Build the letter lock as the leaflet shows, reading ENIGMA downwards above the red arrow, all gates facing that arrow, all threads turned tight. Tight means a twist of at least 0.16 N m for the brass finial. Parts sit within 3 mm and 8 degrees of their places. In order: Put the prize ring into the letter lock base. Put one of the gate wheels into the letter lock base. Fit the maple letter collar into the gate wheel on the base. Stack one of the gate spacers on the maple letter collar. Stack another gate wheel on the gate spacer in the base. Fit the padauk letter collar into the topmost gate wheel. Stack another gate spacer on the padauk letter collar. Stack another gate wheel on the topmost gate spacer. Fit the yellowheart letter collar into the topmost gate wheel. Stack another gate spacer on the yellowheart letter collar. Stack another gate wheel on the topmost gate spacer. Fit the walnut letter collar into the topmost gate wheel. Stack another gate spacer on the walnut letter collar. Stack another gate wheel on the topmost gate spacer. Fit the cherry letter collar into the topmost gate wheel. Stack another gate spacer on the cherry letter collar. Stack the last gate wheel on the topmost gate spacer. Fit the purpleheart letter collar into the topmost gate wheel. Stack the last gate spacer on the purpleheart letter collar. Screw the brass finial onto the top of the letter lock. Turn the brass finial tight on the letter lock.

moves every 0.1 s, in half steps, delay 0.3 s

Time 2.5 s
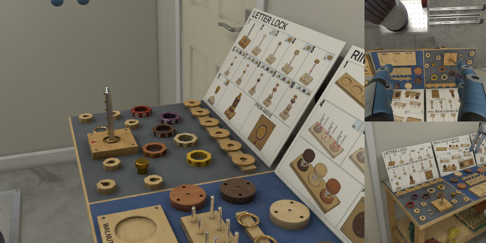C524 R453523431500600500471500596126t518426647i518574647m482574647r482426647e402460352

hold
R500496506t500504500i500496500m500496500r500504500
R500488511t500507500i500493500m500493500r500507500
R496490531500498503500t500510500i500491500m500491500r500509500
R493500559498496504500t500510500i500490500m500490500r500510500
R491518583497494508500t500508500i500490500m500490500r500510500
R489532596495490515500t500506500i500490500m500490500r500511500
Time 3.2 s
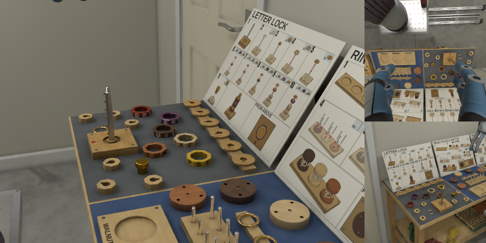C524 R453521433500600500471500596120t518432647i518568647m482568647r482432647e403460353

R489544599495486518500t500505500i500489500m500489500r500511500
R489550596494484520500t500506500i500489500m500489500r500511500
R489556593492484518500t500507500i500489500m500489500r500511500
R491564589492484518500t500508500i500489500m500489500r500511500
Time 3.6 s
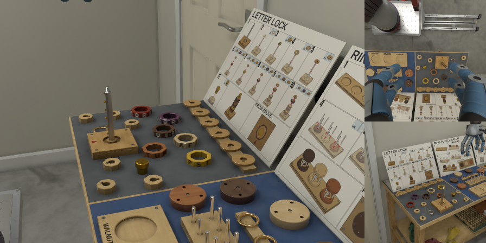C524 R451525448493600497466500594099t518442647i518557647m482557647r482443647e412458367

R490568585492484518500t500508500i500489500m500489500r500511500
R491572580492486518500t500508500i500489500m500489500r500511500
R493576576491486520500t500508500i500495500m500495500r500505500
R493580571490484518500t500508500i500495500m500495500r500505500
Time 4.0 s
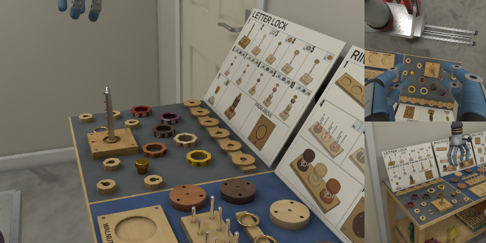C524 R448539471479597488453500588074t518452647i518542647m482542647r482459647e423460391

R493584568490484515500t500509500i500496500m500496500r500504500
R493586562490486515500t500505500
R494592555488486517500t500505500
R495596549488484517500t500503499i500495499m500495499r500505499
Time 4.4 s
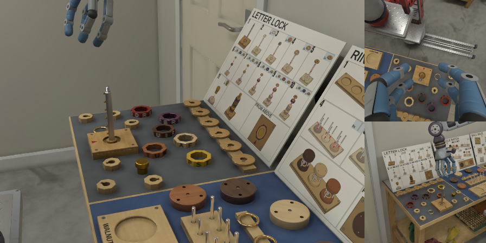C524 R446555487468592477443501582056t518462647i518534647m482534647r482467647e432470416

R495598544490484515500t500507498i500489497m500489497r500510497
R496600537488486514500t500502500i500501500m500501500r500499500
R498604530488488514500i500504501m500504501
R498606521490490510500
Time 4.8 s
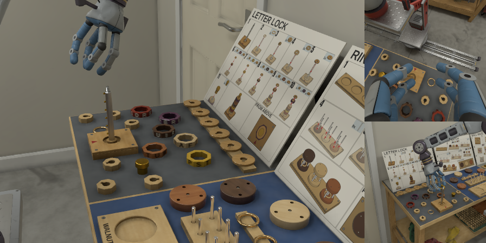C524 R445575499460585465434500575045t518468646i518529647m482529647r482471647e439485437

R498598516494492506500i500502500m500502500
R498588510497496503500
R498570504
R499544501
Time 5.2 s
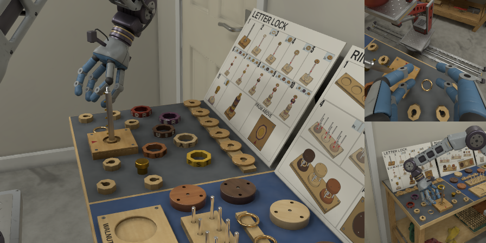C524 R444598505457578454427500569045t518470647i518530647m482530647r482470647e443504454

R500522500
hold
hold
R501500501t500501500r500501500
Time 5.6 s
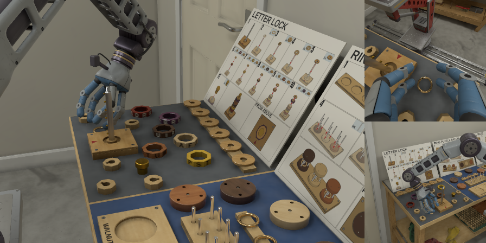C524 R444611506457577453427500568045t518470647i518530647m482530647r482469647e445514460

R503508503501500501500t500504500i500496500m500496500r500504500
R506514503t500507500i500493500m500493500r500508500
R504514502t500510500i500490500m500490500r500510500
R501512501501500499500t500511500i500489500m500489500r500511500
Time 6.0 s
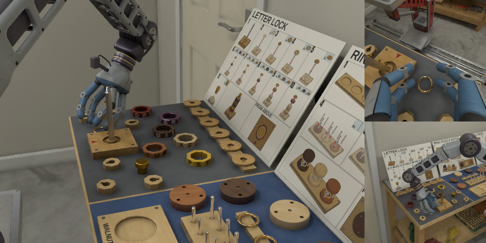C524 R444611506457577453427500568044t518470647i518530647m482530647r482470647e445515460

R500508500t500511500i500488500m500488500r500511500
R500506500t500505500i500495500m500501500r500500499
Rt500504500i500495500m500501499r500500499
Rt500502499i500497499m500492498r500508498
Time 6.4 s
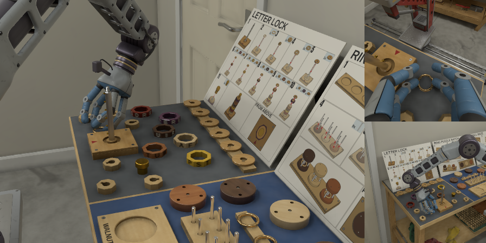C524 R445614507457577454427499568021t518482647i518519647m482522647r482478647e445517460

Rt500505498i500492497m500487497r500513497
Rt500504498m500487497
Rt500504499m500487497r500513497
R500504500t500503499i500497499m500486496r500514496
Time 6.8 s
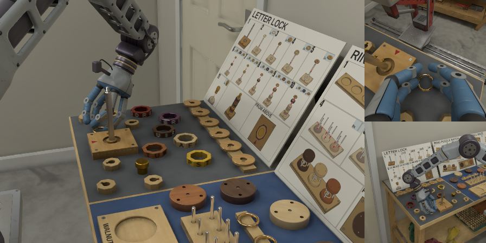C524 R445614507457578454427499568009t518488646i518513646m482521647r482478647e445516460

R500494500i500496498m500485495r500515495
R500478500t500503499i500495498m500484495r500517495
R500446500499504501500t500503498i500495498m500482494r500518494
R501420499500510500500t500501499i500499499m500486495r500514495
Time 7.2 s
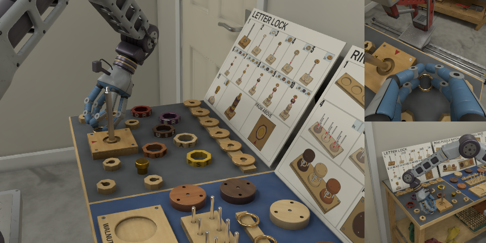C524 R445614507457578454427499568000t518492645i518507644m482520647r482480647e445516460

R503402492500522500500t500497501i500505502m500492498r500508498
R506392486500532500500t500497501
R512390478499534501500t500499500i500501500m500489496r500511496
R516396468500536503500t500505498i500493497m500483494r500517494
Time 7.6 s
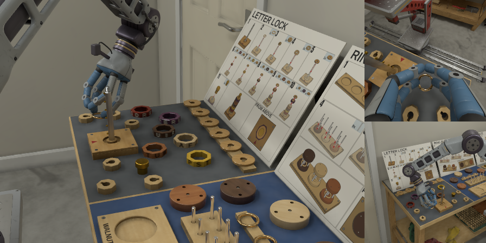C524 R445601506454578457431499572000t518492644i518506643m482520647r482480647e445510457

R525408451501536501500t500507497i500489495m500480492r500520492
R530424436500534500500
R533460430499528501500t500502499i500497499m500484494r500516494
R533498433499520501500t500496501i500505502m500492497r500508497
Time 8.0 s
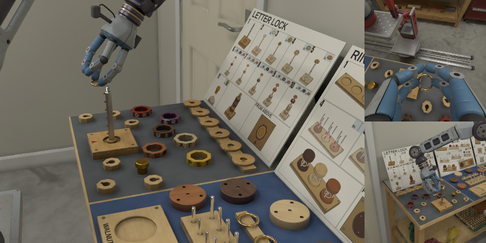C524 R447577501444577471452499588000t518493644i518506643m482520647r482480648e446494443

R524520455500512500500
R510522479
R503516494t500503499i500497498m500486495r500514495
Rt500508497i500490495m500480492r500520492
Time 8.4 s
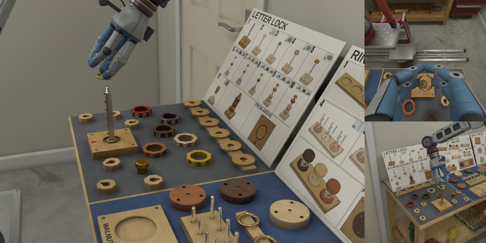C524 R453571488439577481469499595000t518492644i518506643m482520647r482480648e448481428

hold
Ri500493497
Rt500498501i500502501m500489496r500511496
Rt500496502i500505503m500492498r500508498
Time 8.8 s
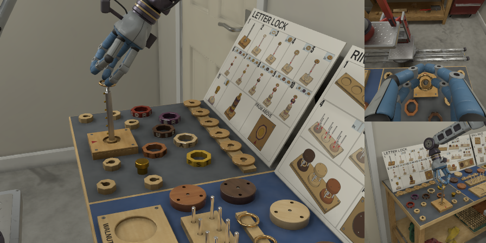C524 R455574485439577483471498596000t518493644i518506643m482520647r482480647e449481427

R501510501
R503524503499500501500t500501500i500499500m500487496r500513496
R501542501t500506497i500491496m500481493r500519493
R500558500t500507496i500489495m500480492r500521492
R500572500i500492496
R501580501t500499500i500501500m500487495r500513495
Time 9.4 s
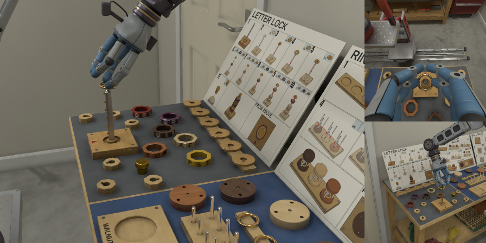C524 R455577485439577482471499596003t518490645i518509645m482520647r482480648e450482428

R501578499t500496502i500505502m500492498r500508498
R501572499i500505502
R500560500t500501500i500499500m500487496r500513496
R500550500t500507497i500491496m500481493r500519493
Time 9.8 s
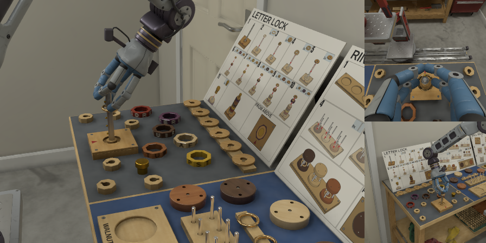C524 R455592486438577482470499596000t518493644i518506643m482520647r482480647e454488434

R500538500500500497500t500508497i500490495m500480492r500521492
R500526500t500505498
R499514499t500499500i500501500m500487495r500513495
Rt500496501i500505502m500492497r500508497
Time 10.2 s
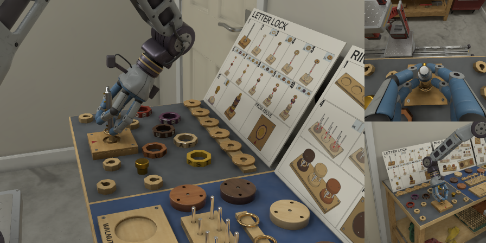C524 R455605486438577482471499596000t518493644i518506644m482520647r482480648e457494439

hold
Rt500501500i500499500m500487496r500513496
Rt500506498i500491496m500481493r500519493
Rt500507497i500490495m500480492r500520492
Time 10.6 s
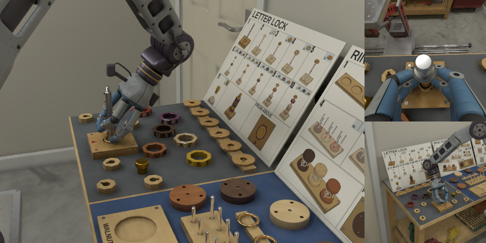C524 R455609486439577482470499596000t518492644i518507644m482520647r482480648e457496440

hold
R501500501t500498500i500500499m500486495r500514495
R501502501t500485502i500515503m500500498r500500498
Rt500476503i500526504m500511499r500489499
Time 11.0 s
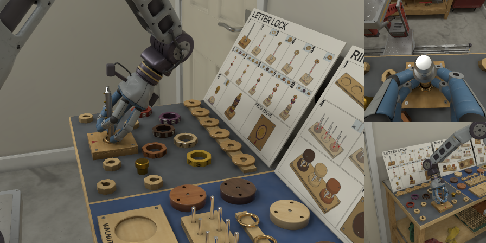C524 R455609486439577482470499596000t518493644i518506643m482520647r482480647e457496440

R500498500t500478502i500525503m500513499r500487499
R500488500m500512500r500488500
R500472500m500506500
R500446500i500502500m500502500r500498500
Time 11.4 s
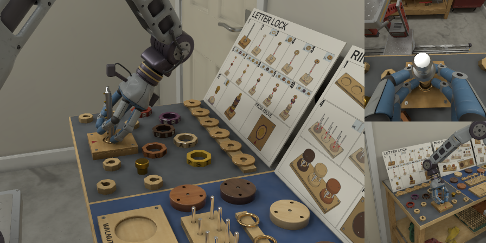C524 R455609486439577482470499596022t518479646i518518645m482522646r482478646e457496440

R500420500
R500398500
R500386500
R499382499
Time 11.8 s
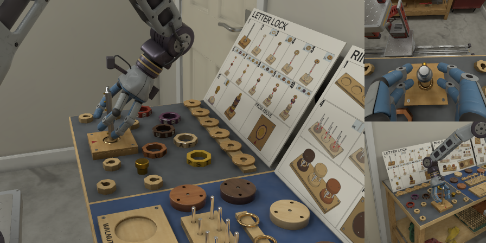C524 R455605486439577482470499596050t518467647i518533646m482533646r482467646e456493437

R500386494499502501500
R502404470500512503500
R507430441500524503500
R509488425499532501500
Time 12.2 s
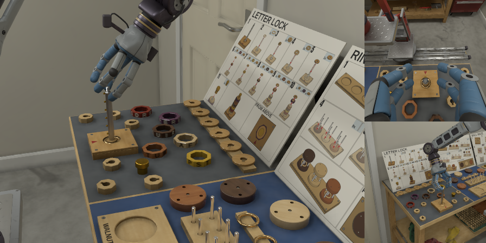C524 R455579485439578482471499596050t518467646i518533646m482533646r482467646e450483428

R509550425500534500500
R509588437500536500500
R507600452500536500500
R505610468500534500500
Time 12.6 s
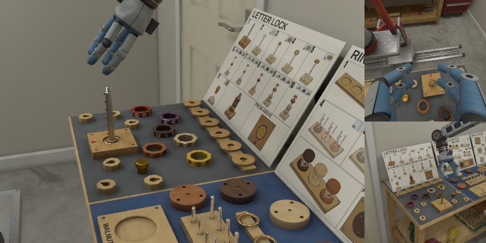C524 R456565475437577492486499599050t518467646i518533646m482533646r482467646e446473414

R503612477499534499500
R503604486499528499500
R500592492499518499500
R502570496
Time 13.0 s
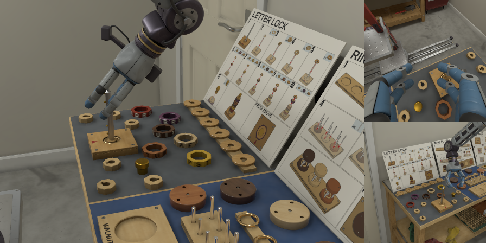C524 R457583465436576508510498599050t518467646i518533646m482533646r482467646e452473410

R500542497501502499500
R500518500
R500506500
hold
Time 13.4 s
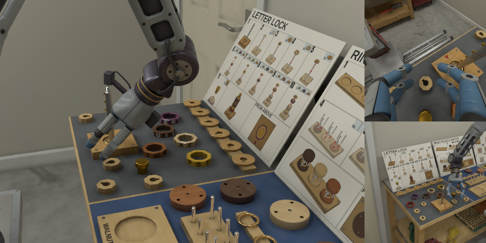C524 R458607463438577518527500596050t518467646i518533646m482533646r482467646e460480416

hold
R500514500t500501500i500499500m500499500r500501500
R499526501499500501500t500505500i500496500m500496500r500504500
R500524503t500508500i500492500m500492500r500508500
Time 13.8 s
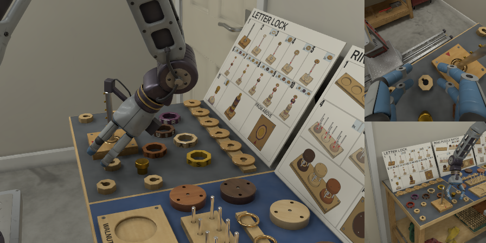C524 R458609463439577519528499596050t518467646i518533646m482533646r482467646e462481417

R501514501t500510500i500490500m500490500r500510500
R501508499t500511500i500489500m500489500r500511500
Rt500510500i500489500m500489500r500511500
Rt500501499i500498499m500496499r500503499
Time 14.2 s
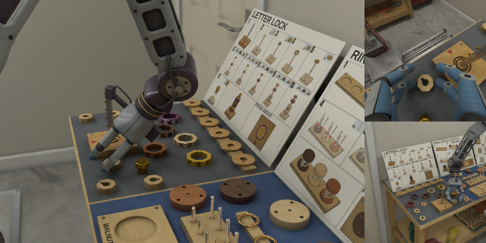C524 R458613463438576518528499596042t518471647i518529646m482530646r482470646e464484419

R499498501t500501498i500495498m500491497r500509497
R499488501t500505497i500491496m500484494r500515494
R500472500t500506497i500491496
R500446500
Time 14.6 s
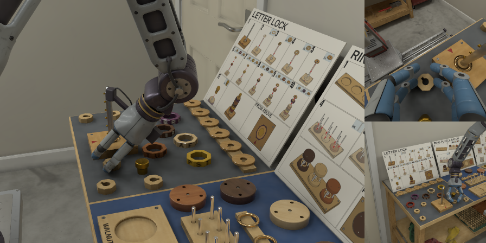C524 R458614463438576518528499596021t518481646i518518646m482524647r482476647e464484420

R500422500500502500500i500498499
R500404506500506500500
R498394513500512500500
R495390524500514500500
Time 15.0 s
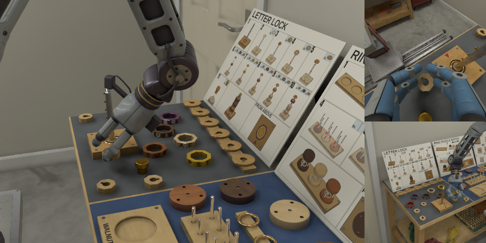C524 R458605463438577519528499596007t518487643i518510642m482523646r482477646e461480416

R495394535500514500500
R494408558500514503500
R490426576500514503500
R490466582501512501500
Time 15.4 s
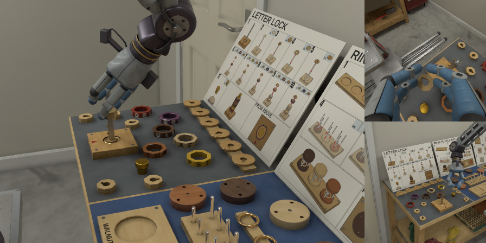C524 R457582467441577524536499593006t518487643i518509642m482523646r482477646e448470405

R488502575501510501500
R495524549
R498524521
R501516504
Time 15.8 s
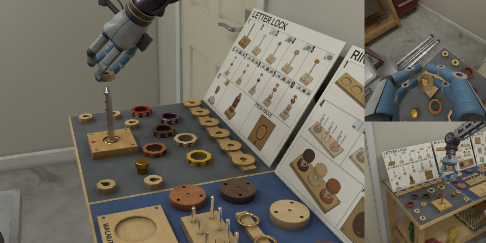C524 R455570483443577529545499589006t518487643i518509642m482523646r482477646e442467404

R500506500
hold
hold
hold
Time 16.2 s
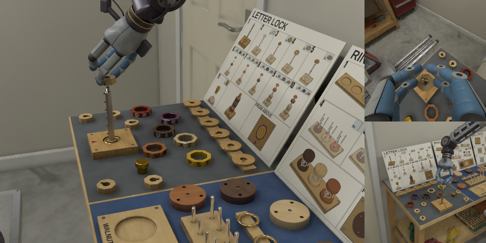C524 R455574487443576530546500589006t518487643i518509642m482523646r482477646e444470410

hold
R500512500
R499528499501500499500
R499542499
R499550499
R501564501
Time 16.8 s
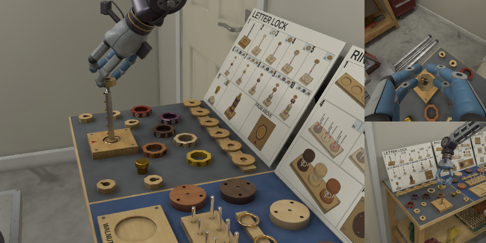C524 R455576487443576530546499589006t518487643i518509642m482523646r482477646e445470410

R500576500
R500580500
R500574500
R500564500499500499500
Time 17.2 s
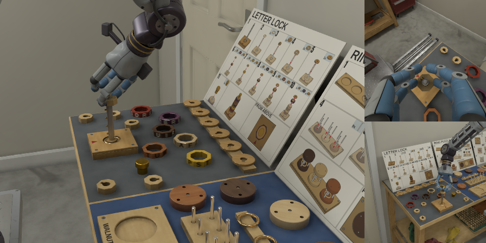C524 R455588487443576531546499589006t518487643i518509642m482523646r482476646e449474415

R500552500
R500538500
R500526500
R499512499
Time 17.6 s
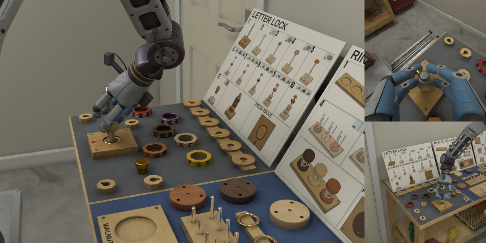C524 R455604488443576530546499589006t518487643i518509642m482523646r482476646e455481423

R499504499
hold
hold
hold
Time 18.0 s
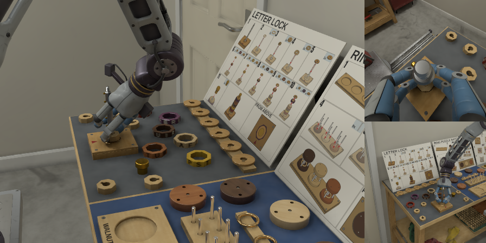C524 R455608488443577530546499589006t518487643i518509642m482523646r482477646e457484426

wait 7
R500502500i500501500m500486495
Rt500493502i500508502m500493497r500507497
Rt500480504i500522505m500507500r500493500
R500498500t500473504i500530505m500517501r500483501
R501484501t500479502i500524503m500519501r500481501
R500466500i500514500m500513500r500487500
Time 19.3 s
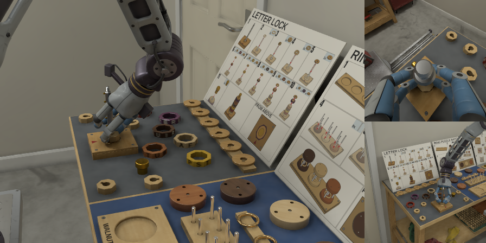C524 R455609488443577530546499589010t518486643i518511642m482524646r482476646e457484426

R500436500
R500408500m500501500r500499500
R503388500
R510386502500494500500
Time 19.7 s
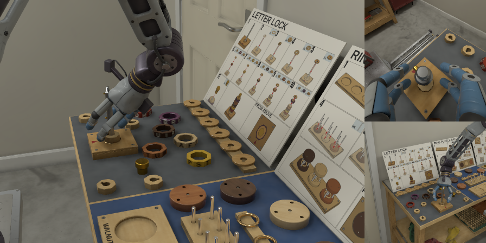C524 R455605488443577530546499589065t518459647i518540647m482541647r482459647e456482424

R542408504501478501500
R579444508499462501500
R600490509499452501500
R603524509500448500500
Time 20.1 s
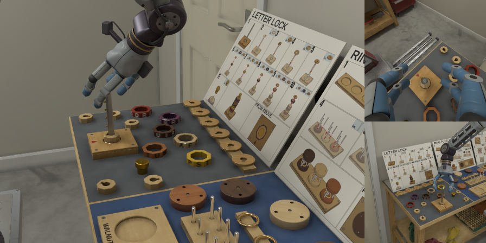C524 R456582487443577530545499589068t518458647i518542647m482542647r482458647e447473413

R600550509499446501500
R592564509499446501500
R582580508500446500500
R569588506500448500500
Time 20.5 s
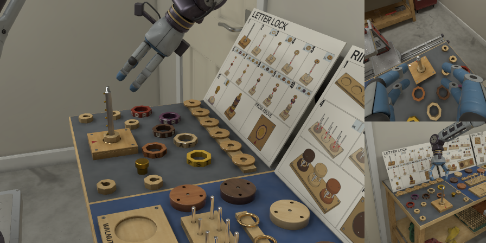C524 R475577488437577509514499599068t518458647i518542647m482542647r482458647e460483422

R552594505500458500500
R537594504500468500500
R518574502500482500500
R507548502
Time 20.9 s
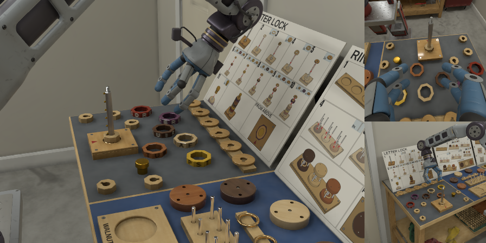C524 R493592489438577484474500597068t518458647i518542647m482542647r482458647e474506436

R501522499501500499500
hold
R500500500
hold
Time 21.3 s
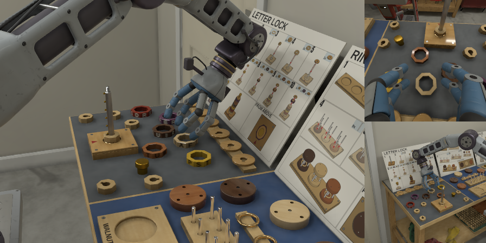C524 R499608489441577474460500592068t518458647i518542647m482542647r482458647e479520443

R499502501t500502500i500498500m500498500r500502500
R500514503t500505500i500495500m500495500r500505500
R500526503t500508500i500491500m500492500r500508500
R500524500t500510500i500489500m500490500r500510500
R500516500t500511500i500489500m500489500r500511500
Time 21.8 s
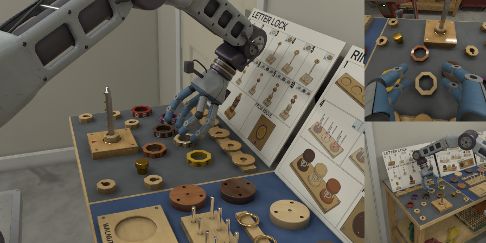C524 R499609489441577475460500592068t518458647i518542647m482542647r482458647e479520443

Rt500511500i500489500m500488500r500512500
Rt500501499i500498499m500496499r500504499
Rt500501498i500496498m500490497r500510497
R500500500t500505497i500491496m500484495r500516495
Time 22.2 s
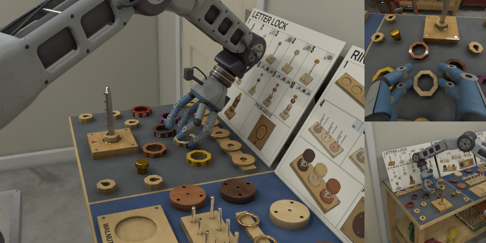C524 R499613490441577475460500592045t518470647i518531647m482534647r482467647e479522444

R500488500t500508498i500488497m500482495r500518495
R500470500i500492498
R494442500500508500500m500482496
R487420498500520500500i500499500
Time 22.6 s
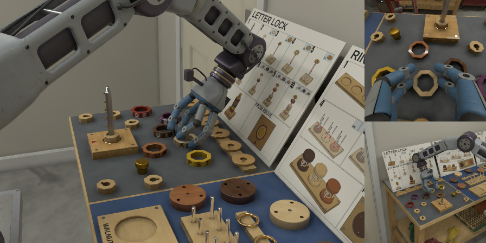C524 R499614490441577475460500592036t518474646i518525645m482533647r482467647e479523444

R476406498500532500500
R462406498500542500500
R446408496499548501500
R436414494500548503500
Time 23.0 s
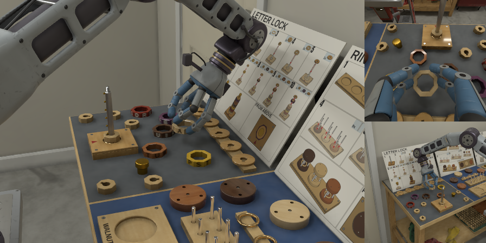C524 R497602490440577479467499594019t518481644i518516643m482532647r482468646e477514440

R427424493501548501500
R418434492500548500500
R410444492500548500500
R407458492500546500500
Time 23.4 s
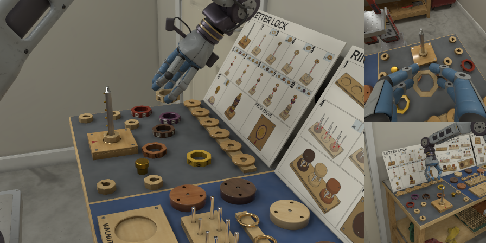C524 R488584489436577498496500600019t518481644i518516643m482532647r482468646e468493428

R408482491501536501500
R420506491501524501500
R448520495499512501500
R477524497
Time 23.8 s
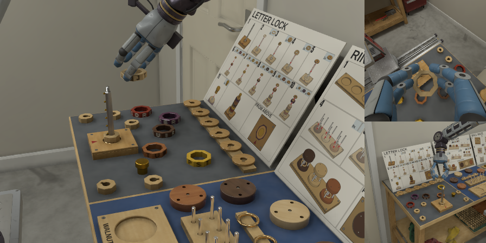C524 R467570488441577524536499593019t518481644i518515643m482532647r482468646e451474413

R496516498500500500500
R500504500
hold
hold
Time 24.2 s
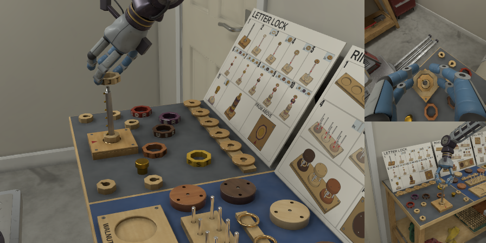C524 R455574487443577530546500589019t518481644i518515643m482532647r482468646e444470409

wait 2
R500514500
R500532500
R500552500
R500570500
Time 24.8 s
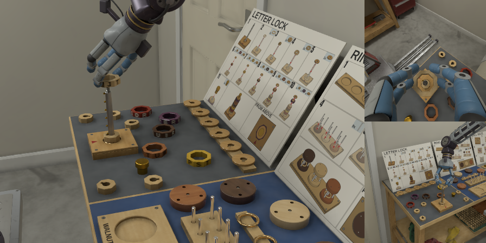C524 R455574487443577530546499589019t518481644i518515643m482532647r482468646e444470409

R500582500
R500584500
R501578499
R501566499
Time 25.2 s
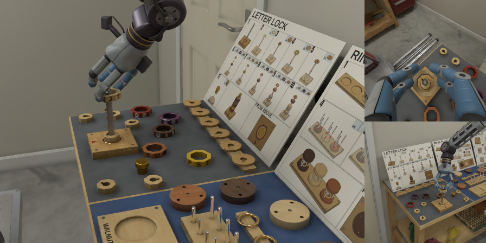C524 R455585488443576530546499589019t518481644i518515643m482532647r482468646e448474414

R500548500
R500534500
R500526500
R500520500
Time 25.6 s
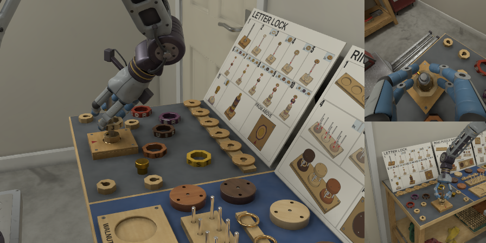C524 R455602488443576530546499589019t518481644i518515643m482532647r482468646e455481423

R500512500
hold
hold
hold
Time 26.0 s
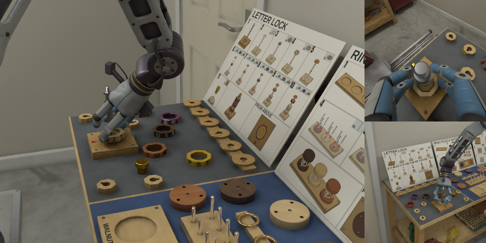C524 R455608488443576531546499589019t518481644i518515643m482532647r482468646e457484426

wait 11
Rt500499500i500501500m500483496r500517496
R500502500t500493501i500508502m500490498r500510498
Rt500484503i500518504m500501500r500499500
R500498500t500481502i500522503m500507500r500493500
R500484500i500517502m500508500r500492500
R500466500t500494500i500509500
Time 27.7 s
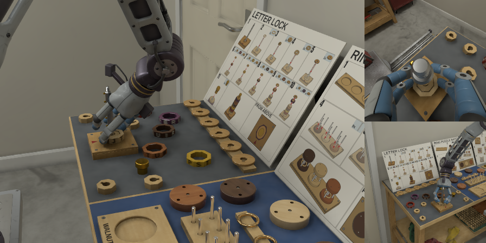C524 R455609488443576531546499589027t518477645i518520644m482533647r482467646e457484426

R500434500m500503500r500497500
R500406500
R499386499
R503380503
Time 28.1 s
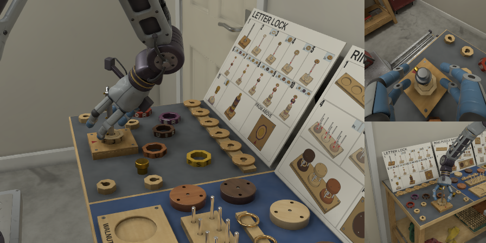C524 R455603488443576530546499589063t518460646i518539647m482540647r482460647e456482424

R514382512500504503500
R529400525500510503500
R555446547500524500500
R580494567500536500500
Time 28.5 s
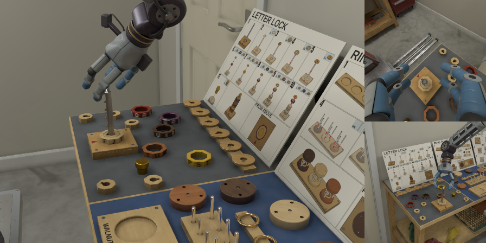C524 R455582488444577531546499589063t518460646i518540646m482540647r482460647e447472413

R590526574501544501500
R589540573501546501500
R586550570500546500500
R585556568501548499500
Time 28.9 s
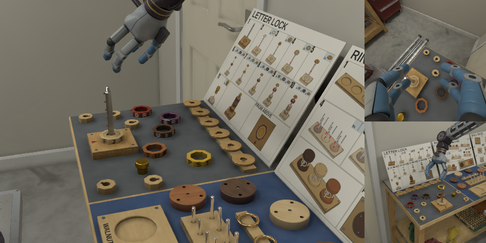C524 R469569499451576541564500577064t518460646i518540646m482540647r482460647e448472411

R582562566501548499500
R581568564501546499500
R578574564501546499500
R574578560500544497500
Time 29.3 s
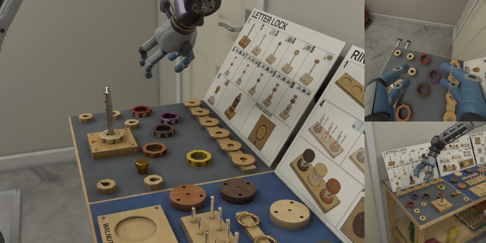C524 R486578513465576554584500554064t518460647i518540646m482540647r482460647e456480420

R562582551500536497500
R550582541501524499500
R532568525501512499500
R515546510
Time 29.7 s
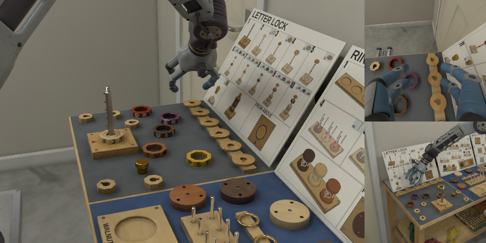C524 R505595529486576563598500521064t518460647i518540646m482540647r482460647e464491430

R504522502
hold
hold
hold
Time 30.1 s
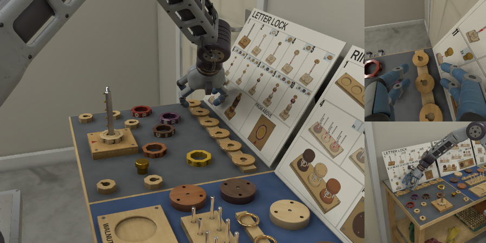C524 R511607534491576565599500514064t518460647i518540646m482540647r482460647e469502437

R499516501t500502500i500498500m500498500r500502500
R499528501t500505500i500495500m500495500r500505500
R499526501t500508500i500491500m500491500r500509500
R500516500t500510500i500489500m500489500r500511500
R500508500t500511500i500489500m500489500r500511500
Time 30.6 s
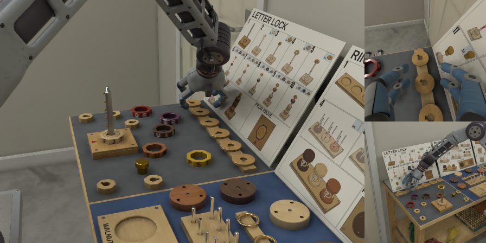C524 R511609534492576565599500513063t518461647i518539646m482540647r482460647e470503437

Rt500511500i500489500m500489500r500511500
Rt500511500i500489500m500501500r500499500
R500502500t500511500i500489500r500499499
Rt500500499i500498499m500492498r500508498
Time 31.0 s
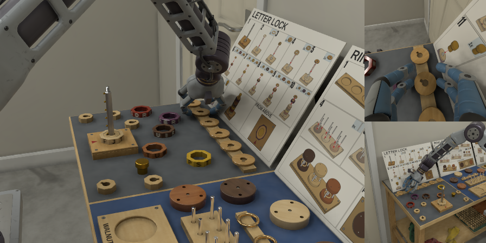C524 R511613534491576565599500513044t518470647i518530647m482531647r482468647e471505439

R500498500t500500498i500496497m500486497r500514497
R500486500t500500498i500497497m500486497
R499472499
R489448491499496501500
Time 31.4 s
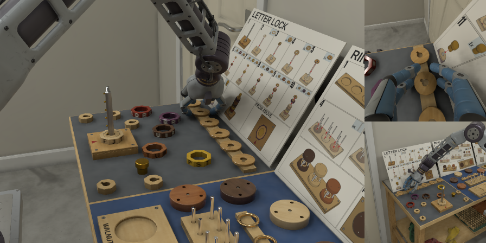C524 R511613534492576565599500513018t518484646i518517646m482531647r482468647e471505439

R475428480499490501500
R456418465500482500500
R440422452500474500500
R432428443500470500500
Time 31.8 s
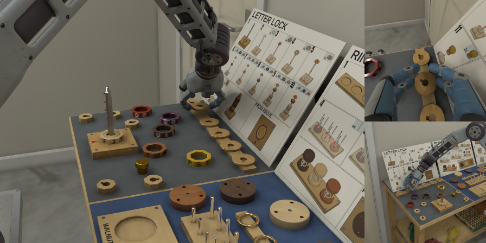C524 R511609533491576565599500514015t518483645i518515644m482530647r482469647e469501436

R426436440500468500500
R422440439499468501500
R419446436499468501500
R417452433499468501500
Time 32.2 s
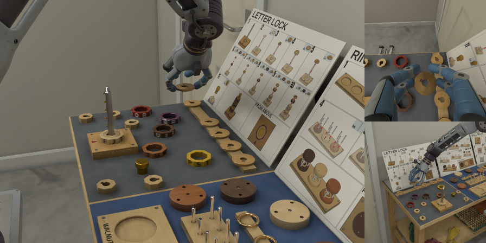C524 R498590523480576562595499531015t518483644i518514644m482530647r482469647e461487426

R415456432499468501500
R415462432499468501500
R415470432499470501500
R421486434499478501500
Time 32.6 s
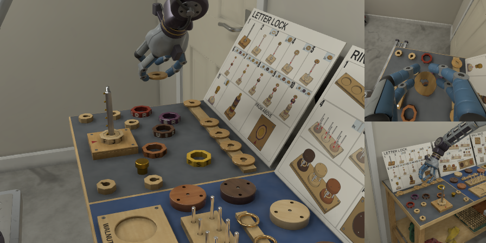C524 R480578508467576556585499552015t518483644i518514644m482530647r482469647e452476416

R429500443500486500500
R454514464500492500500
R478520483
R493516496
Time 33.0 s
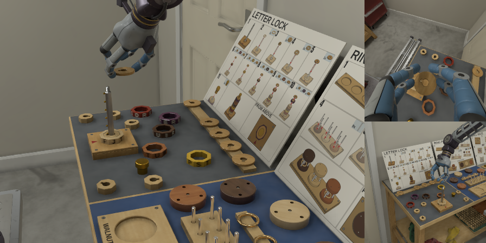C524 R462572493457576548573499568015t518483644i518514644m482530647r482469647e442468405

hold
hold
R500500500
hold
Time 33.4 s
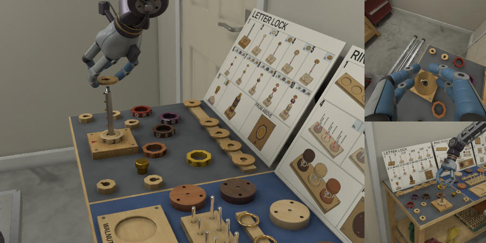C524 R455575488455576546571499570015t518483644i518514644m482530647r482469647e439466403

hold
R500512500
R500526500499500501500
R500536500
R500544500
R500556500
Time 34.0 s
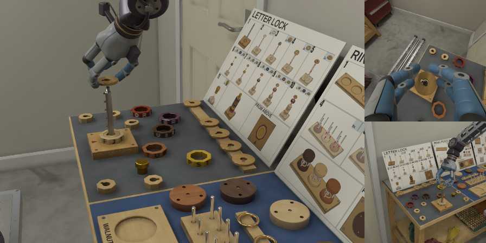C524 R455576488455576546571499571015t518483644i518514644m482530647r482469647e440467404

R500566500
R500570500
R500568500
R500560500
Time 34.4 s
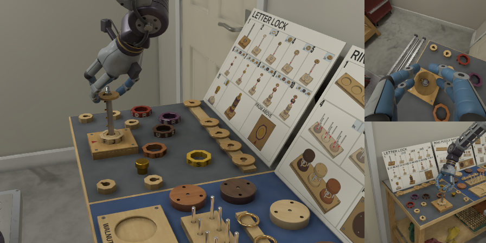C524 R455586488454576546571500571015t518483644i518514644m482530647r482469647e444470409

R501548499
R499534499
R500522500
R500512500
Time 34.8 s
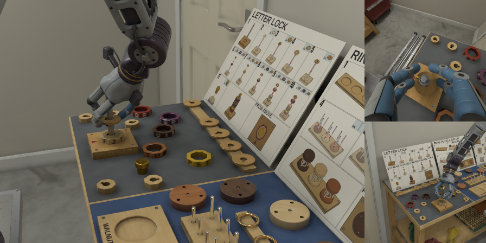C524 R455600489454576546571500571015t518483644i518514644m482530647r482469647e450476417

hold
hold
hold
hold
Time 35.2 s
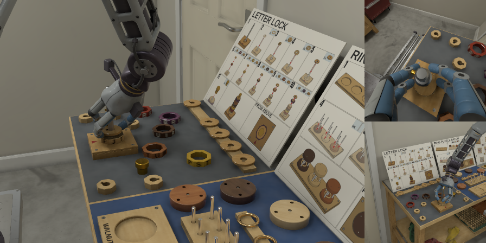C524 R455606489454576546571500570015t518483644i518514644m482530647r482469647e453479421

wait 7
Rt500499500i500501500
R500502500t500494501i500506501m500492498r500508498
Rt500486502i500515503m500500499r500500499
R500498500t500483502i500520503m500505500r500495500
R500486500t500487501m500505500r500495500
R500470500m500505500r500495500
R500442500m500502500r500498500
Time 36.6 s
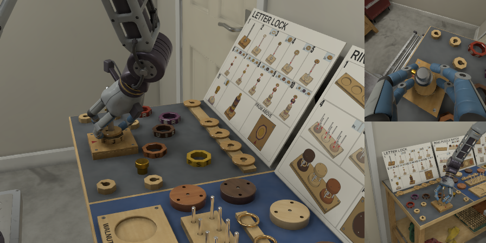C524 R455606489455576546571500570028t518477646i518520645m482531647r482469646e453479421

R500416500
R500396497
R502392487500496500500
R504414452501490501500
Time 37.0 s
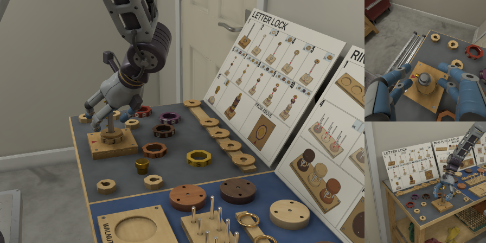C524 R455599488455576546571500570055t518464647i518535647m482536647r482464646e450475417

R508450415501484501500
R508492396500480500500
R508524390499478501500
R510550394499478501500
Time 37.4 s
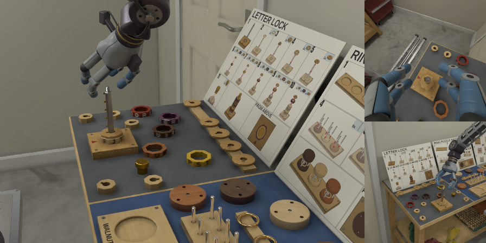C524 R455578483453576545569499573056t518464647i518536647m482536647r482464646e441466403

R507564400499478501500
R506580411497478500500
R506590422499478499500
R504594444500484500500
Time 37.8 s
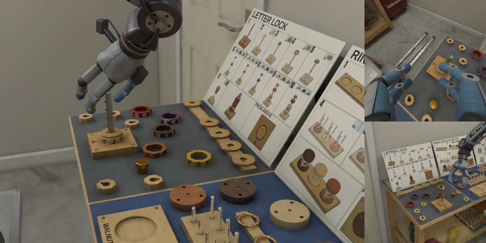C524 R457581460447576538557499582056t518464647i518536647m482536647r482464646e442465395

R502588462500490500500
R500566480497494500500
R499540493
R499518499
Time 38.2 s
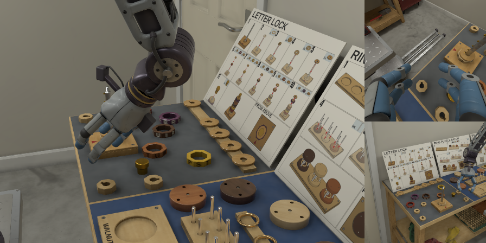C524 R459599444442576530545499589056t518464647i518536647m482536647r482464646e456471399

R499506499
hold
hold
R501510501t500502500i500498500m500498500r500502500
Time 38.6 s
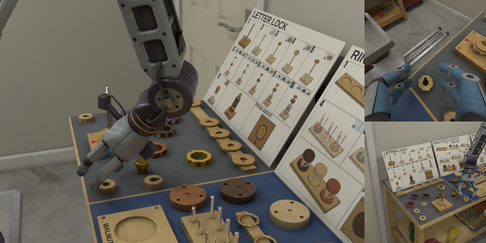C524 R459609441441576528543500590056t518464647i518536647m482536647r482464646e464476403

R501522501501500499500t500505500i500495500m500495500r500505500
R501524501t500508500i500491500m500492500r500508500
R500518500t500510500i500489500m500489500r500510500
R500510500t500511500i500488500m500488500r500511500
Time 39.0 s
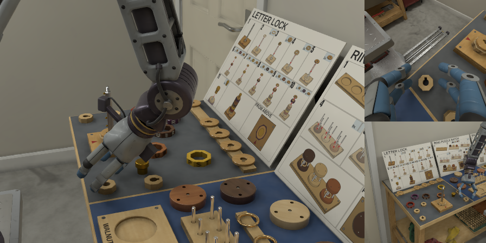C524 R459611441442576528543500590054t518465647i518535647m482535647r482465646e464476403

Rt500511500i500489500m500488500r500512500
Rt500505500i500495500m500499500r500507500
Rt500505500i500495500r500499500
Rt500502499i500496499m500493498r500506498
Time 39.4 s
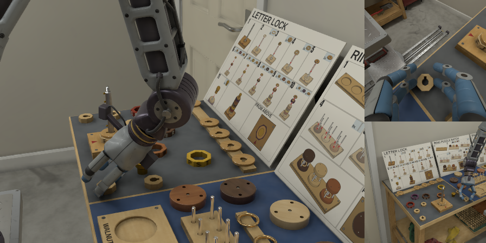C524 R459614441442576528543499590029t518477647i518522647m482524647r482475647e467479405

Rt500505498i500491497m500486496r500511496
R500488500t500508496i500487494m500481494r500518494
R500472500t500508496i500487494m500480493r500519493
R500444503500494500500t500505498i500492497r500519494
R498422510500488500500i500497499
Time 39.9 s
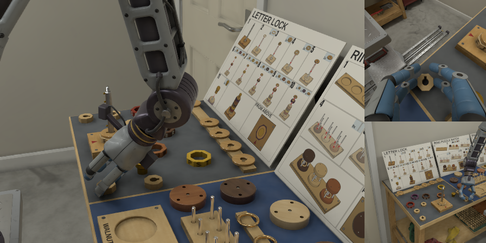C524 R459614441442576528543499590014t518484646i518514646m482524647r482476647e467479405

R497408523500476500500t500499501i500502501m500485495r500515496
R496406540499464501500t500493503i500510504m500493499r500506499
R496410556499460501500t500495502i500507503m500490498r500509498
R494420569501458501500t500501499i500499499m500484495r500516495
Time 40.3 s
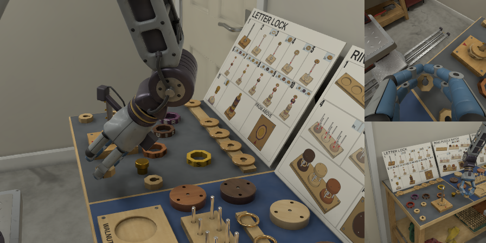C524 R459603442441577526539499592000t518491643i518504642m482523647r482476647e458472401

R492432582501458501500t500507497i500491496m500480493r500520493
R492442590499458501500
R491452597499458501500t500503499i500496498r500519494
R492464602500460503500i500498499
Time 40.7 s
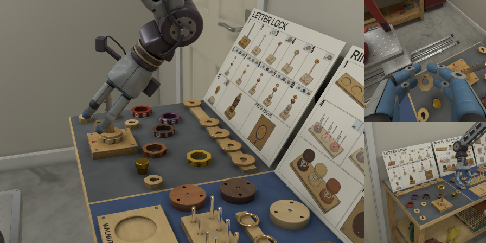C524 R458585450437577510515500599009t518486645i518511644m482523647r482476647e448469403

R492482596501468501500t500495502i500507503m500490497r500509498
R492500585501478501500t500493503i500510504m500493498r500507499
R494512558t500496501i500506502m500490497r500509497
R498520530t500503499i500496498m500484495r500516495
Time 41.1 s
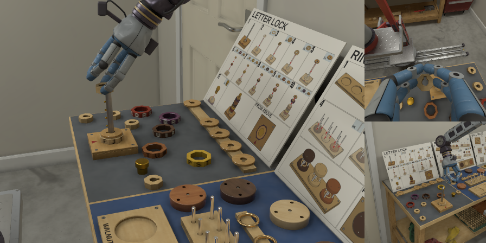C524 R456572472438577487480500598000t518491643i518505641m482523647r482476647e448474416

R498514510t500507497i500490496m500480493r500520493
R500506503500500500500
Ri500496498
Ri500498499
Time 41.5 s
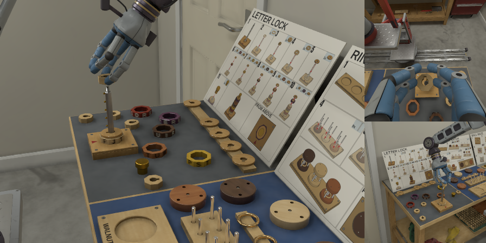C524 R455573485439577481470500595008t518487644i518511644m482523647r482476647e449481427

R500502500t500495502i500507503m500490497r500510498
R500512500t500493503i500510504m500493498r500507498
R499524501501498501500t500496502i500506503m500490498r500510498
R499534501t500503499i500496498m500484495r500516495
R500542500500500500500t500507497i500490495m500480493r500520493
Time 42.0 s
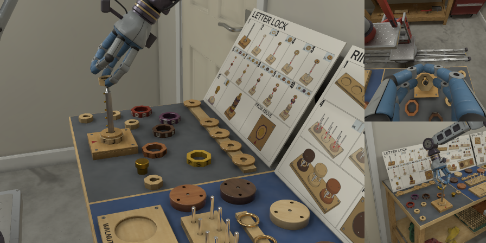C524 R455574485439577481470500595000t518490643i518506642m482523647r482476647e449482427

R500554500i500491496
R500566500i500496498
R500568500r500519494
R500564500t500495502i500507503m500490497r500510497
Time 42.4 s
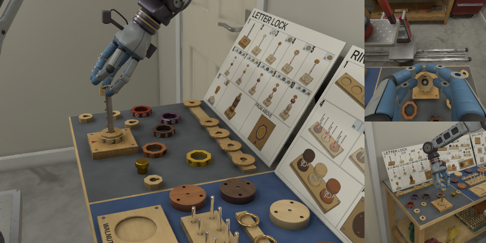C524 R455581485439576481469500595001t518489644i518507642m482523647r482476647e451484430

R500554500t500493502i500510504m500493498r500507498
R500544500t500496502i500506503m500490498r500510498
R500532500t500503499i500496498m500484495r500516495
R499522499t500507498i500490496m500480493r500520494
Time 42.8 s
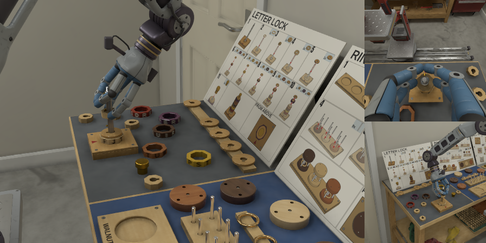C524 R455594485438576480469500595000t518491643i518505641m482523647r482476647e454490435

R499512499
R500504500i500496498
Ri500498499
Rt500495502i500507503m500490498r500510498
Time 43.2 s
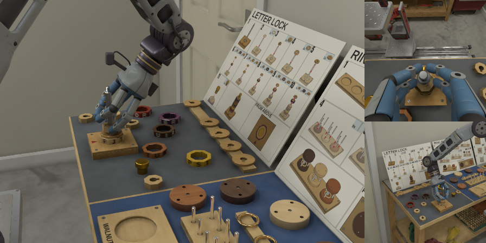C524 R455603486438576481469500595001t518489644i518507642m482523647r482476647e456493438

Rt500493502i500510504m500493498r500506498
Rt500488502i500515504m500499499r500501499
R500502500t500480502i500523503m500510500r500491500
Rt500476502i500527502m500518500r500484500
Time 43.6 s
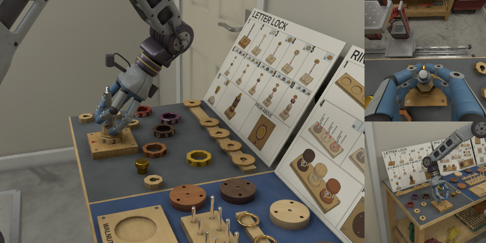C524 R455604486439577481470500595003t518488644i518507643m482523647r482476647e456494438

R500498500t500481501i500522501m500517500r500484500
R500482500
R500464500t500496499
R500432500r500499500
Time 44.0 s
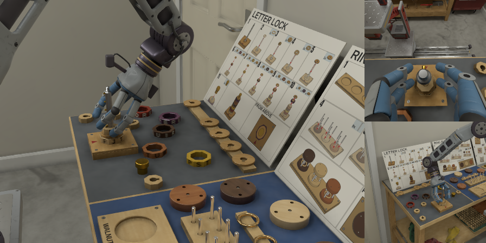C524 R455604486439576481470500595053t518464647i518533647m482535647r482465647e456494438

R500402500
R500382506500502500500
R504384518500506500500
R514416556500518500500
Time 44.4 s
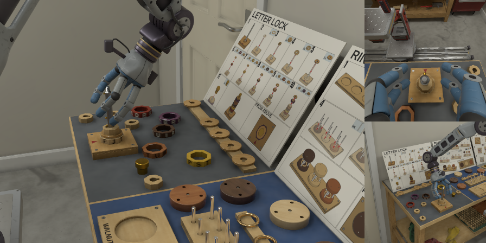C524 R455592485439577481470499595068t518458646i518542647m482542647r482458647e454490435

R525460595499530501500
R531504614499536501500
R530532615501540501500
R529556611501542501500
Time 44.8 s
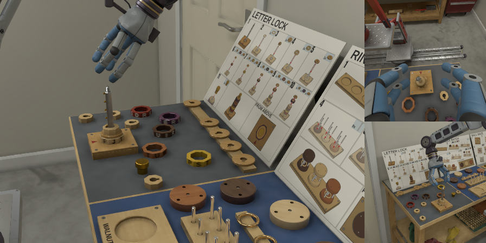C524 R457571494438577487479499598068t518458646i518542647m482542647r482458647e450483429

R527572604501542501500
R526588594500542500500
R522598581500540500500
R516606563503534500500
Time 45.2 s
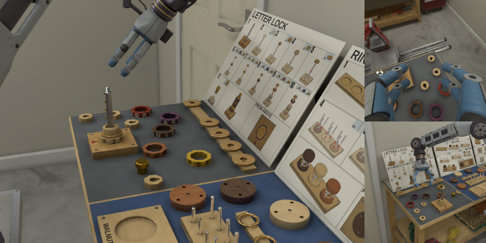C524 R463579519436577505508500600068t518458646i518542647m482542647r482458647e456495440

R513604543503526500500
R508580523501514499500
R503552509
R500524503
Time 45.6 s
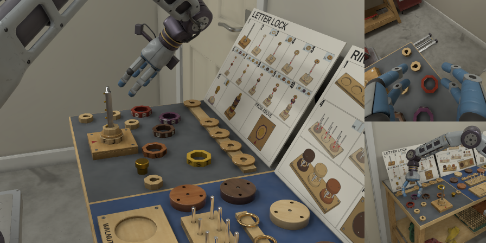C524 R467599535439576521533500594068t518458646i518542647m482542647r482458647e461509449

hold
R500502500
hold
R501504499t500502500i500499500m500499500r500502500
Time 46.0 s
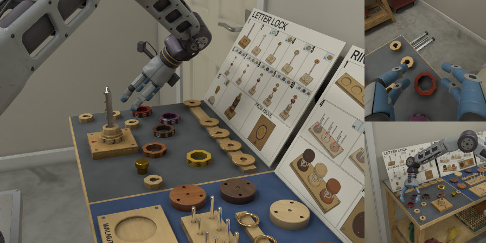C524 R468608537440576524537500593068t518458646i518542647m482542647r482458647e463516452

R501514499t500505500i500495500m500495500r500505500
R501526499t500509501i500492500m500492500r500508500
R500524500t500510500i500489500m500489500r500510500
R500516500t500511500i500489500m500488500r500511500
R500508500t500511500i500488500m500488500r500512500
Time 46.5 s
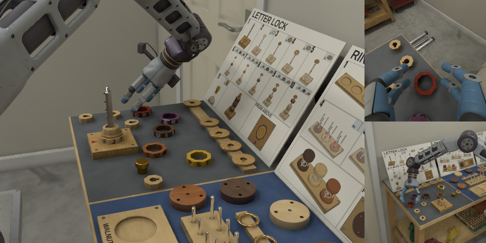C524 R468610537440576524537499593065t518460646i518541647m482541647r482460647e463516452

R500504500t500501500i500498499m500496499r500504499
Rt500501499i500495498m500491498r500509498
R500500500t500504497i500491496m500484495r500516495
R500486500t500508497i500488496m500481495r500519495
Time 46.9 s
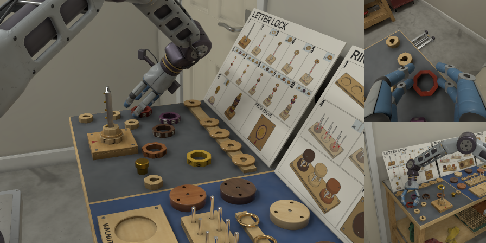C524 R468613537440576524537499593038t518473647i518528647m482533648r482467647e464518453

R499468499500498500500
R497440494500486500500i500496499
R496418484500470500500
R494410473500452500500
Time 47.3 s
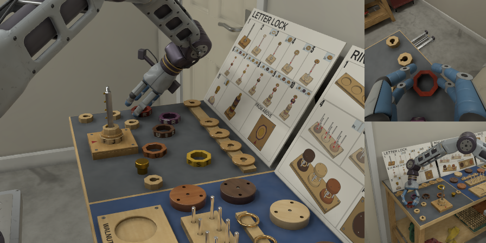C524 R468612537440576524537499593025t518478644i518519644m482532647r482468647e463518453

R491416462499440501500
R487424452499436501500
R483430442500436500500
R482438434500436500500
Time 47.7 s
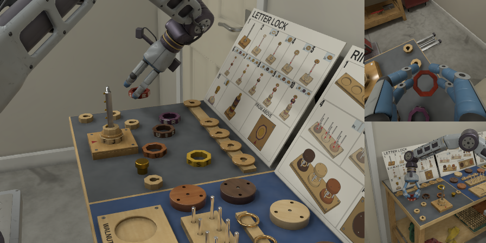C524 R467599534437577515522499598018t518481644i518515642m482532647r482468647e462514451

R482442429497436500500
R479450423497436500500
R478456419499436501500
R478462416499436501500
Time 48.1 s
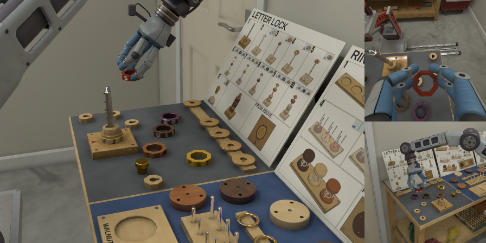C524 R464581520439577482470499595018t518481644i518515643m482532647r482468647e458511452

R477472415497436500500
R477490412499446499500
R478508413499460499500
R484520440499478499500
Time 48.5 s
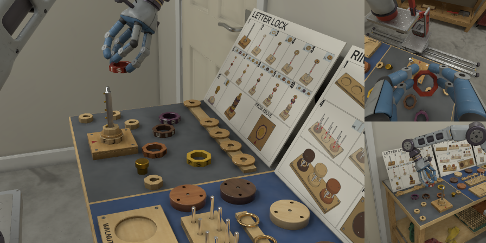C524 R460571502454577456430499571018t518481644i518515643m482532647r482468647e450500447

R491526473
R497520491499498501500
hold
hold
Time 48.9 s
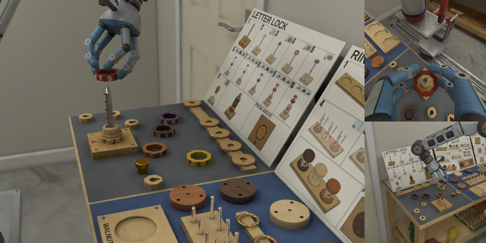C524 R456572485470577444412500548018t518481644i518515643m482532647r482468647e442488440

hold
hold
hold
R500512500
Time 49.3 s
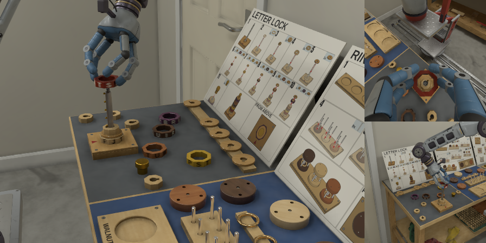C524 R456574484470577443412500547018t518481644i518515643m482532647r482468647e442489440

R500526500
R500546500
R500560500
R501572501
R500572500
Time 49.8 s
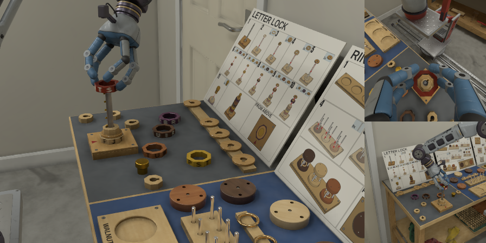C524 R456578484470577443412500547018t518481644i518515643m482532647r482468647e442490441

R500566500
R500554500
R500540500
R500528500
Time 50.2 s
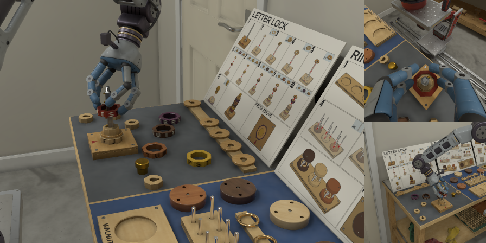C524 R456593484470576443412500547018t518481644i518515643m482532647r482468647e444495446

R500520500
R500516500
R500510500
hold
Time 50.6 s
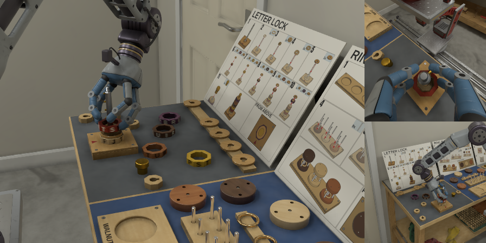C524 R456601484470576443412500547018t518481644i518515643m482532647r482468647e446499449

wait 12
R500502500t500499501i500501501m500483496r500517496
Rt500494501i500507502m500489497r500511497
Rt500485502i500518503m500500499r500500499
R500498500t500482502i500523503m500507500r500493500
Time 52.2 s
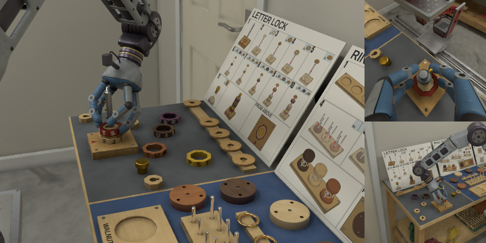C524 R456603484470577443412500547018t518481644i518515643m482532647r482468647e446500450

R500484500t500486502i500518502m500508500r500492500
R500466500m500507500r500493500
R500436500m500503500r500497500
R500408500
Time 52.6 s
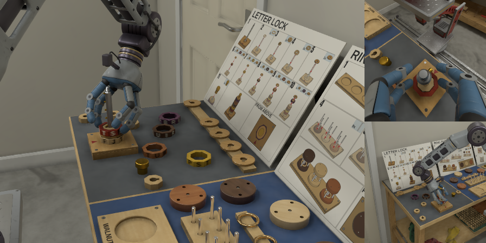C524 R456603484470577443412500547053t518464646i518533646m482536647r482464646e446501450

R500388500i500501500m500499500
R506384500500498500500
R533400497500490500500
R565428493499478501500
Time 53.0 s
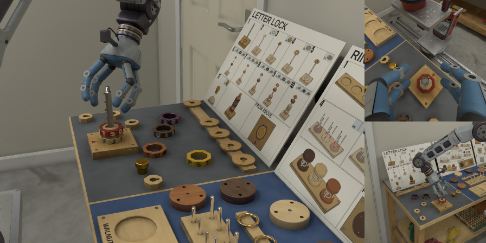C524 R456590484470577443412500547063t518460647i518539647m482541646r482459646e444494445

R592472492497464500500
R605510491499454499500
R608534491499448499500
R605544491499446499500
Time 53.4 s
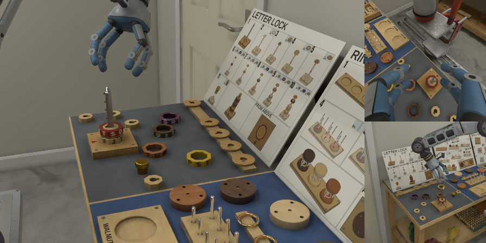C524 R466568483477577441407500536064t518460647i518540647m482540646r482459646e444488439

R605552491499446499500
R603556493500448500500
R601560492500448500500
R598566492500446497500
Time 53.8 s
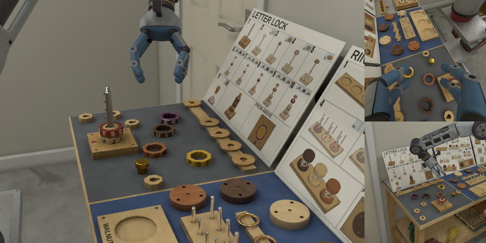C524 R489575481500577436400500500064t518460647i518540647m482540646r482459646e449494442

R594570494500446497500
R588576494500450500500
R578580495501462499500
R562580496501474499500
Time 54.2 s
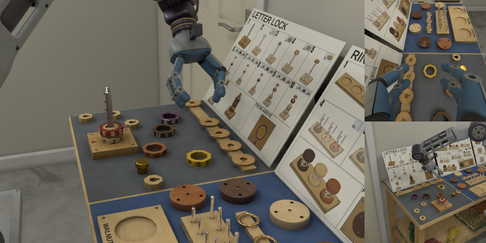C524 R512588479525577441407500462064t518460647i518540647m482540646r482459646e454498443

R540566495501486499500
R517546498501494499500
R506522500
hold
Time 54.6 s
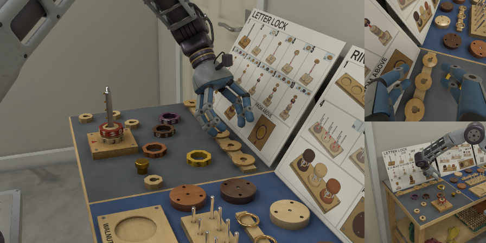C524 R528604478538576448419500441064t518460647i518540647m482540646r482459646e461504445

hold
R500514500t500502500i500498500m500498500r500502500
R500528500t500505500i500495500m500495500r500505500
R500526500t500509500i500491500m500492500r500509500
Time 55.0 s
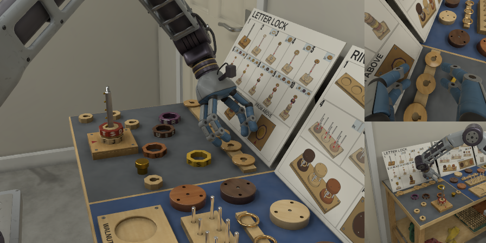C524 R529608478539576449420501440064t518460647i518540647m482540646r482459646e462507446

R500516500t500510500i500489500m500490500r500511500
Rt500511500i500489500m500488500r500511500
Rt500511500i500489500m500488500r500511500
Rt500511500i500488500m500501500r500499500
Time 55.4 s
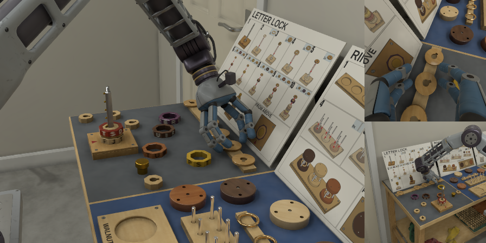C524 R529612478539576449420501440054t518465647i518535647m482536647r482464646e463509447

Rt500506499i500489500
Rt500506500i500495500m500501499
R500500500t500502499m500498499r500502499
R500488500t500504499i500496498m500492499r500507499
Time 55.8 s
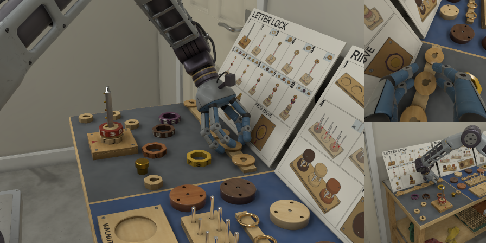C524 R529613478539577449420501440023t518481647i518520647m482532647r482468647e463509447

R497470500t500505497i500491496m500488497r500512497
R484446501500504500500t500505498r500512498
R467428503500510500500i500495498m500489498
R443420504499520501500r500511498
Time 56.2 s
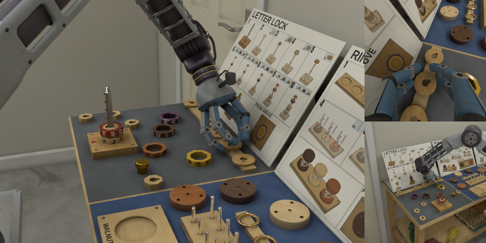C524 R529611478539576449420501440013t518485646i518515646m482531647r482468647e463509447

R423422507499528501500
R411428508500532500500
R405434508500534500500
R401442509499534501500
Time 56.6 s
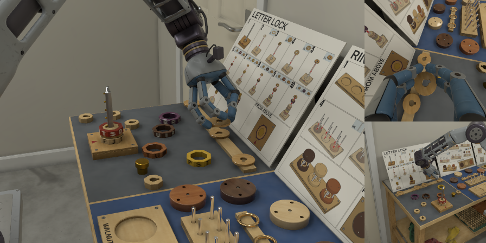C524 R522598479535577446415501447003t518489644i518508643m482530646r482469647e458501444

R398446509499534501500
R394452507499532501500
R391456507499532501500
R389464509499534501500
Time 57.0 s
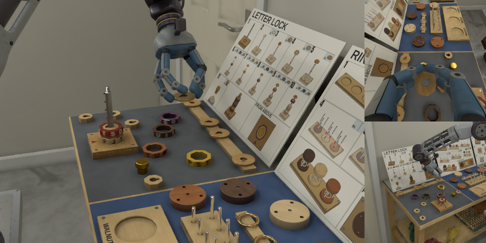C524 R498582480519577439404501471003t518489644i518508643m482530647r482469647e450494443

R391470510499532501500
R396486510500522503500
R409500506500514503500
R440514504499508501500
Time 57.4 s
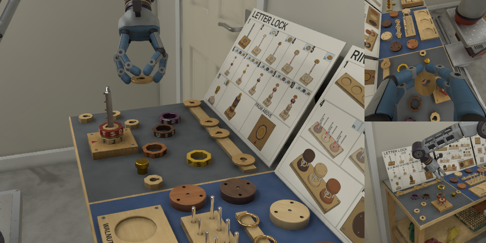C524 R474573482504577436400501494003t518489644i518508643m482530647r482469647e441489441

R472522502
R491516503
R497506500
R500502500
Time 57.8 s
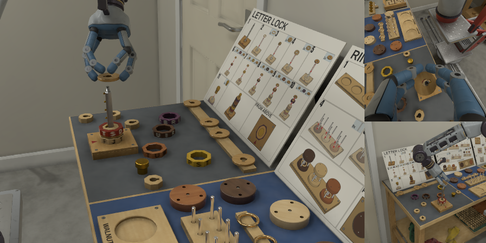C524 R458574483499577436400501503003t518489644i518508643m482530647r482469647e435487441

hold
hold
hold
hold
R500514500
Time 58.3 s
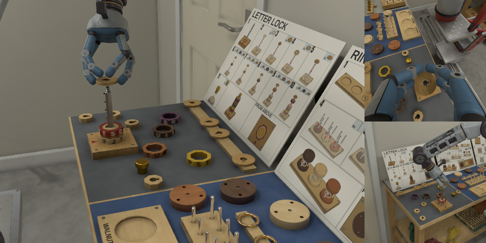C524 R457575483498577436400500503003t518489644i518508643m482530647r482469647e434488442

R501528499
R501542499
R500548500
R500560500
R500568500
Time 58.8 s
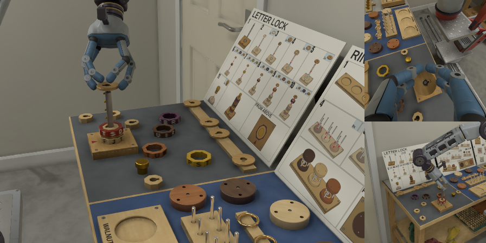C524 R457578483498576436400500503003t518489644i518508643m482530647r482469647e435489443

R500566500
R500554500
R500540500
R500526500
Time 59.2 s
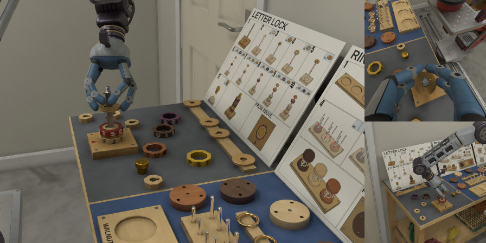C524 R457593483498576435400500503003t518489644i518508643m482530647r482469647e436494447

R500512500
R500504500
hold
hold
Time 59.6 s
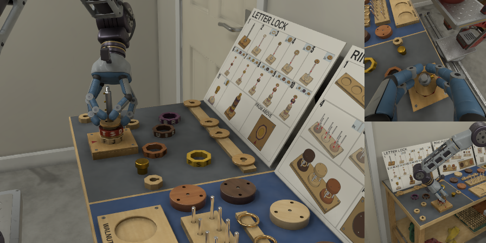C524 R457600483498576435400500503003t518489644i518508643m482530647r482469647e437498451

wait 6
R500502500
Rt500494502i500507502m500493499r500507499
Rt500483503i500519504m500500499r500500499
R500498500t500477502i500526503m500505500r500496500
R500486500t500482501i500521502m500506500r500495500
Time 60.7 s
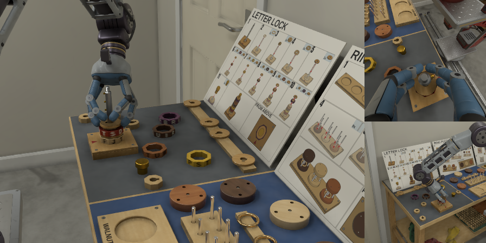C524 R457601484498577436400500503003t518489644i518508643m482530647r482469647e437498451

R500470500i500512500
R499442501m500502500r500498500
R498420507500496500500
R495422532501482499500
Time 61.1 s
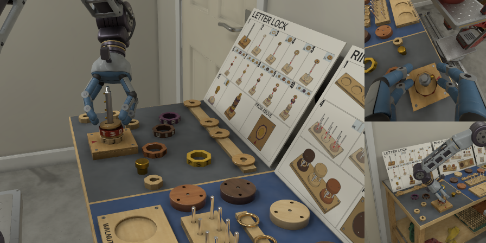C524 R457600483498577436400500503047t518467647i518531647m482534647r482466646e437498450

R493444562500468500500
R491482583499456501500
R492518593499450499500
R491540595499448499500
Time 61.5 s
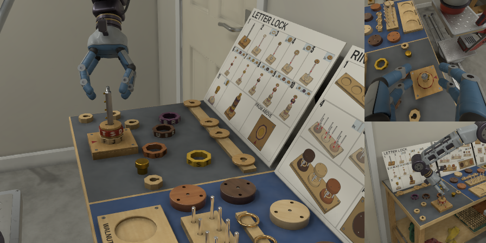C524 R457585486502577436400500497055t518465647i518536647m482536647r482464646e434493447

R489552590500446500500
R491562586500446500500
R491568580501450499500
R493574568501458499500
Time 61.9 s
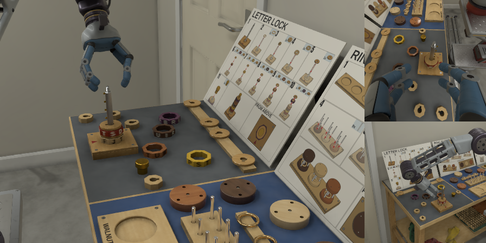C524 R455587508527577442409500459055t518464647i518536647m482536647r482464646e427503457

R494572555501468499500
R496558534500482500500
R498540516
R501520504503498500500
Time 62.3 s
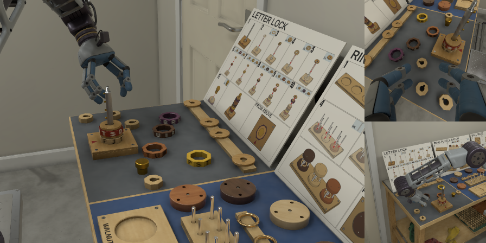C524 R454601525545576454428500431055t518464647i518536647m482536647r482464646e421517466

hold
hold
hold
R499512499t500502500i500498500m500498500r500502500
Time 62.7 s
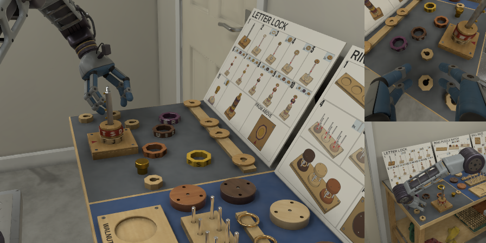C524 R454609528547577456432501427055t518464647i518536647m482536647r482464646e419524469

R499524499t500506500i500495500m500495500r500505500
R499524499t500509500i500492500m500491500r500508500
R500516500t500511500i500490500m500489500r500511500
R499510501t500511500i500488500m500489500r500512500
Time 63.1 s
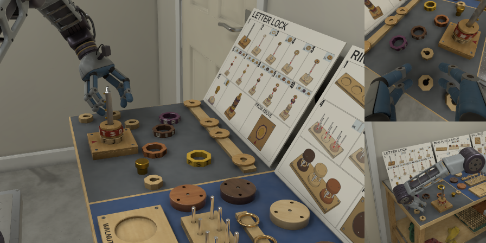C524 R454609528547577457432501427055t518465647i518535647m482536647r482464646e419524469

Ri500488500m500489500r500512500
Rt500506500i500495500m500499500r500503500
Rt500505499i500495500m500500499r500499499
Rt500503499i500497499m500494498r500506498
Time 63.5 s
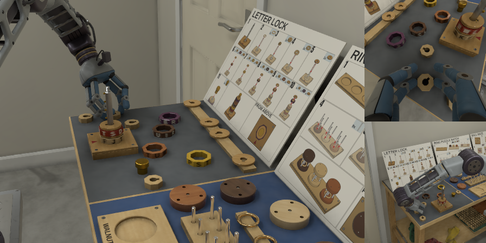C524 R454614528547577457432501427028t518479647i518523647m482525647r482475647e419526470

R501500499t500505498i500492497m500487497r500512497
R500488500t500508497i500488495m500482495r500518495
R500472500t500509496i500487494m500480493r500520493
R500446494500508500500i500491496
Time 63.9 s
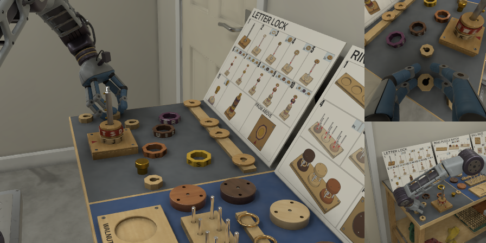C524 R454614528547577457432501427016t518484646i518517646m482524647r482476647e419526470

R503426486500520500500t500502499i500496499
R503422475500536500500t500498501i500502502m500484496r500515496
R504428463499550501500t500493503i500509504m500493499r500507499
R505434453499558501500t500495502i500506503m500490498r500510498
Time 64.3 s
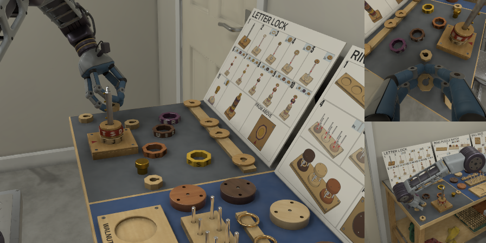C524 R454605527545577455428501430000t518492643i518505641m482523647r482477647e420523469

R505436448497560500500t500502499i500498499m500483495r500517495
R506442442497560500500t500507497i500491496m500480493r500520493
R506446439500560500500r500520493
R506448436500560500500t500502499i500496498
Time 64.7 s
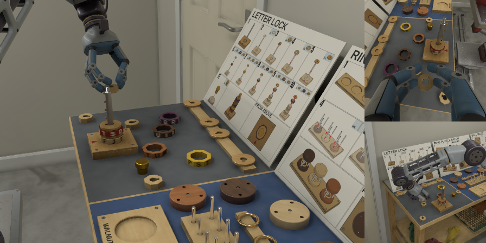C524 R454591519528577443410501456008t518487645i518511645m482524647r482476647e425517465

R506450434499560501500t500498501i500501501m500484495r500516495
R509456431499558501500t500493502i500509503m500493498r500507498
R509462428499556501500t500496501i500507502m500490497r500510497
R509476425499548501500t500502499i500499499m500483494r500517494
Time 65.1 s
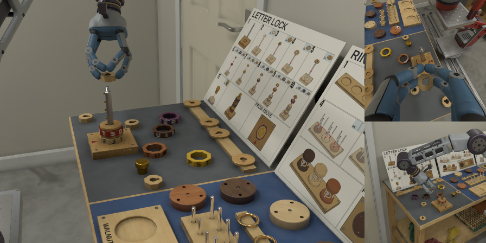C524 R454579506501577436400501499000t518492643i518505642m482523647r482477647e433506458

R509492428500536500500t500506498i500491497m500480493r500520493
R505508451500520500500i500492497
R502520479
R500516494
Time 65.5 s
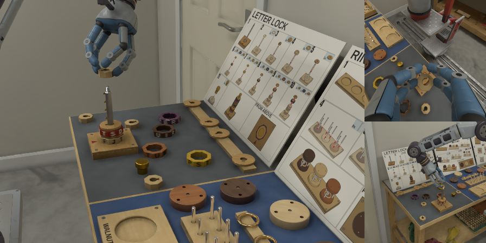C524 R455571488473577442409500542004t518489644i518509643m482523647r482477647e440492444

Rt500495502i500507502m500490497r500510497
Rt500494502i500509503m500493498r500507498
Rt500496501i500506502m500490497r500510497
R500502500t500503499i500496499m500483495r500517495
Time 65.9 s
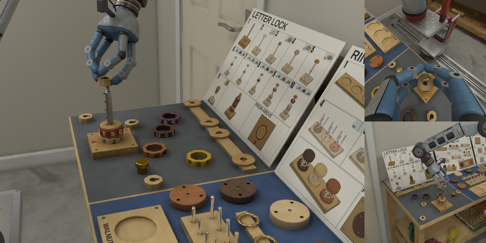C524 R456574484470577443412500547000t518492643i518505642m482523647r482477647e442488440

R501514501t500507497i500490496m500480493r500520493
R503526503t500506498
R501538501i500496498
R500548500t500499501i500502501m500484495r500516495
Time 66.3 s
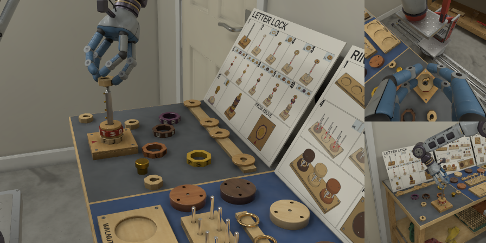C524 R456574484470577443412500547004t518489644i518509643m482524647r482477647e442488440

R500560500t500493502i500509503m500493498r500507498
R500566500t500494502i500509503
R500560500t500499500i500501500m500487496r500513496
R501550501t500507498i500491497m500480494r500520494
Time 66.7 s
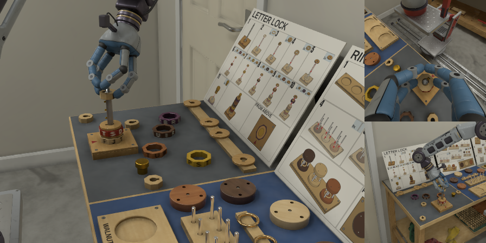C524 R456584484470577443411500547000t518491643i518506642m482523647r482477647e443491443

R500536500i500490496m500480493r500520493
R500524500
R500512500i500497499
Rt500495502i500506503m500490498r500510498
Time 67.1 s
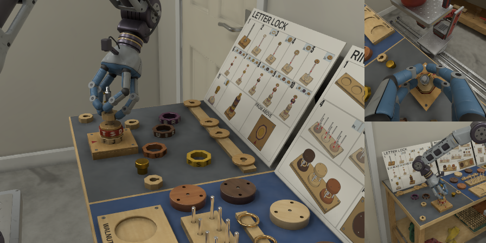C524 R456596484470577443411500547000t518491643i518507642m482523647r482477647e445497447

Rt500493502i500509503m500493498r500507498
Rt500496501i500506502m500490497r500510497
Rt500501499i500500499m500487496r500513496
R500502500t500495501i500505501m500494498r500506498
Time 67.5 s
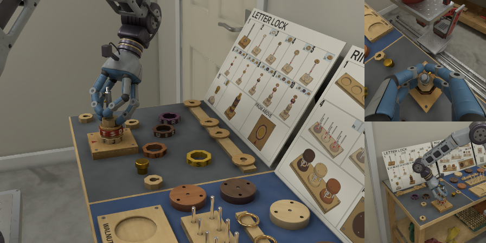C524 R456598484470577443411500547000t518491644i518506642m482523647r482477647e445498448

Rt500481502i500519503m500508500r500492500
Rt500472502i500529503m500517500r500483500
R500498500t500478501i500524502m500518500r500482500
R500484500i500514500
R500464500m500505500r500495500
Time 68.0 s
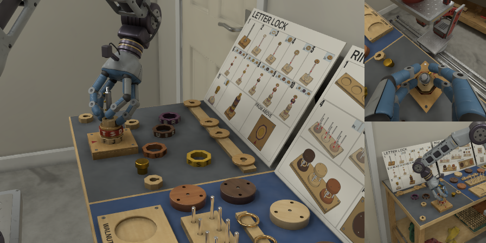C524 R456599484470577443412500547014t518484645i518514644m482524647r482476647e445498448

R500434500m500501500r500499500
R500406500
R504386499
R514386495499502501500
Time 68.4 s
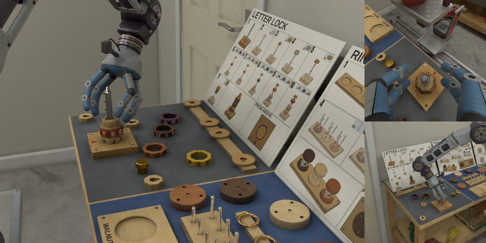C524 R456595484470577443411500547066t518459647i518541647m482542647r482458647e445496447

R553430480499510501500
R593484467499516501500
R610528462499520501500
R606554463500520500500
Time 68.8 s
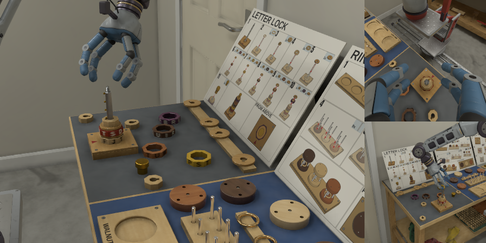C524 R457572483470577444412500547067t518458647i518541647m482542647r482458647e443488439

R601570464499520499500
R596576464499520499500
R590584467500520500500
R583590471501518499500
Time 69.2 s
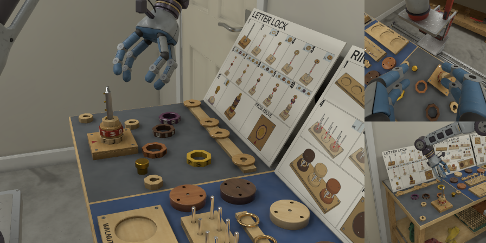C524 R479575476462577449419499559067t518458647i518541647m482542647r482458647e456491436

R568592476501514499500
R553586480500510497500
R531568489499506499500
R513544496
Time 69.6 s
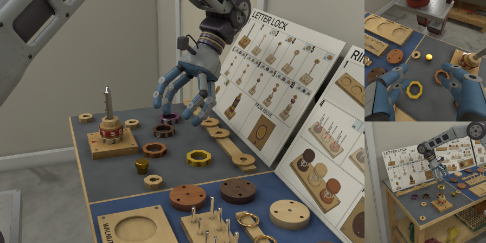C524 R498593469454576455429499571067t518458647i518541647m482542647r482458647e471503436

R504520499501500499500
R501506499
hold
hold
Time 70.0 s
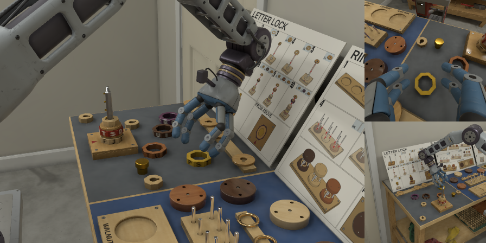C524 R506607467452576457433500574067t518458647i518541647m482542647r482458647e479512437

R499512501t500503500i500497500m500497500r500503500
R499526501t500507500i500493500m500493500r500507500
R500524500t500510500i500490500m500490500r500510500
R500514500t500511500i500489500m500489500r500511500
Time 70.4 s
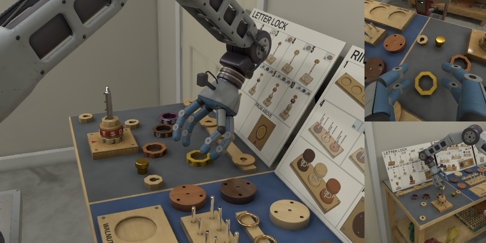C524 R506609466453577457433500574067t518458647i518541647m482542647r482458647e479512437

R500508500t500511500i500488500m500489500r500511500
Rt500501499i500498499m500498499r500502499
Rt500501498i500496498m500493498r500507498
R500500500t500504498i500492497m500487497r500514497
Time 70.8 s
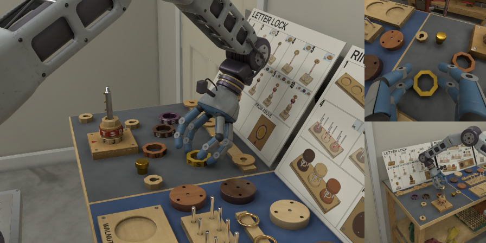C524 R506613467453577457433500574048t518468647i518532647m482534647r482466647e480515438

R500486500t500509497i500487496m500481495r500519495
R499468501t500508498
R493440501500496500500t500504499m500482496r500518496
R484416504500492500500i500499500
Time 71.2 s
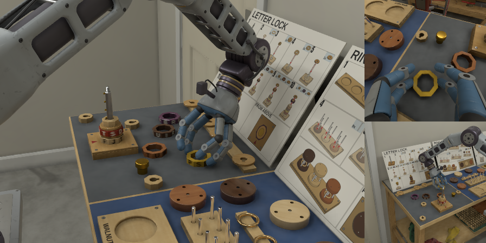C524 R506614467453577457433500574035t518473645i518525645m482533647r482467647e480515438

R467400512500488500500
R449400519499484501500
R432406524499480501500
R420416529499480501500
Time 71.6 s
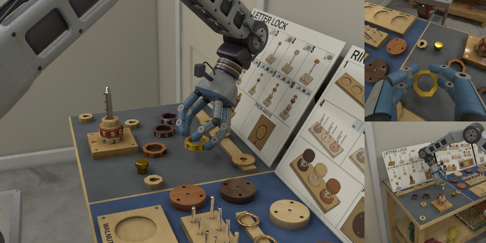C524 R505601467454577456431500572018t518481643i518515642m482533646r482468646e476508436

R410428533500482500500
R404438533500482500500
R397450534499480501500
R394464537499482501500
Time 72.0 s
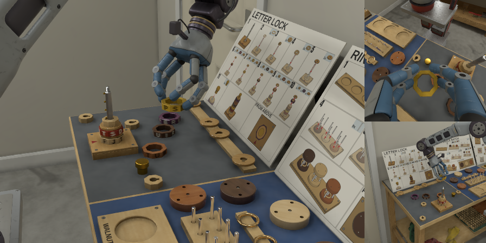C524 R490581472460577450421500562019t518481644i518516643m482533646r482468646e463495435

R402488536500486500500
R413508530500492500500
R444522520
R476524509500500503500
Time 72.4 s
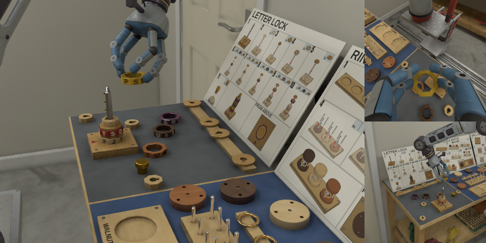C524 R469570479468577444413500550019t518481644i518516643m482533646r482468646e448488437

R494518503
hold
hold
hold
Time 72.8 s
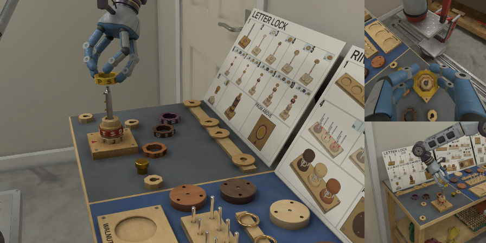C524 R456573484470577443411500546019t518481644i518516643m482533646r482468646e442488440

hold
hold
R501514499
R501530499
R501552499
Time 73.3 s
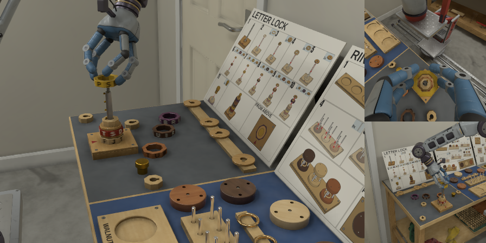C524 R456574484470576443412500547019t518481644i518516643m482533646r482468646e442489440

R500566500501500499500
R501572501
R500564500
R500550500
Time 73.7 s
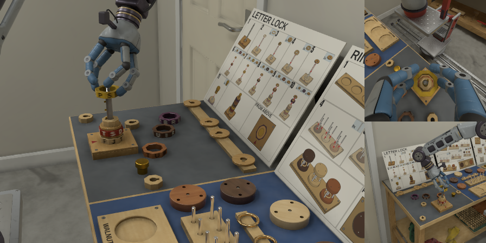C524 R456582484470576443412500547019t518481644i518516643m482533646r482468646e443491442

R500532500
R500524500
R500520500
R500512500
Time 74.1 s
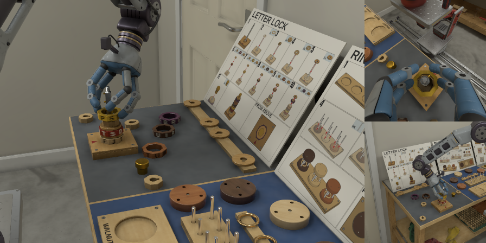C524 R456595484470577443412500547019t518481644i518516643m482533646r482468646e445496446

hold
hold
hold
hold
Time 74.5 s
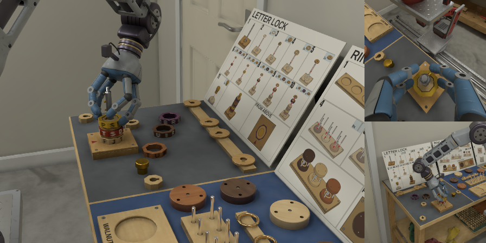C524 R456598484470577444412500547019t518481644i518516643m482533646r482468646e445498448

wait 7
Rt500499500i500501500m500483496r500516496
R500502500t500492502i500509502m500491498r500508498
Rt500484503i500519504m500502500r500498500
R500498500t500482502i500522503m500507500r500493500
R500486500t500487501i500516502m500508500r500492500
R500468500
R500440500m500502500r500498500
R503414500
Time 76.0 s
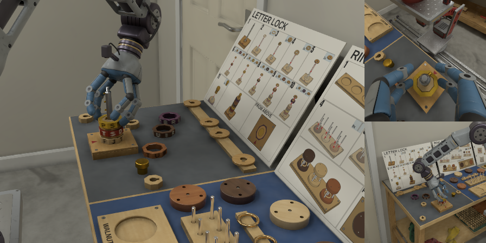C524 R456598484470577444412500547049t518466646i518532646m482535646r482465646e445498448

R513400502500496500500
R530402505499490501500
R565440510499476501500
R596486516499462499500
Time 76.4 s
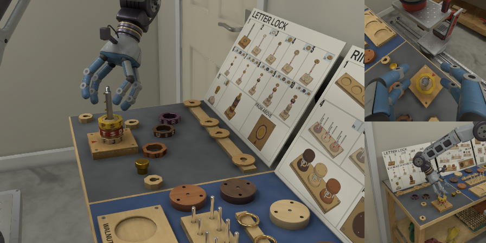C524 R456586484470577444412500547064t518460646i518539647m482540646r482460646e444492443

R607518519499456499500
R607532517499454499500
R607546517499452499500
R603552518499452499500
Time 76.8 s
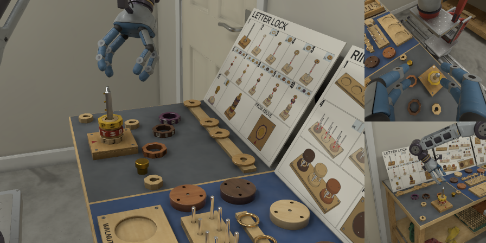C524 R467572485478577441406500535064t518460646i518540647m482540646r482460646e446493443

R600558518500452500500
R596562516500452500500
R593566516500452497500
R589572515500454497500
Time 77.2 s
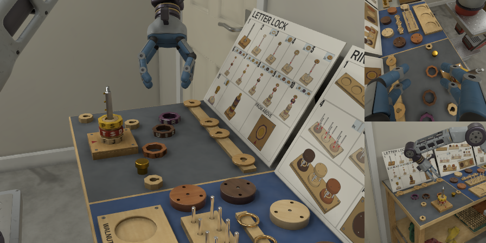C524 R493581490502577436400500498064t518460646i518540647m482540646r482460646e452504450

R576576513501464499500
R561576511501476499500
R538562508
R520542503
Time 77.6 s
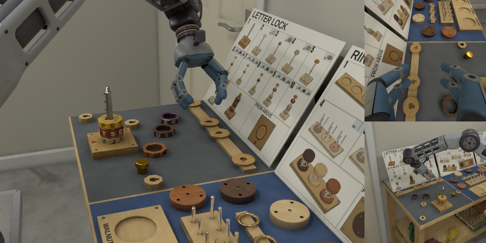C524 R514594493523577440407500464064t518460646i518540647m482540646r482460646e458514453

R506520500500498500500
hold
hold
R500502500
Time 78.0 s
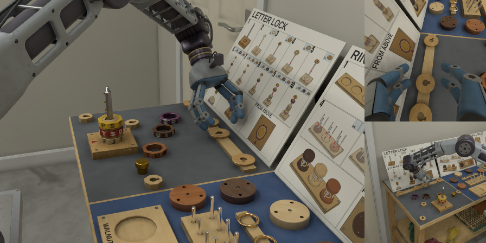C524 R523607495529577443411501455064t518460646i518540647m482540646r482460646e462522456

hold
hold
R500514500t500504500i500496500m500496500r500504500
R500526500t500507500i500493500m500493500r500507500
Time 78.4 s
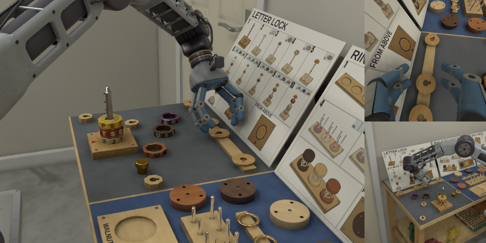C524 R523608495530577443411500455064t518460646i518540647m482540646r482460646e462522456

R500526500t500510500i500490500m500490500r500510500
R500516500t500511500i500489500m500489500r500511500
Rt500511500i500488500m500489500r500511500
R500502500t500511500i500488500m500501500r500499500
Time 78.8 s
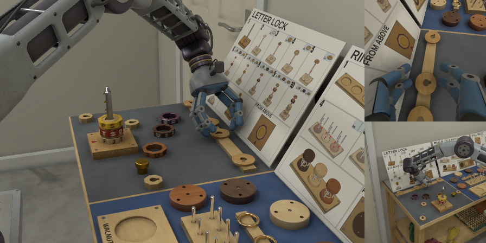C524 R523612495530577443411500454054t518465647i518535647m482536647r482464647e462524457

Rt500511500i500488500m500501500r500499500
Rt500505500i500494499
Rt500505500i500495500
R500498500t500502499i500496499m500494499r500506499
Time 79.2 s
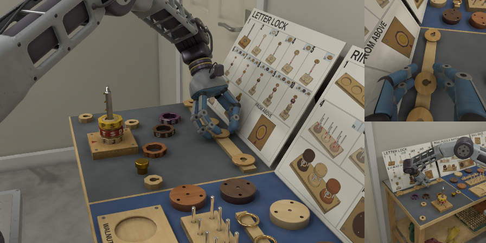C524 R523613495530577443411500454030t518477647i518523647m482531647r482469647e463525457

R500484500t500505498i500492497m500489498r500511498
R497466500i500492496m500488497r500512497
R480440497500502500500t500503498
R461420493500506500500i500497499
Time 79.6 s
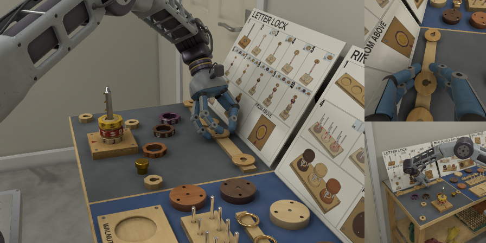C524 R523613495530577443411500455014t518485646i518515647m482532647r482468647e463525457

R435410490500508500500t500501500i500499500
R414416485500510500500
R401422484500512500500
R397430482499514501500
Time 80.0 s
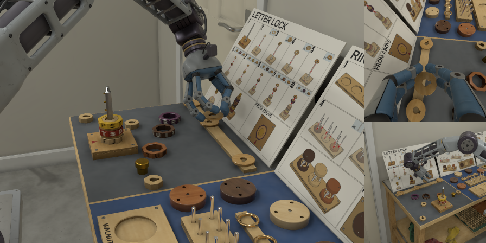C524 R517598494528577442410501457003t518489644i518507643m482531647r482470647e459516454

R392438482499512501500
R389442482499512501500
R386450482499514501500
R383460482499512501500
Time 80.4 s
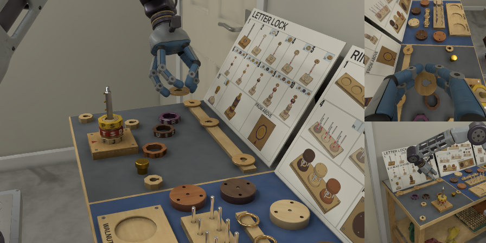C524 R495582490524577440407501465002t518489644i518507643m482531647r482470647e448500448

R387476480499510501500
R399492483
R432512490500504500500
R468522495
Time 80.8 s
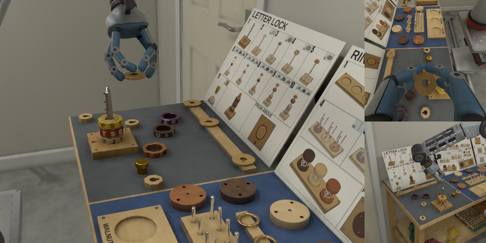C524 R473573486519577439404501471002t518489644i518507643m482531646r482470646e436488442

R492518500500502503500
hold
R500502500
hold
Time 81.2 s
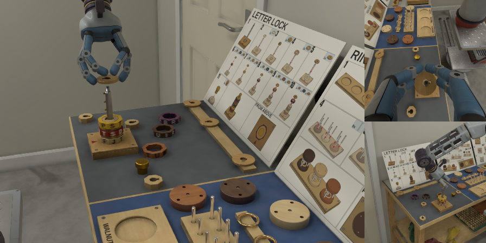C524 R458574483518577438403501474002t518489644i518507643m482531646r482470646e429485440

hold
hold
R501510499
R501524499
R501534499
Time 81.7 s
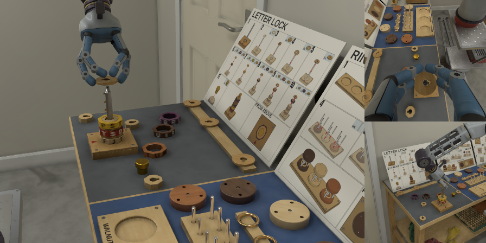C524 R458575484516577438403500475002t518489644i518507643m482531647r482470646e429485440

R500540500
R500548500
R500556500
R500552500
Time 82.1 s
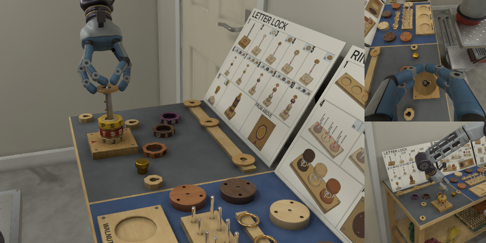C524 R458581483516577438403500475002t518489644i518507643m482531647r482470646e430487442

R500542500
R500532500
R500522500
hold
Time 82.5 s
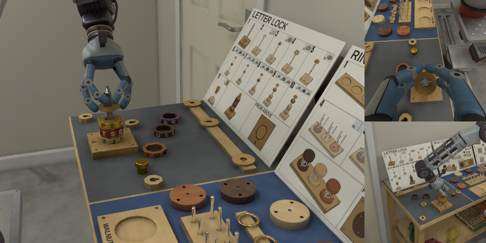C524 R458592483516577438403500475002t518489644i518507643m482531646r482470646e430491446

hold
R500500500
hold
hold
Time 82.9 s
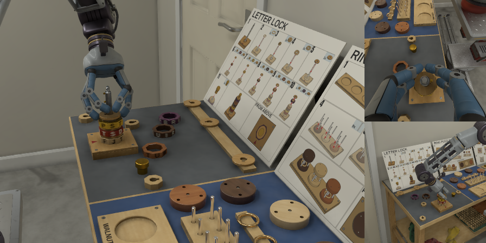C524 R458596483517577438403500475002t518489644i518507643m482531646r482470646e431493448

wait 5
Rt500497500i500503501m500491498r500509498
R500502500t500487502i500514503m500497499r500503499
Rt500478502i500525503m500503500r500496500
R500498500t500479501i500525502m500505500r500495500
R500486500t500487500m500505500r500495500
R500472500t500495500m500503500r500497500
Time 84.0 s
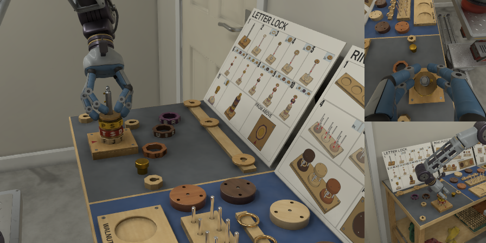C524 R458596483517577438403500475011t518485645i518511644m482531646r482469646e431493448

R500446500
R497424506500498500500
R482424531500492500500
R466446557499486499500
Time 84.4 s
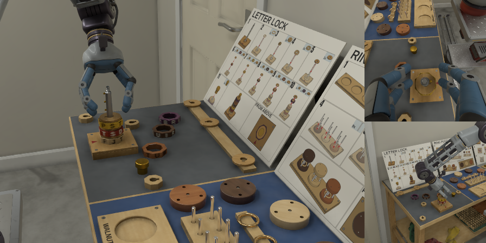C524 R458592483516577438403500474055t518464646i518535646m482536646r482464646e431492447

R454488577499480499500
R447526586500474500500
R447554586500472500500
R451564582500474500500
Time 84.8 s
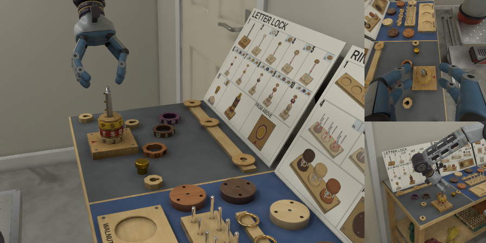C524 R454578490520577439405501469056t518464646i518536646m482536646r482464646e427489445

R456574578500474500500
R457578571500474500500
R465580559500480500500
R475578543500486500500
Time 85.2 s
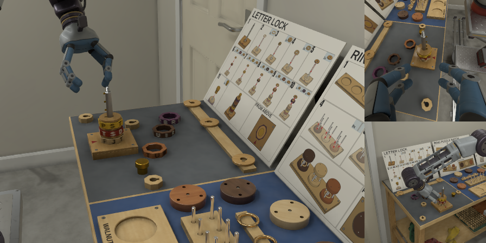C524 R443589511533577445414501449056t518464646i518536646m482536646r482464646e419503457

R485560525
R493538510
R499518501
hold
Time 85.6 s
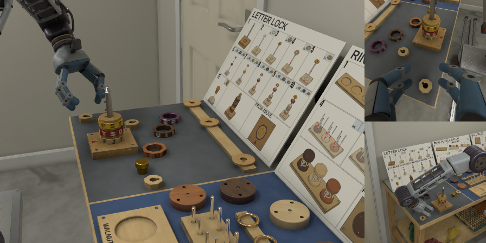C524 R436605522540576449421500438056t518464646i518536646m482536646r482464646e412520467

R500500500
hold
R500502500t500502500i500499500m500498500r500502500
R500512500t500505500i500495500m500495500r500505500
R501522501t500508500i500492500m500492500r500508500
R501522501t500510500i500489500m500490500r500510500
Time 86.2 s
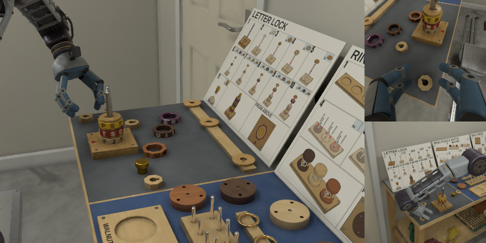C524 R435609523540576449421500438056t518464646i518536646m482536646r482464646e412523469

R500516500t500511500i500488500m500489500r500511500
R500510500t500511500i500489500m500488500r500512500
Rt500501500i500499500m500498500r500502500
Rt500501499i500497499m500494498r500506498
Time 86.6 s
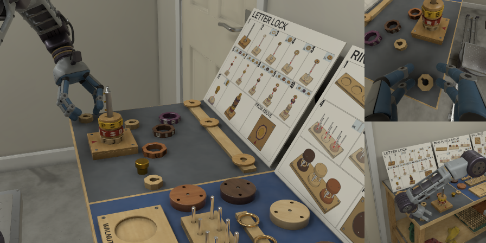C524 R436612523540576449421500438041t518472646i518529646m482529647r482471646e412525470

Rt500504497i500492496m500487495r500512495
Rt500509496i500487495m500483494r500516494
R500498500
R500484500t500503499i500495499
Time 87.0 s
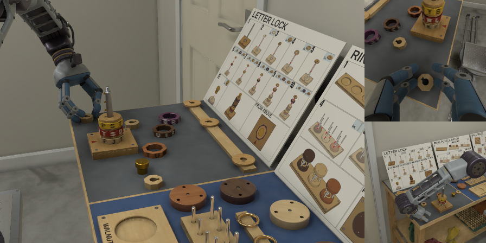C524 R436614523540576449421500438026t518479646i518521646m482524647r482476647e412526470

R499468499501502501500i500499500m500485495
R502450493501520501500
R507440487500540500500
R510444485500556500500
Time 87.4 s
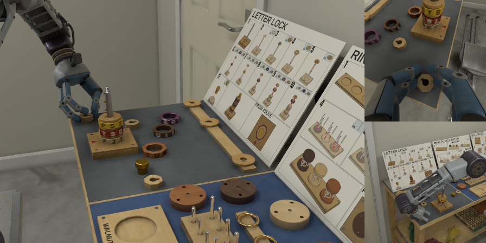C524 R436613523540576449421500438006t518487643i518510642m482523646r482476646e412525470

R510452482500566500500
R512460478499568501500
R513462476499568501500
R513464476500568500500
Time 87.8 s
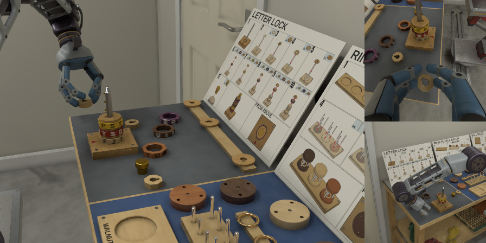C524 R436601520525577442408501461006t518487643i518509642m482523646r482477646e417522468

R513464473499570501500
R515464472499570501500
R518466472499568501500
R518468472500568500500
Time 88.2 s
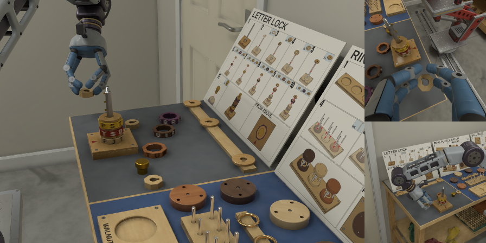C524 R438593516497577437400500505006t518487643i518509642m482523646r482477646e428518466

R518468472500568500500
R518468469500568500500
R518470469500568500500
R519470468501568501500
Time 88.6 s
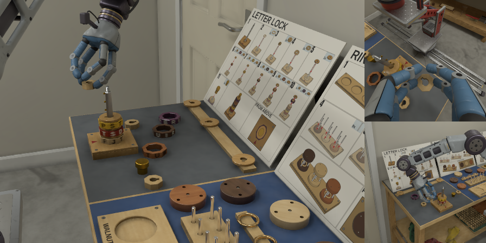C524 R440585509462577449420500559006t518487643i518509642m482523646r482477646e439506456

R521472469501568501500
R522474468500568500500
R522474465500566500500
R523476464500566500500
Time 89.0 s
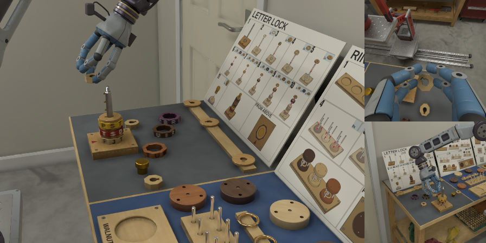C524 R443578503441577474460500592006t518487643i518509642m482523646r482477646e445491442

R525480462500566500500
R528486454500560500500
R531492448500550500500
R522508462500530500500
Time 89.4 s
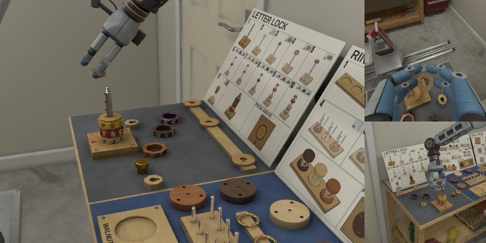C524 R448573497436577507510500599006t518487643i518509642m482523646r482477646e446478424

R512522480500512500500
R504518493
hold
R500500500
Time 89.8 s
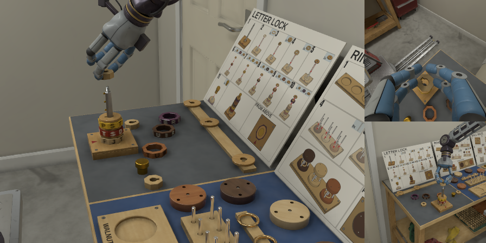C524 R454572488442576530545500589006t518487643i518509642m482523646r482477646e444470409

hold
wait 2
R500516500
R500532500
R500546500
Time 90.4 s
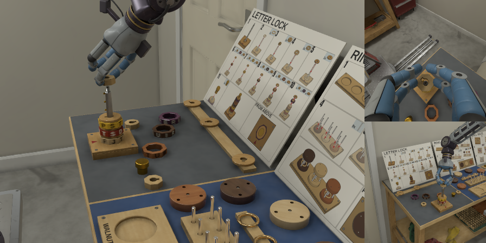C524 R454574487443576530546500589006t518487643i518509642m482523646r482477646e444470410

R500554500
R500558500
R500554500
R500544500m500485495
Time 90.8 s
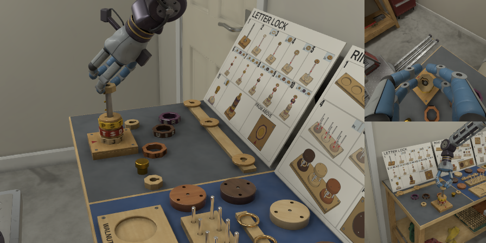C524 R454580487443576530546500589006t518487643i518509642m482523646r482477646e446472412

R500532500
hold
R500504500
hold
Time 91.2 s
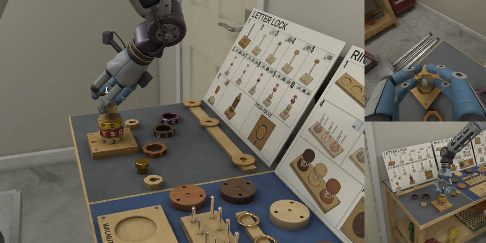C524 R455591488442576530546500589006t518487643i518509642m482523646r482476646e451476418

hold
hold
hold
hold
hold
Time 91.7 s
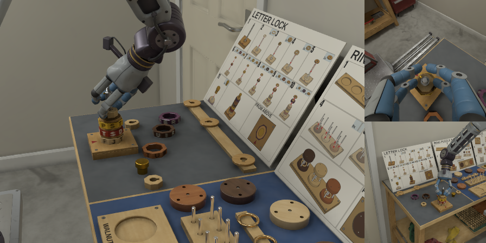C524 R455594488443576530546500589006t518487643i518509642m482523646r482476646e451477419

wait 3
R500502500t500498501i500501501m500486496r500514496
Rt500491502i500511502m500496498r500505498
Rt500480503i500523504m500509500r500491500
R500498500t500477503i500527504m500515501r500485501
R500486500m500516501r500484501
R500470500m500509500r500491500
R500444500500500497500r500497500
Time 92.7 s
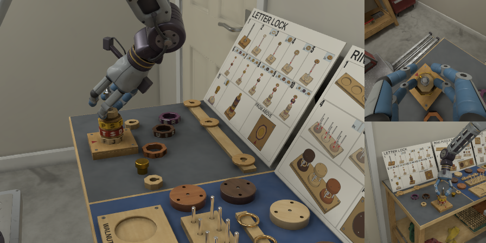C524 R455594488443576530546500589035t518473646i518524645m482527646r482473646e452477419

R507420504499500496500
R528418518492500486500
R556434535486500474500
R574474548482500467500
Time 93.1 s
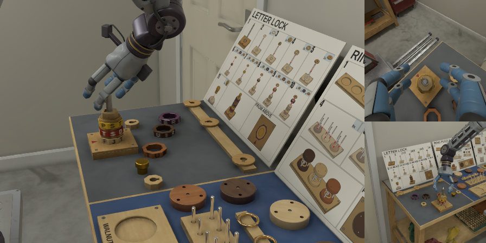C524 R455585488444577530546499589061t518461647i518538647m482539647r482461647e449474415

R586518553480500464500
R582558549480500461500
R570582541480502461500
R556598532480502461500
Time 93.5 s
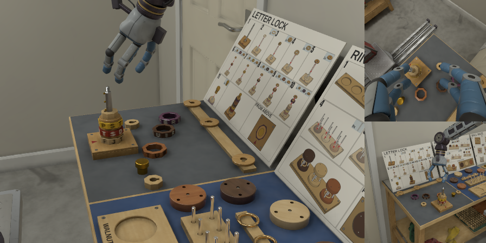C524 R468575495460589521546500589061t518461647i518538647m482539646r482461647e445472414

R542608524481500463500
R526604516487500469500
R514596509491500479500
R506570503
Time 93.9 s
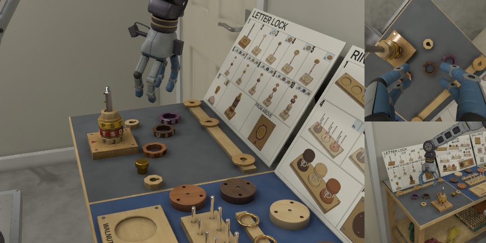C524 R483590502484598508547501588061t518461647i518538647m482539646r482461647e450482428

R503544500499500496500
R499520499
hold
hold
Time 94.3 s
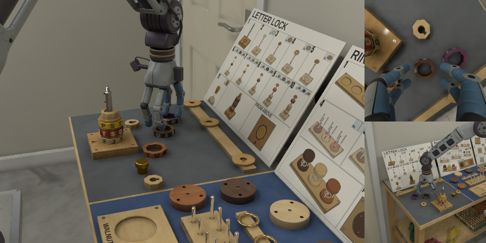C524 R487609505499600500547500588061t518461647i518538647m482539646r482461647e451491439

hold
R500514500t500504500i500496500m500497500r500504500
R500526500t500507500i500493500m500493500r500507500
R500526500t500510500i500490500m500490500r500510500
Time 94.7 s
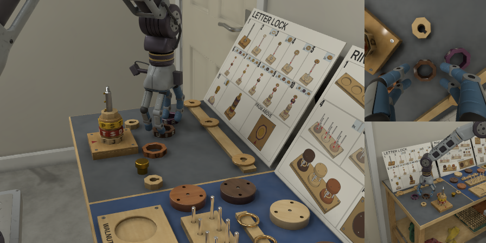C524 R487612505500600500547500588061t518461647i518538647m482539646r482461647e451492440

R500516500t500511500i500489500m500489500r500511500
Rt500505500i500493500m500489500r500511500
Ri500498500m500499500r500502500
Rt500504498i500493498m500495498r500506498
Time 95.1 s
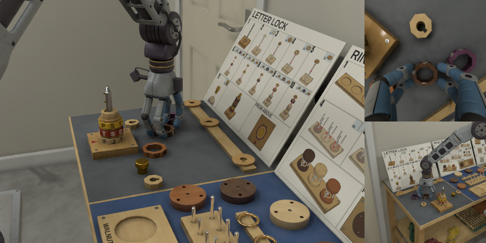C524 R487616505500600500547500588045t518470647i518531647m482532647r482468647e452494441

R500500500t500508498i500488497m500489497r500511497
R500488500t500510497i500485496m500486496r500514496
R500470500500502500500
R499444499500518500500m500488497
R493424496500536500500
R485414490500556500500
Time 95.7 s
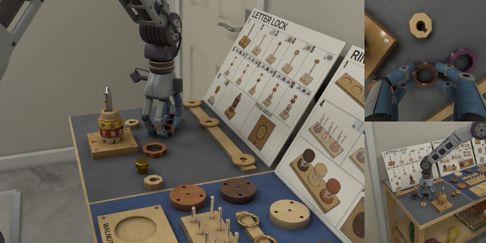C524 R487616505500600500547500588038t519473646i518527647m482528646r482472647e452494441

R478412485500574500500
R468414481500580500500
R461420476500580503500
R453426471500582503500
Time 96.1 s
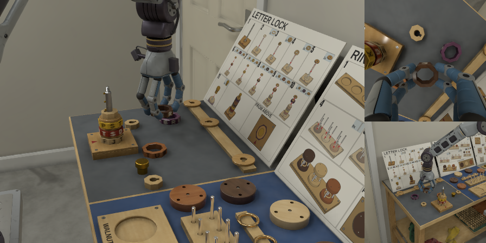C524 R486603504501600500563499577037t519474646i518527647m482528646r482472647e448486435

R447432468499582501500
R439440465500580500500
R433452459500578500500
R432476457499566501500
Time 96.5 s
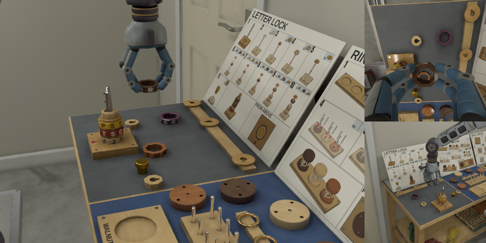C524 R479585499500600501596500528037t519474646i518527647m482528646r482472647e440476424

R437502460499548501500
R458518476499526501500
R482524490499510501500
R494520497
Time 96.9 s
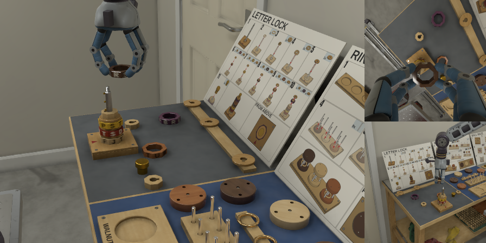C524 R463573489500600501593500465037t519474646i518527647m482527646r482472647e431468412

hold
R501500501
hold
hold
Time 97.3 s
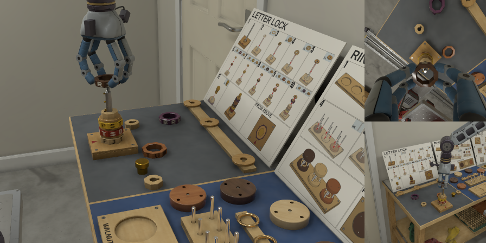C524 R457577486500600500588500453037t519474646i518527647m482527646r482472646e429467411

hold
R500510500
R500524500501500499500
R500542500
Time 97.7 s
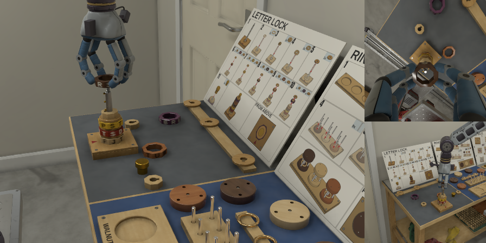C524 R457577486500600500588500453037t519474646i518527647m482527646r482472646e429467411

R500554500
R500556500
R500550500
R500538500
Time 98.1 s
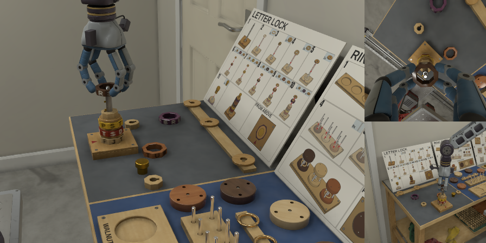C524 R457582486500600501588500453037t519474646i518527647m482527646r482472646e430468413

R500526500
R500518500
R500516500
R500510500
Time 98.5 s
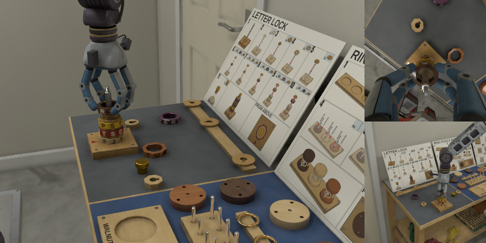C524 R457594486500600500588500453037t519474646i518527647m482528646r482472646e432471419

Rt499507498i501486496m501489497r501513496
Ri501486496m501489497r501513496
Ri501486496m501489497r501513496
Rt499506498i501490497m501491498r501510497
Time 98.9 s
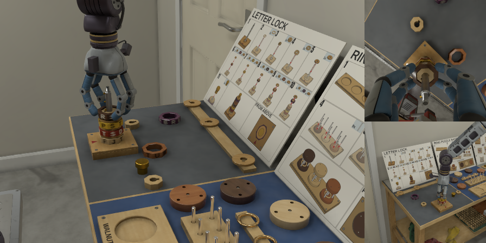C524 R457597486500600501588500453038t519474646i518527647m482528646r482472646e432472420

R500502500t500502499i500497499m500497499r500503499
Rt501500500i500501500m500501500r500500501
R500502500t500499500r500499500
Ri500501500m500501500
Rt499499500r500499500
R500496500t500497500i500503500m500502500r500498500
R500484500t500492500i500507500m500507500r500493500
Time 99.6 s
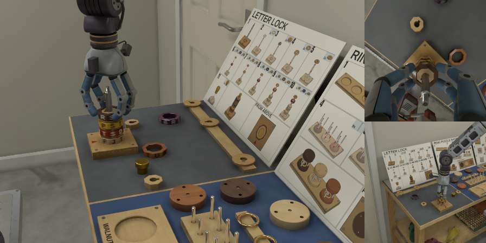C524 R457597486500600501588500453041t520472646i518529647m482530646r482470647e433472420

R500466500t500488500i500512500m500512500r500489500
R500434500t499491500i500509500m500509500r500492500
R506410503t499496500i500504500m500504500r500496500
R535414516507492496500
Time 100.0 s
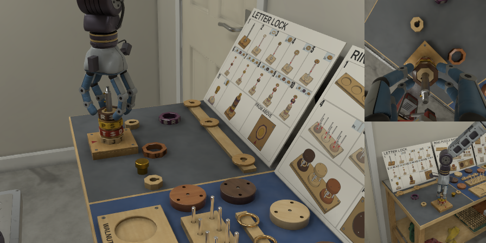C524 R457596486500600501588500453045t519470646i518531647m482531646r482469647e432472420

R569438531517484492500
R591478543526476489500
R603514551533470488500
R608536552536466488500
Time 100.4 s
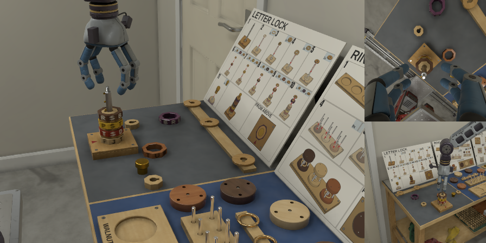C524 R460579488501600503590500456064t518460646i518540647m482540646r482460647e430467412

R602544549536468491500
R592548545534472492500
R584548539533474494500
R577550534530474496500
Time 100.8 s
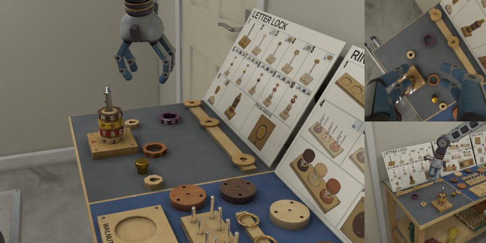C524 R482579499506596526597501476064t518460646i518540647m482540646r482460647e438470413

R573554533530474499500
R570558533530476499500
R567568530525480501500
R559574527520486500500
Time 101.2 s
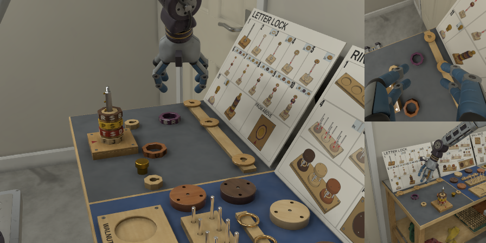C524 R500589509501587549600501497064t518460646i518540647m482540646r482460647e453478420

R538562516511492500500
R515542507
R506520503
hold
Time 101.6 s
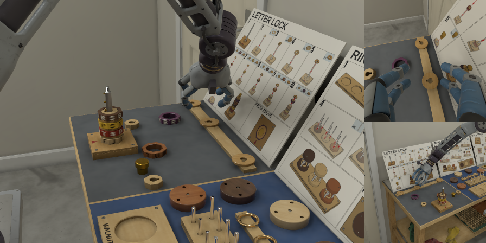C524 R514602516492577563599500512064t518460646i518540647m482540646r482460647e469492426

hold
hold
R497516500t500502501i500498500m500498501r500502500
R497528500500502500500t500505501i500495500m500495501r500505500
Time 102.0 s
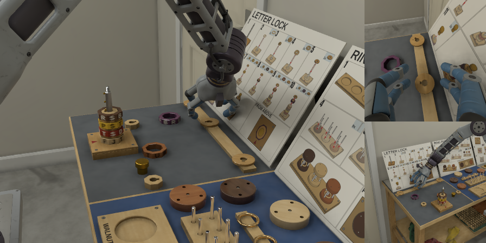C524 R517608517491576564599500514064t518460646i518540647m482540646r482460647e473497428

R500528500t500508500i500492500m500491500r500509500
R500516500t500510500i500490500m500489500r500511500
R500508500t500511500i500488500m500489500r500511500
Rt500511500i500488500
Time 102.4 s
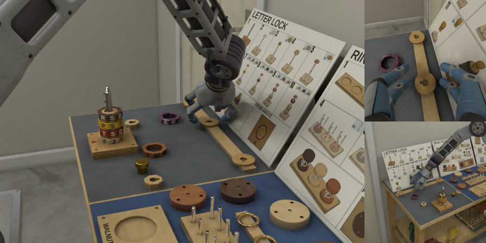C524 R516612517492576565599500513058t518463647i518537647m482537647r482463647e473498429

Rt500511500i500488500m500500499r500499500
Rt500508500i500489500
Rt500501499i500497499m500492498r500508498
R500498500t500502498i500496497m500486498r500514497
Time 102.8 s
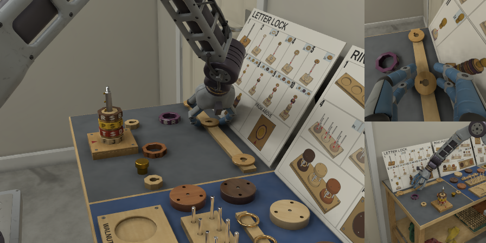C524 R516613517492576565599500513031t518477647i518524647m482531647r482469647e474500430

R500484500i500497497
R499466499r500513497
R483440491500498500500m500487497
R465420484500494500500
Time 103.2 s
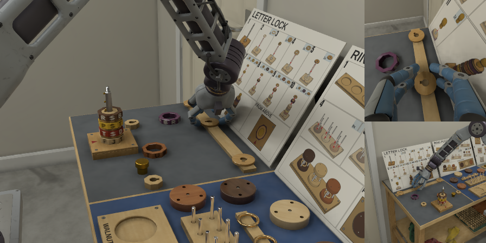C524 R516613517492576565599500513019t518482646i518517646m482531647r482469647e474500430

R441410473500492500500
R422416464500490500500
R408422458500488500500
R403432457499488501500
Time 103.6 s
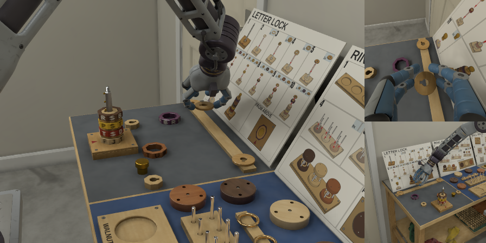C524 R511598514490576565599499516015t518483645i518514644m482530647r482469647e469491425

R401438454499488501500
R396444452499488501500
R394450452500488500500m500488497
R392460451500488500500
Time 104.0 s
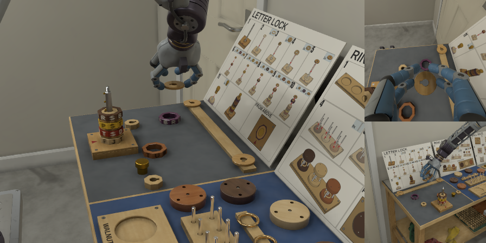C524 R493584506486576564598499522015t518483645i518514644m482530647r482469647e454476414

R396476452499490501500
R408492458
R440512472499496501500
R472522485
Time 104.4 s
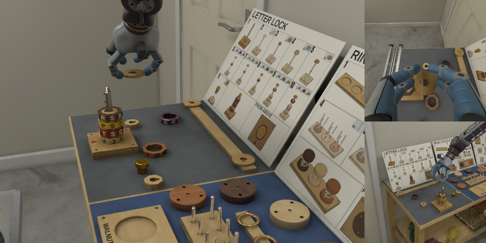C524 R467572494481576562595499531015t518483645i518514644m482530647r482469647e437465400

R490518496
hold
hold
hold
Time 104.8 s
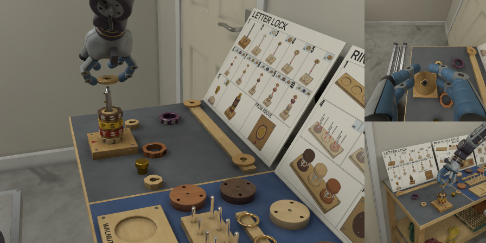C524 R456575489479576561594499533015t518483645i518514644m482530647r482469647e431462395

hold
R500502500
R501512501
R501526501
R501538501
R500544500
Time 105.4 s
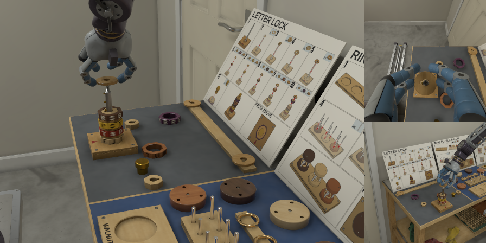C524 R456575489479576561594500533015t518483645i518514644m482530647r482469647e431462395

R500544500
R500544500
R500536500
R500524500
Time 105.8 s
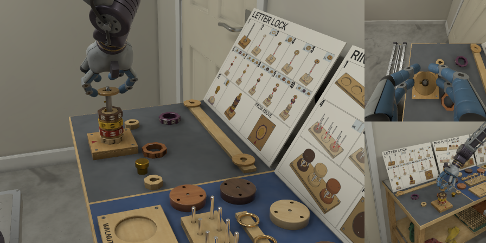C524 R456583489479576561594500533015t518483645i518514644m482530647r482469647e434464400

R500512500
hold
hold
hold
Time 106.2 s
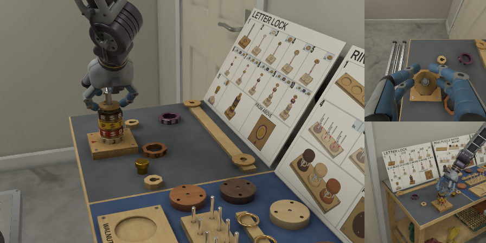C524 R456590489479576562594500533015t518483645i518514644m482530647r482469647e438467406

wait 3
Rt500499500i500501501m500489498r500512498
R500502500t500492501i500509502m500495499r500506499
Rt500484502i500518503m500502500r500498500
R500498500t500483502i500520502m500505500r500495500
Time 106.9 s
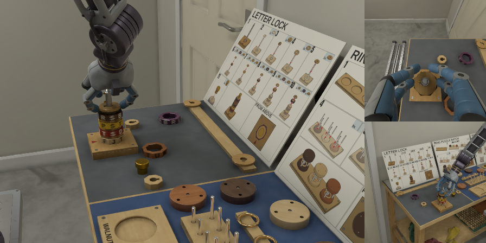C524 R456591489479576562594500533015t518483645i518514644m482530647r482469647e438467406

R500484500i500514501m500506500r500495500
R501470504t500495500m500504500
R508454528501500501500
R518452557
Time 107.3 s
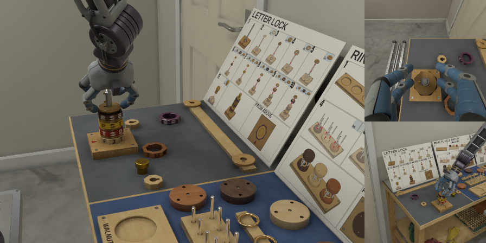C524 R456591489479576561594500533049t518467647i518532647m482533647r482466647e438467406

R528478584
R530516598
R528558590
R521584568
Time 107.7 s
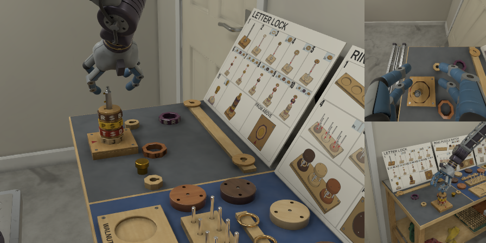C524 R458582495478576562594500533056t518464647i518536647m482536647r482464647e436466404

R515598544
R509596524
R504572510
R501544501
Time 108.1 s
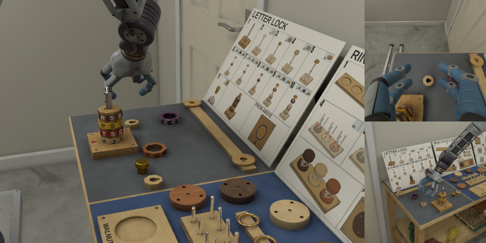C524 R464595515478576561594501534056t518464647i518536647m482536647r482464647e445476421

R499520499
hold
R500500500
hold
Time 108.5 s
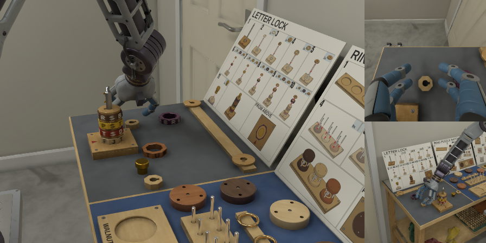C524 R465608518478575562594500533056t518464647i518536647m482536647r482464647e450485432

R501502499t500502500i500498500m500498500r500502500
R500512500t500506500i500495500m500495500r500506500
R500522500t500509500i500491500m500491500r500509500
R500522500t500510500i500489500m500489500r500511500
R500516500t500511500i500488500m500489500r500511500
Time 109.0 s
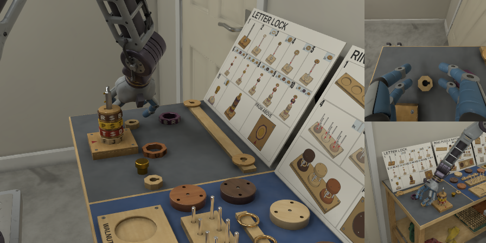C524 R465609518478575562594500533056t518464647i518536647m482536647r482464647e451485432

R500510500t500511500i500488500m500489500r500512500
Rt500506500i500494500m500499500r500501500
R500502500t500504500i500495500
Rt500503498i500496498m500492497r500509497
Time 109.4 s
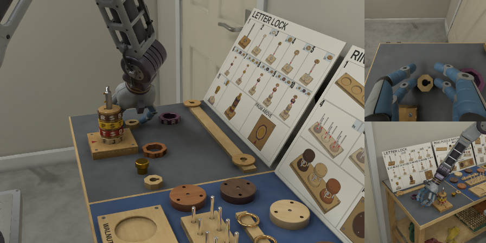C524 R465613518478575562594500533032t518476647i518524647m482525647r482475647e452488434

Rt500506497i500491496m500486496r500515495
R500498500t500509496i500486494m500480494r500521493
R500486500m500480494
R500472500499496499500
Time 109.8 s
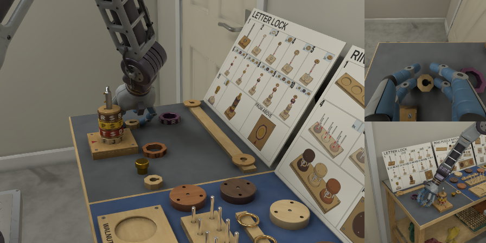C524 R465614518478575562594500533017t518484647i518516647m482524647r482476647e452488435

R499458499500480500500i500498499
R499448499500460500500t500499500i500502501m500485495r500516495
R499454496500446500500t500494502i500509503m500493498r500508498
R497462494500438500500t500495502i500507503m500491498r500510498
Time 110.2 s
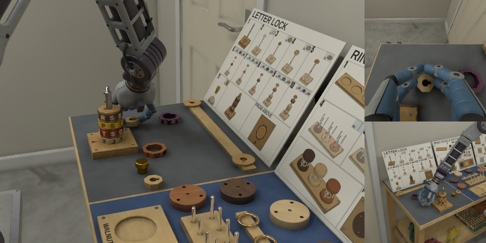C524 R465611518478576561594500534000t518491643i518505642m482523647r482477647e451487433

R497466491500434500500t500501500i500498499m500484495r500517495
R496468490500434500500t500506497i500492496m500480493r500520493
R499468490499434501500
R497468489499434501500t500503499i500496499
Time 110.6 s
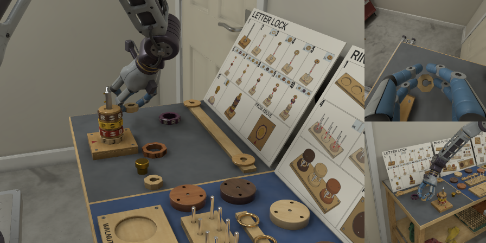C524 R464601516458576549575499566008t518487645i518511644m482524647r482477647e454486431

R495468489500434500500
R495470489500436500500t500495502i500507503m500490497r500510497
R495472486499436501500t500493502i500509503m500493498r500507498
R495470486499434501500t500496501i500506502m500490497r500510497
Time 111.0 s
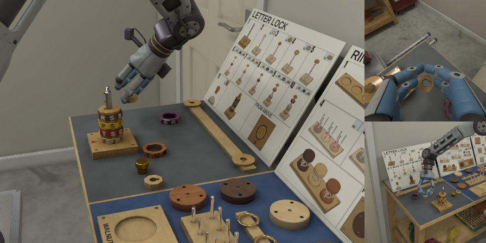C524 R463594512440577522534499594000t518492643i518505641m482524647r482477647e458492435

R493470484500434500500t500503499i500496498m500483495r500517495
R492472483500434500500t500507498i500490496m500480494r500520493
R495474480499436501500
R495476480499436501500i500496499
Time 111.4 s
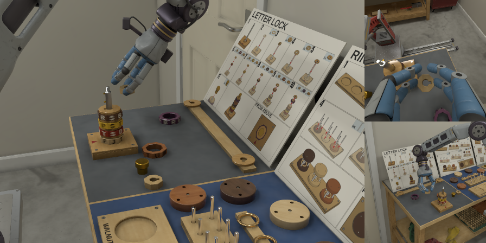C524 R462587508437577491486500599010t518486645i518512644m482524647r482477647e457498442

R493474479500434500500
R492474477500434500500t500495502i500507503m500490498r500510497
R492476477499434499500t500493502i500509503m500493498r500507498
R492478477499436499500t500496501i500506502m500490497r500510497
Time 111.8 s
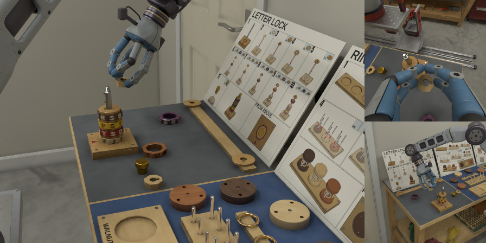C524 R461581503448577462441499580000t518492643i518505642m482524647r482477647e453502448

R492480474500436500500t500503499i500496498m500483495r500517495
R492482472500434500500t500507497i500491496m500480493r500520493
R492482472499434499500
R491484470499436499500
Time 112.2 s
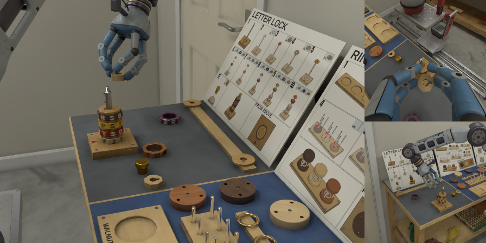C524 R460576497473577442410500543010t518486645i518512644m482524647r482477647e445500450

R490490463500442500500
R487496457500450500500t500495502i500507503m500490497r500510497
R489508466500470500500t500493503i500509504m500493498r500507498
R492518480500488500500t500496502i500506503m500490498r500510497
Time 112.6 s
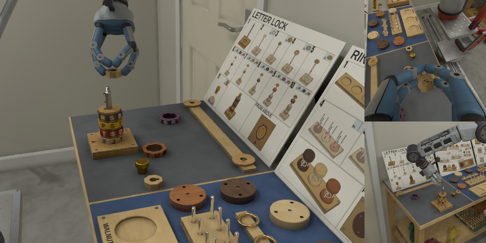C524 R460572491503577436400500495000t518492643i518505641m482524647r482477647e434492446

R497516491t500503499i500496498m500483495r500517495
Rt500507497i500490496m500480494r500520493
hold
Ri500496498
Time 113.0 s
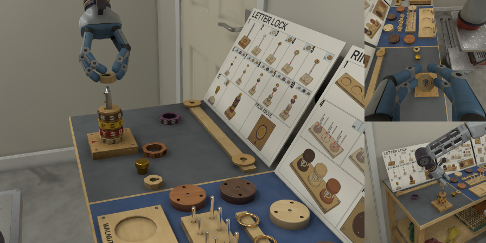C524 R458574484519577439404500471010t518486645i518512645m482524647r482477647e429485440

R500502500i500498499
R500512500t500495502i500507502m500490497r500510497
R500524500500498500500t500494502i500510503m500493498r500507498
R500534500t500496501i500506502m500490497r500510497
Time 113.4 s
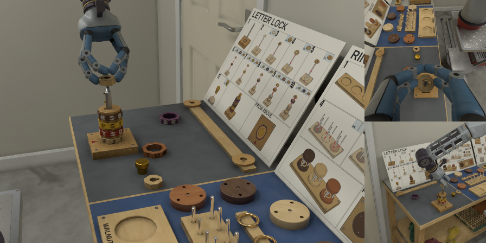C524 R458574483519577439404500470000t518491643i518505642m482524647r482477647e428485440

R500540500t500503499i500496499m500484495r500517495
R500542500t500507497i500490496m500480493r500520493
R500540500t500506498
R500532500i500496498
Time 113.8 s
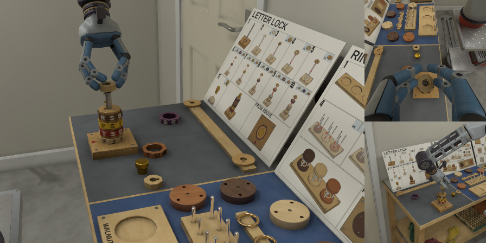C524 R458579483520577439405500470010t518486645i518512644m482524647r482476647e429486441

R500522500
R500510500t500495502i500507503m500490497r500510497
Rt500493503i500509504m500493499r500507499
Rt500496502i500506503m500490498r500510498
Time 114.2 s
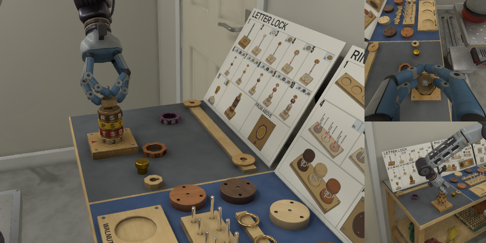C524 R458587483520577439405500470000t518492643i518505641m482524647r482477647e429489444

Rt500503499i500496498m500483495r500517495
Rt500507497i500490496m500480493r500520493
hold
Rt500498500i500501500m500486495r500514495
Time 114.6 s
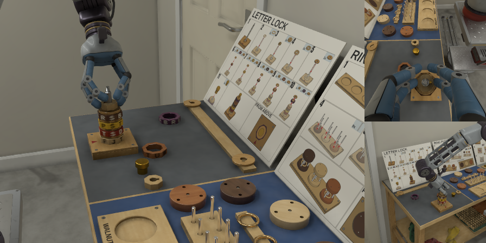C524 R458589483520577439405500470010t518486645i518512645m482524647r482477647e429490445

R500502500t500483503i500518504m500501499r500499498
Rt500474504i500531505m500513500r500487500
R500500500t500475503i500529504m500515500r500484500
R500486500i500518501m500514500r500486500
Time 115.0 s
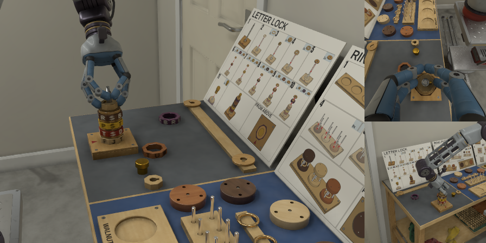C524 R458588483520577439405500470000t518491643i518505642m482524647r482477647e429490445

R500470500t500494500m500506500r500493500
R500442500501504499500r500498500
R504416499504510499500
R521416493513528502500
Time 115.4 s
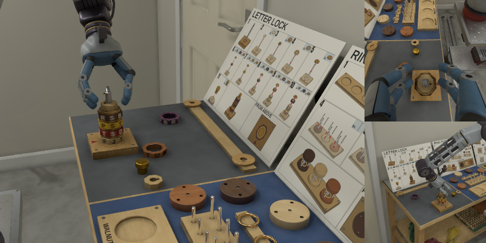C524 R458588483520577439405500470057t518463647i518536647m482537647r482463647e429489444

R540438487521550505500
R557476482527562502500
R563510482530566499500
R560538482530570496500
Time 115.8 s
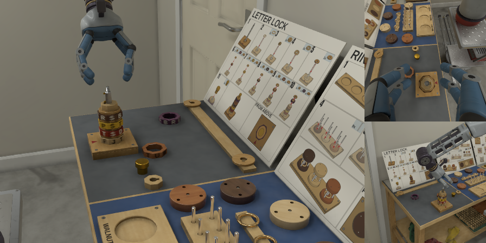C524 R460572483513580441402501480061t518461647i518538647m482539647r482461647e431483437

R551556484530572491500
R543570490529572487500
R534578492527574482500
R527584494525576477500
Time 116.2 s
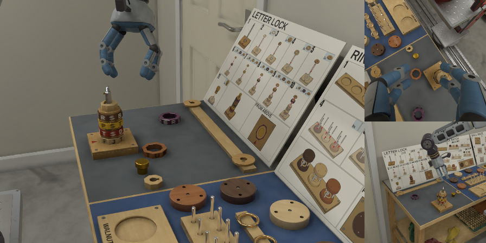C524 R472573479488591460404500529061t518461647i518538647m482539647r482461647e441479427

R523586495523576472500
R517590498518568472500
R510590499512554478500
R504574499507532485500
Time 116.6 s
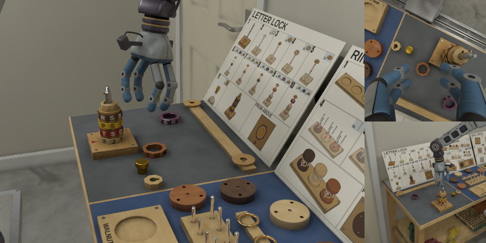C524 R479590478486598487435501576061t518461647i518538647m482539647r482461647e446476421

R501550499
R500526500
R500510500500500500500
hold
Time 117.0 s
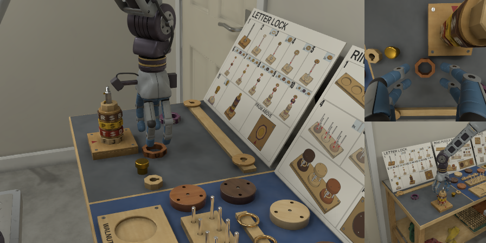C524 R483607478498600499470500595061t518461647i518538647m482539647r482461647e448479424

hold
R499514501t500501500i500499500m500499500r500501500
R499526501t500505500i500495500m500495500r500505500
R500524500t500508500i500492500m500492500r500508500
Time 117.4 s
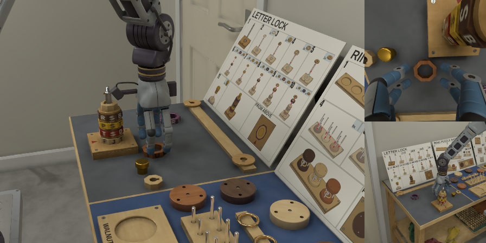C524 R483612478500600500472500596061t518461647i518538647m482539647r482461647e449480426

R499514499t500510500i500490500m500490500r500510500
R500508500t500511500i500489500m500489500r500511500
R500502500t500506500i500495500m500493500r500507500
Rt500502499i500498499m500497499r500503499
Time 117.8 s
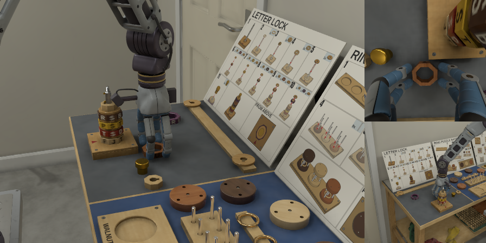C524 R483617478500600500472500596050t518467647i518533647m482534647r482466647e450482428

R500500500t500505498i500492498m500492498r500508498
R500488500t500509497i500487496m500486496r500513496
R500470500500496500500t500510497i500486496m500485496r500514496
R500444500500486500500
R499424501500470500500i500488497r500512497
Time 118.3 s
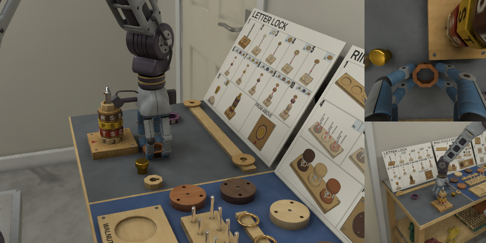C524 R483617478500600500472500596041t518472647i518529647m482530647r482471647e450482428

R494414503500448500500
R489414503500428500500
R483414505500418500500
R477416508497416500500
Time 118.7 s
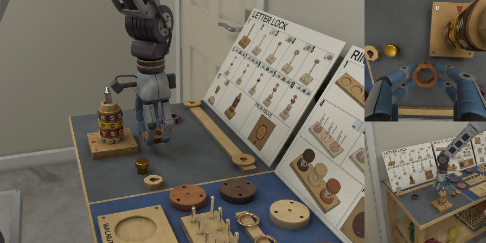C524 R483608478500600500464500593037t519473646i518527646m482529646r482473646e447477422

R466422511497418500500
R457428513500418500500
R444438517500416500500
R436454520499418501500
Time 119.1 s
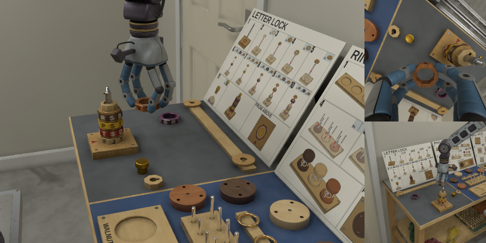C524 R479587479500600500416500555037t519473646i518526646m482528646r482473646e439470413

R430482522499432501500
R434506521500448500500
R456522515500470500500
R479526507
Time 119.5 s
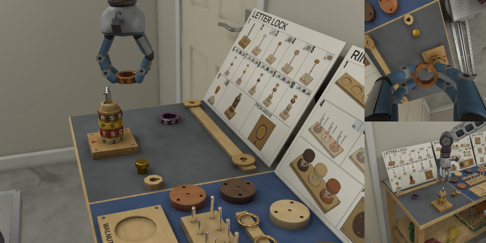C524 R469574482501600500400501503037t519473646i518526646m482528646r482473646e432466408

R493518501
R500504500501500501500
hold
hold
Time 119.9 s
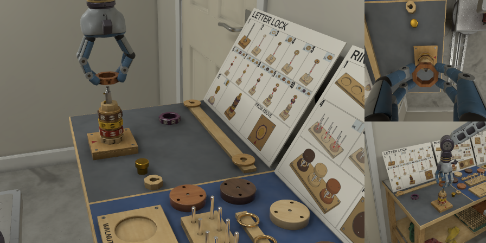C524 R457577486501600500404501470037t519473646i518527646m482528646r482473646e429467410

R500512500500498500500
R501528499
R501544499
R500550500
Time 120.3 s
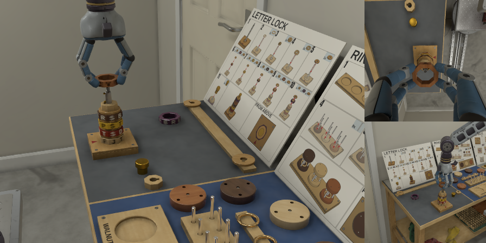C524 R457577486500600500405500470037t519473646i518527646m482528646r482473646e429467410

R500542500
R500530500
R500524500
R500520500
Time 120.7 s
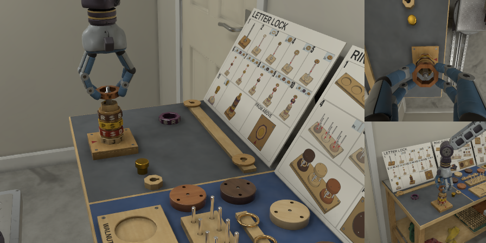C524 R457586486500600500405500469037t519473646i518527646m482528646r482473646e430469415

hold
hold
R500500500
hold
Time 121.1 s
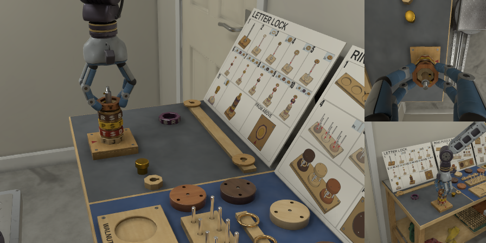C524 R457591486500600500405500469037t519473646i518527646m482528646r482473646e431470417

Rt499508498i501489498m501488497r501510498
Rt500504499i501495499m501495499r501505499
R500502500t500499500i500499500m500500501r500501500
Ri500501500m500501500r500499500
Rt500499500
Ri500501500m500500499r500499500
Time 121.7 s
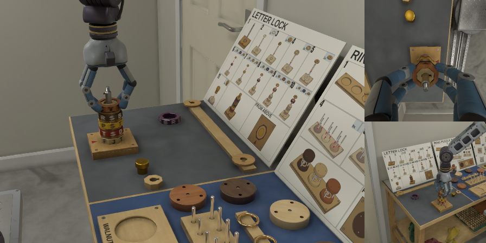C524 R457592486500600500405500469038t519473647i518527646m482529646r482472646e432471418

Rt500498500i500501500m500501500r500499500
R500488500t500494500i500505500m500505500r500495500
R500474500t499489500i500510500m500510500r500490500
R501448499t499490500i500511500m500510500r500490500
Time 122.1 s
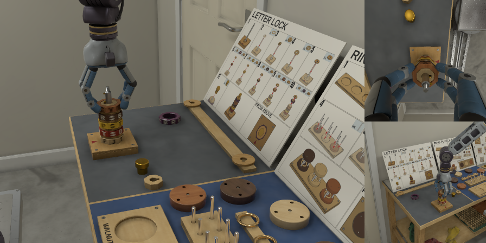C524 R457592486500600500405500469042t519471647i518529646m482531647r482470646e432471418

R507420499499498499500t500495500i500507500m500505500r500494500
R538420488492496497500
R578442475483492494500
R607472467476488492500
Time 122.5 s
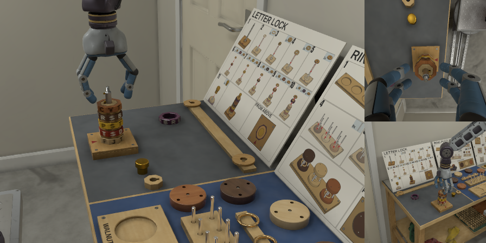C524 R458584486500600500405500469063t518460647i518539647m482540647r482461647e430469415

R615494465472486491500
R618514465471486487500
R615524465472486485500
R614534466472484485500
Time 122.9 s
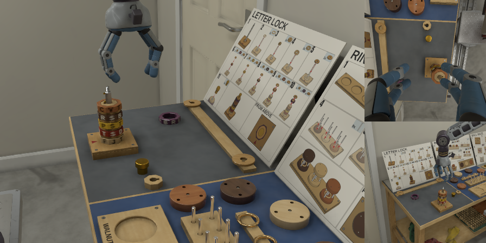C524 R475573480505599488407500463064t519460647i518540646m482540647r482460647e433468412

R613540464471484484500
R610548467472484482500
R605556469472486482500
R597566471475486482500
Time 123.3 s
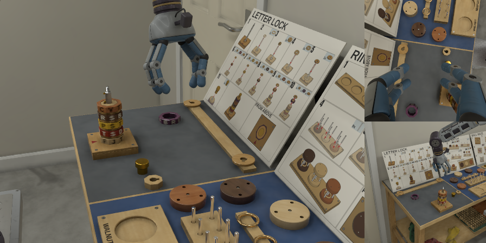C524 R501578472517593468412500453064t519460647i518540646m482540647r482460647e444475420

R590576475476484481500
R571584479481488485500
R554590484488492490500
R533574491
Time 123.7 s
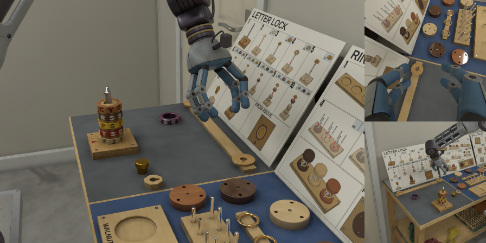C524 R521588465530584455416500445064t519460647i518540646m482540647r482460647e456486429

R513552496
R503526497499498499500
R500512500
hold
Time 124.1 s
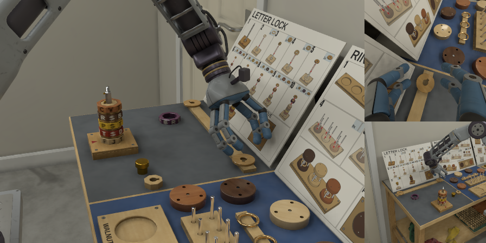C524 R534606462539577449420501440064t519460647i518540646m482540647r482460647e465498436

hold
R500514500t500501500i500499500m500499500r500501500
R500526500t500504500i500496500m500496500r500504500
R500526500t500508500i500492500m500492500r500508500
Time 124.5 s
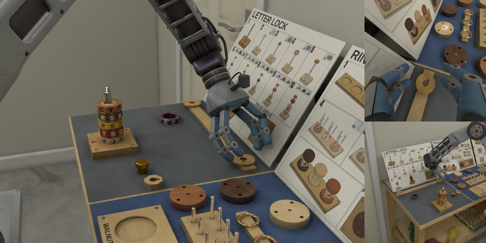C524 R534608462539576448420501440064t519460647i518540646m482540647r482460647e466500438

R500516500t500510500i500490500m500490500r500510500
Rt500511500i500489500m500489500r500511500
R500502500t500511500i500488500m500489500r500511500
Rt500511500i500488500m500501500r500499500
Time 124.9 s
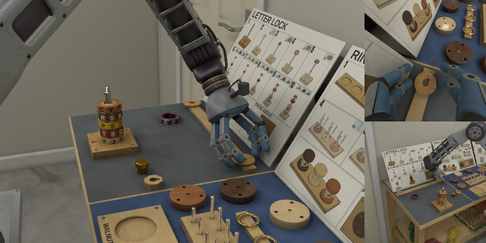C524 R534613462539576448420501440053t519466647i518535647m482535647r482465647e467502439

Rt500511500i500488500m500501499r500499499
Rt500505500i500495500
R500498500t500504500i500495500
R500484500t500502499i500497499m500495499r500505499
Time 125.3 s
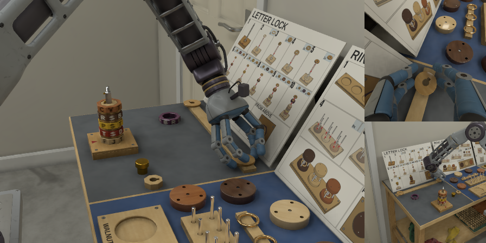C524 R534613462540576449420501440025t519480647i518521647m482532647r482468647e467502439

R497466500500502500500t500505498i500492497m500489498r500511498
R479440507500510500500t500505497i500492496m500488498r500511498
R457420513500520500500r500511498
R433416520500534500500i500498499
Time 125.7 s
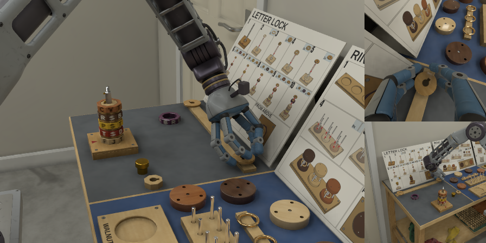C524 R534611462539576449420501440013t519486646i518515646m482532646r482469646e467502439

R416426525500546500500
R405434527500550500500
R400440529500552500500
R396444530499552501500
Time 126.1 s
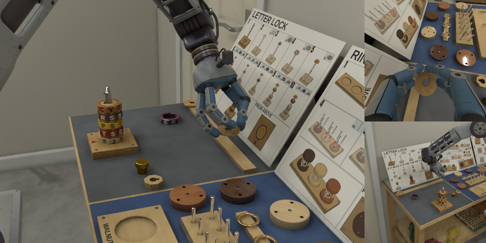C524 R522595464529577443410501456002t519490644i518508643m482531646r482469646e461495437

R395450531500552503500
R393454533500552503500
R390458533499552501500
R390464533499550501500
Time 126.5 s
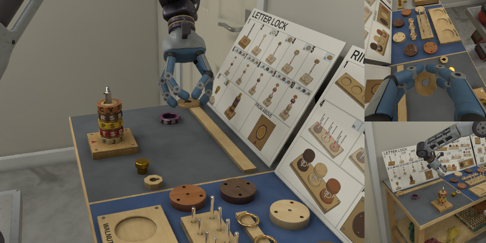C524 R499582471506577436400501492002t519490644i518509643m482531646r482469646e454492438

R387472533500548503500
R390484533500538503500
R399496530499526501500
R432514521499514501500
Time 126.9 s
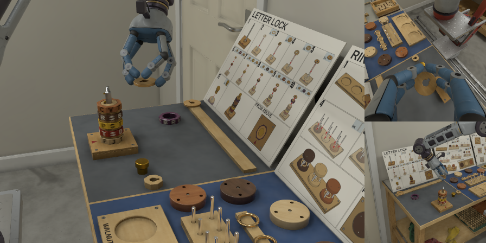C524 R475573478482577439404501529002t519490644i518509643m482531646r482469646e448490439

R466524511
R487518504
hold
hold
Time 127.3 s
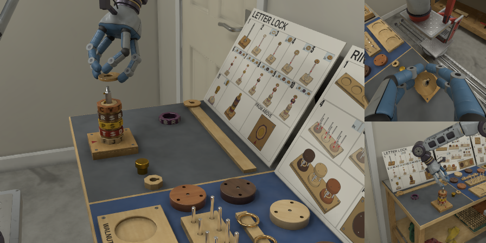C524 R457573483473577442410501543002t519490644i518509643m482531646r482469646e442488440

hold
R501504499
R501514499500502500500
R501526499
R501536499
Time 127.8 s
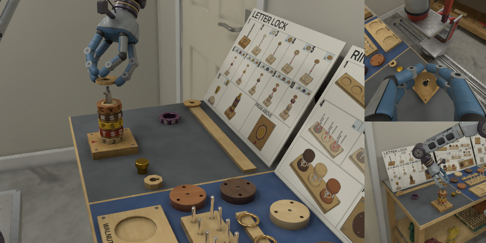C524 R456575484472577442410500544002t519490644i518509643m482531646r482469646e442489440

R500542500
R500536500
R500524500
R499512499
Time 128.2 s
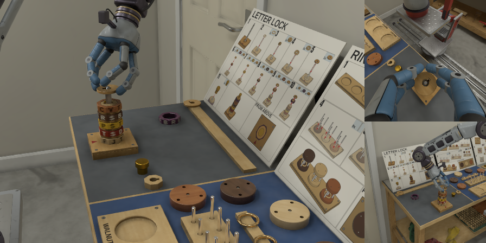C524 R456580483471577442411500545002t519490644i518509643m482531646r482469646e442490442

hold
hold
hold
hold
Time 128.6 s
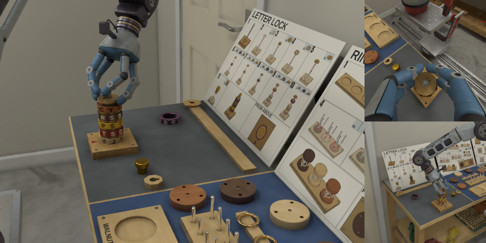C524 R456586483471576442411500545002t519490644i518509643m482531646r482470646e443492444

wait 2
R500502500m500490498r500510498
Rt500495502i500505502m500493499r500507499
Rt500484503i500517503m500499500r500501500
R500498500t500476502i500525503m500504500r500495500
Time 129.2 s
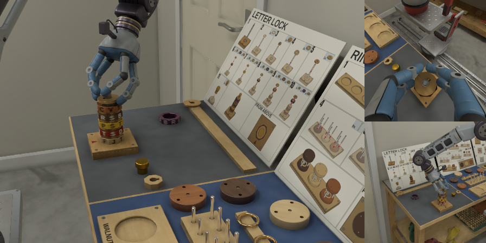C524 R456586483471577442411500545002t519490644i518509643m482531646r482469646e443492444

R500488500t500480501i500522502m500505500r500495500
R503472497m500505500r500495500
R512452483500494500500m500502500r500498500
R522442465500488500500
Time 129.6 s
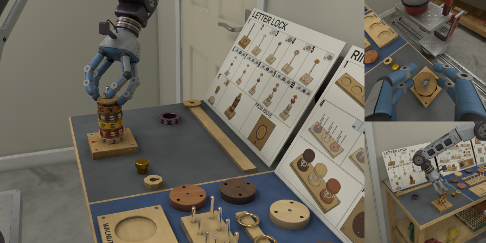C524 R456586483471577442411500545040t519471646i518527646m482533646r482467646e443492444

R538460439500478500500
R553488416500470500500
R559516408500466500500
R559536411500466500500
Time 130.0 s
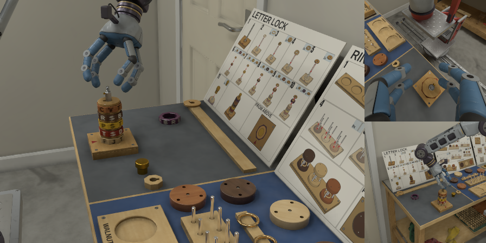C524 R460576478475577441408500539056t519464647i518536647m482536646r482464646e442487439

R556552416499466499500
R551562421499464499500
R546576429499464499500
R540586440501468499500
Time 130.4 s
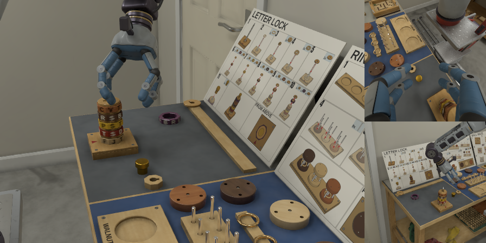C524 R473580458490577437401500515056t519464647i518536647m482536646r482464646e443480429

R529588455501476499500
R519582471500484500500
R509564486500490500500
R503540494
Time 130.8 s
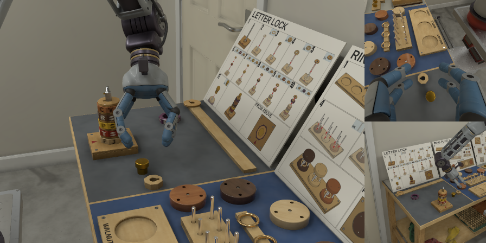C524 R483597444506577436400500491056t519464647i518536647m482536646r482464646e446481428

R501516499
hold
R500500500
hold
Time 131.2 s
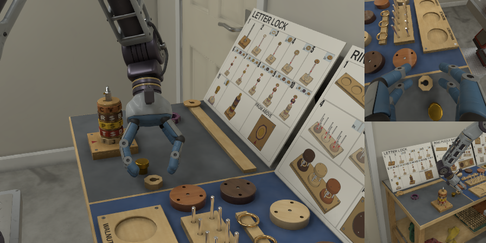C524 R485609441510577436401500485056t519464647i518536647m482536646r482464646e450486433

R500502500t500502500i500498500m500498500r500502500
R499512501t500505500i500495500m500495500r500505500
R497522500t500508500i500491500m500492500r500508500
R499522501t500510500i500489500m500490500r500510500
R500516500t500511500i500488500m500489500r500511500
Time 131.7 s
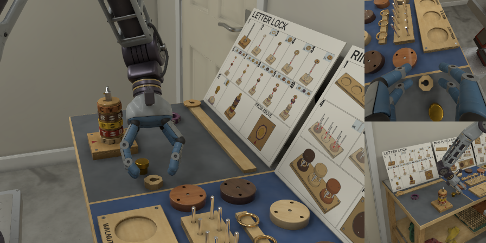C524 R485610441510577437401500485054t519465647i518535647m482535646r482465646e450486433

R500510500t500511500i500488500m500488500r500512500
R500504500t500501500i500498500m500499500r500501500
R500502500t500501499i500496498m500494498r500506498
Rt500504497i500491495m500488495r500512495
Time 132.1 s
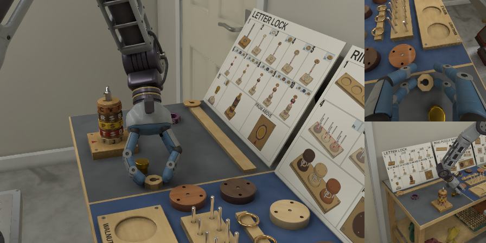C524 R485614441510577437401500485029t519478647i518523647m482525647r482475647e452489435

Rt500508496i500487494m500484494r500516494
R500498500
R500484500t500503499i500496499r500515495
R499468501500504500500
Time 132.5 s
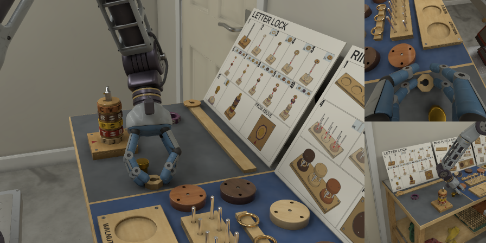C524 R485614441510577437401500485016t519483645i518514644m482524646r482476646e452489435

R496452507500522500500
R493442513500542500500
R488446517500556500500
R485456519499564501500
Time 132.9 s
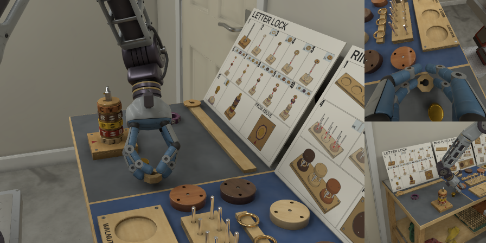C524 R484610441508577436401501489005t519487643i518508642m482523646r482477646e451487434

R485464522499568501500
R484468524500568500500
R484468524500568500500
R484468526499570501500
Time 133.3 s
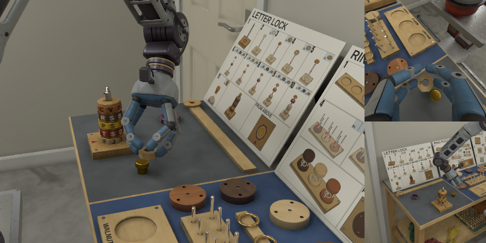C524 R481598445480577439405500531005t519487643i518508642m482523646r482477646e454485429

R482472528500570503500
R481472529501568501500
R481472529500568500500
R481474529500568500500
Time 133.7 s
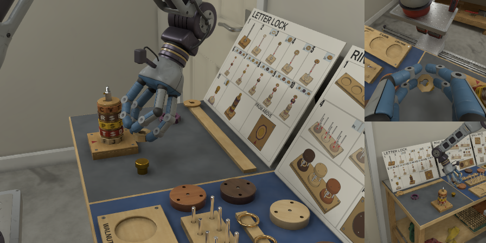C524 R476591452453577457433501575005t519487643i518508642m482523646r482477646e458484424

R482476531501568501500
R481474532501568501500
R481476532500570500500
R481476532500570500500
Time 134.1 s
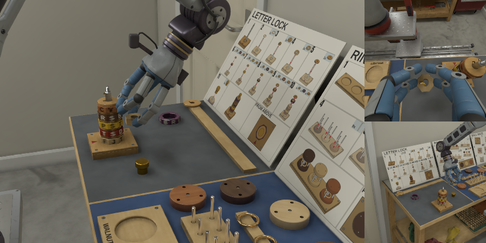C524 R471585459438577486479500598005t519487643i518508642m482523646r482477646e459480417

R481478532501568501500
R479478533503568500500
R479478533501568499500
R479478533500568500500
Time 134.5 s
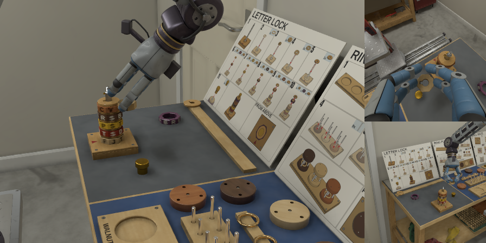C524 R467580467439577519530500595005t519487643i518508642m482523646r482477646e454473408

R478482535500568500500
R476482539501566499500
R472482546501560499500
R468488550500550500500
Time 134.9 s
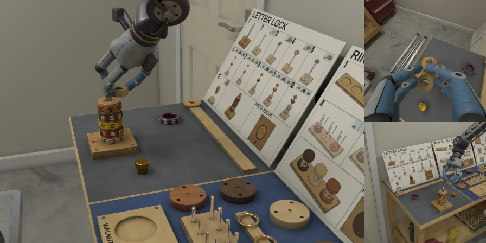C524 R463576476456576548574500568005t519487643i518508642m482523646r482477646e443466398

R472500540500530500500
R484512526501512499500
R493510513
hold
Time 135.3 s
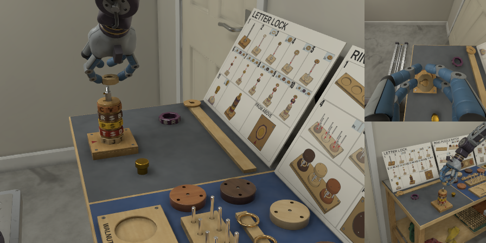C524 R457573487479576561595500532005t519487643i518508642m482523646r482477646e431462392

hold
hold
hold
R500512500
R500524500499502501500
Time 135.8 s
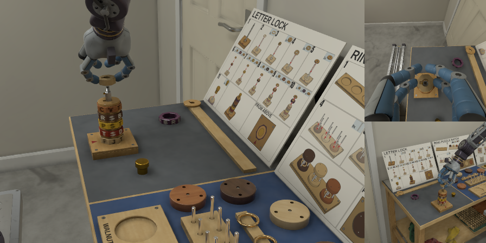C524 R456574489481576562595500530005t519487643i518508642m482523646r482477646e430462394

R501534501
R501534501
R501530499
R499522499
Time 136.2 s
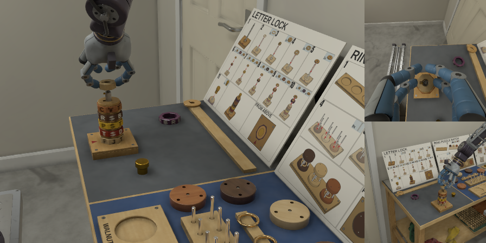C524 R456578489481576562596500529005t519487643i518508642m482523646r482477646e431462396

R500512500
hold
hold
R500500500
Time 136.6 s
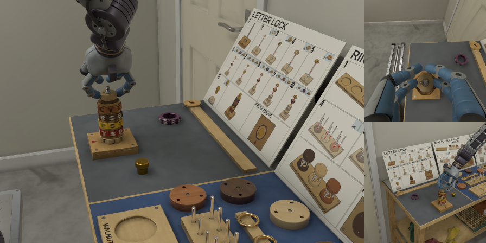C524 R456583489481576562596500529005t519487643i518508642m482523646r482476646e434464400

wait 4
R500502500t500499500i500501500
Rt500493502i500509503m500493498r500507498
Rt500482503i500522504m500507500r500494500
R500496500t500477503i500528504m500515500r500486500
R500484500t500482502i500522503m500516501r500485501
R501468504500498500500i500512501m500510501
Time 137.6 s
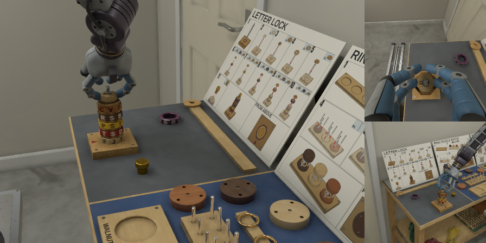C524 R456584489481576562596500529009t519485643i518510642m482524646r482476646e434464400

R512446516496492498500i500505500r500496500
R528434532487484495500
R547458555479470490500
R562498574471458487500
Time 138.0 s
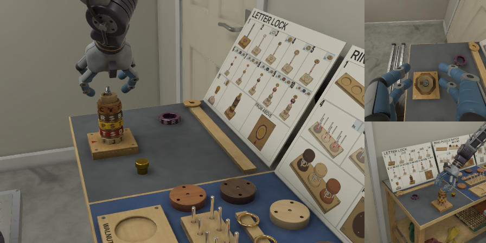C524 R456580489481576562596500530059t519462647i518537647m482538647r482462647e433463398

R570530579466452482500
R570546577469452477500
R568562574472452474500
R562572568474452473500
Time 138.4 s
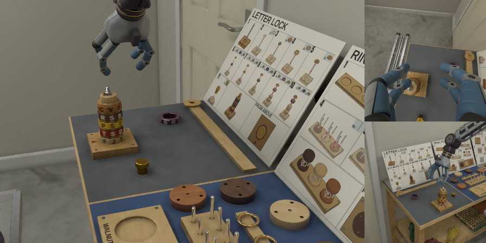C524 R466572500475586545587500549062t519461647i518539647m482539647r482462646e438467407

R555584561477452470500
R548592553481452468500
R536598540487460471500
R525596529493472479500
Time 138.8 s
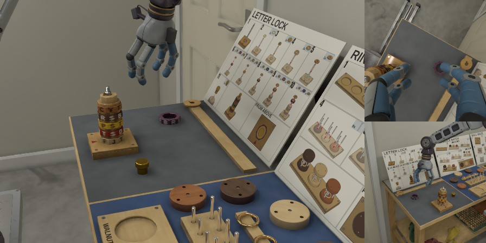C524 R479583513479596518567500574062t519461647i518539647m482539647r482462646e450485432

R514572514497486489500
R506546506
R499520501
hold
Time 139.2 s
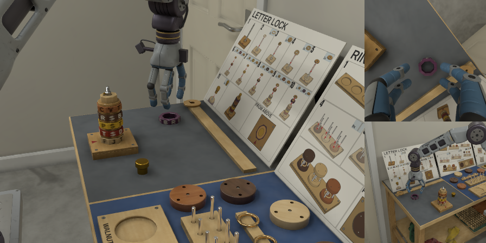C524 R490606523498600500539500592062t519461647i518539647m482539647r482462646e453502448

hold
R500500500
R500502500t500502500i500498500m500498500r500502500
R500514500500498500500t500505500i500495500m500495500r500505500
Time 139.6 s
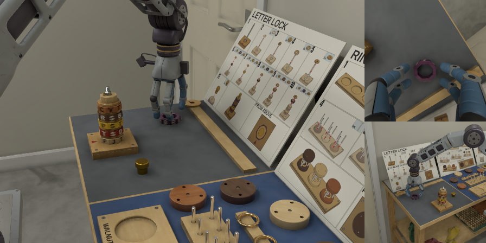C524 R491612524500600500537500593062t519461647i518539647m482539647r482462646e453505450

R500526500t500509500i500491500m500491500r500509500
R500524500t500510500i500489500m500489500r500511500
R500516500t500511500i500489500m500489500r500511500
Rt500503499i500497499m500496499r500503499
Rt499504498i500493498m500493497r500506498
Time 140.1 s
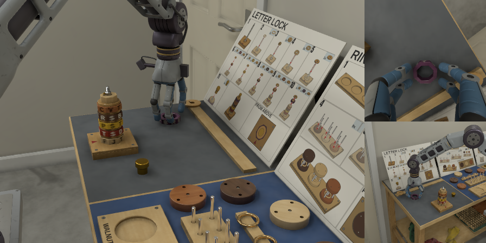C524 R491615524500600500537500593052t519466647i518534647m482535647r482466647e454507451

Rt499508497i500488496m500488496r500512496
R500498500m500487497
R500486500m500488497
R500470500500504500500
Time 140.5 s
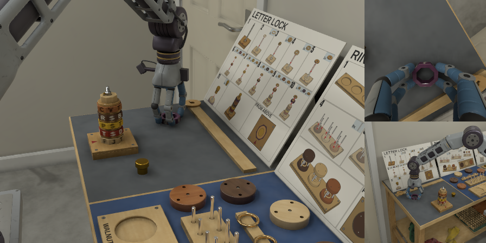C524 R491617524500600500537500593041t519472646i518529646m482529647r482471646e454508451

R493446493500522500500
R486430486500544500500
R479428478500566500500
R475438471500582500500
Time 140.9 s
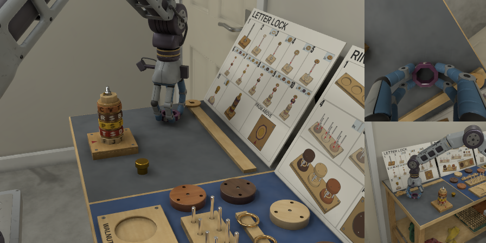C524 R491614524500600500538500593039t519472646i518528646m482528646r482472646e454506450

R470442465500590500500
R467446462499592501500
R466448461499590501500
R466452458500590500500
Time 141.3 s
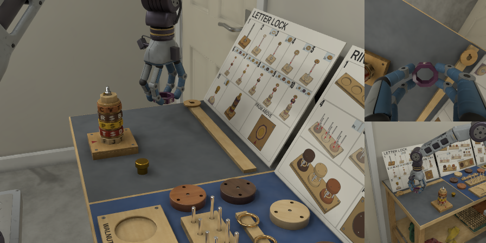C524 R487601520500600500569500572039t519472646i518528646m482528646r482472646e449495443

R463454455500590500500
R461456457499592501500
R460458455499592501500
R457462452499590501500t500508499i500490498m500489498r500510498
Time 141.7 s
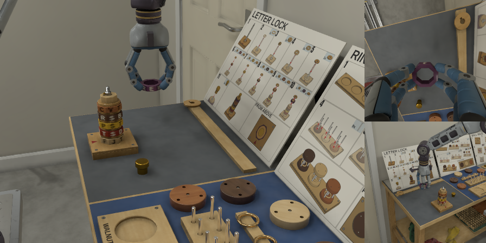C524 R479588511500600501600500503039t519472646i518528646m482528646r482472646e443484434

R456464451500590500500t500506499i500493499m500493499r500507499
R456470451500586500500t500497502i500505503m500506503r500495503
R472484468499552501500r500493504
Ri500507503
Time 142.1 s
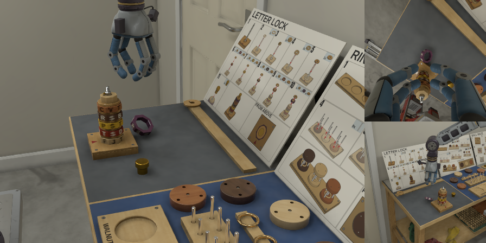C524 R470579500500600501579501439021t518481644i518517643m482516643r482483643e436474423

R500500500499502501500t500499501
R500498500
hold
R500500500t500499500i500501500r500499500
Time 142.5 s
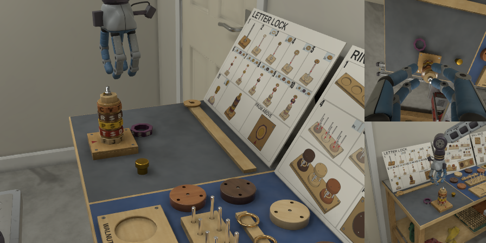C524 R464575494500600501549501413027t518478646i518521646m482521646r482479646e432470416

R500488500t500496500i500504500m500504500r500495500
R500472500t500492500i500508500m500508500r500492500
R507458510503480494500t500490500i500510500m500510500r500490500
R518452524506454489500t500489500i500511500m500511500r500489500
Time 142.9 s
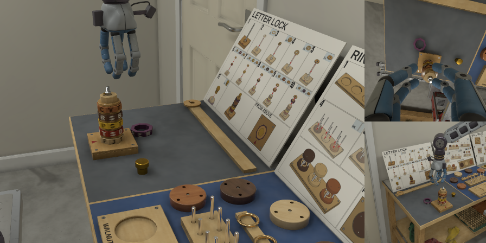C524 R464575493500600500548501412029t518478647i518522647m482522646r482478647e432470416

R526474533512432486500t500489500i500511500m500511500r500488500
R527510535517418486500t500491500i500510500m500510500r500490500
R522534529522414488500
R515544522523414489500
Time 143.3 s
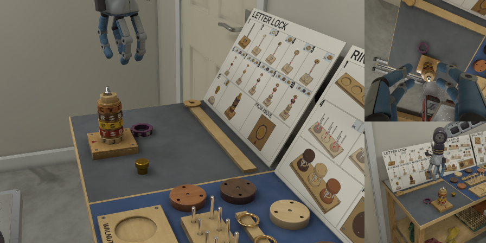C524 R466566496503600503562500422049t518467647i518532647m482532646r482468647e431469414

R511544514521420493500
R508542512520426498500
R505540509520430500500
R504540507520432503500
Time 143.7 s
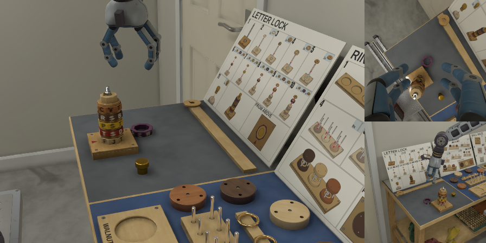C524 R471573503504597523598500481067t518458647i518541647m482541646r482459647e433469413

R504540507520432506500
R503542506518430508500
R503544503518426510500
R503544503517424515500
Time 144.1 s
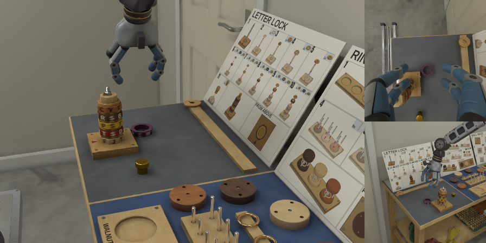C524 R471582506487593535594501533067t518458647i518542647m482541646r482459647e439471416

R503544503514426514500
R501542501511428517500
R500542500509430519500
R501552499507436516500
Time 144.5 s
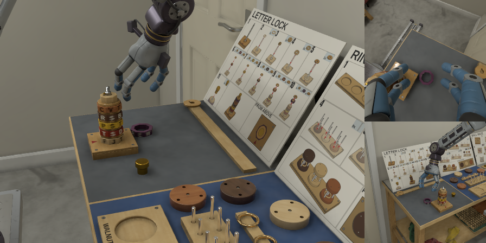C524 R471590507464587533568500573067t518458647i518542647m482541646r482459647e451480424

R501560499502446514500
R501556501501466510500
R500544500
R500524500500498500500
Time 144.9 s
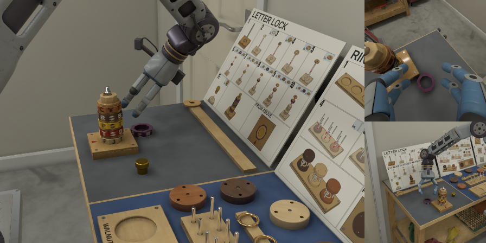C524 R471601506439579511517500599067t518458647i518542647m482541646r482459647e462496436

hold
hold
R500500500
R500502500t500501500i500499500m500499500r500501500
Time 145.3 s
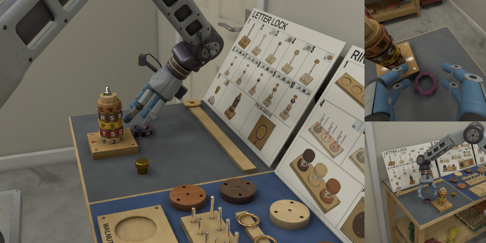C524 R471609506436577504507500600067t518458647i518542647m482541646r482459647e466505442

R500512500t500505500i500495500m500495500r500504500
R499524501t500508500i500492500m500492500r500508500
R497526500t500510500i500490500m500490500r500510500
R500518500t500511500i500489500m500489500r500512500
R500508500t500511500i500488500m500488500r500512500
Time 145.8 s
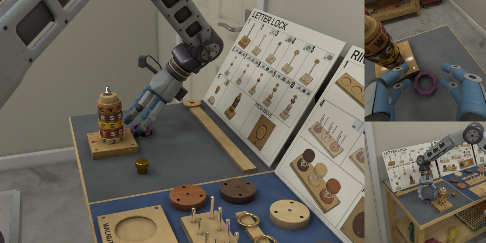C524 R471610506436577505507500600062t518461647i518539647m482539646r482461647e466506443

Rt500501499i500498499m500497499r500504499
R500502500t500501498i500496498m500492498r500509497
R500502500t500504498i500492497m500485496r500515496
R500490500t500508498i500488497m500482496r500519496
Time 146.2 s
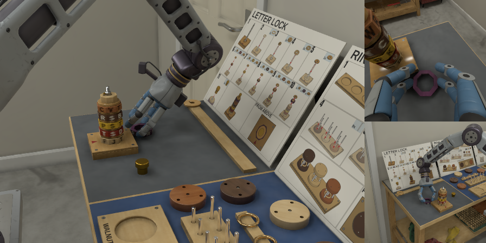C524 R471614506436577505507500600036t518475647i518526647m482533647r482467648e467508444

R500474500500502500500i500491498r500518496
R500448500500510500500i500496499
R499426499500522500500
R496414496500540500500
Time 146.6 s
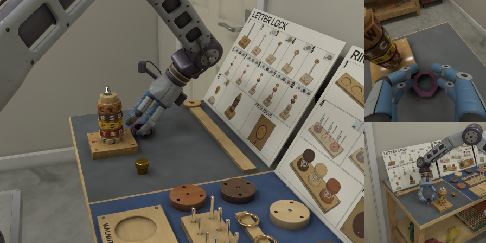C524 R471613506436577505507500600026t518478645i518520644m482533646r482468647e467508444

R494414494501554501500
R492416488501558501500
R488420484500560500500
R482422478500560500500
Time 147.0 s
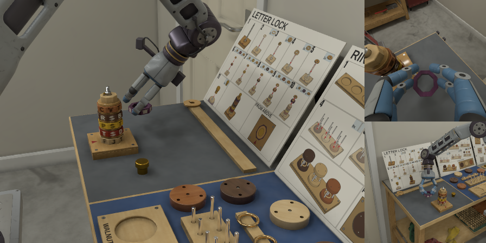C524 R470599506438577516524500597019t518481644i518516643m482533646r482468647e463496436

R478424471500560500500
R471434461500560500500
R461446454500560500500
R456472448500554500500
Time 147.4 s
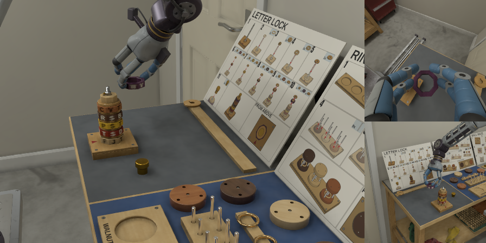C524 R467579503453576545569499573019t518481644i518516643m482533646r482468647e452477419

R455498447500544500500
R470520460499526501500
R484526480499510501500
R496522493
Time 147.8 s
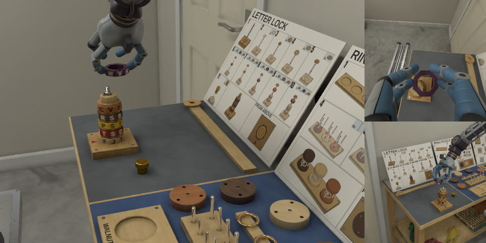C524 R459570493476576561593499538019t518481644i518516643m482533646r482468647e434464398

R497508497
hold
hold
hold
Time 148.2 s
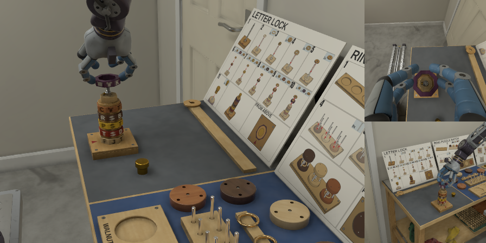C524 R456574489480576562595500530019t518481644i518516643m482533646r482468647e430462394

hold
R500514500
R500528500
R500532503
R499528501501500499500
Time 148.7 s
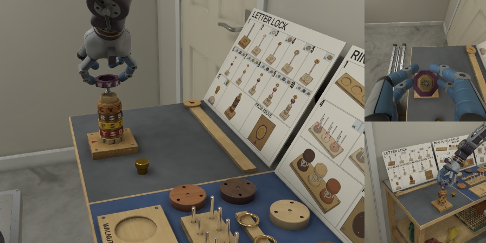C524 R456575489480576562595500530019t518481644i518516643m482533646r482468647e430462394

R500526500
R501520499
R501512499
R500504500
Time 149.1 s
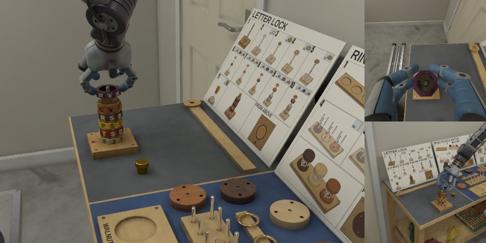C524 R456581489480576562595500530019t518481644i518516643m482533646r482468647e433463398

hold
hold
hold
hold
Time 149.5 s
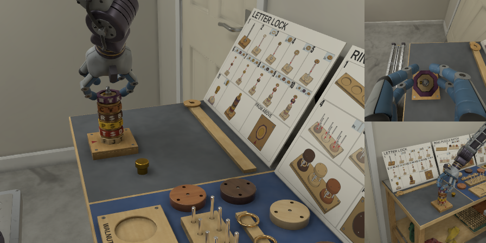C524 R456583489481576563595500530019t518481644i518516643m482533646r482468647e434464400

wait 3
Rt500499500i500501500m500483496r500517496
R500502500t500493501i500508502m500490498r500510498
Rt500485503i500518504m500501500r500499500
R500498500t500482502i500522503m500507500r500493500
R500484500t500487501m500508500r500492500
R503468503i500509500r500493500
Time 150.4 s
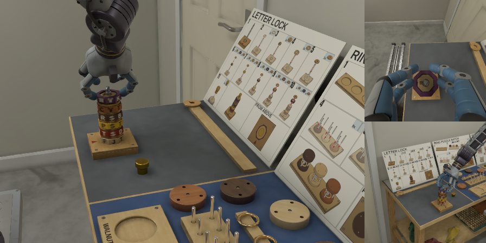C524 R456584489481576563595500530023t518479644i518518643m482533646r482468647e434464400

R515450519m500503500r500497500
R533444540500502500500m500501500
R554466568500504500500m500499500
R570498588500508500500
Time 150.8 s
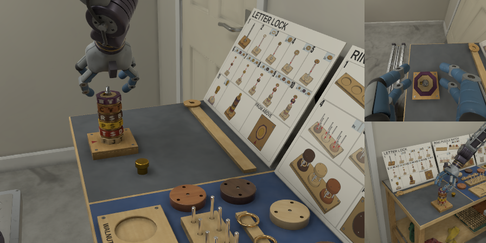C524 R456581489481576563595500530060t518461646i518538647m482539646r482461647e433463398

R577522595500508500500
R576530594500508500500
R576542594500510500500
R573546591501510499500
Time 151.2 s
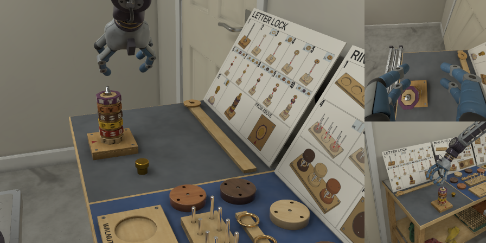C524 R467573503483576563596500527063t518460646i518540646m482540646r482460647e437466404

R571552589501508499500
R572558587501508499500
R570566585503510500500
R566568581503510500500
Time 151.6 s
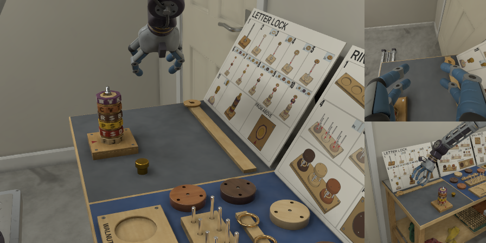C524 R482580521486577563598500522063t518460646i518540646m482540646r482460647e449478422

R556572571501506499500
R544572558501504499500
R527560535
R512542516
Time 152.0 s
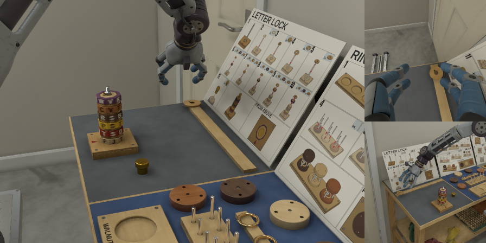C524 R499595542490576564599501515063t518460646i518540646m482540646r482460647e460496437

R503520506
hold
R500500500
hold
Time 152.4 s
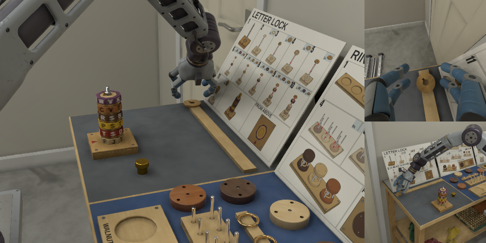C524 R506607550491576564599500513063t518460646i518540646m482540646r482460647e466509445

R500502500t500502500i500498500m500498500r500502500
R500514500t500505500i500495500m500495500r500505500
R501526499t500508500i500491500m500492500r500509500
R501524499t500510500i500489500m500490500r500511500
R500516500t500511500i500489500m500489500r500511500
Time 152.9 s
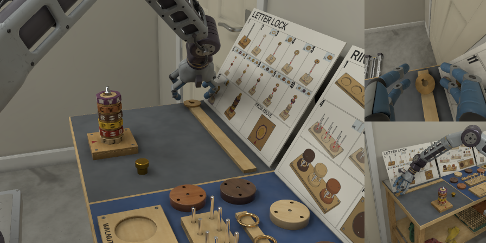C524 R506608550491576564599500513063t518461646i518539647m482539646r482460647e466510446

Rt500511500i500489500m500488500r500511500
Rt500511500i500489500m500501500r500500499
Rt500508500i500492500m500498499r500503499
Rt500500499i500497499m500492498r500508498
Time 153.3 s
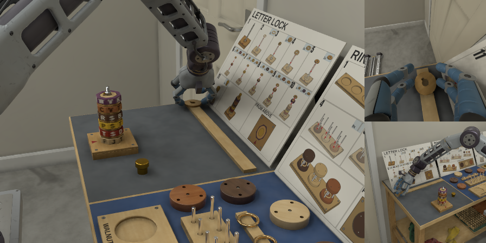C524 R506612550491576565599500513040t518472646i518528647m482531647r482469647e467512447

Rt500501498i500495497m500486497r500513497
R500498500r500513497
R500484500
R497466497500498500500
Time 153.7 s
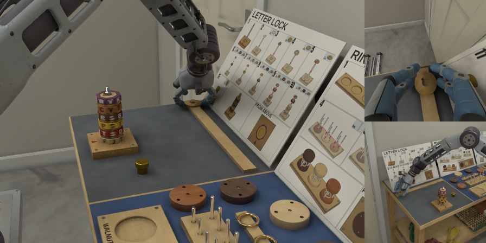C524 R506613550491576564599500513020t518482646i518518646m482532647r482469647e467512447

R486440483500490500500
R473420465500480500500
R456416445500468500500
R444426432500456500500
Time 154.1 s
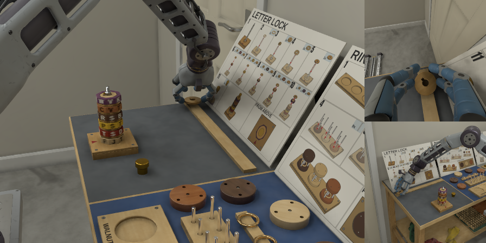C524 R506610550491576565599500513016t518483645i518515644m482531647r482470647e466510446

R438432424500452500500
R435440418497450500500
R433444415499450501500
R430450415499450501500
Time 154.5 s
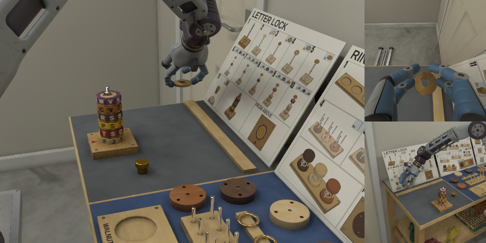C524 R498594541480576562595499531016t518483645i518514644m482531647r482470647e463496436

R429454411499450501500
R429458411499450501500
R427464409499450501500
R426472408499452501500
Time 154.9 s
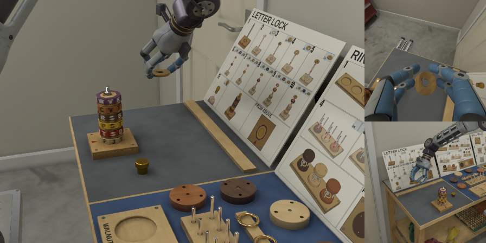C524 R483581523460576551578499563016t518483645i518514644m482531647r482470647e458485426

R429484411499462501500
R435498418499476501500
R456512445497486500500
R477522473
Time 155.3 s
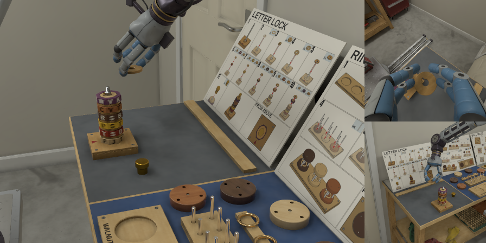C524 R467573502445576534550498586016t518483645i518514644m482531647r482470647e451476417

R492518491499498501500
R497506497
hold
hold
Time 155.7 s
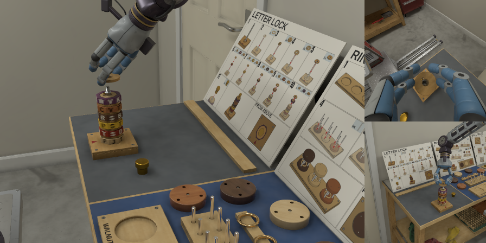C524 R455574487441577524536499593016t518483645i518514644m482531647r482470647e446472412

hold
R500512500
R500524500
R499528501
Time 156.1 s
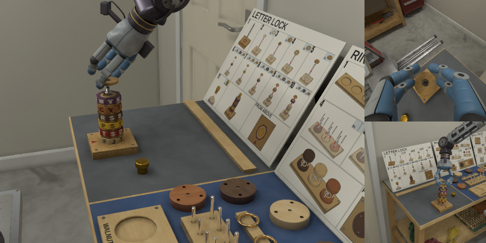C524 R455575487440576524536499593016t518483645i518514644m482531647r482470647e446472412

R499522501
R500514500500502500500
hold
hold
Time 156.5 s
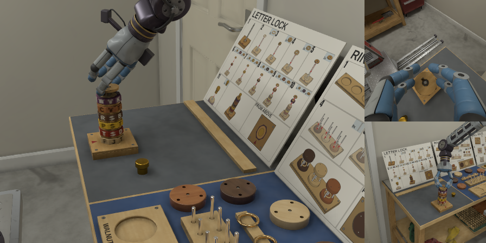C524 R454580487440576524536499593016t518483645i518514644m482531647r482470647e447473414

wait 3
Rt500499500i500501500m500488497
R500502500t500494501i500507501m500493498r500507498
Rt500486502i500516503m500501500r500499500
R500498500t500483502i500520503m500505500r500495500
R500486500m500505500r500495500
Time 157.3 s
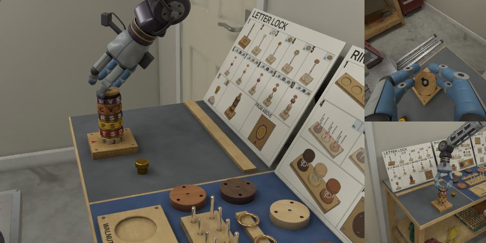C524 R455581487440576524537499593016t518483645i518515644m482531647r482470647e448474415

R503474497499498499500i500508500m500504500r500495500
R516468476496490490500m500502500r500498500
R532472453495480480500
R544494433492470472500
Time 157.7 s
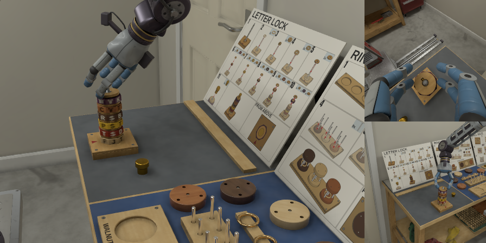C524 R455580487440576524537500593051t518466647i518533647m482534647r482466647e448473414

R551524426491462462500
R551548426494458456500
R548562429495456455500
R545578437498456452500
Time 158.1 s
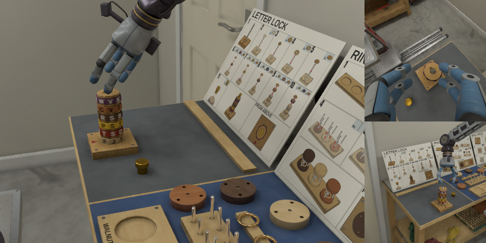C524 R459575480446583516527499596056t518464647i518536647m482536647r482464647e445470409

R538586450504456452500
R526590464505462459500
R516586476505472470500
R509566489503484483500
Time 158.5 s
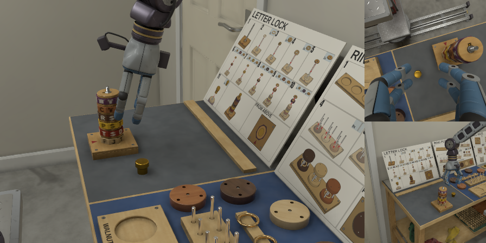C524 R471587464473596500496499600056t518464647i518536647m482536647r482464647e442468406

R503542494
R500520497
hold
hold
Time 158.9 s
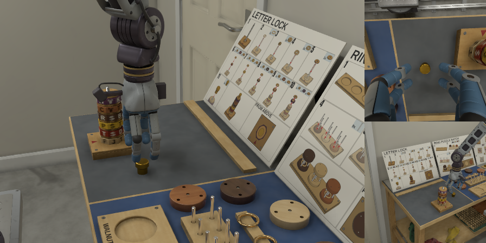C524 R478607457499600500471500596056t518464647i518536647m482536647r482464647e443470410

hold
R500506500t500504500i500497500m500496500r500503500
R499510501t500505500i500495500m500495500r500505500
R499512501t500505500m500495500r500505500
R500514500t500505500i500495500m500495500r500505500
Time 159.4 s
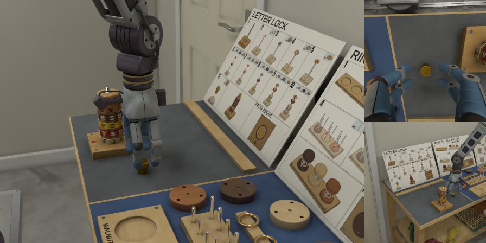C524 R478609456500600500471500596056t518464647i518536647m482536647r482464647e444471412

R500514500t500506500i500495500m500495500r500505500
R500512500t500506500i500495500m500495500r500505500
R500508500t500506500i500495500m500495500r500505500
R500506500t500506500i500495500m500495500r500505500
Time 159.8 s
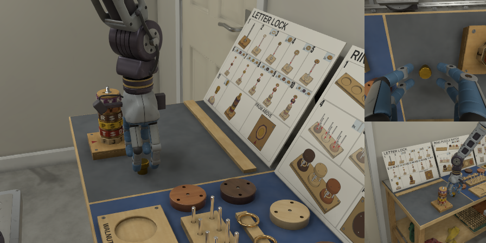C524 R478611456500600500471500596047t518469647i518532647m482532647r482468647e446472413

R500504500t500506500i500495500m500495500r500505500
R500504500t500506500i500495500m500495500r500505500
Rt500506500i500495500m500495500r500505500
Rt500506500i500495500m500495500r500505500
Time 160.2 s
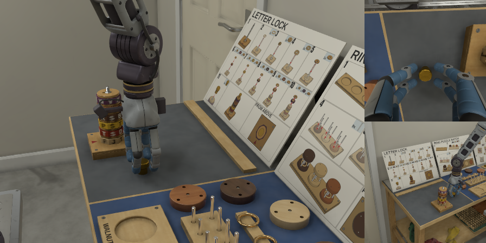C524 R478614456500600500471500596031t518478647i518525647m482525647r482475647e446473415

Rt500506500i500495500m500495500r500505500
Rt500506500i500495500m500495500r500505500
Rt500501500i500495500m500495500r500505500
Ri500495500m500495500r500505500
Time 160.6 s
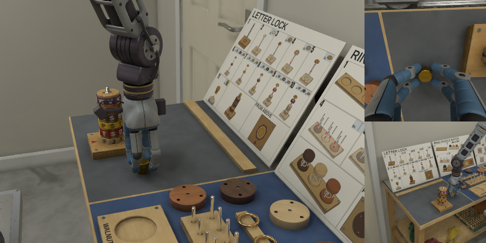C524 R478614456500600500471500596018t518486647i518519647m482519647r482481647e447473415

Ri500495500m500494500r500505500
Ri500495500m500499500r500505500
Ri500495500r500505500
Rt500502499i500498499m500497499r500502499
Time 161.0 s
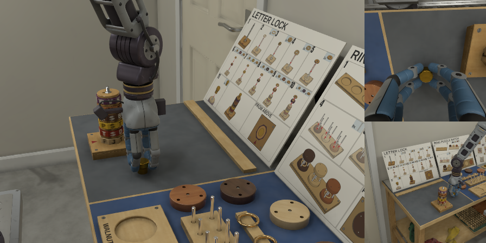C524 R478614456500600500471500596009t518489647i518514647m482514647r482486647e447473415

Rt500507497i500491496m500489496r500508496
Rt500512495i500484492m500482492r500515492
Rt500514494i500481490m500480490r500519490
hold
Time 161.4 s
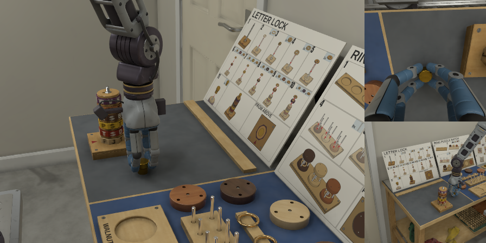C524 R478614456500600500471500596006t518488647i518510647m482512647r482490647e447473415

hold
R500484500m500483492r500517492
R499466501500494500500i500483492
R496446507500474500500
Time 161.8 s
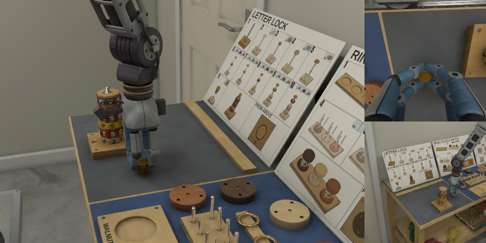C524 R478614456500600500471500596000t519494645i518507645m482506645r482493645e447473415

R493432513500450500500
R487428518500426500500
R484434524500412500500
R481440529500406500500
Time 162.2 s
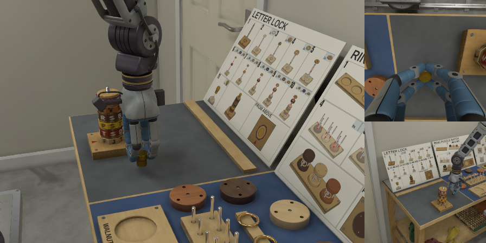C524 R477608457500600500463500593000t519494645i518506645m482506645r482492645e443470411

R478442532500406500500
R477444536500406500500
R475446538500406500500
R472450540499406501500
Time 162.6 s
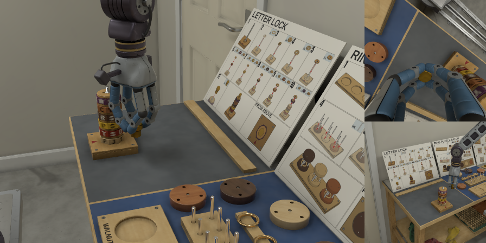C524 R474593462500600501415500553000t519494645i518506645m482506645r482492645e436466404

R471452542500406500500
R471454545500406500500
R468458547500408500500
R463470554500418500500
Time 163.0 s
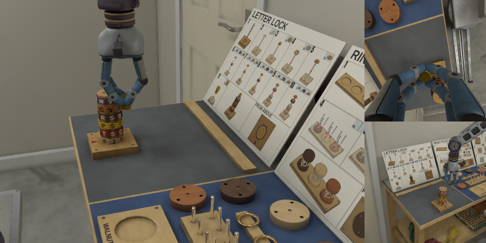C524 R468581470500600500401500485000t519494645i518506645m482506645r482492645e431464403

R462482556500432500500
R474504539500460500500
R487520518
R497518506501498501500
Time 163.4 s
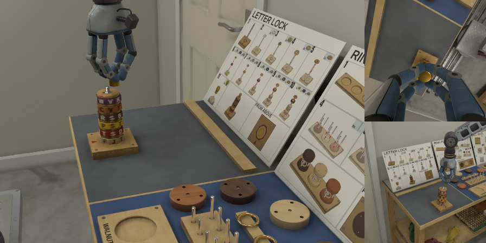C524 R461572480500600500433500426000t519494645i518506645m482506645r482492645e428465405

hold
hold
hold
R500506500
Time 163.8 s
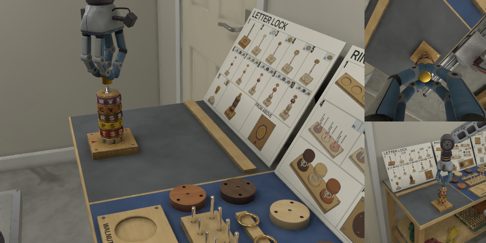C524 R457574486500600500447500415000t519494645i518506645m482506645r482492645e428466409

R499514499
R499516499
R500512500500506500500
R501506501500534500500
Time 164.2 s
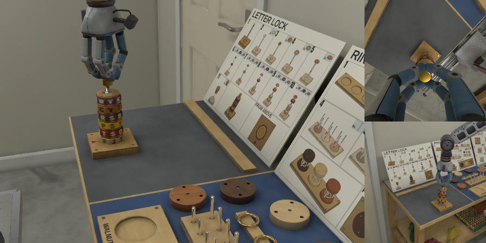C524 R457576486500600500447500415000t519494645i518506645m482506645r482492645e428466409

R501500501500566500500
R500500500500592500500
R500500500500608500500
R500500500500614500500
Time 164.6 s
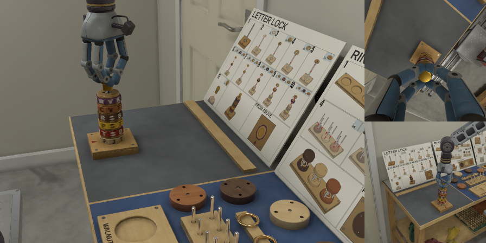C524 R457578486500600500433500426000t519494645i518506645m482506645r482493645e429467411

R500500500500616500500
R500500500500616500500
R500500500500616500500
R500500500500616500500
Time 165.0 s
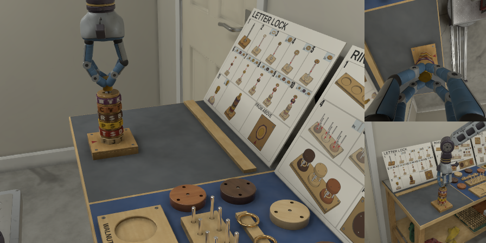C524 R457578486500600501400500497000t519494645i518506645m482506645r482493645e429467411

R500500500500616500500
R500500500500614500500
R500500500501614501500
R500500500501616501500
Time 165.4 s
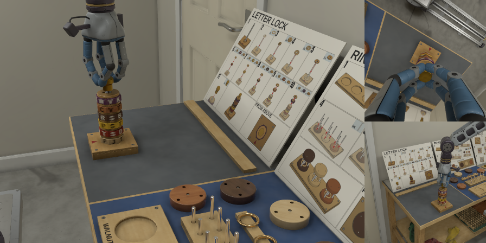C524 R457578486501600500434500575000t519494645i518506645m482506645r482493645e429467411

R499500499500616500500
R499500499500616500500
R499500499501616501500
R499500499501614501500
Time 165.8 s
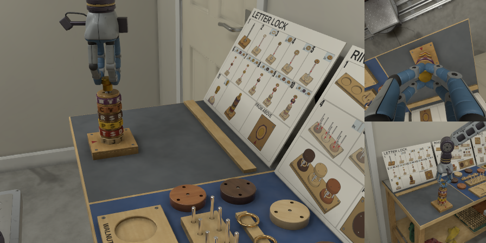C524 R457578486500600500515499599000t519494645i518506645m482506645r482493645e429467411

R499500499500614500500
R499500499499616501500
R499500501500616500500
R499500501500616500500
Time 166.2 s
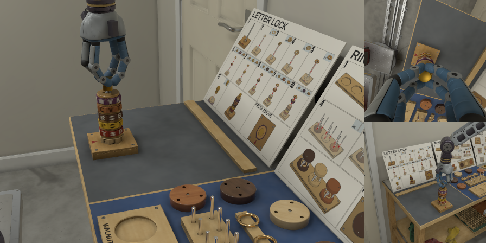C524 R457578486500600501579499561000t519494645i518506645m482506645r482494645e429467411

R499500501501616501500
R499500501500614500500
R499500501500614500500
R499500501500616500500
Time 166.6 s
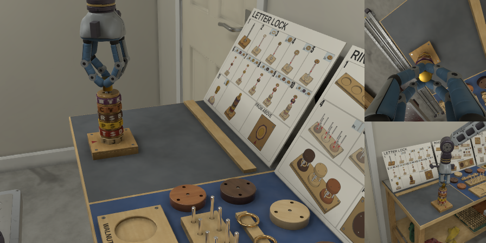C524 R457578486500600500595500468000t519494645i518506645m482506645r482494645e429467411

R499500501501614499500
R499500501500606500500
R500500500500590500500
R500500500500554500500
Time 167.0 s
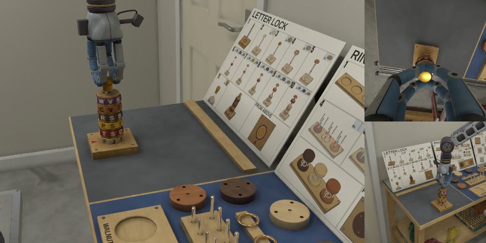C524 R457578486500600500537500407000t519494645i518506645m482506645r482494645e429467411

R499500501500520500500
hold
hold
R500500500500502500500t499510495
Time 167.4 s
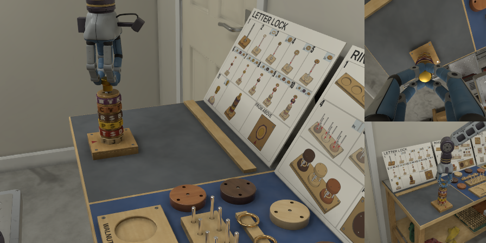C524 R457578486500600500484500401000t519494645i518506645m482506645r482494645e429467411

R500500500500506500500t499505497i500490495m500490495r500510495
R500500500500506500500t499495500i500502499m500502499r500498499
R500500500500496500500t499489501i500511501m500511501r500490501
R500500503500466500500t499488502i500512502m500513502r500488502
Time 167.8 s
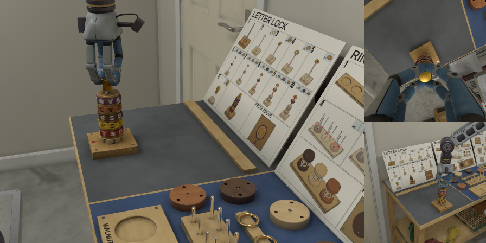C524 R457578486500600500482500402000t519494645i518506645m482506645r482494645e429467411

R501500501500434500500t499490502i500513502m500513502r500488502
R500500500500408500500t500496501i500506501m500506501r500494501
R500500500500392500500t501500500i500501500m500501500r500499500
R500500500500386500500t500501500
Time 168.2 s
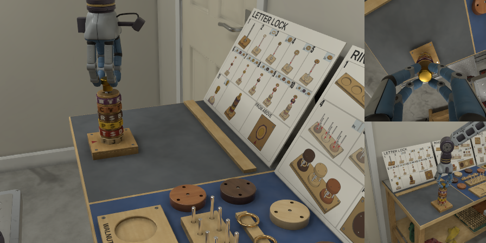C524 R457578486500600500498500400017t518483646i518516646m482516646r482484646e429467411

R500500500500384500500m500498500
R500500500500384500500t500501500r500501500
R500500500500384500500
R500500500500384500500
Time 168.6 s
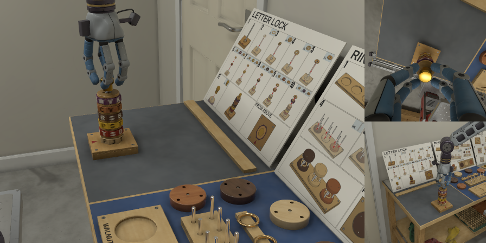C524 R457578486500600500571500430022t519481647i518519647m482519647r482481647e429467411

R500500500500384500500
R500500500500384500500
R500500500500384500500
R500500500500384500500
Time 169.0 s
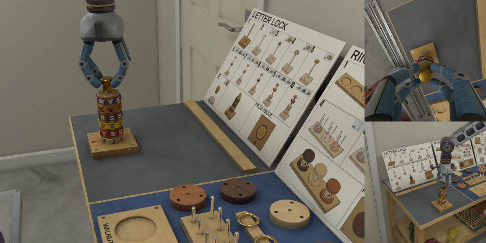C524 R457578486500600500600500499021t519482647i518519647m482518647r482482647e429467411

R500500500500384500500
R500500500499384501500
R500500500499384501500
R500500500500384500500
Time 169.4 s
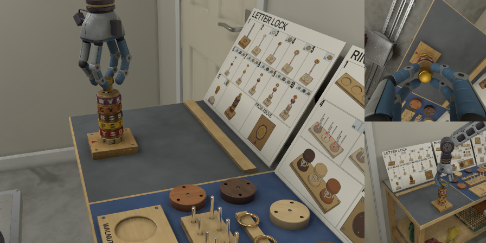C524 R457578486501600500556499583021t519482647i518519647m482518647r482482647e429467411

R500500500500386500500
R500500500500386500500
R500500500500384500500
R500500500500384500500
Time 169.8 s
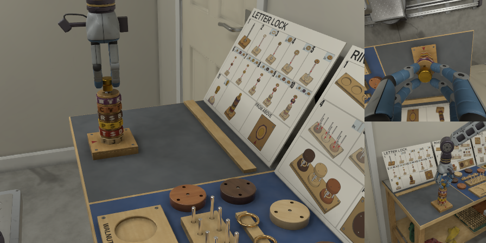C524 R457578486500600500472500596021t519482647i518519647m482518647r482482647e429467411

R500500500500384500500
R500500500500384500500
R500500500500384500500
R500500500500384500500
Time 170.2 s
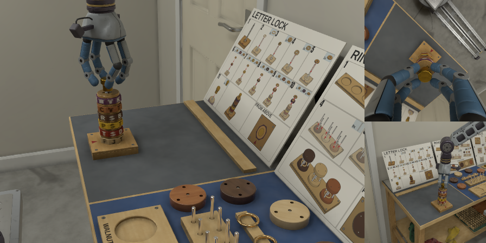C524 R457578486500600500413500550021t519482647i518519647m482518647r482482647e429467411

R500500500500386500500
R500500500500394500500
R500500500501408499500
R500500500501446499500
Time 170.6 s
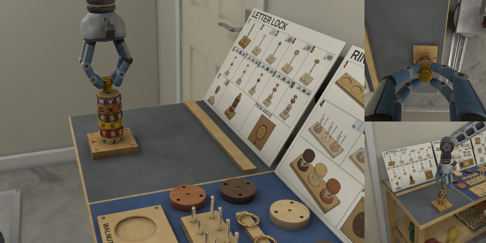C524 R457578486500600500411500455021t519482647i518519647m482518647r482482647e429467411

R500500500500482500500
hold
hold
R500500500500504500500t500502500i500498500m500498500r500502500
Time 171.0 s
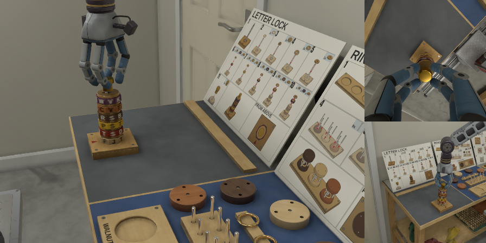C524 R457578486500600501447501415021t519482647i518519647m482518647r482482647e429467411

R500500500500508500500t500505500i500494500m500495500r500505500
R500500500500510500500t500505500m500495500r500505500
R500500500500510500500t500505500i500494500m500495500r500505500
R500500500500512500500t500505500i500494500m500495500r500505500
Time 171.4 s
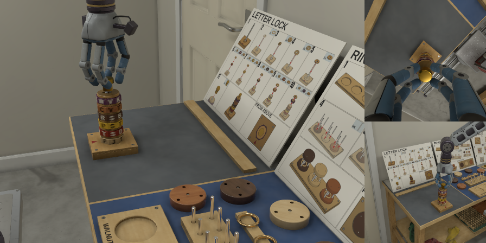C524 R457578486500600500445500416018t519483647i518518647m482517647r482483647e429467411

R500500500500518500500t500505500i500494500m500495500r500505500
R500500500500540500500t500501500i500499500m500494500r500505500
R500500500500566500500t500502499i500496499m500497499r500502499
R500500500500590500500t500508497i500489495m500489495r500509496
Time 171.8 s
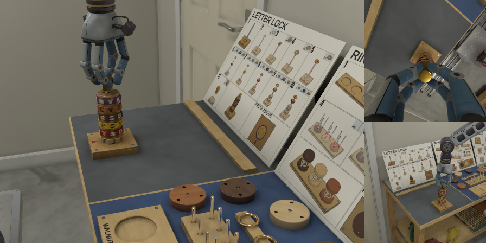C524 R457578486500600500439500420007t519489647i518512647m482512647r482488647e429467411

R500500500500606500500t500512495i500483492m500484492r500515493
R500500500500612500500t499512495i500483492m500484492r500515493
R500500500500612500500t499511495i500483492m500483492r500516492
R500500500500612500500t499511494i500481491m500482491r500518491
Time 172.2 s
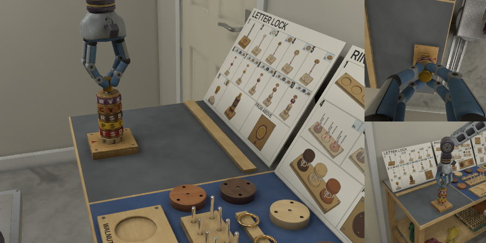C524 R457578486500600500406500466000t519492646i518508647m482508647r482492646e429467411

R500498500500614500500t499512494i500481490m500481491
R500498500500614500500r500518491
R500500500500612500500
R500500500501612501500
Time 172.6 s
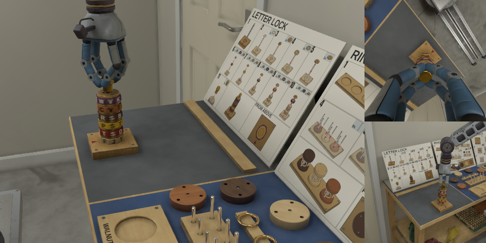C524 R457578486500600500408500538000t519494646i518507646m482506646r482493646e429467411

R500498500501614501500
R499498499500614500500
R499500499500612500500
R499500499500612500500
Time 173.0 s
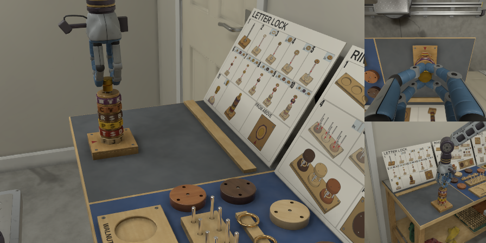C524 R457578486500600500479500598000t519495646i518507646m482506646r482493646e429467411

R499498499500614500500
R499498499500614500500
R499500499501612501500
R500500500501612501500
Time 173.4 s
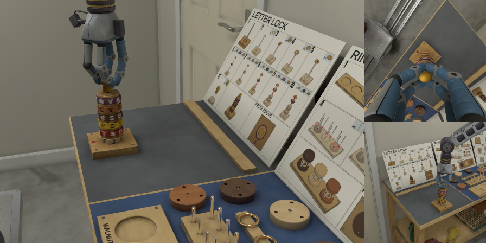C524 R457578486500600500560500580000t519495646i518507646m482506646r482493646e429467411

R499498501500612500500
R499498501500614500500
R499500501500614500500
R499500501500612500500
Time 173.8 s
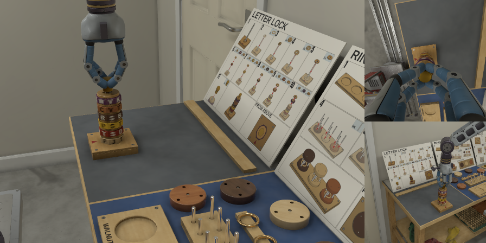C524 R457578486500600500600500508000t519495646i518507646m482506646r482493646e429467411

R499498501500612500500
R499498501500614500500
R500500500501612499500
R500500500501602499500
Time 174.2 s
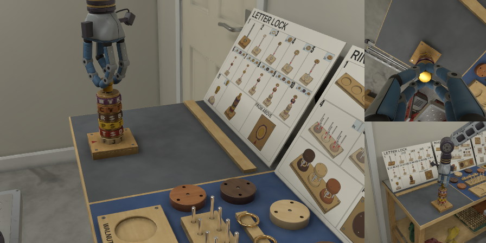C524 R457578486500600500572500430000t519495646i518507646m482506646r482493646e429467411

R499498501500588500500
R499498501500554500500
hold
R500498500500502500500
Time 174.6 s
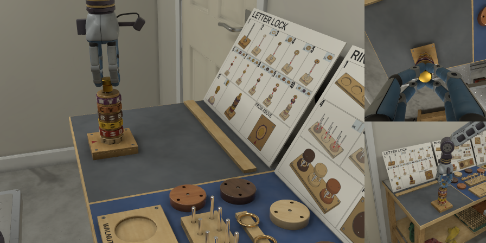C524 R457578486500600500500500400000t519495646i518507646m482506646r482493646e429467411

hold
R500498500500500500500m500483491
R500498500500504500500t499506497i500488494m500489494r500511494
R500498500500508500500t499495499i500501498m500502498r500499498
Rt499488501i500510501m500511501r500490501
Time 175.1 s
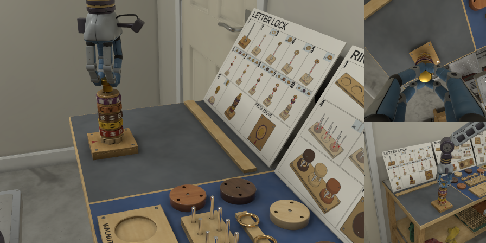C524 R457578486500600500484500401000t519495646i518507646m482506646r482493646e429467411

R500498503500496500500t499488501i500512501m500512501r500489501
R500498500500466500500t499489502i500512502m500512502r500489502
R500502500500434500500t500497501i500507501m500506501r500494501
R500500500500408500500i500501500m500501500r500499500
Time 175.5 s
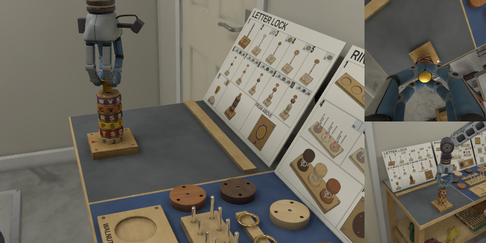C524 R457579486500600500481500402003t519490645i518509645m482509645r482491645e429467411

R500500500500392500500
R500500500500386500500
R500500500500384500500
R500500500500384500500
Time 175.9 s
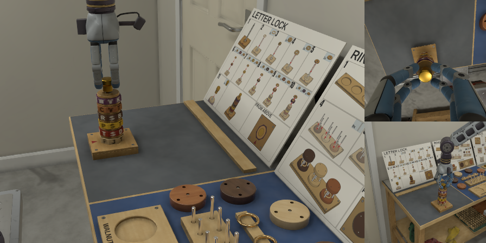C524 R457578486500600500525500403023t519481647i518520647m482519647r482481647e429467411

R500500500500384500500
R500500500500384500500
R500500500500384500500
R500500500500384500500
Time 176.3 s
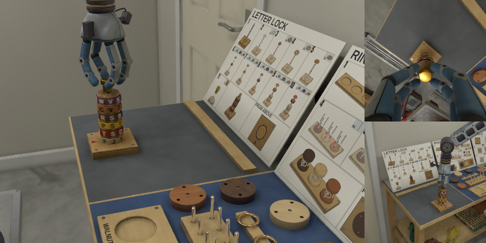C524 R457578486500600500590500457021t519481647i518519647m482519647r482481647e429467411

R500500500500384500500
R500500500500384500500
R500500500500384500500
R500500500500384500500
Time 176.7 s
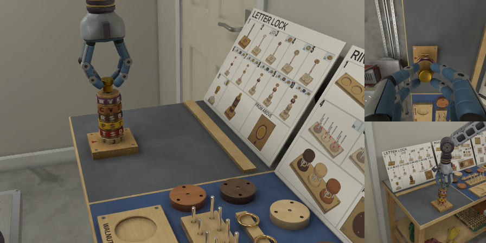C524 R457578486500600500591499542021t519481647i518519647m482518647r482481647e429467411

R500500500500384500500
R500500500500384500500
R500500500499384499500
R500500500499386499500
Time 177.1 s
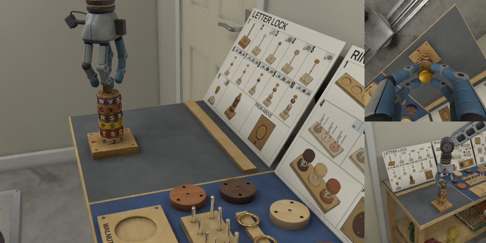C524 R457578486500600501526499597021t519481647i518519647m482518647r482481647e429467411

R500500500500386500500
R501500499500384500500
R500500500500384500500
R500500500500384500500
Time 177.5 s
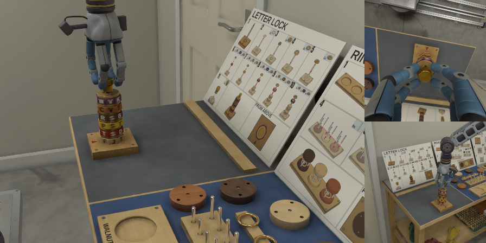C524 R457578486500600500442500582021t519481647i518519647m482518647r482481647e429467411

R500500500500384500500
R500500500499384499500
R500500500499386499500
R500500500500394500500
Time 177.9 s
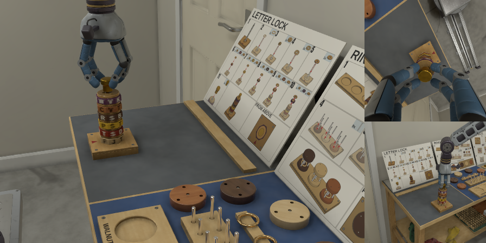C524 R457578486500600501402500519021t519481647i518519647m482518647r482481647e429467411

R500500500500408500500
R500500500500446500500
R500500500500482500500
hold
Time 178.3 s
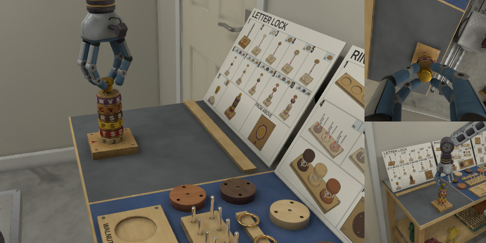C524 R457578486500600500428500431021t519481647i518519647m482518647r482481647e429467411

hold
R500500500500504500500t500505500i500496500m500497500r500504500
R500500500500508500500t500506500i500494500m500495500r500505500
R500500500500510500500t500506500i500494500m500495500r500505500
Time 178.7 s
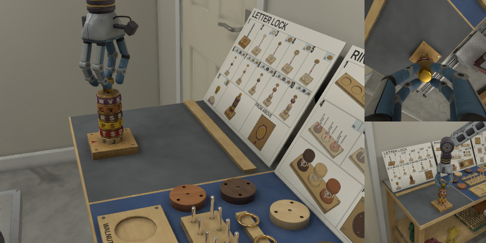C524 R457578486500600500447500415021t519481647i518519647m482518647r482481647e429467411

R500500500500510500500t500506500i500494500m500495500r500505500
R500500500500512500500t500506500i500494500m500495500r500505500
R500500500500518500500i500494499m500495500r500505500
R500500500500540500500t500500499i500499499m500499500r500506500
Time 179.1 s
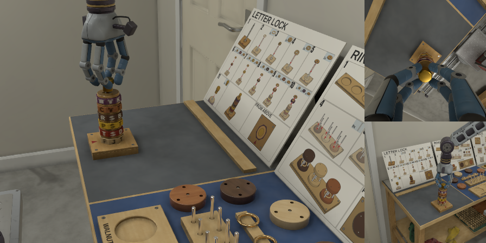C524 R457578486500600500443500418011t519487647i518514647m482515647r482486647e429467411

R500500500500566500500t500506497i500492496m500493497r500507497
R500500500500590500500t500512495i500485494m500486494r500513494
R500500500500606500500t500513495i500484493m500485493r500514493
R500500500500612500500i500485493m500485493
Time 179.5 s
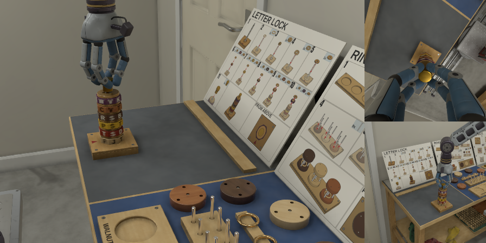C524 R457578486500600500429500430003t519491648i518510647m482511647r482490647e429467411

R500500500500612500500t499511495i500483492m500484493r500515492
R500500500500612500500t499512494i500481491m500483492r500517491
R500500500500614500500i500480490m500483491
R500500500500614500500t499513494r500517491
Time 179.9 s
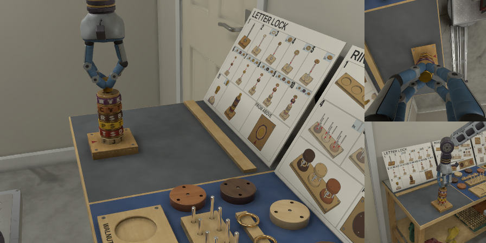C524 R457578486500600500400500497000t519495646i518507646m482508646r482493646e429467411

R500500500500612500500
R500500500500612500500
R500500500501614499500
R500500500501614499500
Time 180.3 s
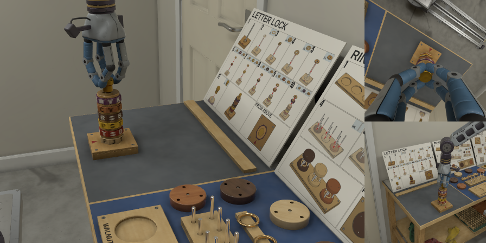C524 R457579486500600500432500573000t520495646i518507646m482506645r482493646e429467411

R500500500500612500500
R500500500500612500500
R500500500500614500500
R500500500500614500500
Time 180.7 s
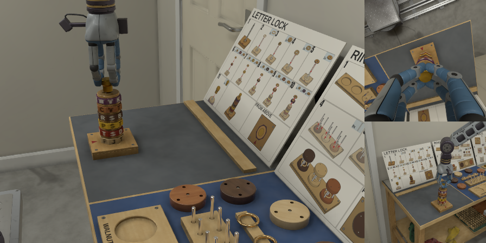C524 R457579486500600500511500599000t520496646i518507646m482506645r482493646e429467411

R500500500500612500500
R500500500501612499500
R500500500501612499500
R499500501500612500500
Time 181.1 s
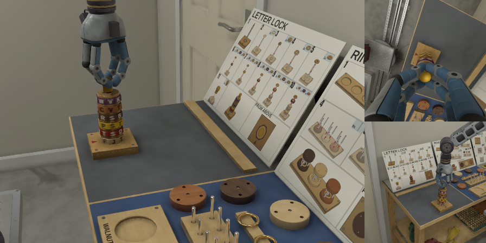C524 R457579486500600500582500557000t520496646i518507646m482506645r482493646e429467411

R499500501500614500500
R500500500500614500500
R500500500500612500500
R500500500500612500500
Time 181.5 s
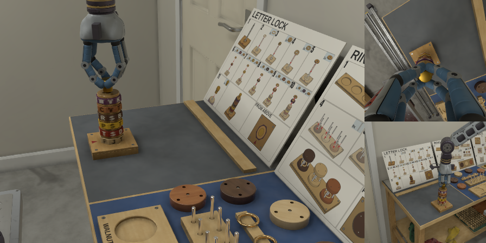C524 R457579486500600501599500487000t520496646i518507646m482506645r482493646e429467411

R500500500500612500500
R500500500499604501500
R500500500499588501500
R500500500500554500500
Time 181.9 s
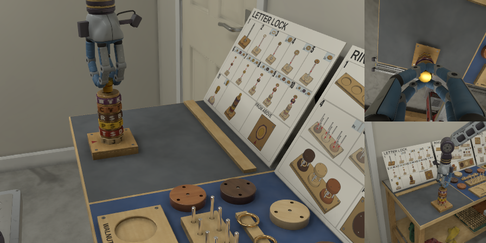C524 R457579486500600501546500411000t520496646i518507646m482506645r482493645e429467411

Rt499511495i500483492m500486494r500515493
Rt499509496i500486494m500489496r500512495
hold
R500500500t499509496m500489495
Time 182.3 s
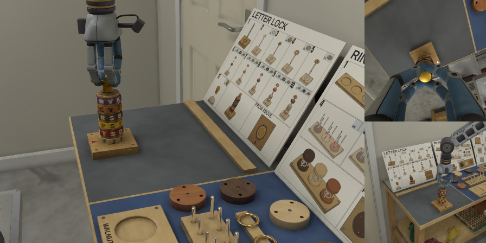C524 R457579486500600500485500401000t520496646i518507646m482506645r482493645e429467411

R500500500500504500500t499504497i500491495m500494496r500507496
R500500500500508500500t499494499i500502498m500504499r500497499
R500500500500506500500t499488500i500510500m500511501r500490500
R500500500500496500500t499487501i500511501m500512502r500489501
R500498500500466500500t499489501i500511502m500511502r500489502
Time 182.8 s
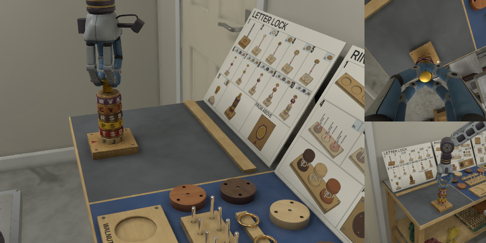C524 R457579486500600500483500401000t520495646i518507646m482507646r482493646e429467411

R500500500500434500500t500497501i500505501m500504501r500495501
R500500500500408500500i500501500r500499500
R500500500500392500500t500502500m500499500
R500500500500386500500
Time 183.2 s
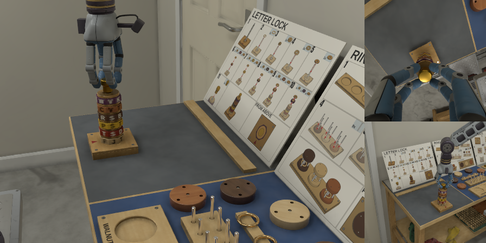C524 R457579486500600500491500400020t519481647i518517647m482518647r482483646e429467411

R500500500500384500500
R500500500500384500500
R500500500500384500500
R500500500500384500500
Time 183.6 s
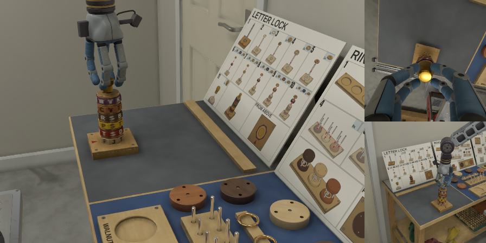C524 R457579486500600500554500416021t519482647i518519647m482519647r482481647e429467411

R500500500500384500500
R500500500500384500500
R500500500500384500500
R500500500500384500500
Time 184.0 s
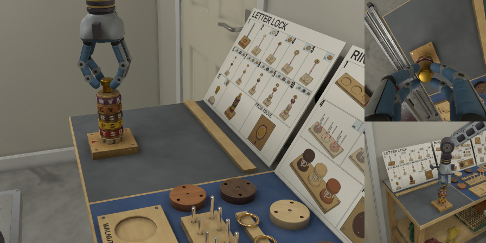C524 R457579486500600501600500499020t518482647i518518647m482519647r482481646e429467411

R500500500500384500500
R500500500500384500500
R500500500499386499500
R500500500499386499500
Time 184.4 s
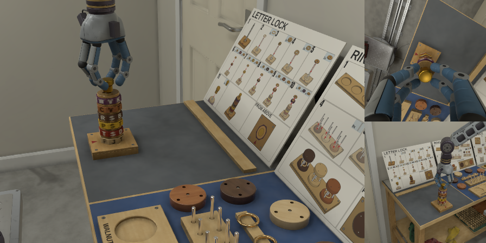C524 R457579486500600501564500577020t518482647i518518647m482519647r482481646e429467411

R500500500500384500500
R500500500500384500500
R500500500500384500500
R500500500500384500500
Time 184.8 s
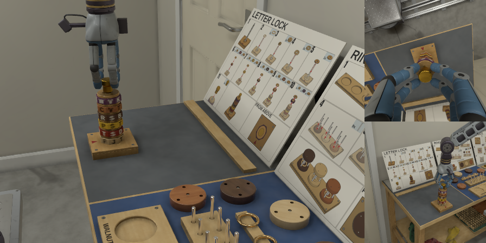C524 R457579486500600500483500599020t518482647i518518647m482519647r482481646e429467411

R500500500500384500500
R500500500500384500500
R500500500500384500500
R500500500499384499500
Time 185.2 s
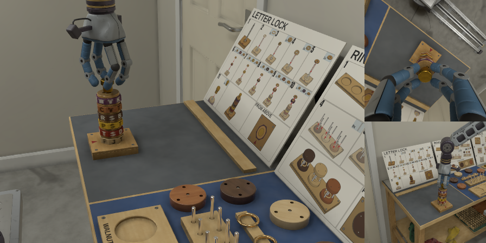C524 R457579486500600501419500559020t518482647i518518647m482519647r482481646e429467411

R500500500499386499500
R500500500500394500500
R500500500500410500500
R500500500500446500500
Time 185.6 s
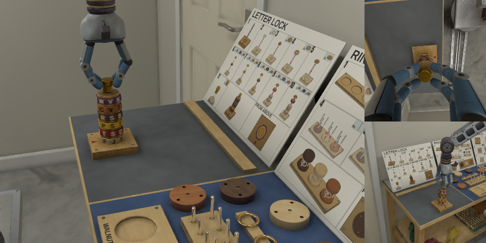C524 R457579486500600500403500475020t518482647i518518647m482519647r482481646e429467411

hold
hold
R500500500500500500500
hold
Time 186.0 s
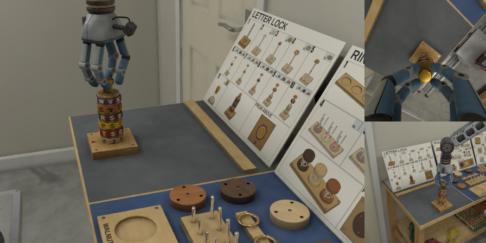C524 R457579486500600500446500416020t518482647i518518647m482519647r482481646e429467411

Rt500502500i500498500m500498500r500501500
R500500500500504500500t500505500i500495500m500494500r500505500
R500500500500508500500t500505500i500495500
R500500500500510500500t500505500i500495500m500494500r500505500
R500500500500510500500t500505500i500495500m500494500r500505500
R500500500500510500500t500505500i500495500m500494500r500505500
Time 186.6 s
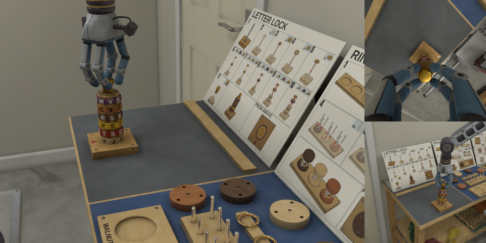C524 R457579486500600500447500416018t518483647i518518647m482518647r482482646e429467411

R500500500500516500500t500500499i500495500m500497500r500505500
R500500500500542500500t500502499i500499499m500497499r500501500
R500500500500568500500t500507497i500492496m500490495r500508496
R500500500500590500500t500512495i500486493m500483492r500514493
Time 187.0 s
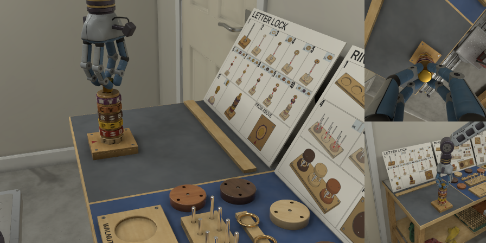C524 R457579486500600500440500420007t519489647i518512647m482511647r482488647e429467411

R500500500500606500500r500513494
R500500500500612500500t499510496i500487494r500513494
R500500500500612500500t499509496i500486493m500484492r500514493
R500500500500612500500t499510495i500484492m500482491r500516492
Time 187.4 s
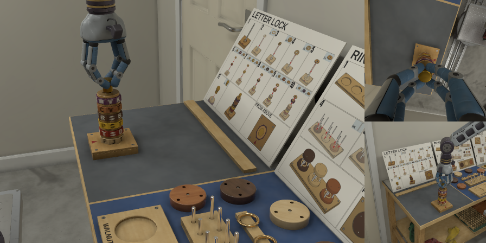C524 R457579486500600500410500456000t519492646i518508646m482508646r482492646e429467411

R500500500500614500500t499511494i500483491m500481490r500517491
R500500500500614500500t499511495
R501498499500612500500r500517492
R501498499500612500500
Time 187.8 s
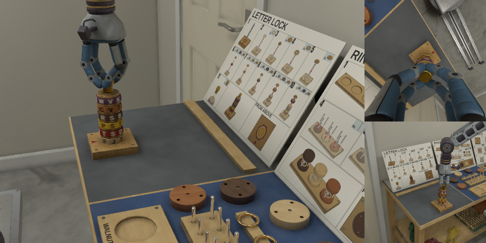C524 R457579486500600500408500539000t519494645i518507645m482507646r482492645e429467411

R500500500500612500500
R499500499500614500500
R499498499500614500500
R499500499500612500500
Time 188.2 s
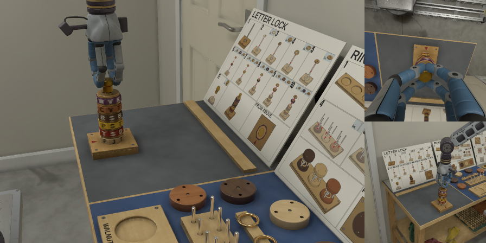C524 R457579486500600500468500595000t519495645i518507645m482506646r482493645e429467411

R500500500500612500500
R500498500500614500500
R499500499500614500500
R499500499501612499500
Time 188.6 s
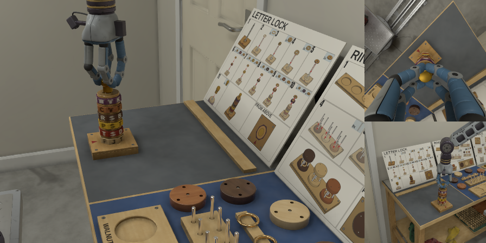C524 R457579486500600500551500586000t519495645i518507645m482506646r482493645e429467411

R500500500500612500500
R499500501500612500500
R499500501500614500500
R500500500500614500500
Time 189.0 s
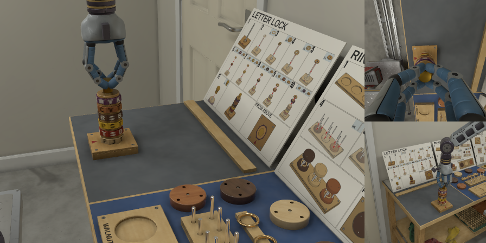C524 R457579486500600500598500518000t519495645i518507645m482506646r482493645e429467411

R500498500500612500500
R499498501500612500500
R499500501501612499500
R500500500500604500500
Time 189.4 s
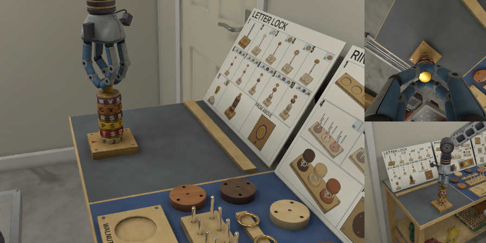C524 R457579486500600500578500438000t519495645i518507645m482506646r482493645e429467411

R500498500500588500500
R500498500500552500500
R500500500500518500500t499509495i500486493m500485492r500514493
Rt499507497i500488495m500487494r500511495
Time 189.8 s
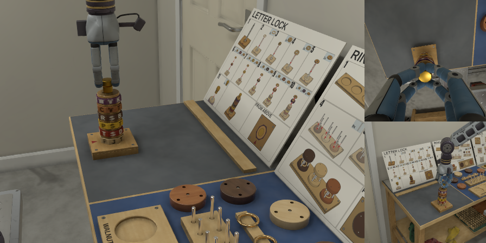C524 R457579486500600500508500400000t519495645i518507645m482506646r482493645e429467411

hold
R500500500500500500500i500489495m500488494
R500500500500504500500t499503498i500494497m500493497r500506497
R500500500500508500500t499494500i500503499m500504499r500496499
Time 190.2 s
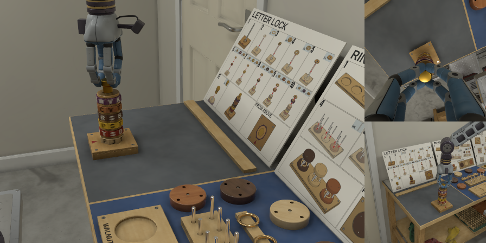C524 R457579486500600500484500401000t519495645i518507645m482506646r482493645e429467411

R500500500500506500500t499488501i500510501m500511501r500490501
R500500500500496500500t499488501i500511501m500512501r500489501
R500498500500466500500t499490501i500511502m500511501r500489502
R500500500500434500500t500497501i500505501m500505501r500495501
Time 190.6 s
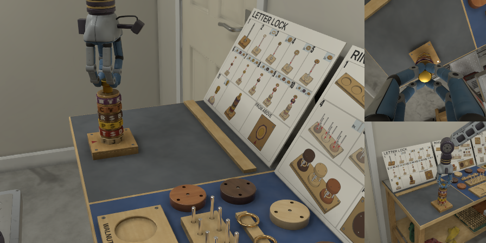C524 R457579486500600500481500402000t519493645i518507645m482507646r482492645e429467411

R500500500500408500500t500501500i500501500m500501500r500499500
R500500500500392500500t500502500m500499500r500501500
R500500500500386500500
R500500500500384500500r500501500
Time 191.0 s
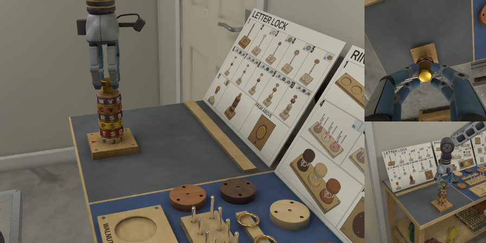C524 R457579486500600500515500401023t518480647i518519647m482519647r482481647e429467411

R500500500500384500500
R500500500500384500500
R500500500500384500500
R500500500500384500500
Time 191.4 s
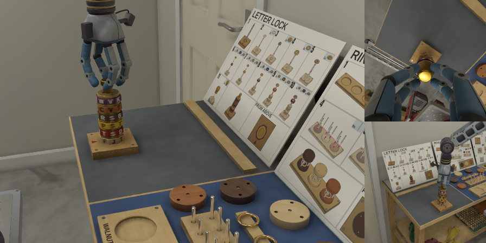C524 R457579486500600500585500447020t518482647i518518646m482518647r482482647e429467411

R500500500500384500500
R500500500500384500500
R500500500500384500500
R500500500500384500500
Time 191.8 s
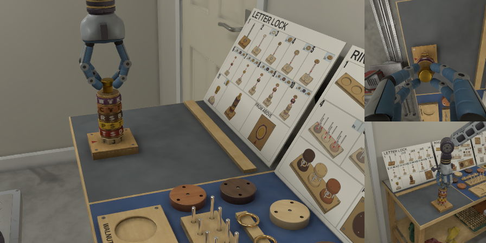C524 R457579486500600500595500532020t518482647i518518646m482518647r482482647e429467411

R500500500500384500500
R500500500500384500500
R500500500500384500500
R500500500500384500500
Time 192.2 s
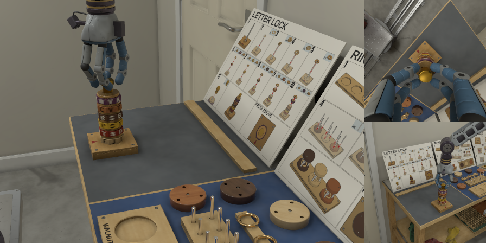C524 R457579486500600500536500593020t518482647i518518646m482518647r482482647e429467411

R500500500500384500500
R500500500500386500500
R500500500499394499500
R500500500499410499500
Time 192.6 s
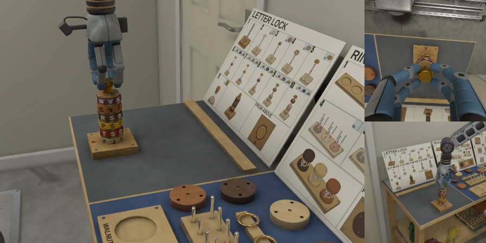C524 R457579486500600501461499592020t518482647i518518646m482518647r482482647e429467411

R500500500500446500500
hold
R500500500500498500500
hold
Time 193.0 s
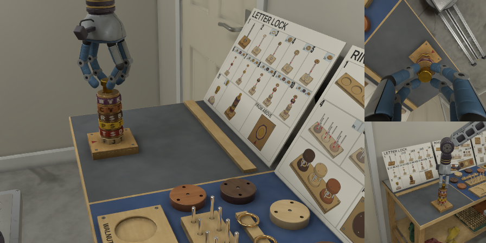C524 R457579486500600500406500533020t518482647i518518646m482518647r482482647e429467411

Rt500502500i500499500m500498500r500502500
R500500500500504500500t500505500i500495500m500495500r500505500
R500500500500508500500t500505500m500495500
R500500500500510500500t500505500i500495500m500495500r500505500
R500500500500508500500t500505500i500495500m500495500r500505500
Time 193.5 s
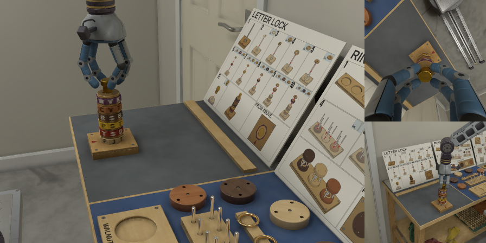C524 R457579486500600500405500530019t518483647i518518646m482517647r482483647e429467411

R500500500500510500500t500505500i500495500m500495500r500505500
R500500500500516500500t500500499i500495500m500498500r500505500
R500500500500536500500t500499500i500495500m500500499r500506500
R500500500500558500500i500494500r500507500
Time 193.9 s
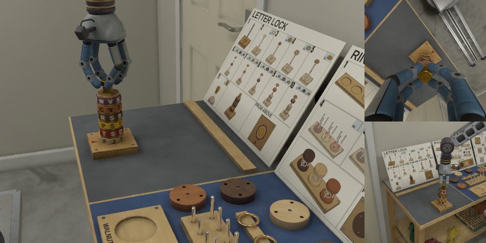C524 R457579486500600500407500537006t518489647i518512647m482512647r482488647e429467411

R500500500500578500500t500503499i500497498m500495498r500504498
R500502500500590500500t500508497i500490495m500488496r500511494
R500502500500596500500t500512494i500483491m500481492r500518490
R500500500500596500500t500513494i500480490m500480491r500520489
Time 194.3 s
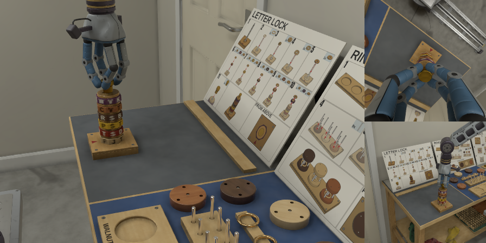C524 R457579486500600500424500565004t518488647i518508648m482512646r482492648e429467411

R500500500500596500500
R500500500501596501500
R500500500501596501500
R499500499500596500500
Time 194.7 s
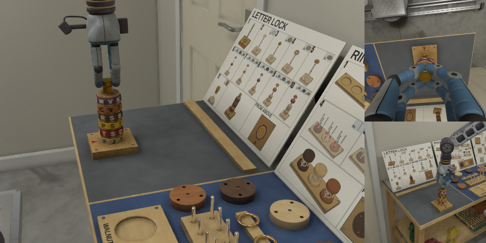C524 R457579486500600500486500599000t519494645i518506646m482506645r482493646e429467411

R499500499500588500500
R499500499500580500500
R500500500500570500500
R500500500500564500500
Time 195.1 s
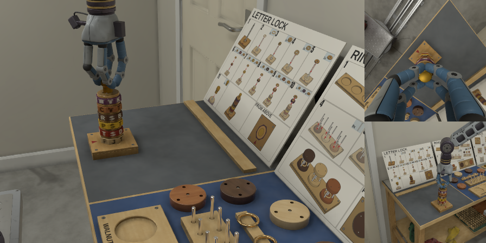C524 R457579486500600500548500588000t519494645i518506646m482506645r482493646e429467411

R499500499500560500500t499508496i500485492m500486493r500517492
R499500499500560500500t499507497i500487493m500488494r500515493
R500500500500560500500t499508496i500485492m500486493r500516492
R500500500500558500500t499510495i500483491m500483492r500517491
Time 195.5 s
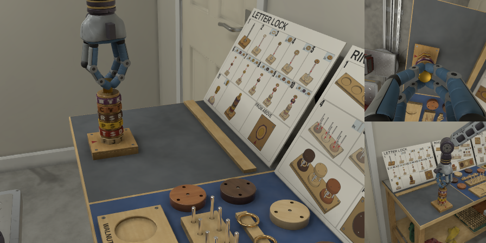C524 R457579486500600500589500545000t519494645i518506646m482506645r482494646e429467411

R500500500500544500500t499511495i500483491m500482491r500518491
R500498500500528500500r500517491
R500500500500498500500
Rm500481491
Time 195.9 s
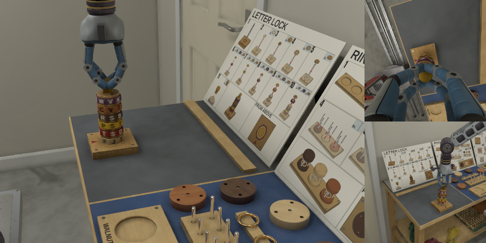C524 R457579486500600500600500508000t519493645i518504645m482507645r482496645e429467411

hold
hold
hold
hold
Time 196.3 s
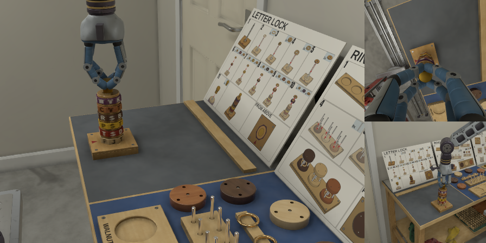C524 R457579486500600500600500503000t519493645i518504645m482507645r482496646e429467411

Rt500507496i500489493m500487493r500512493
Rt500495500i500504499m500501499r500496499
Rt499484501i500518501m500515501r500482501
R500498500t499482502i500522502m500519502r500478502
R500494500t500485501i500524503m500520502r500476502
R500484500t500494500i500512501m500509500r500488500
R499466496t500499500i500503500m500502500r500497500
R492442480
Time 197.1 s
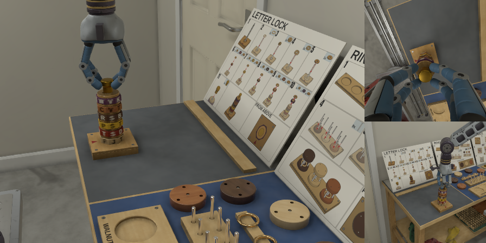C524 R457579486500600500600500503021t518479646i518517646m482518646r482483646e429467411

R484426457i500498500r500502500
R476428434
R472442424
R479456443
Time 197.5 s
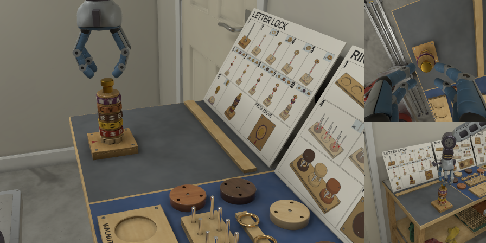C524 R456569483500600500600500503037t518474647i518527647m482526647r482473647e427465406

R488470467
R496484487
hold
hold
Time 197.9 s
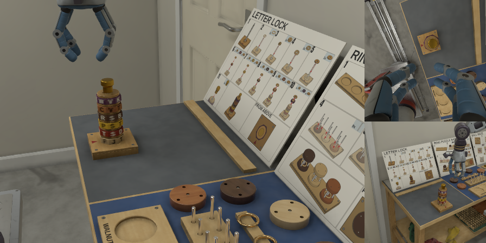C524 R451558469501600501600499503036t518474647i518526647m482526647r482473647e421460389

hold
hold
hold
hold
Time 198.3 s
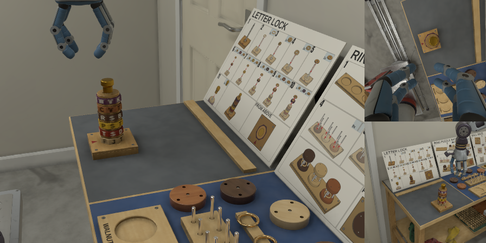C524 R451557468500600500600500503036t518474647i518526647m482526647r482474647e420459387

hold
hold
hold
hold
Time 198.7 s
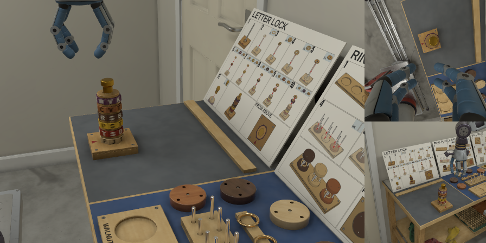C524 R451557468500600500600500503036t518474647i518526647m482526647r482474647e420459387

hold
hold
hold
hold
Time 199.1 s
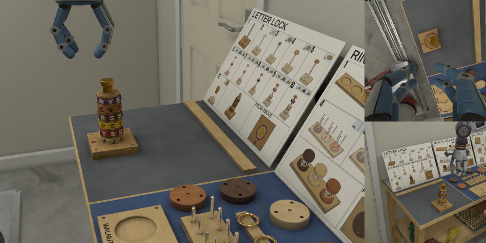C524 R451557468500600500600500503036t518474647i518526647m482526647r482474647e420459387

done
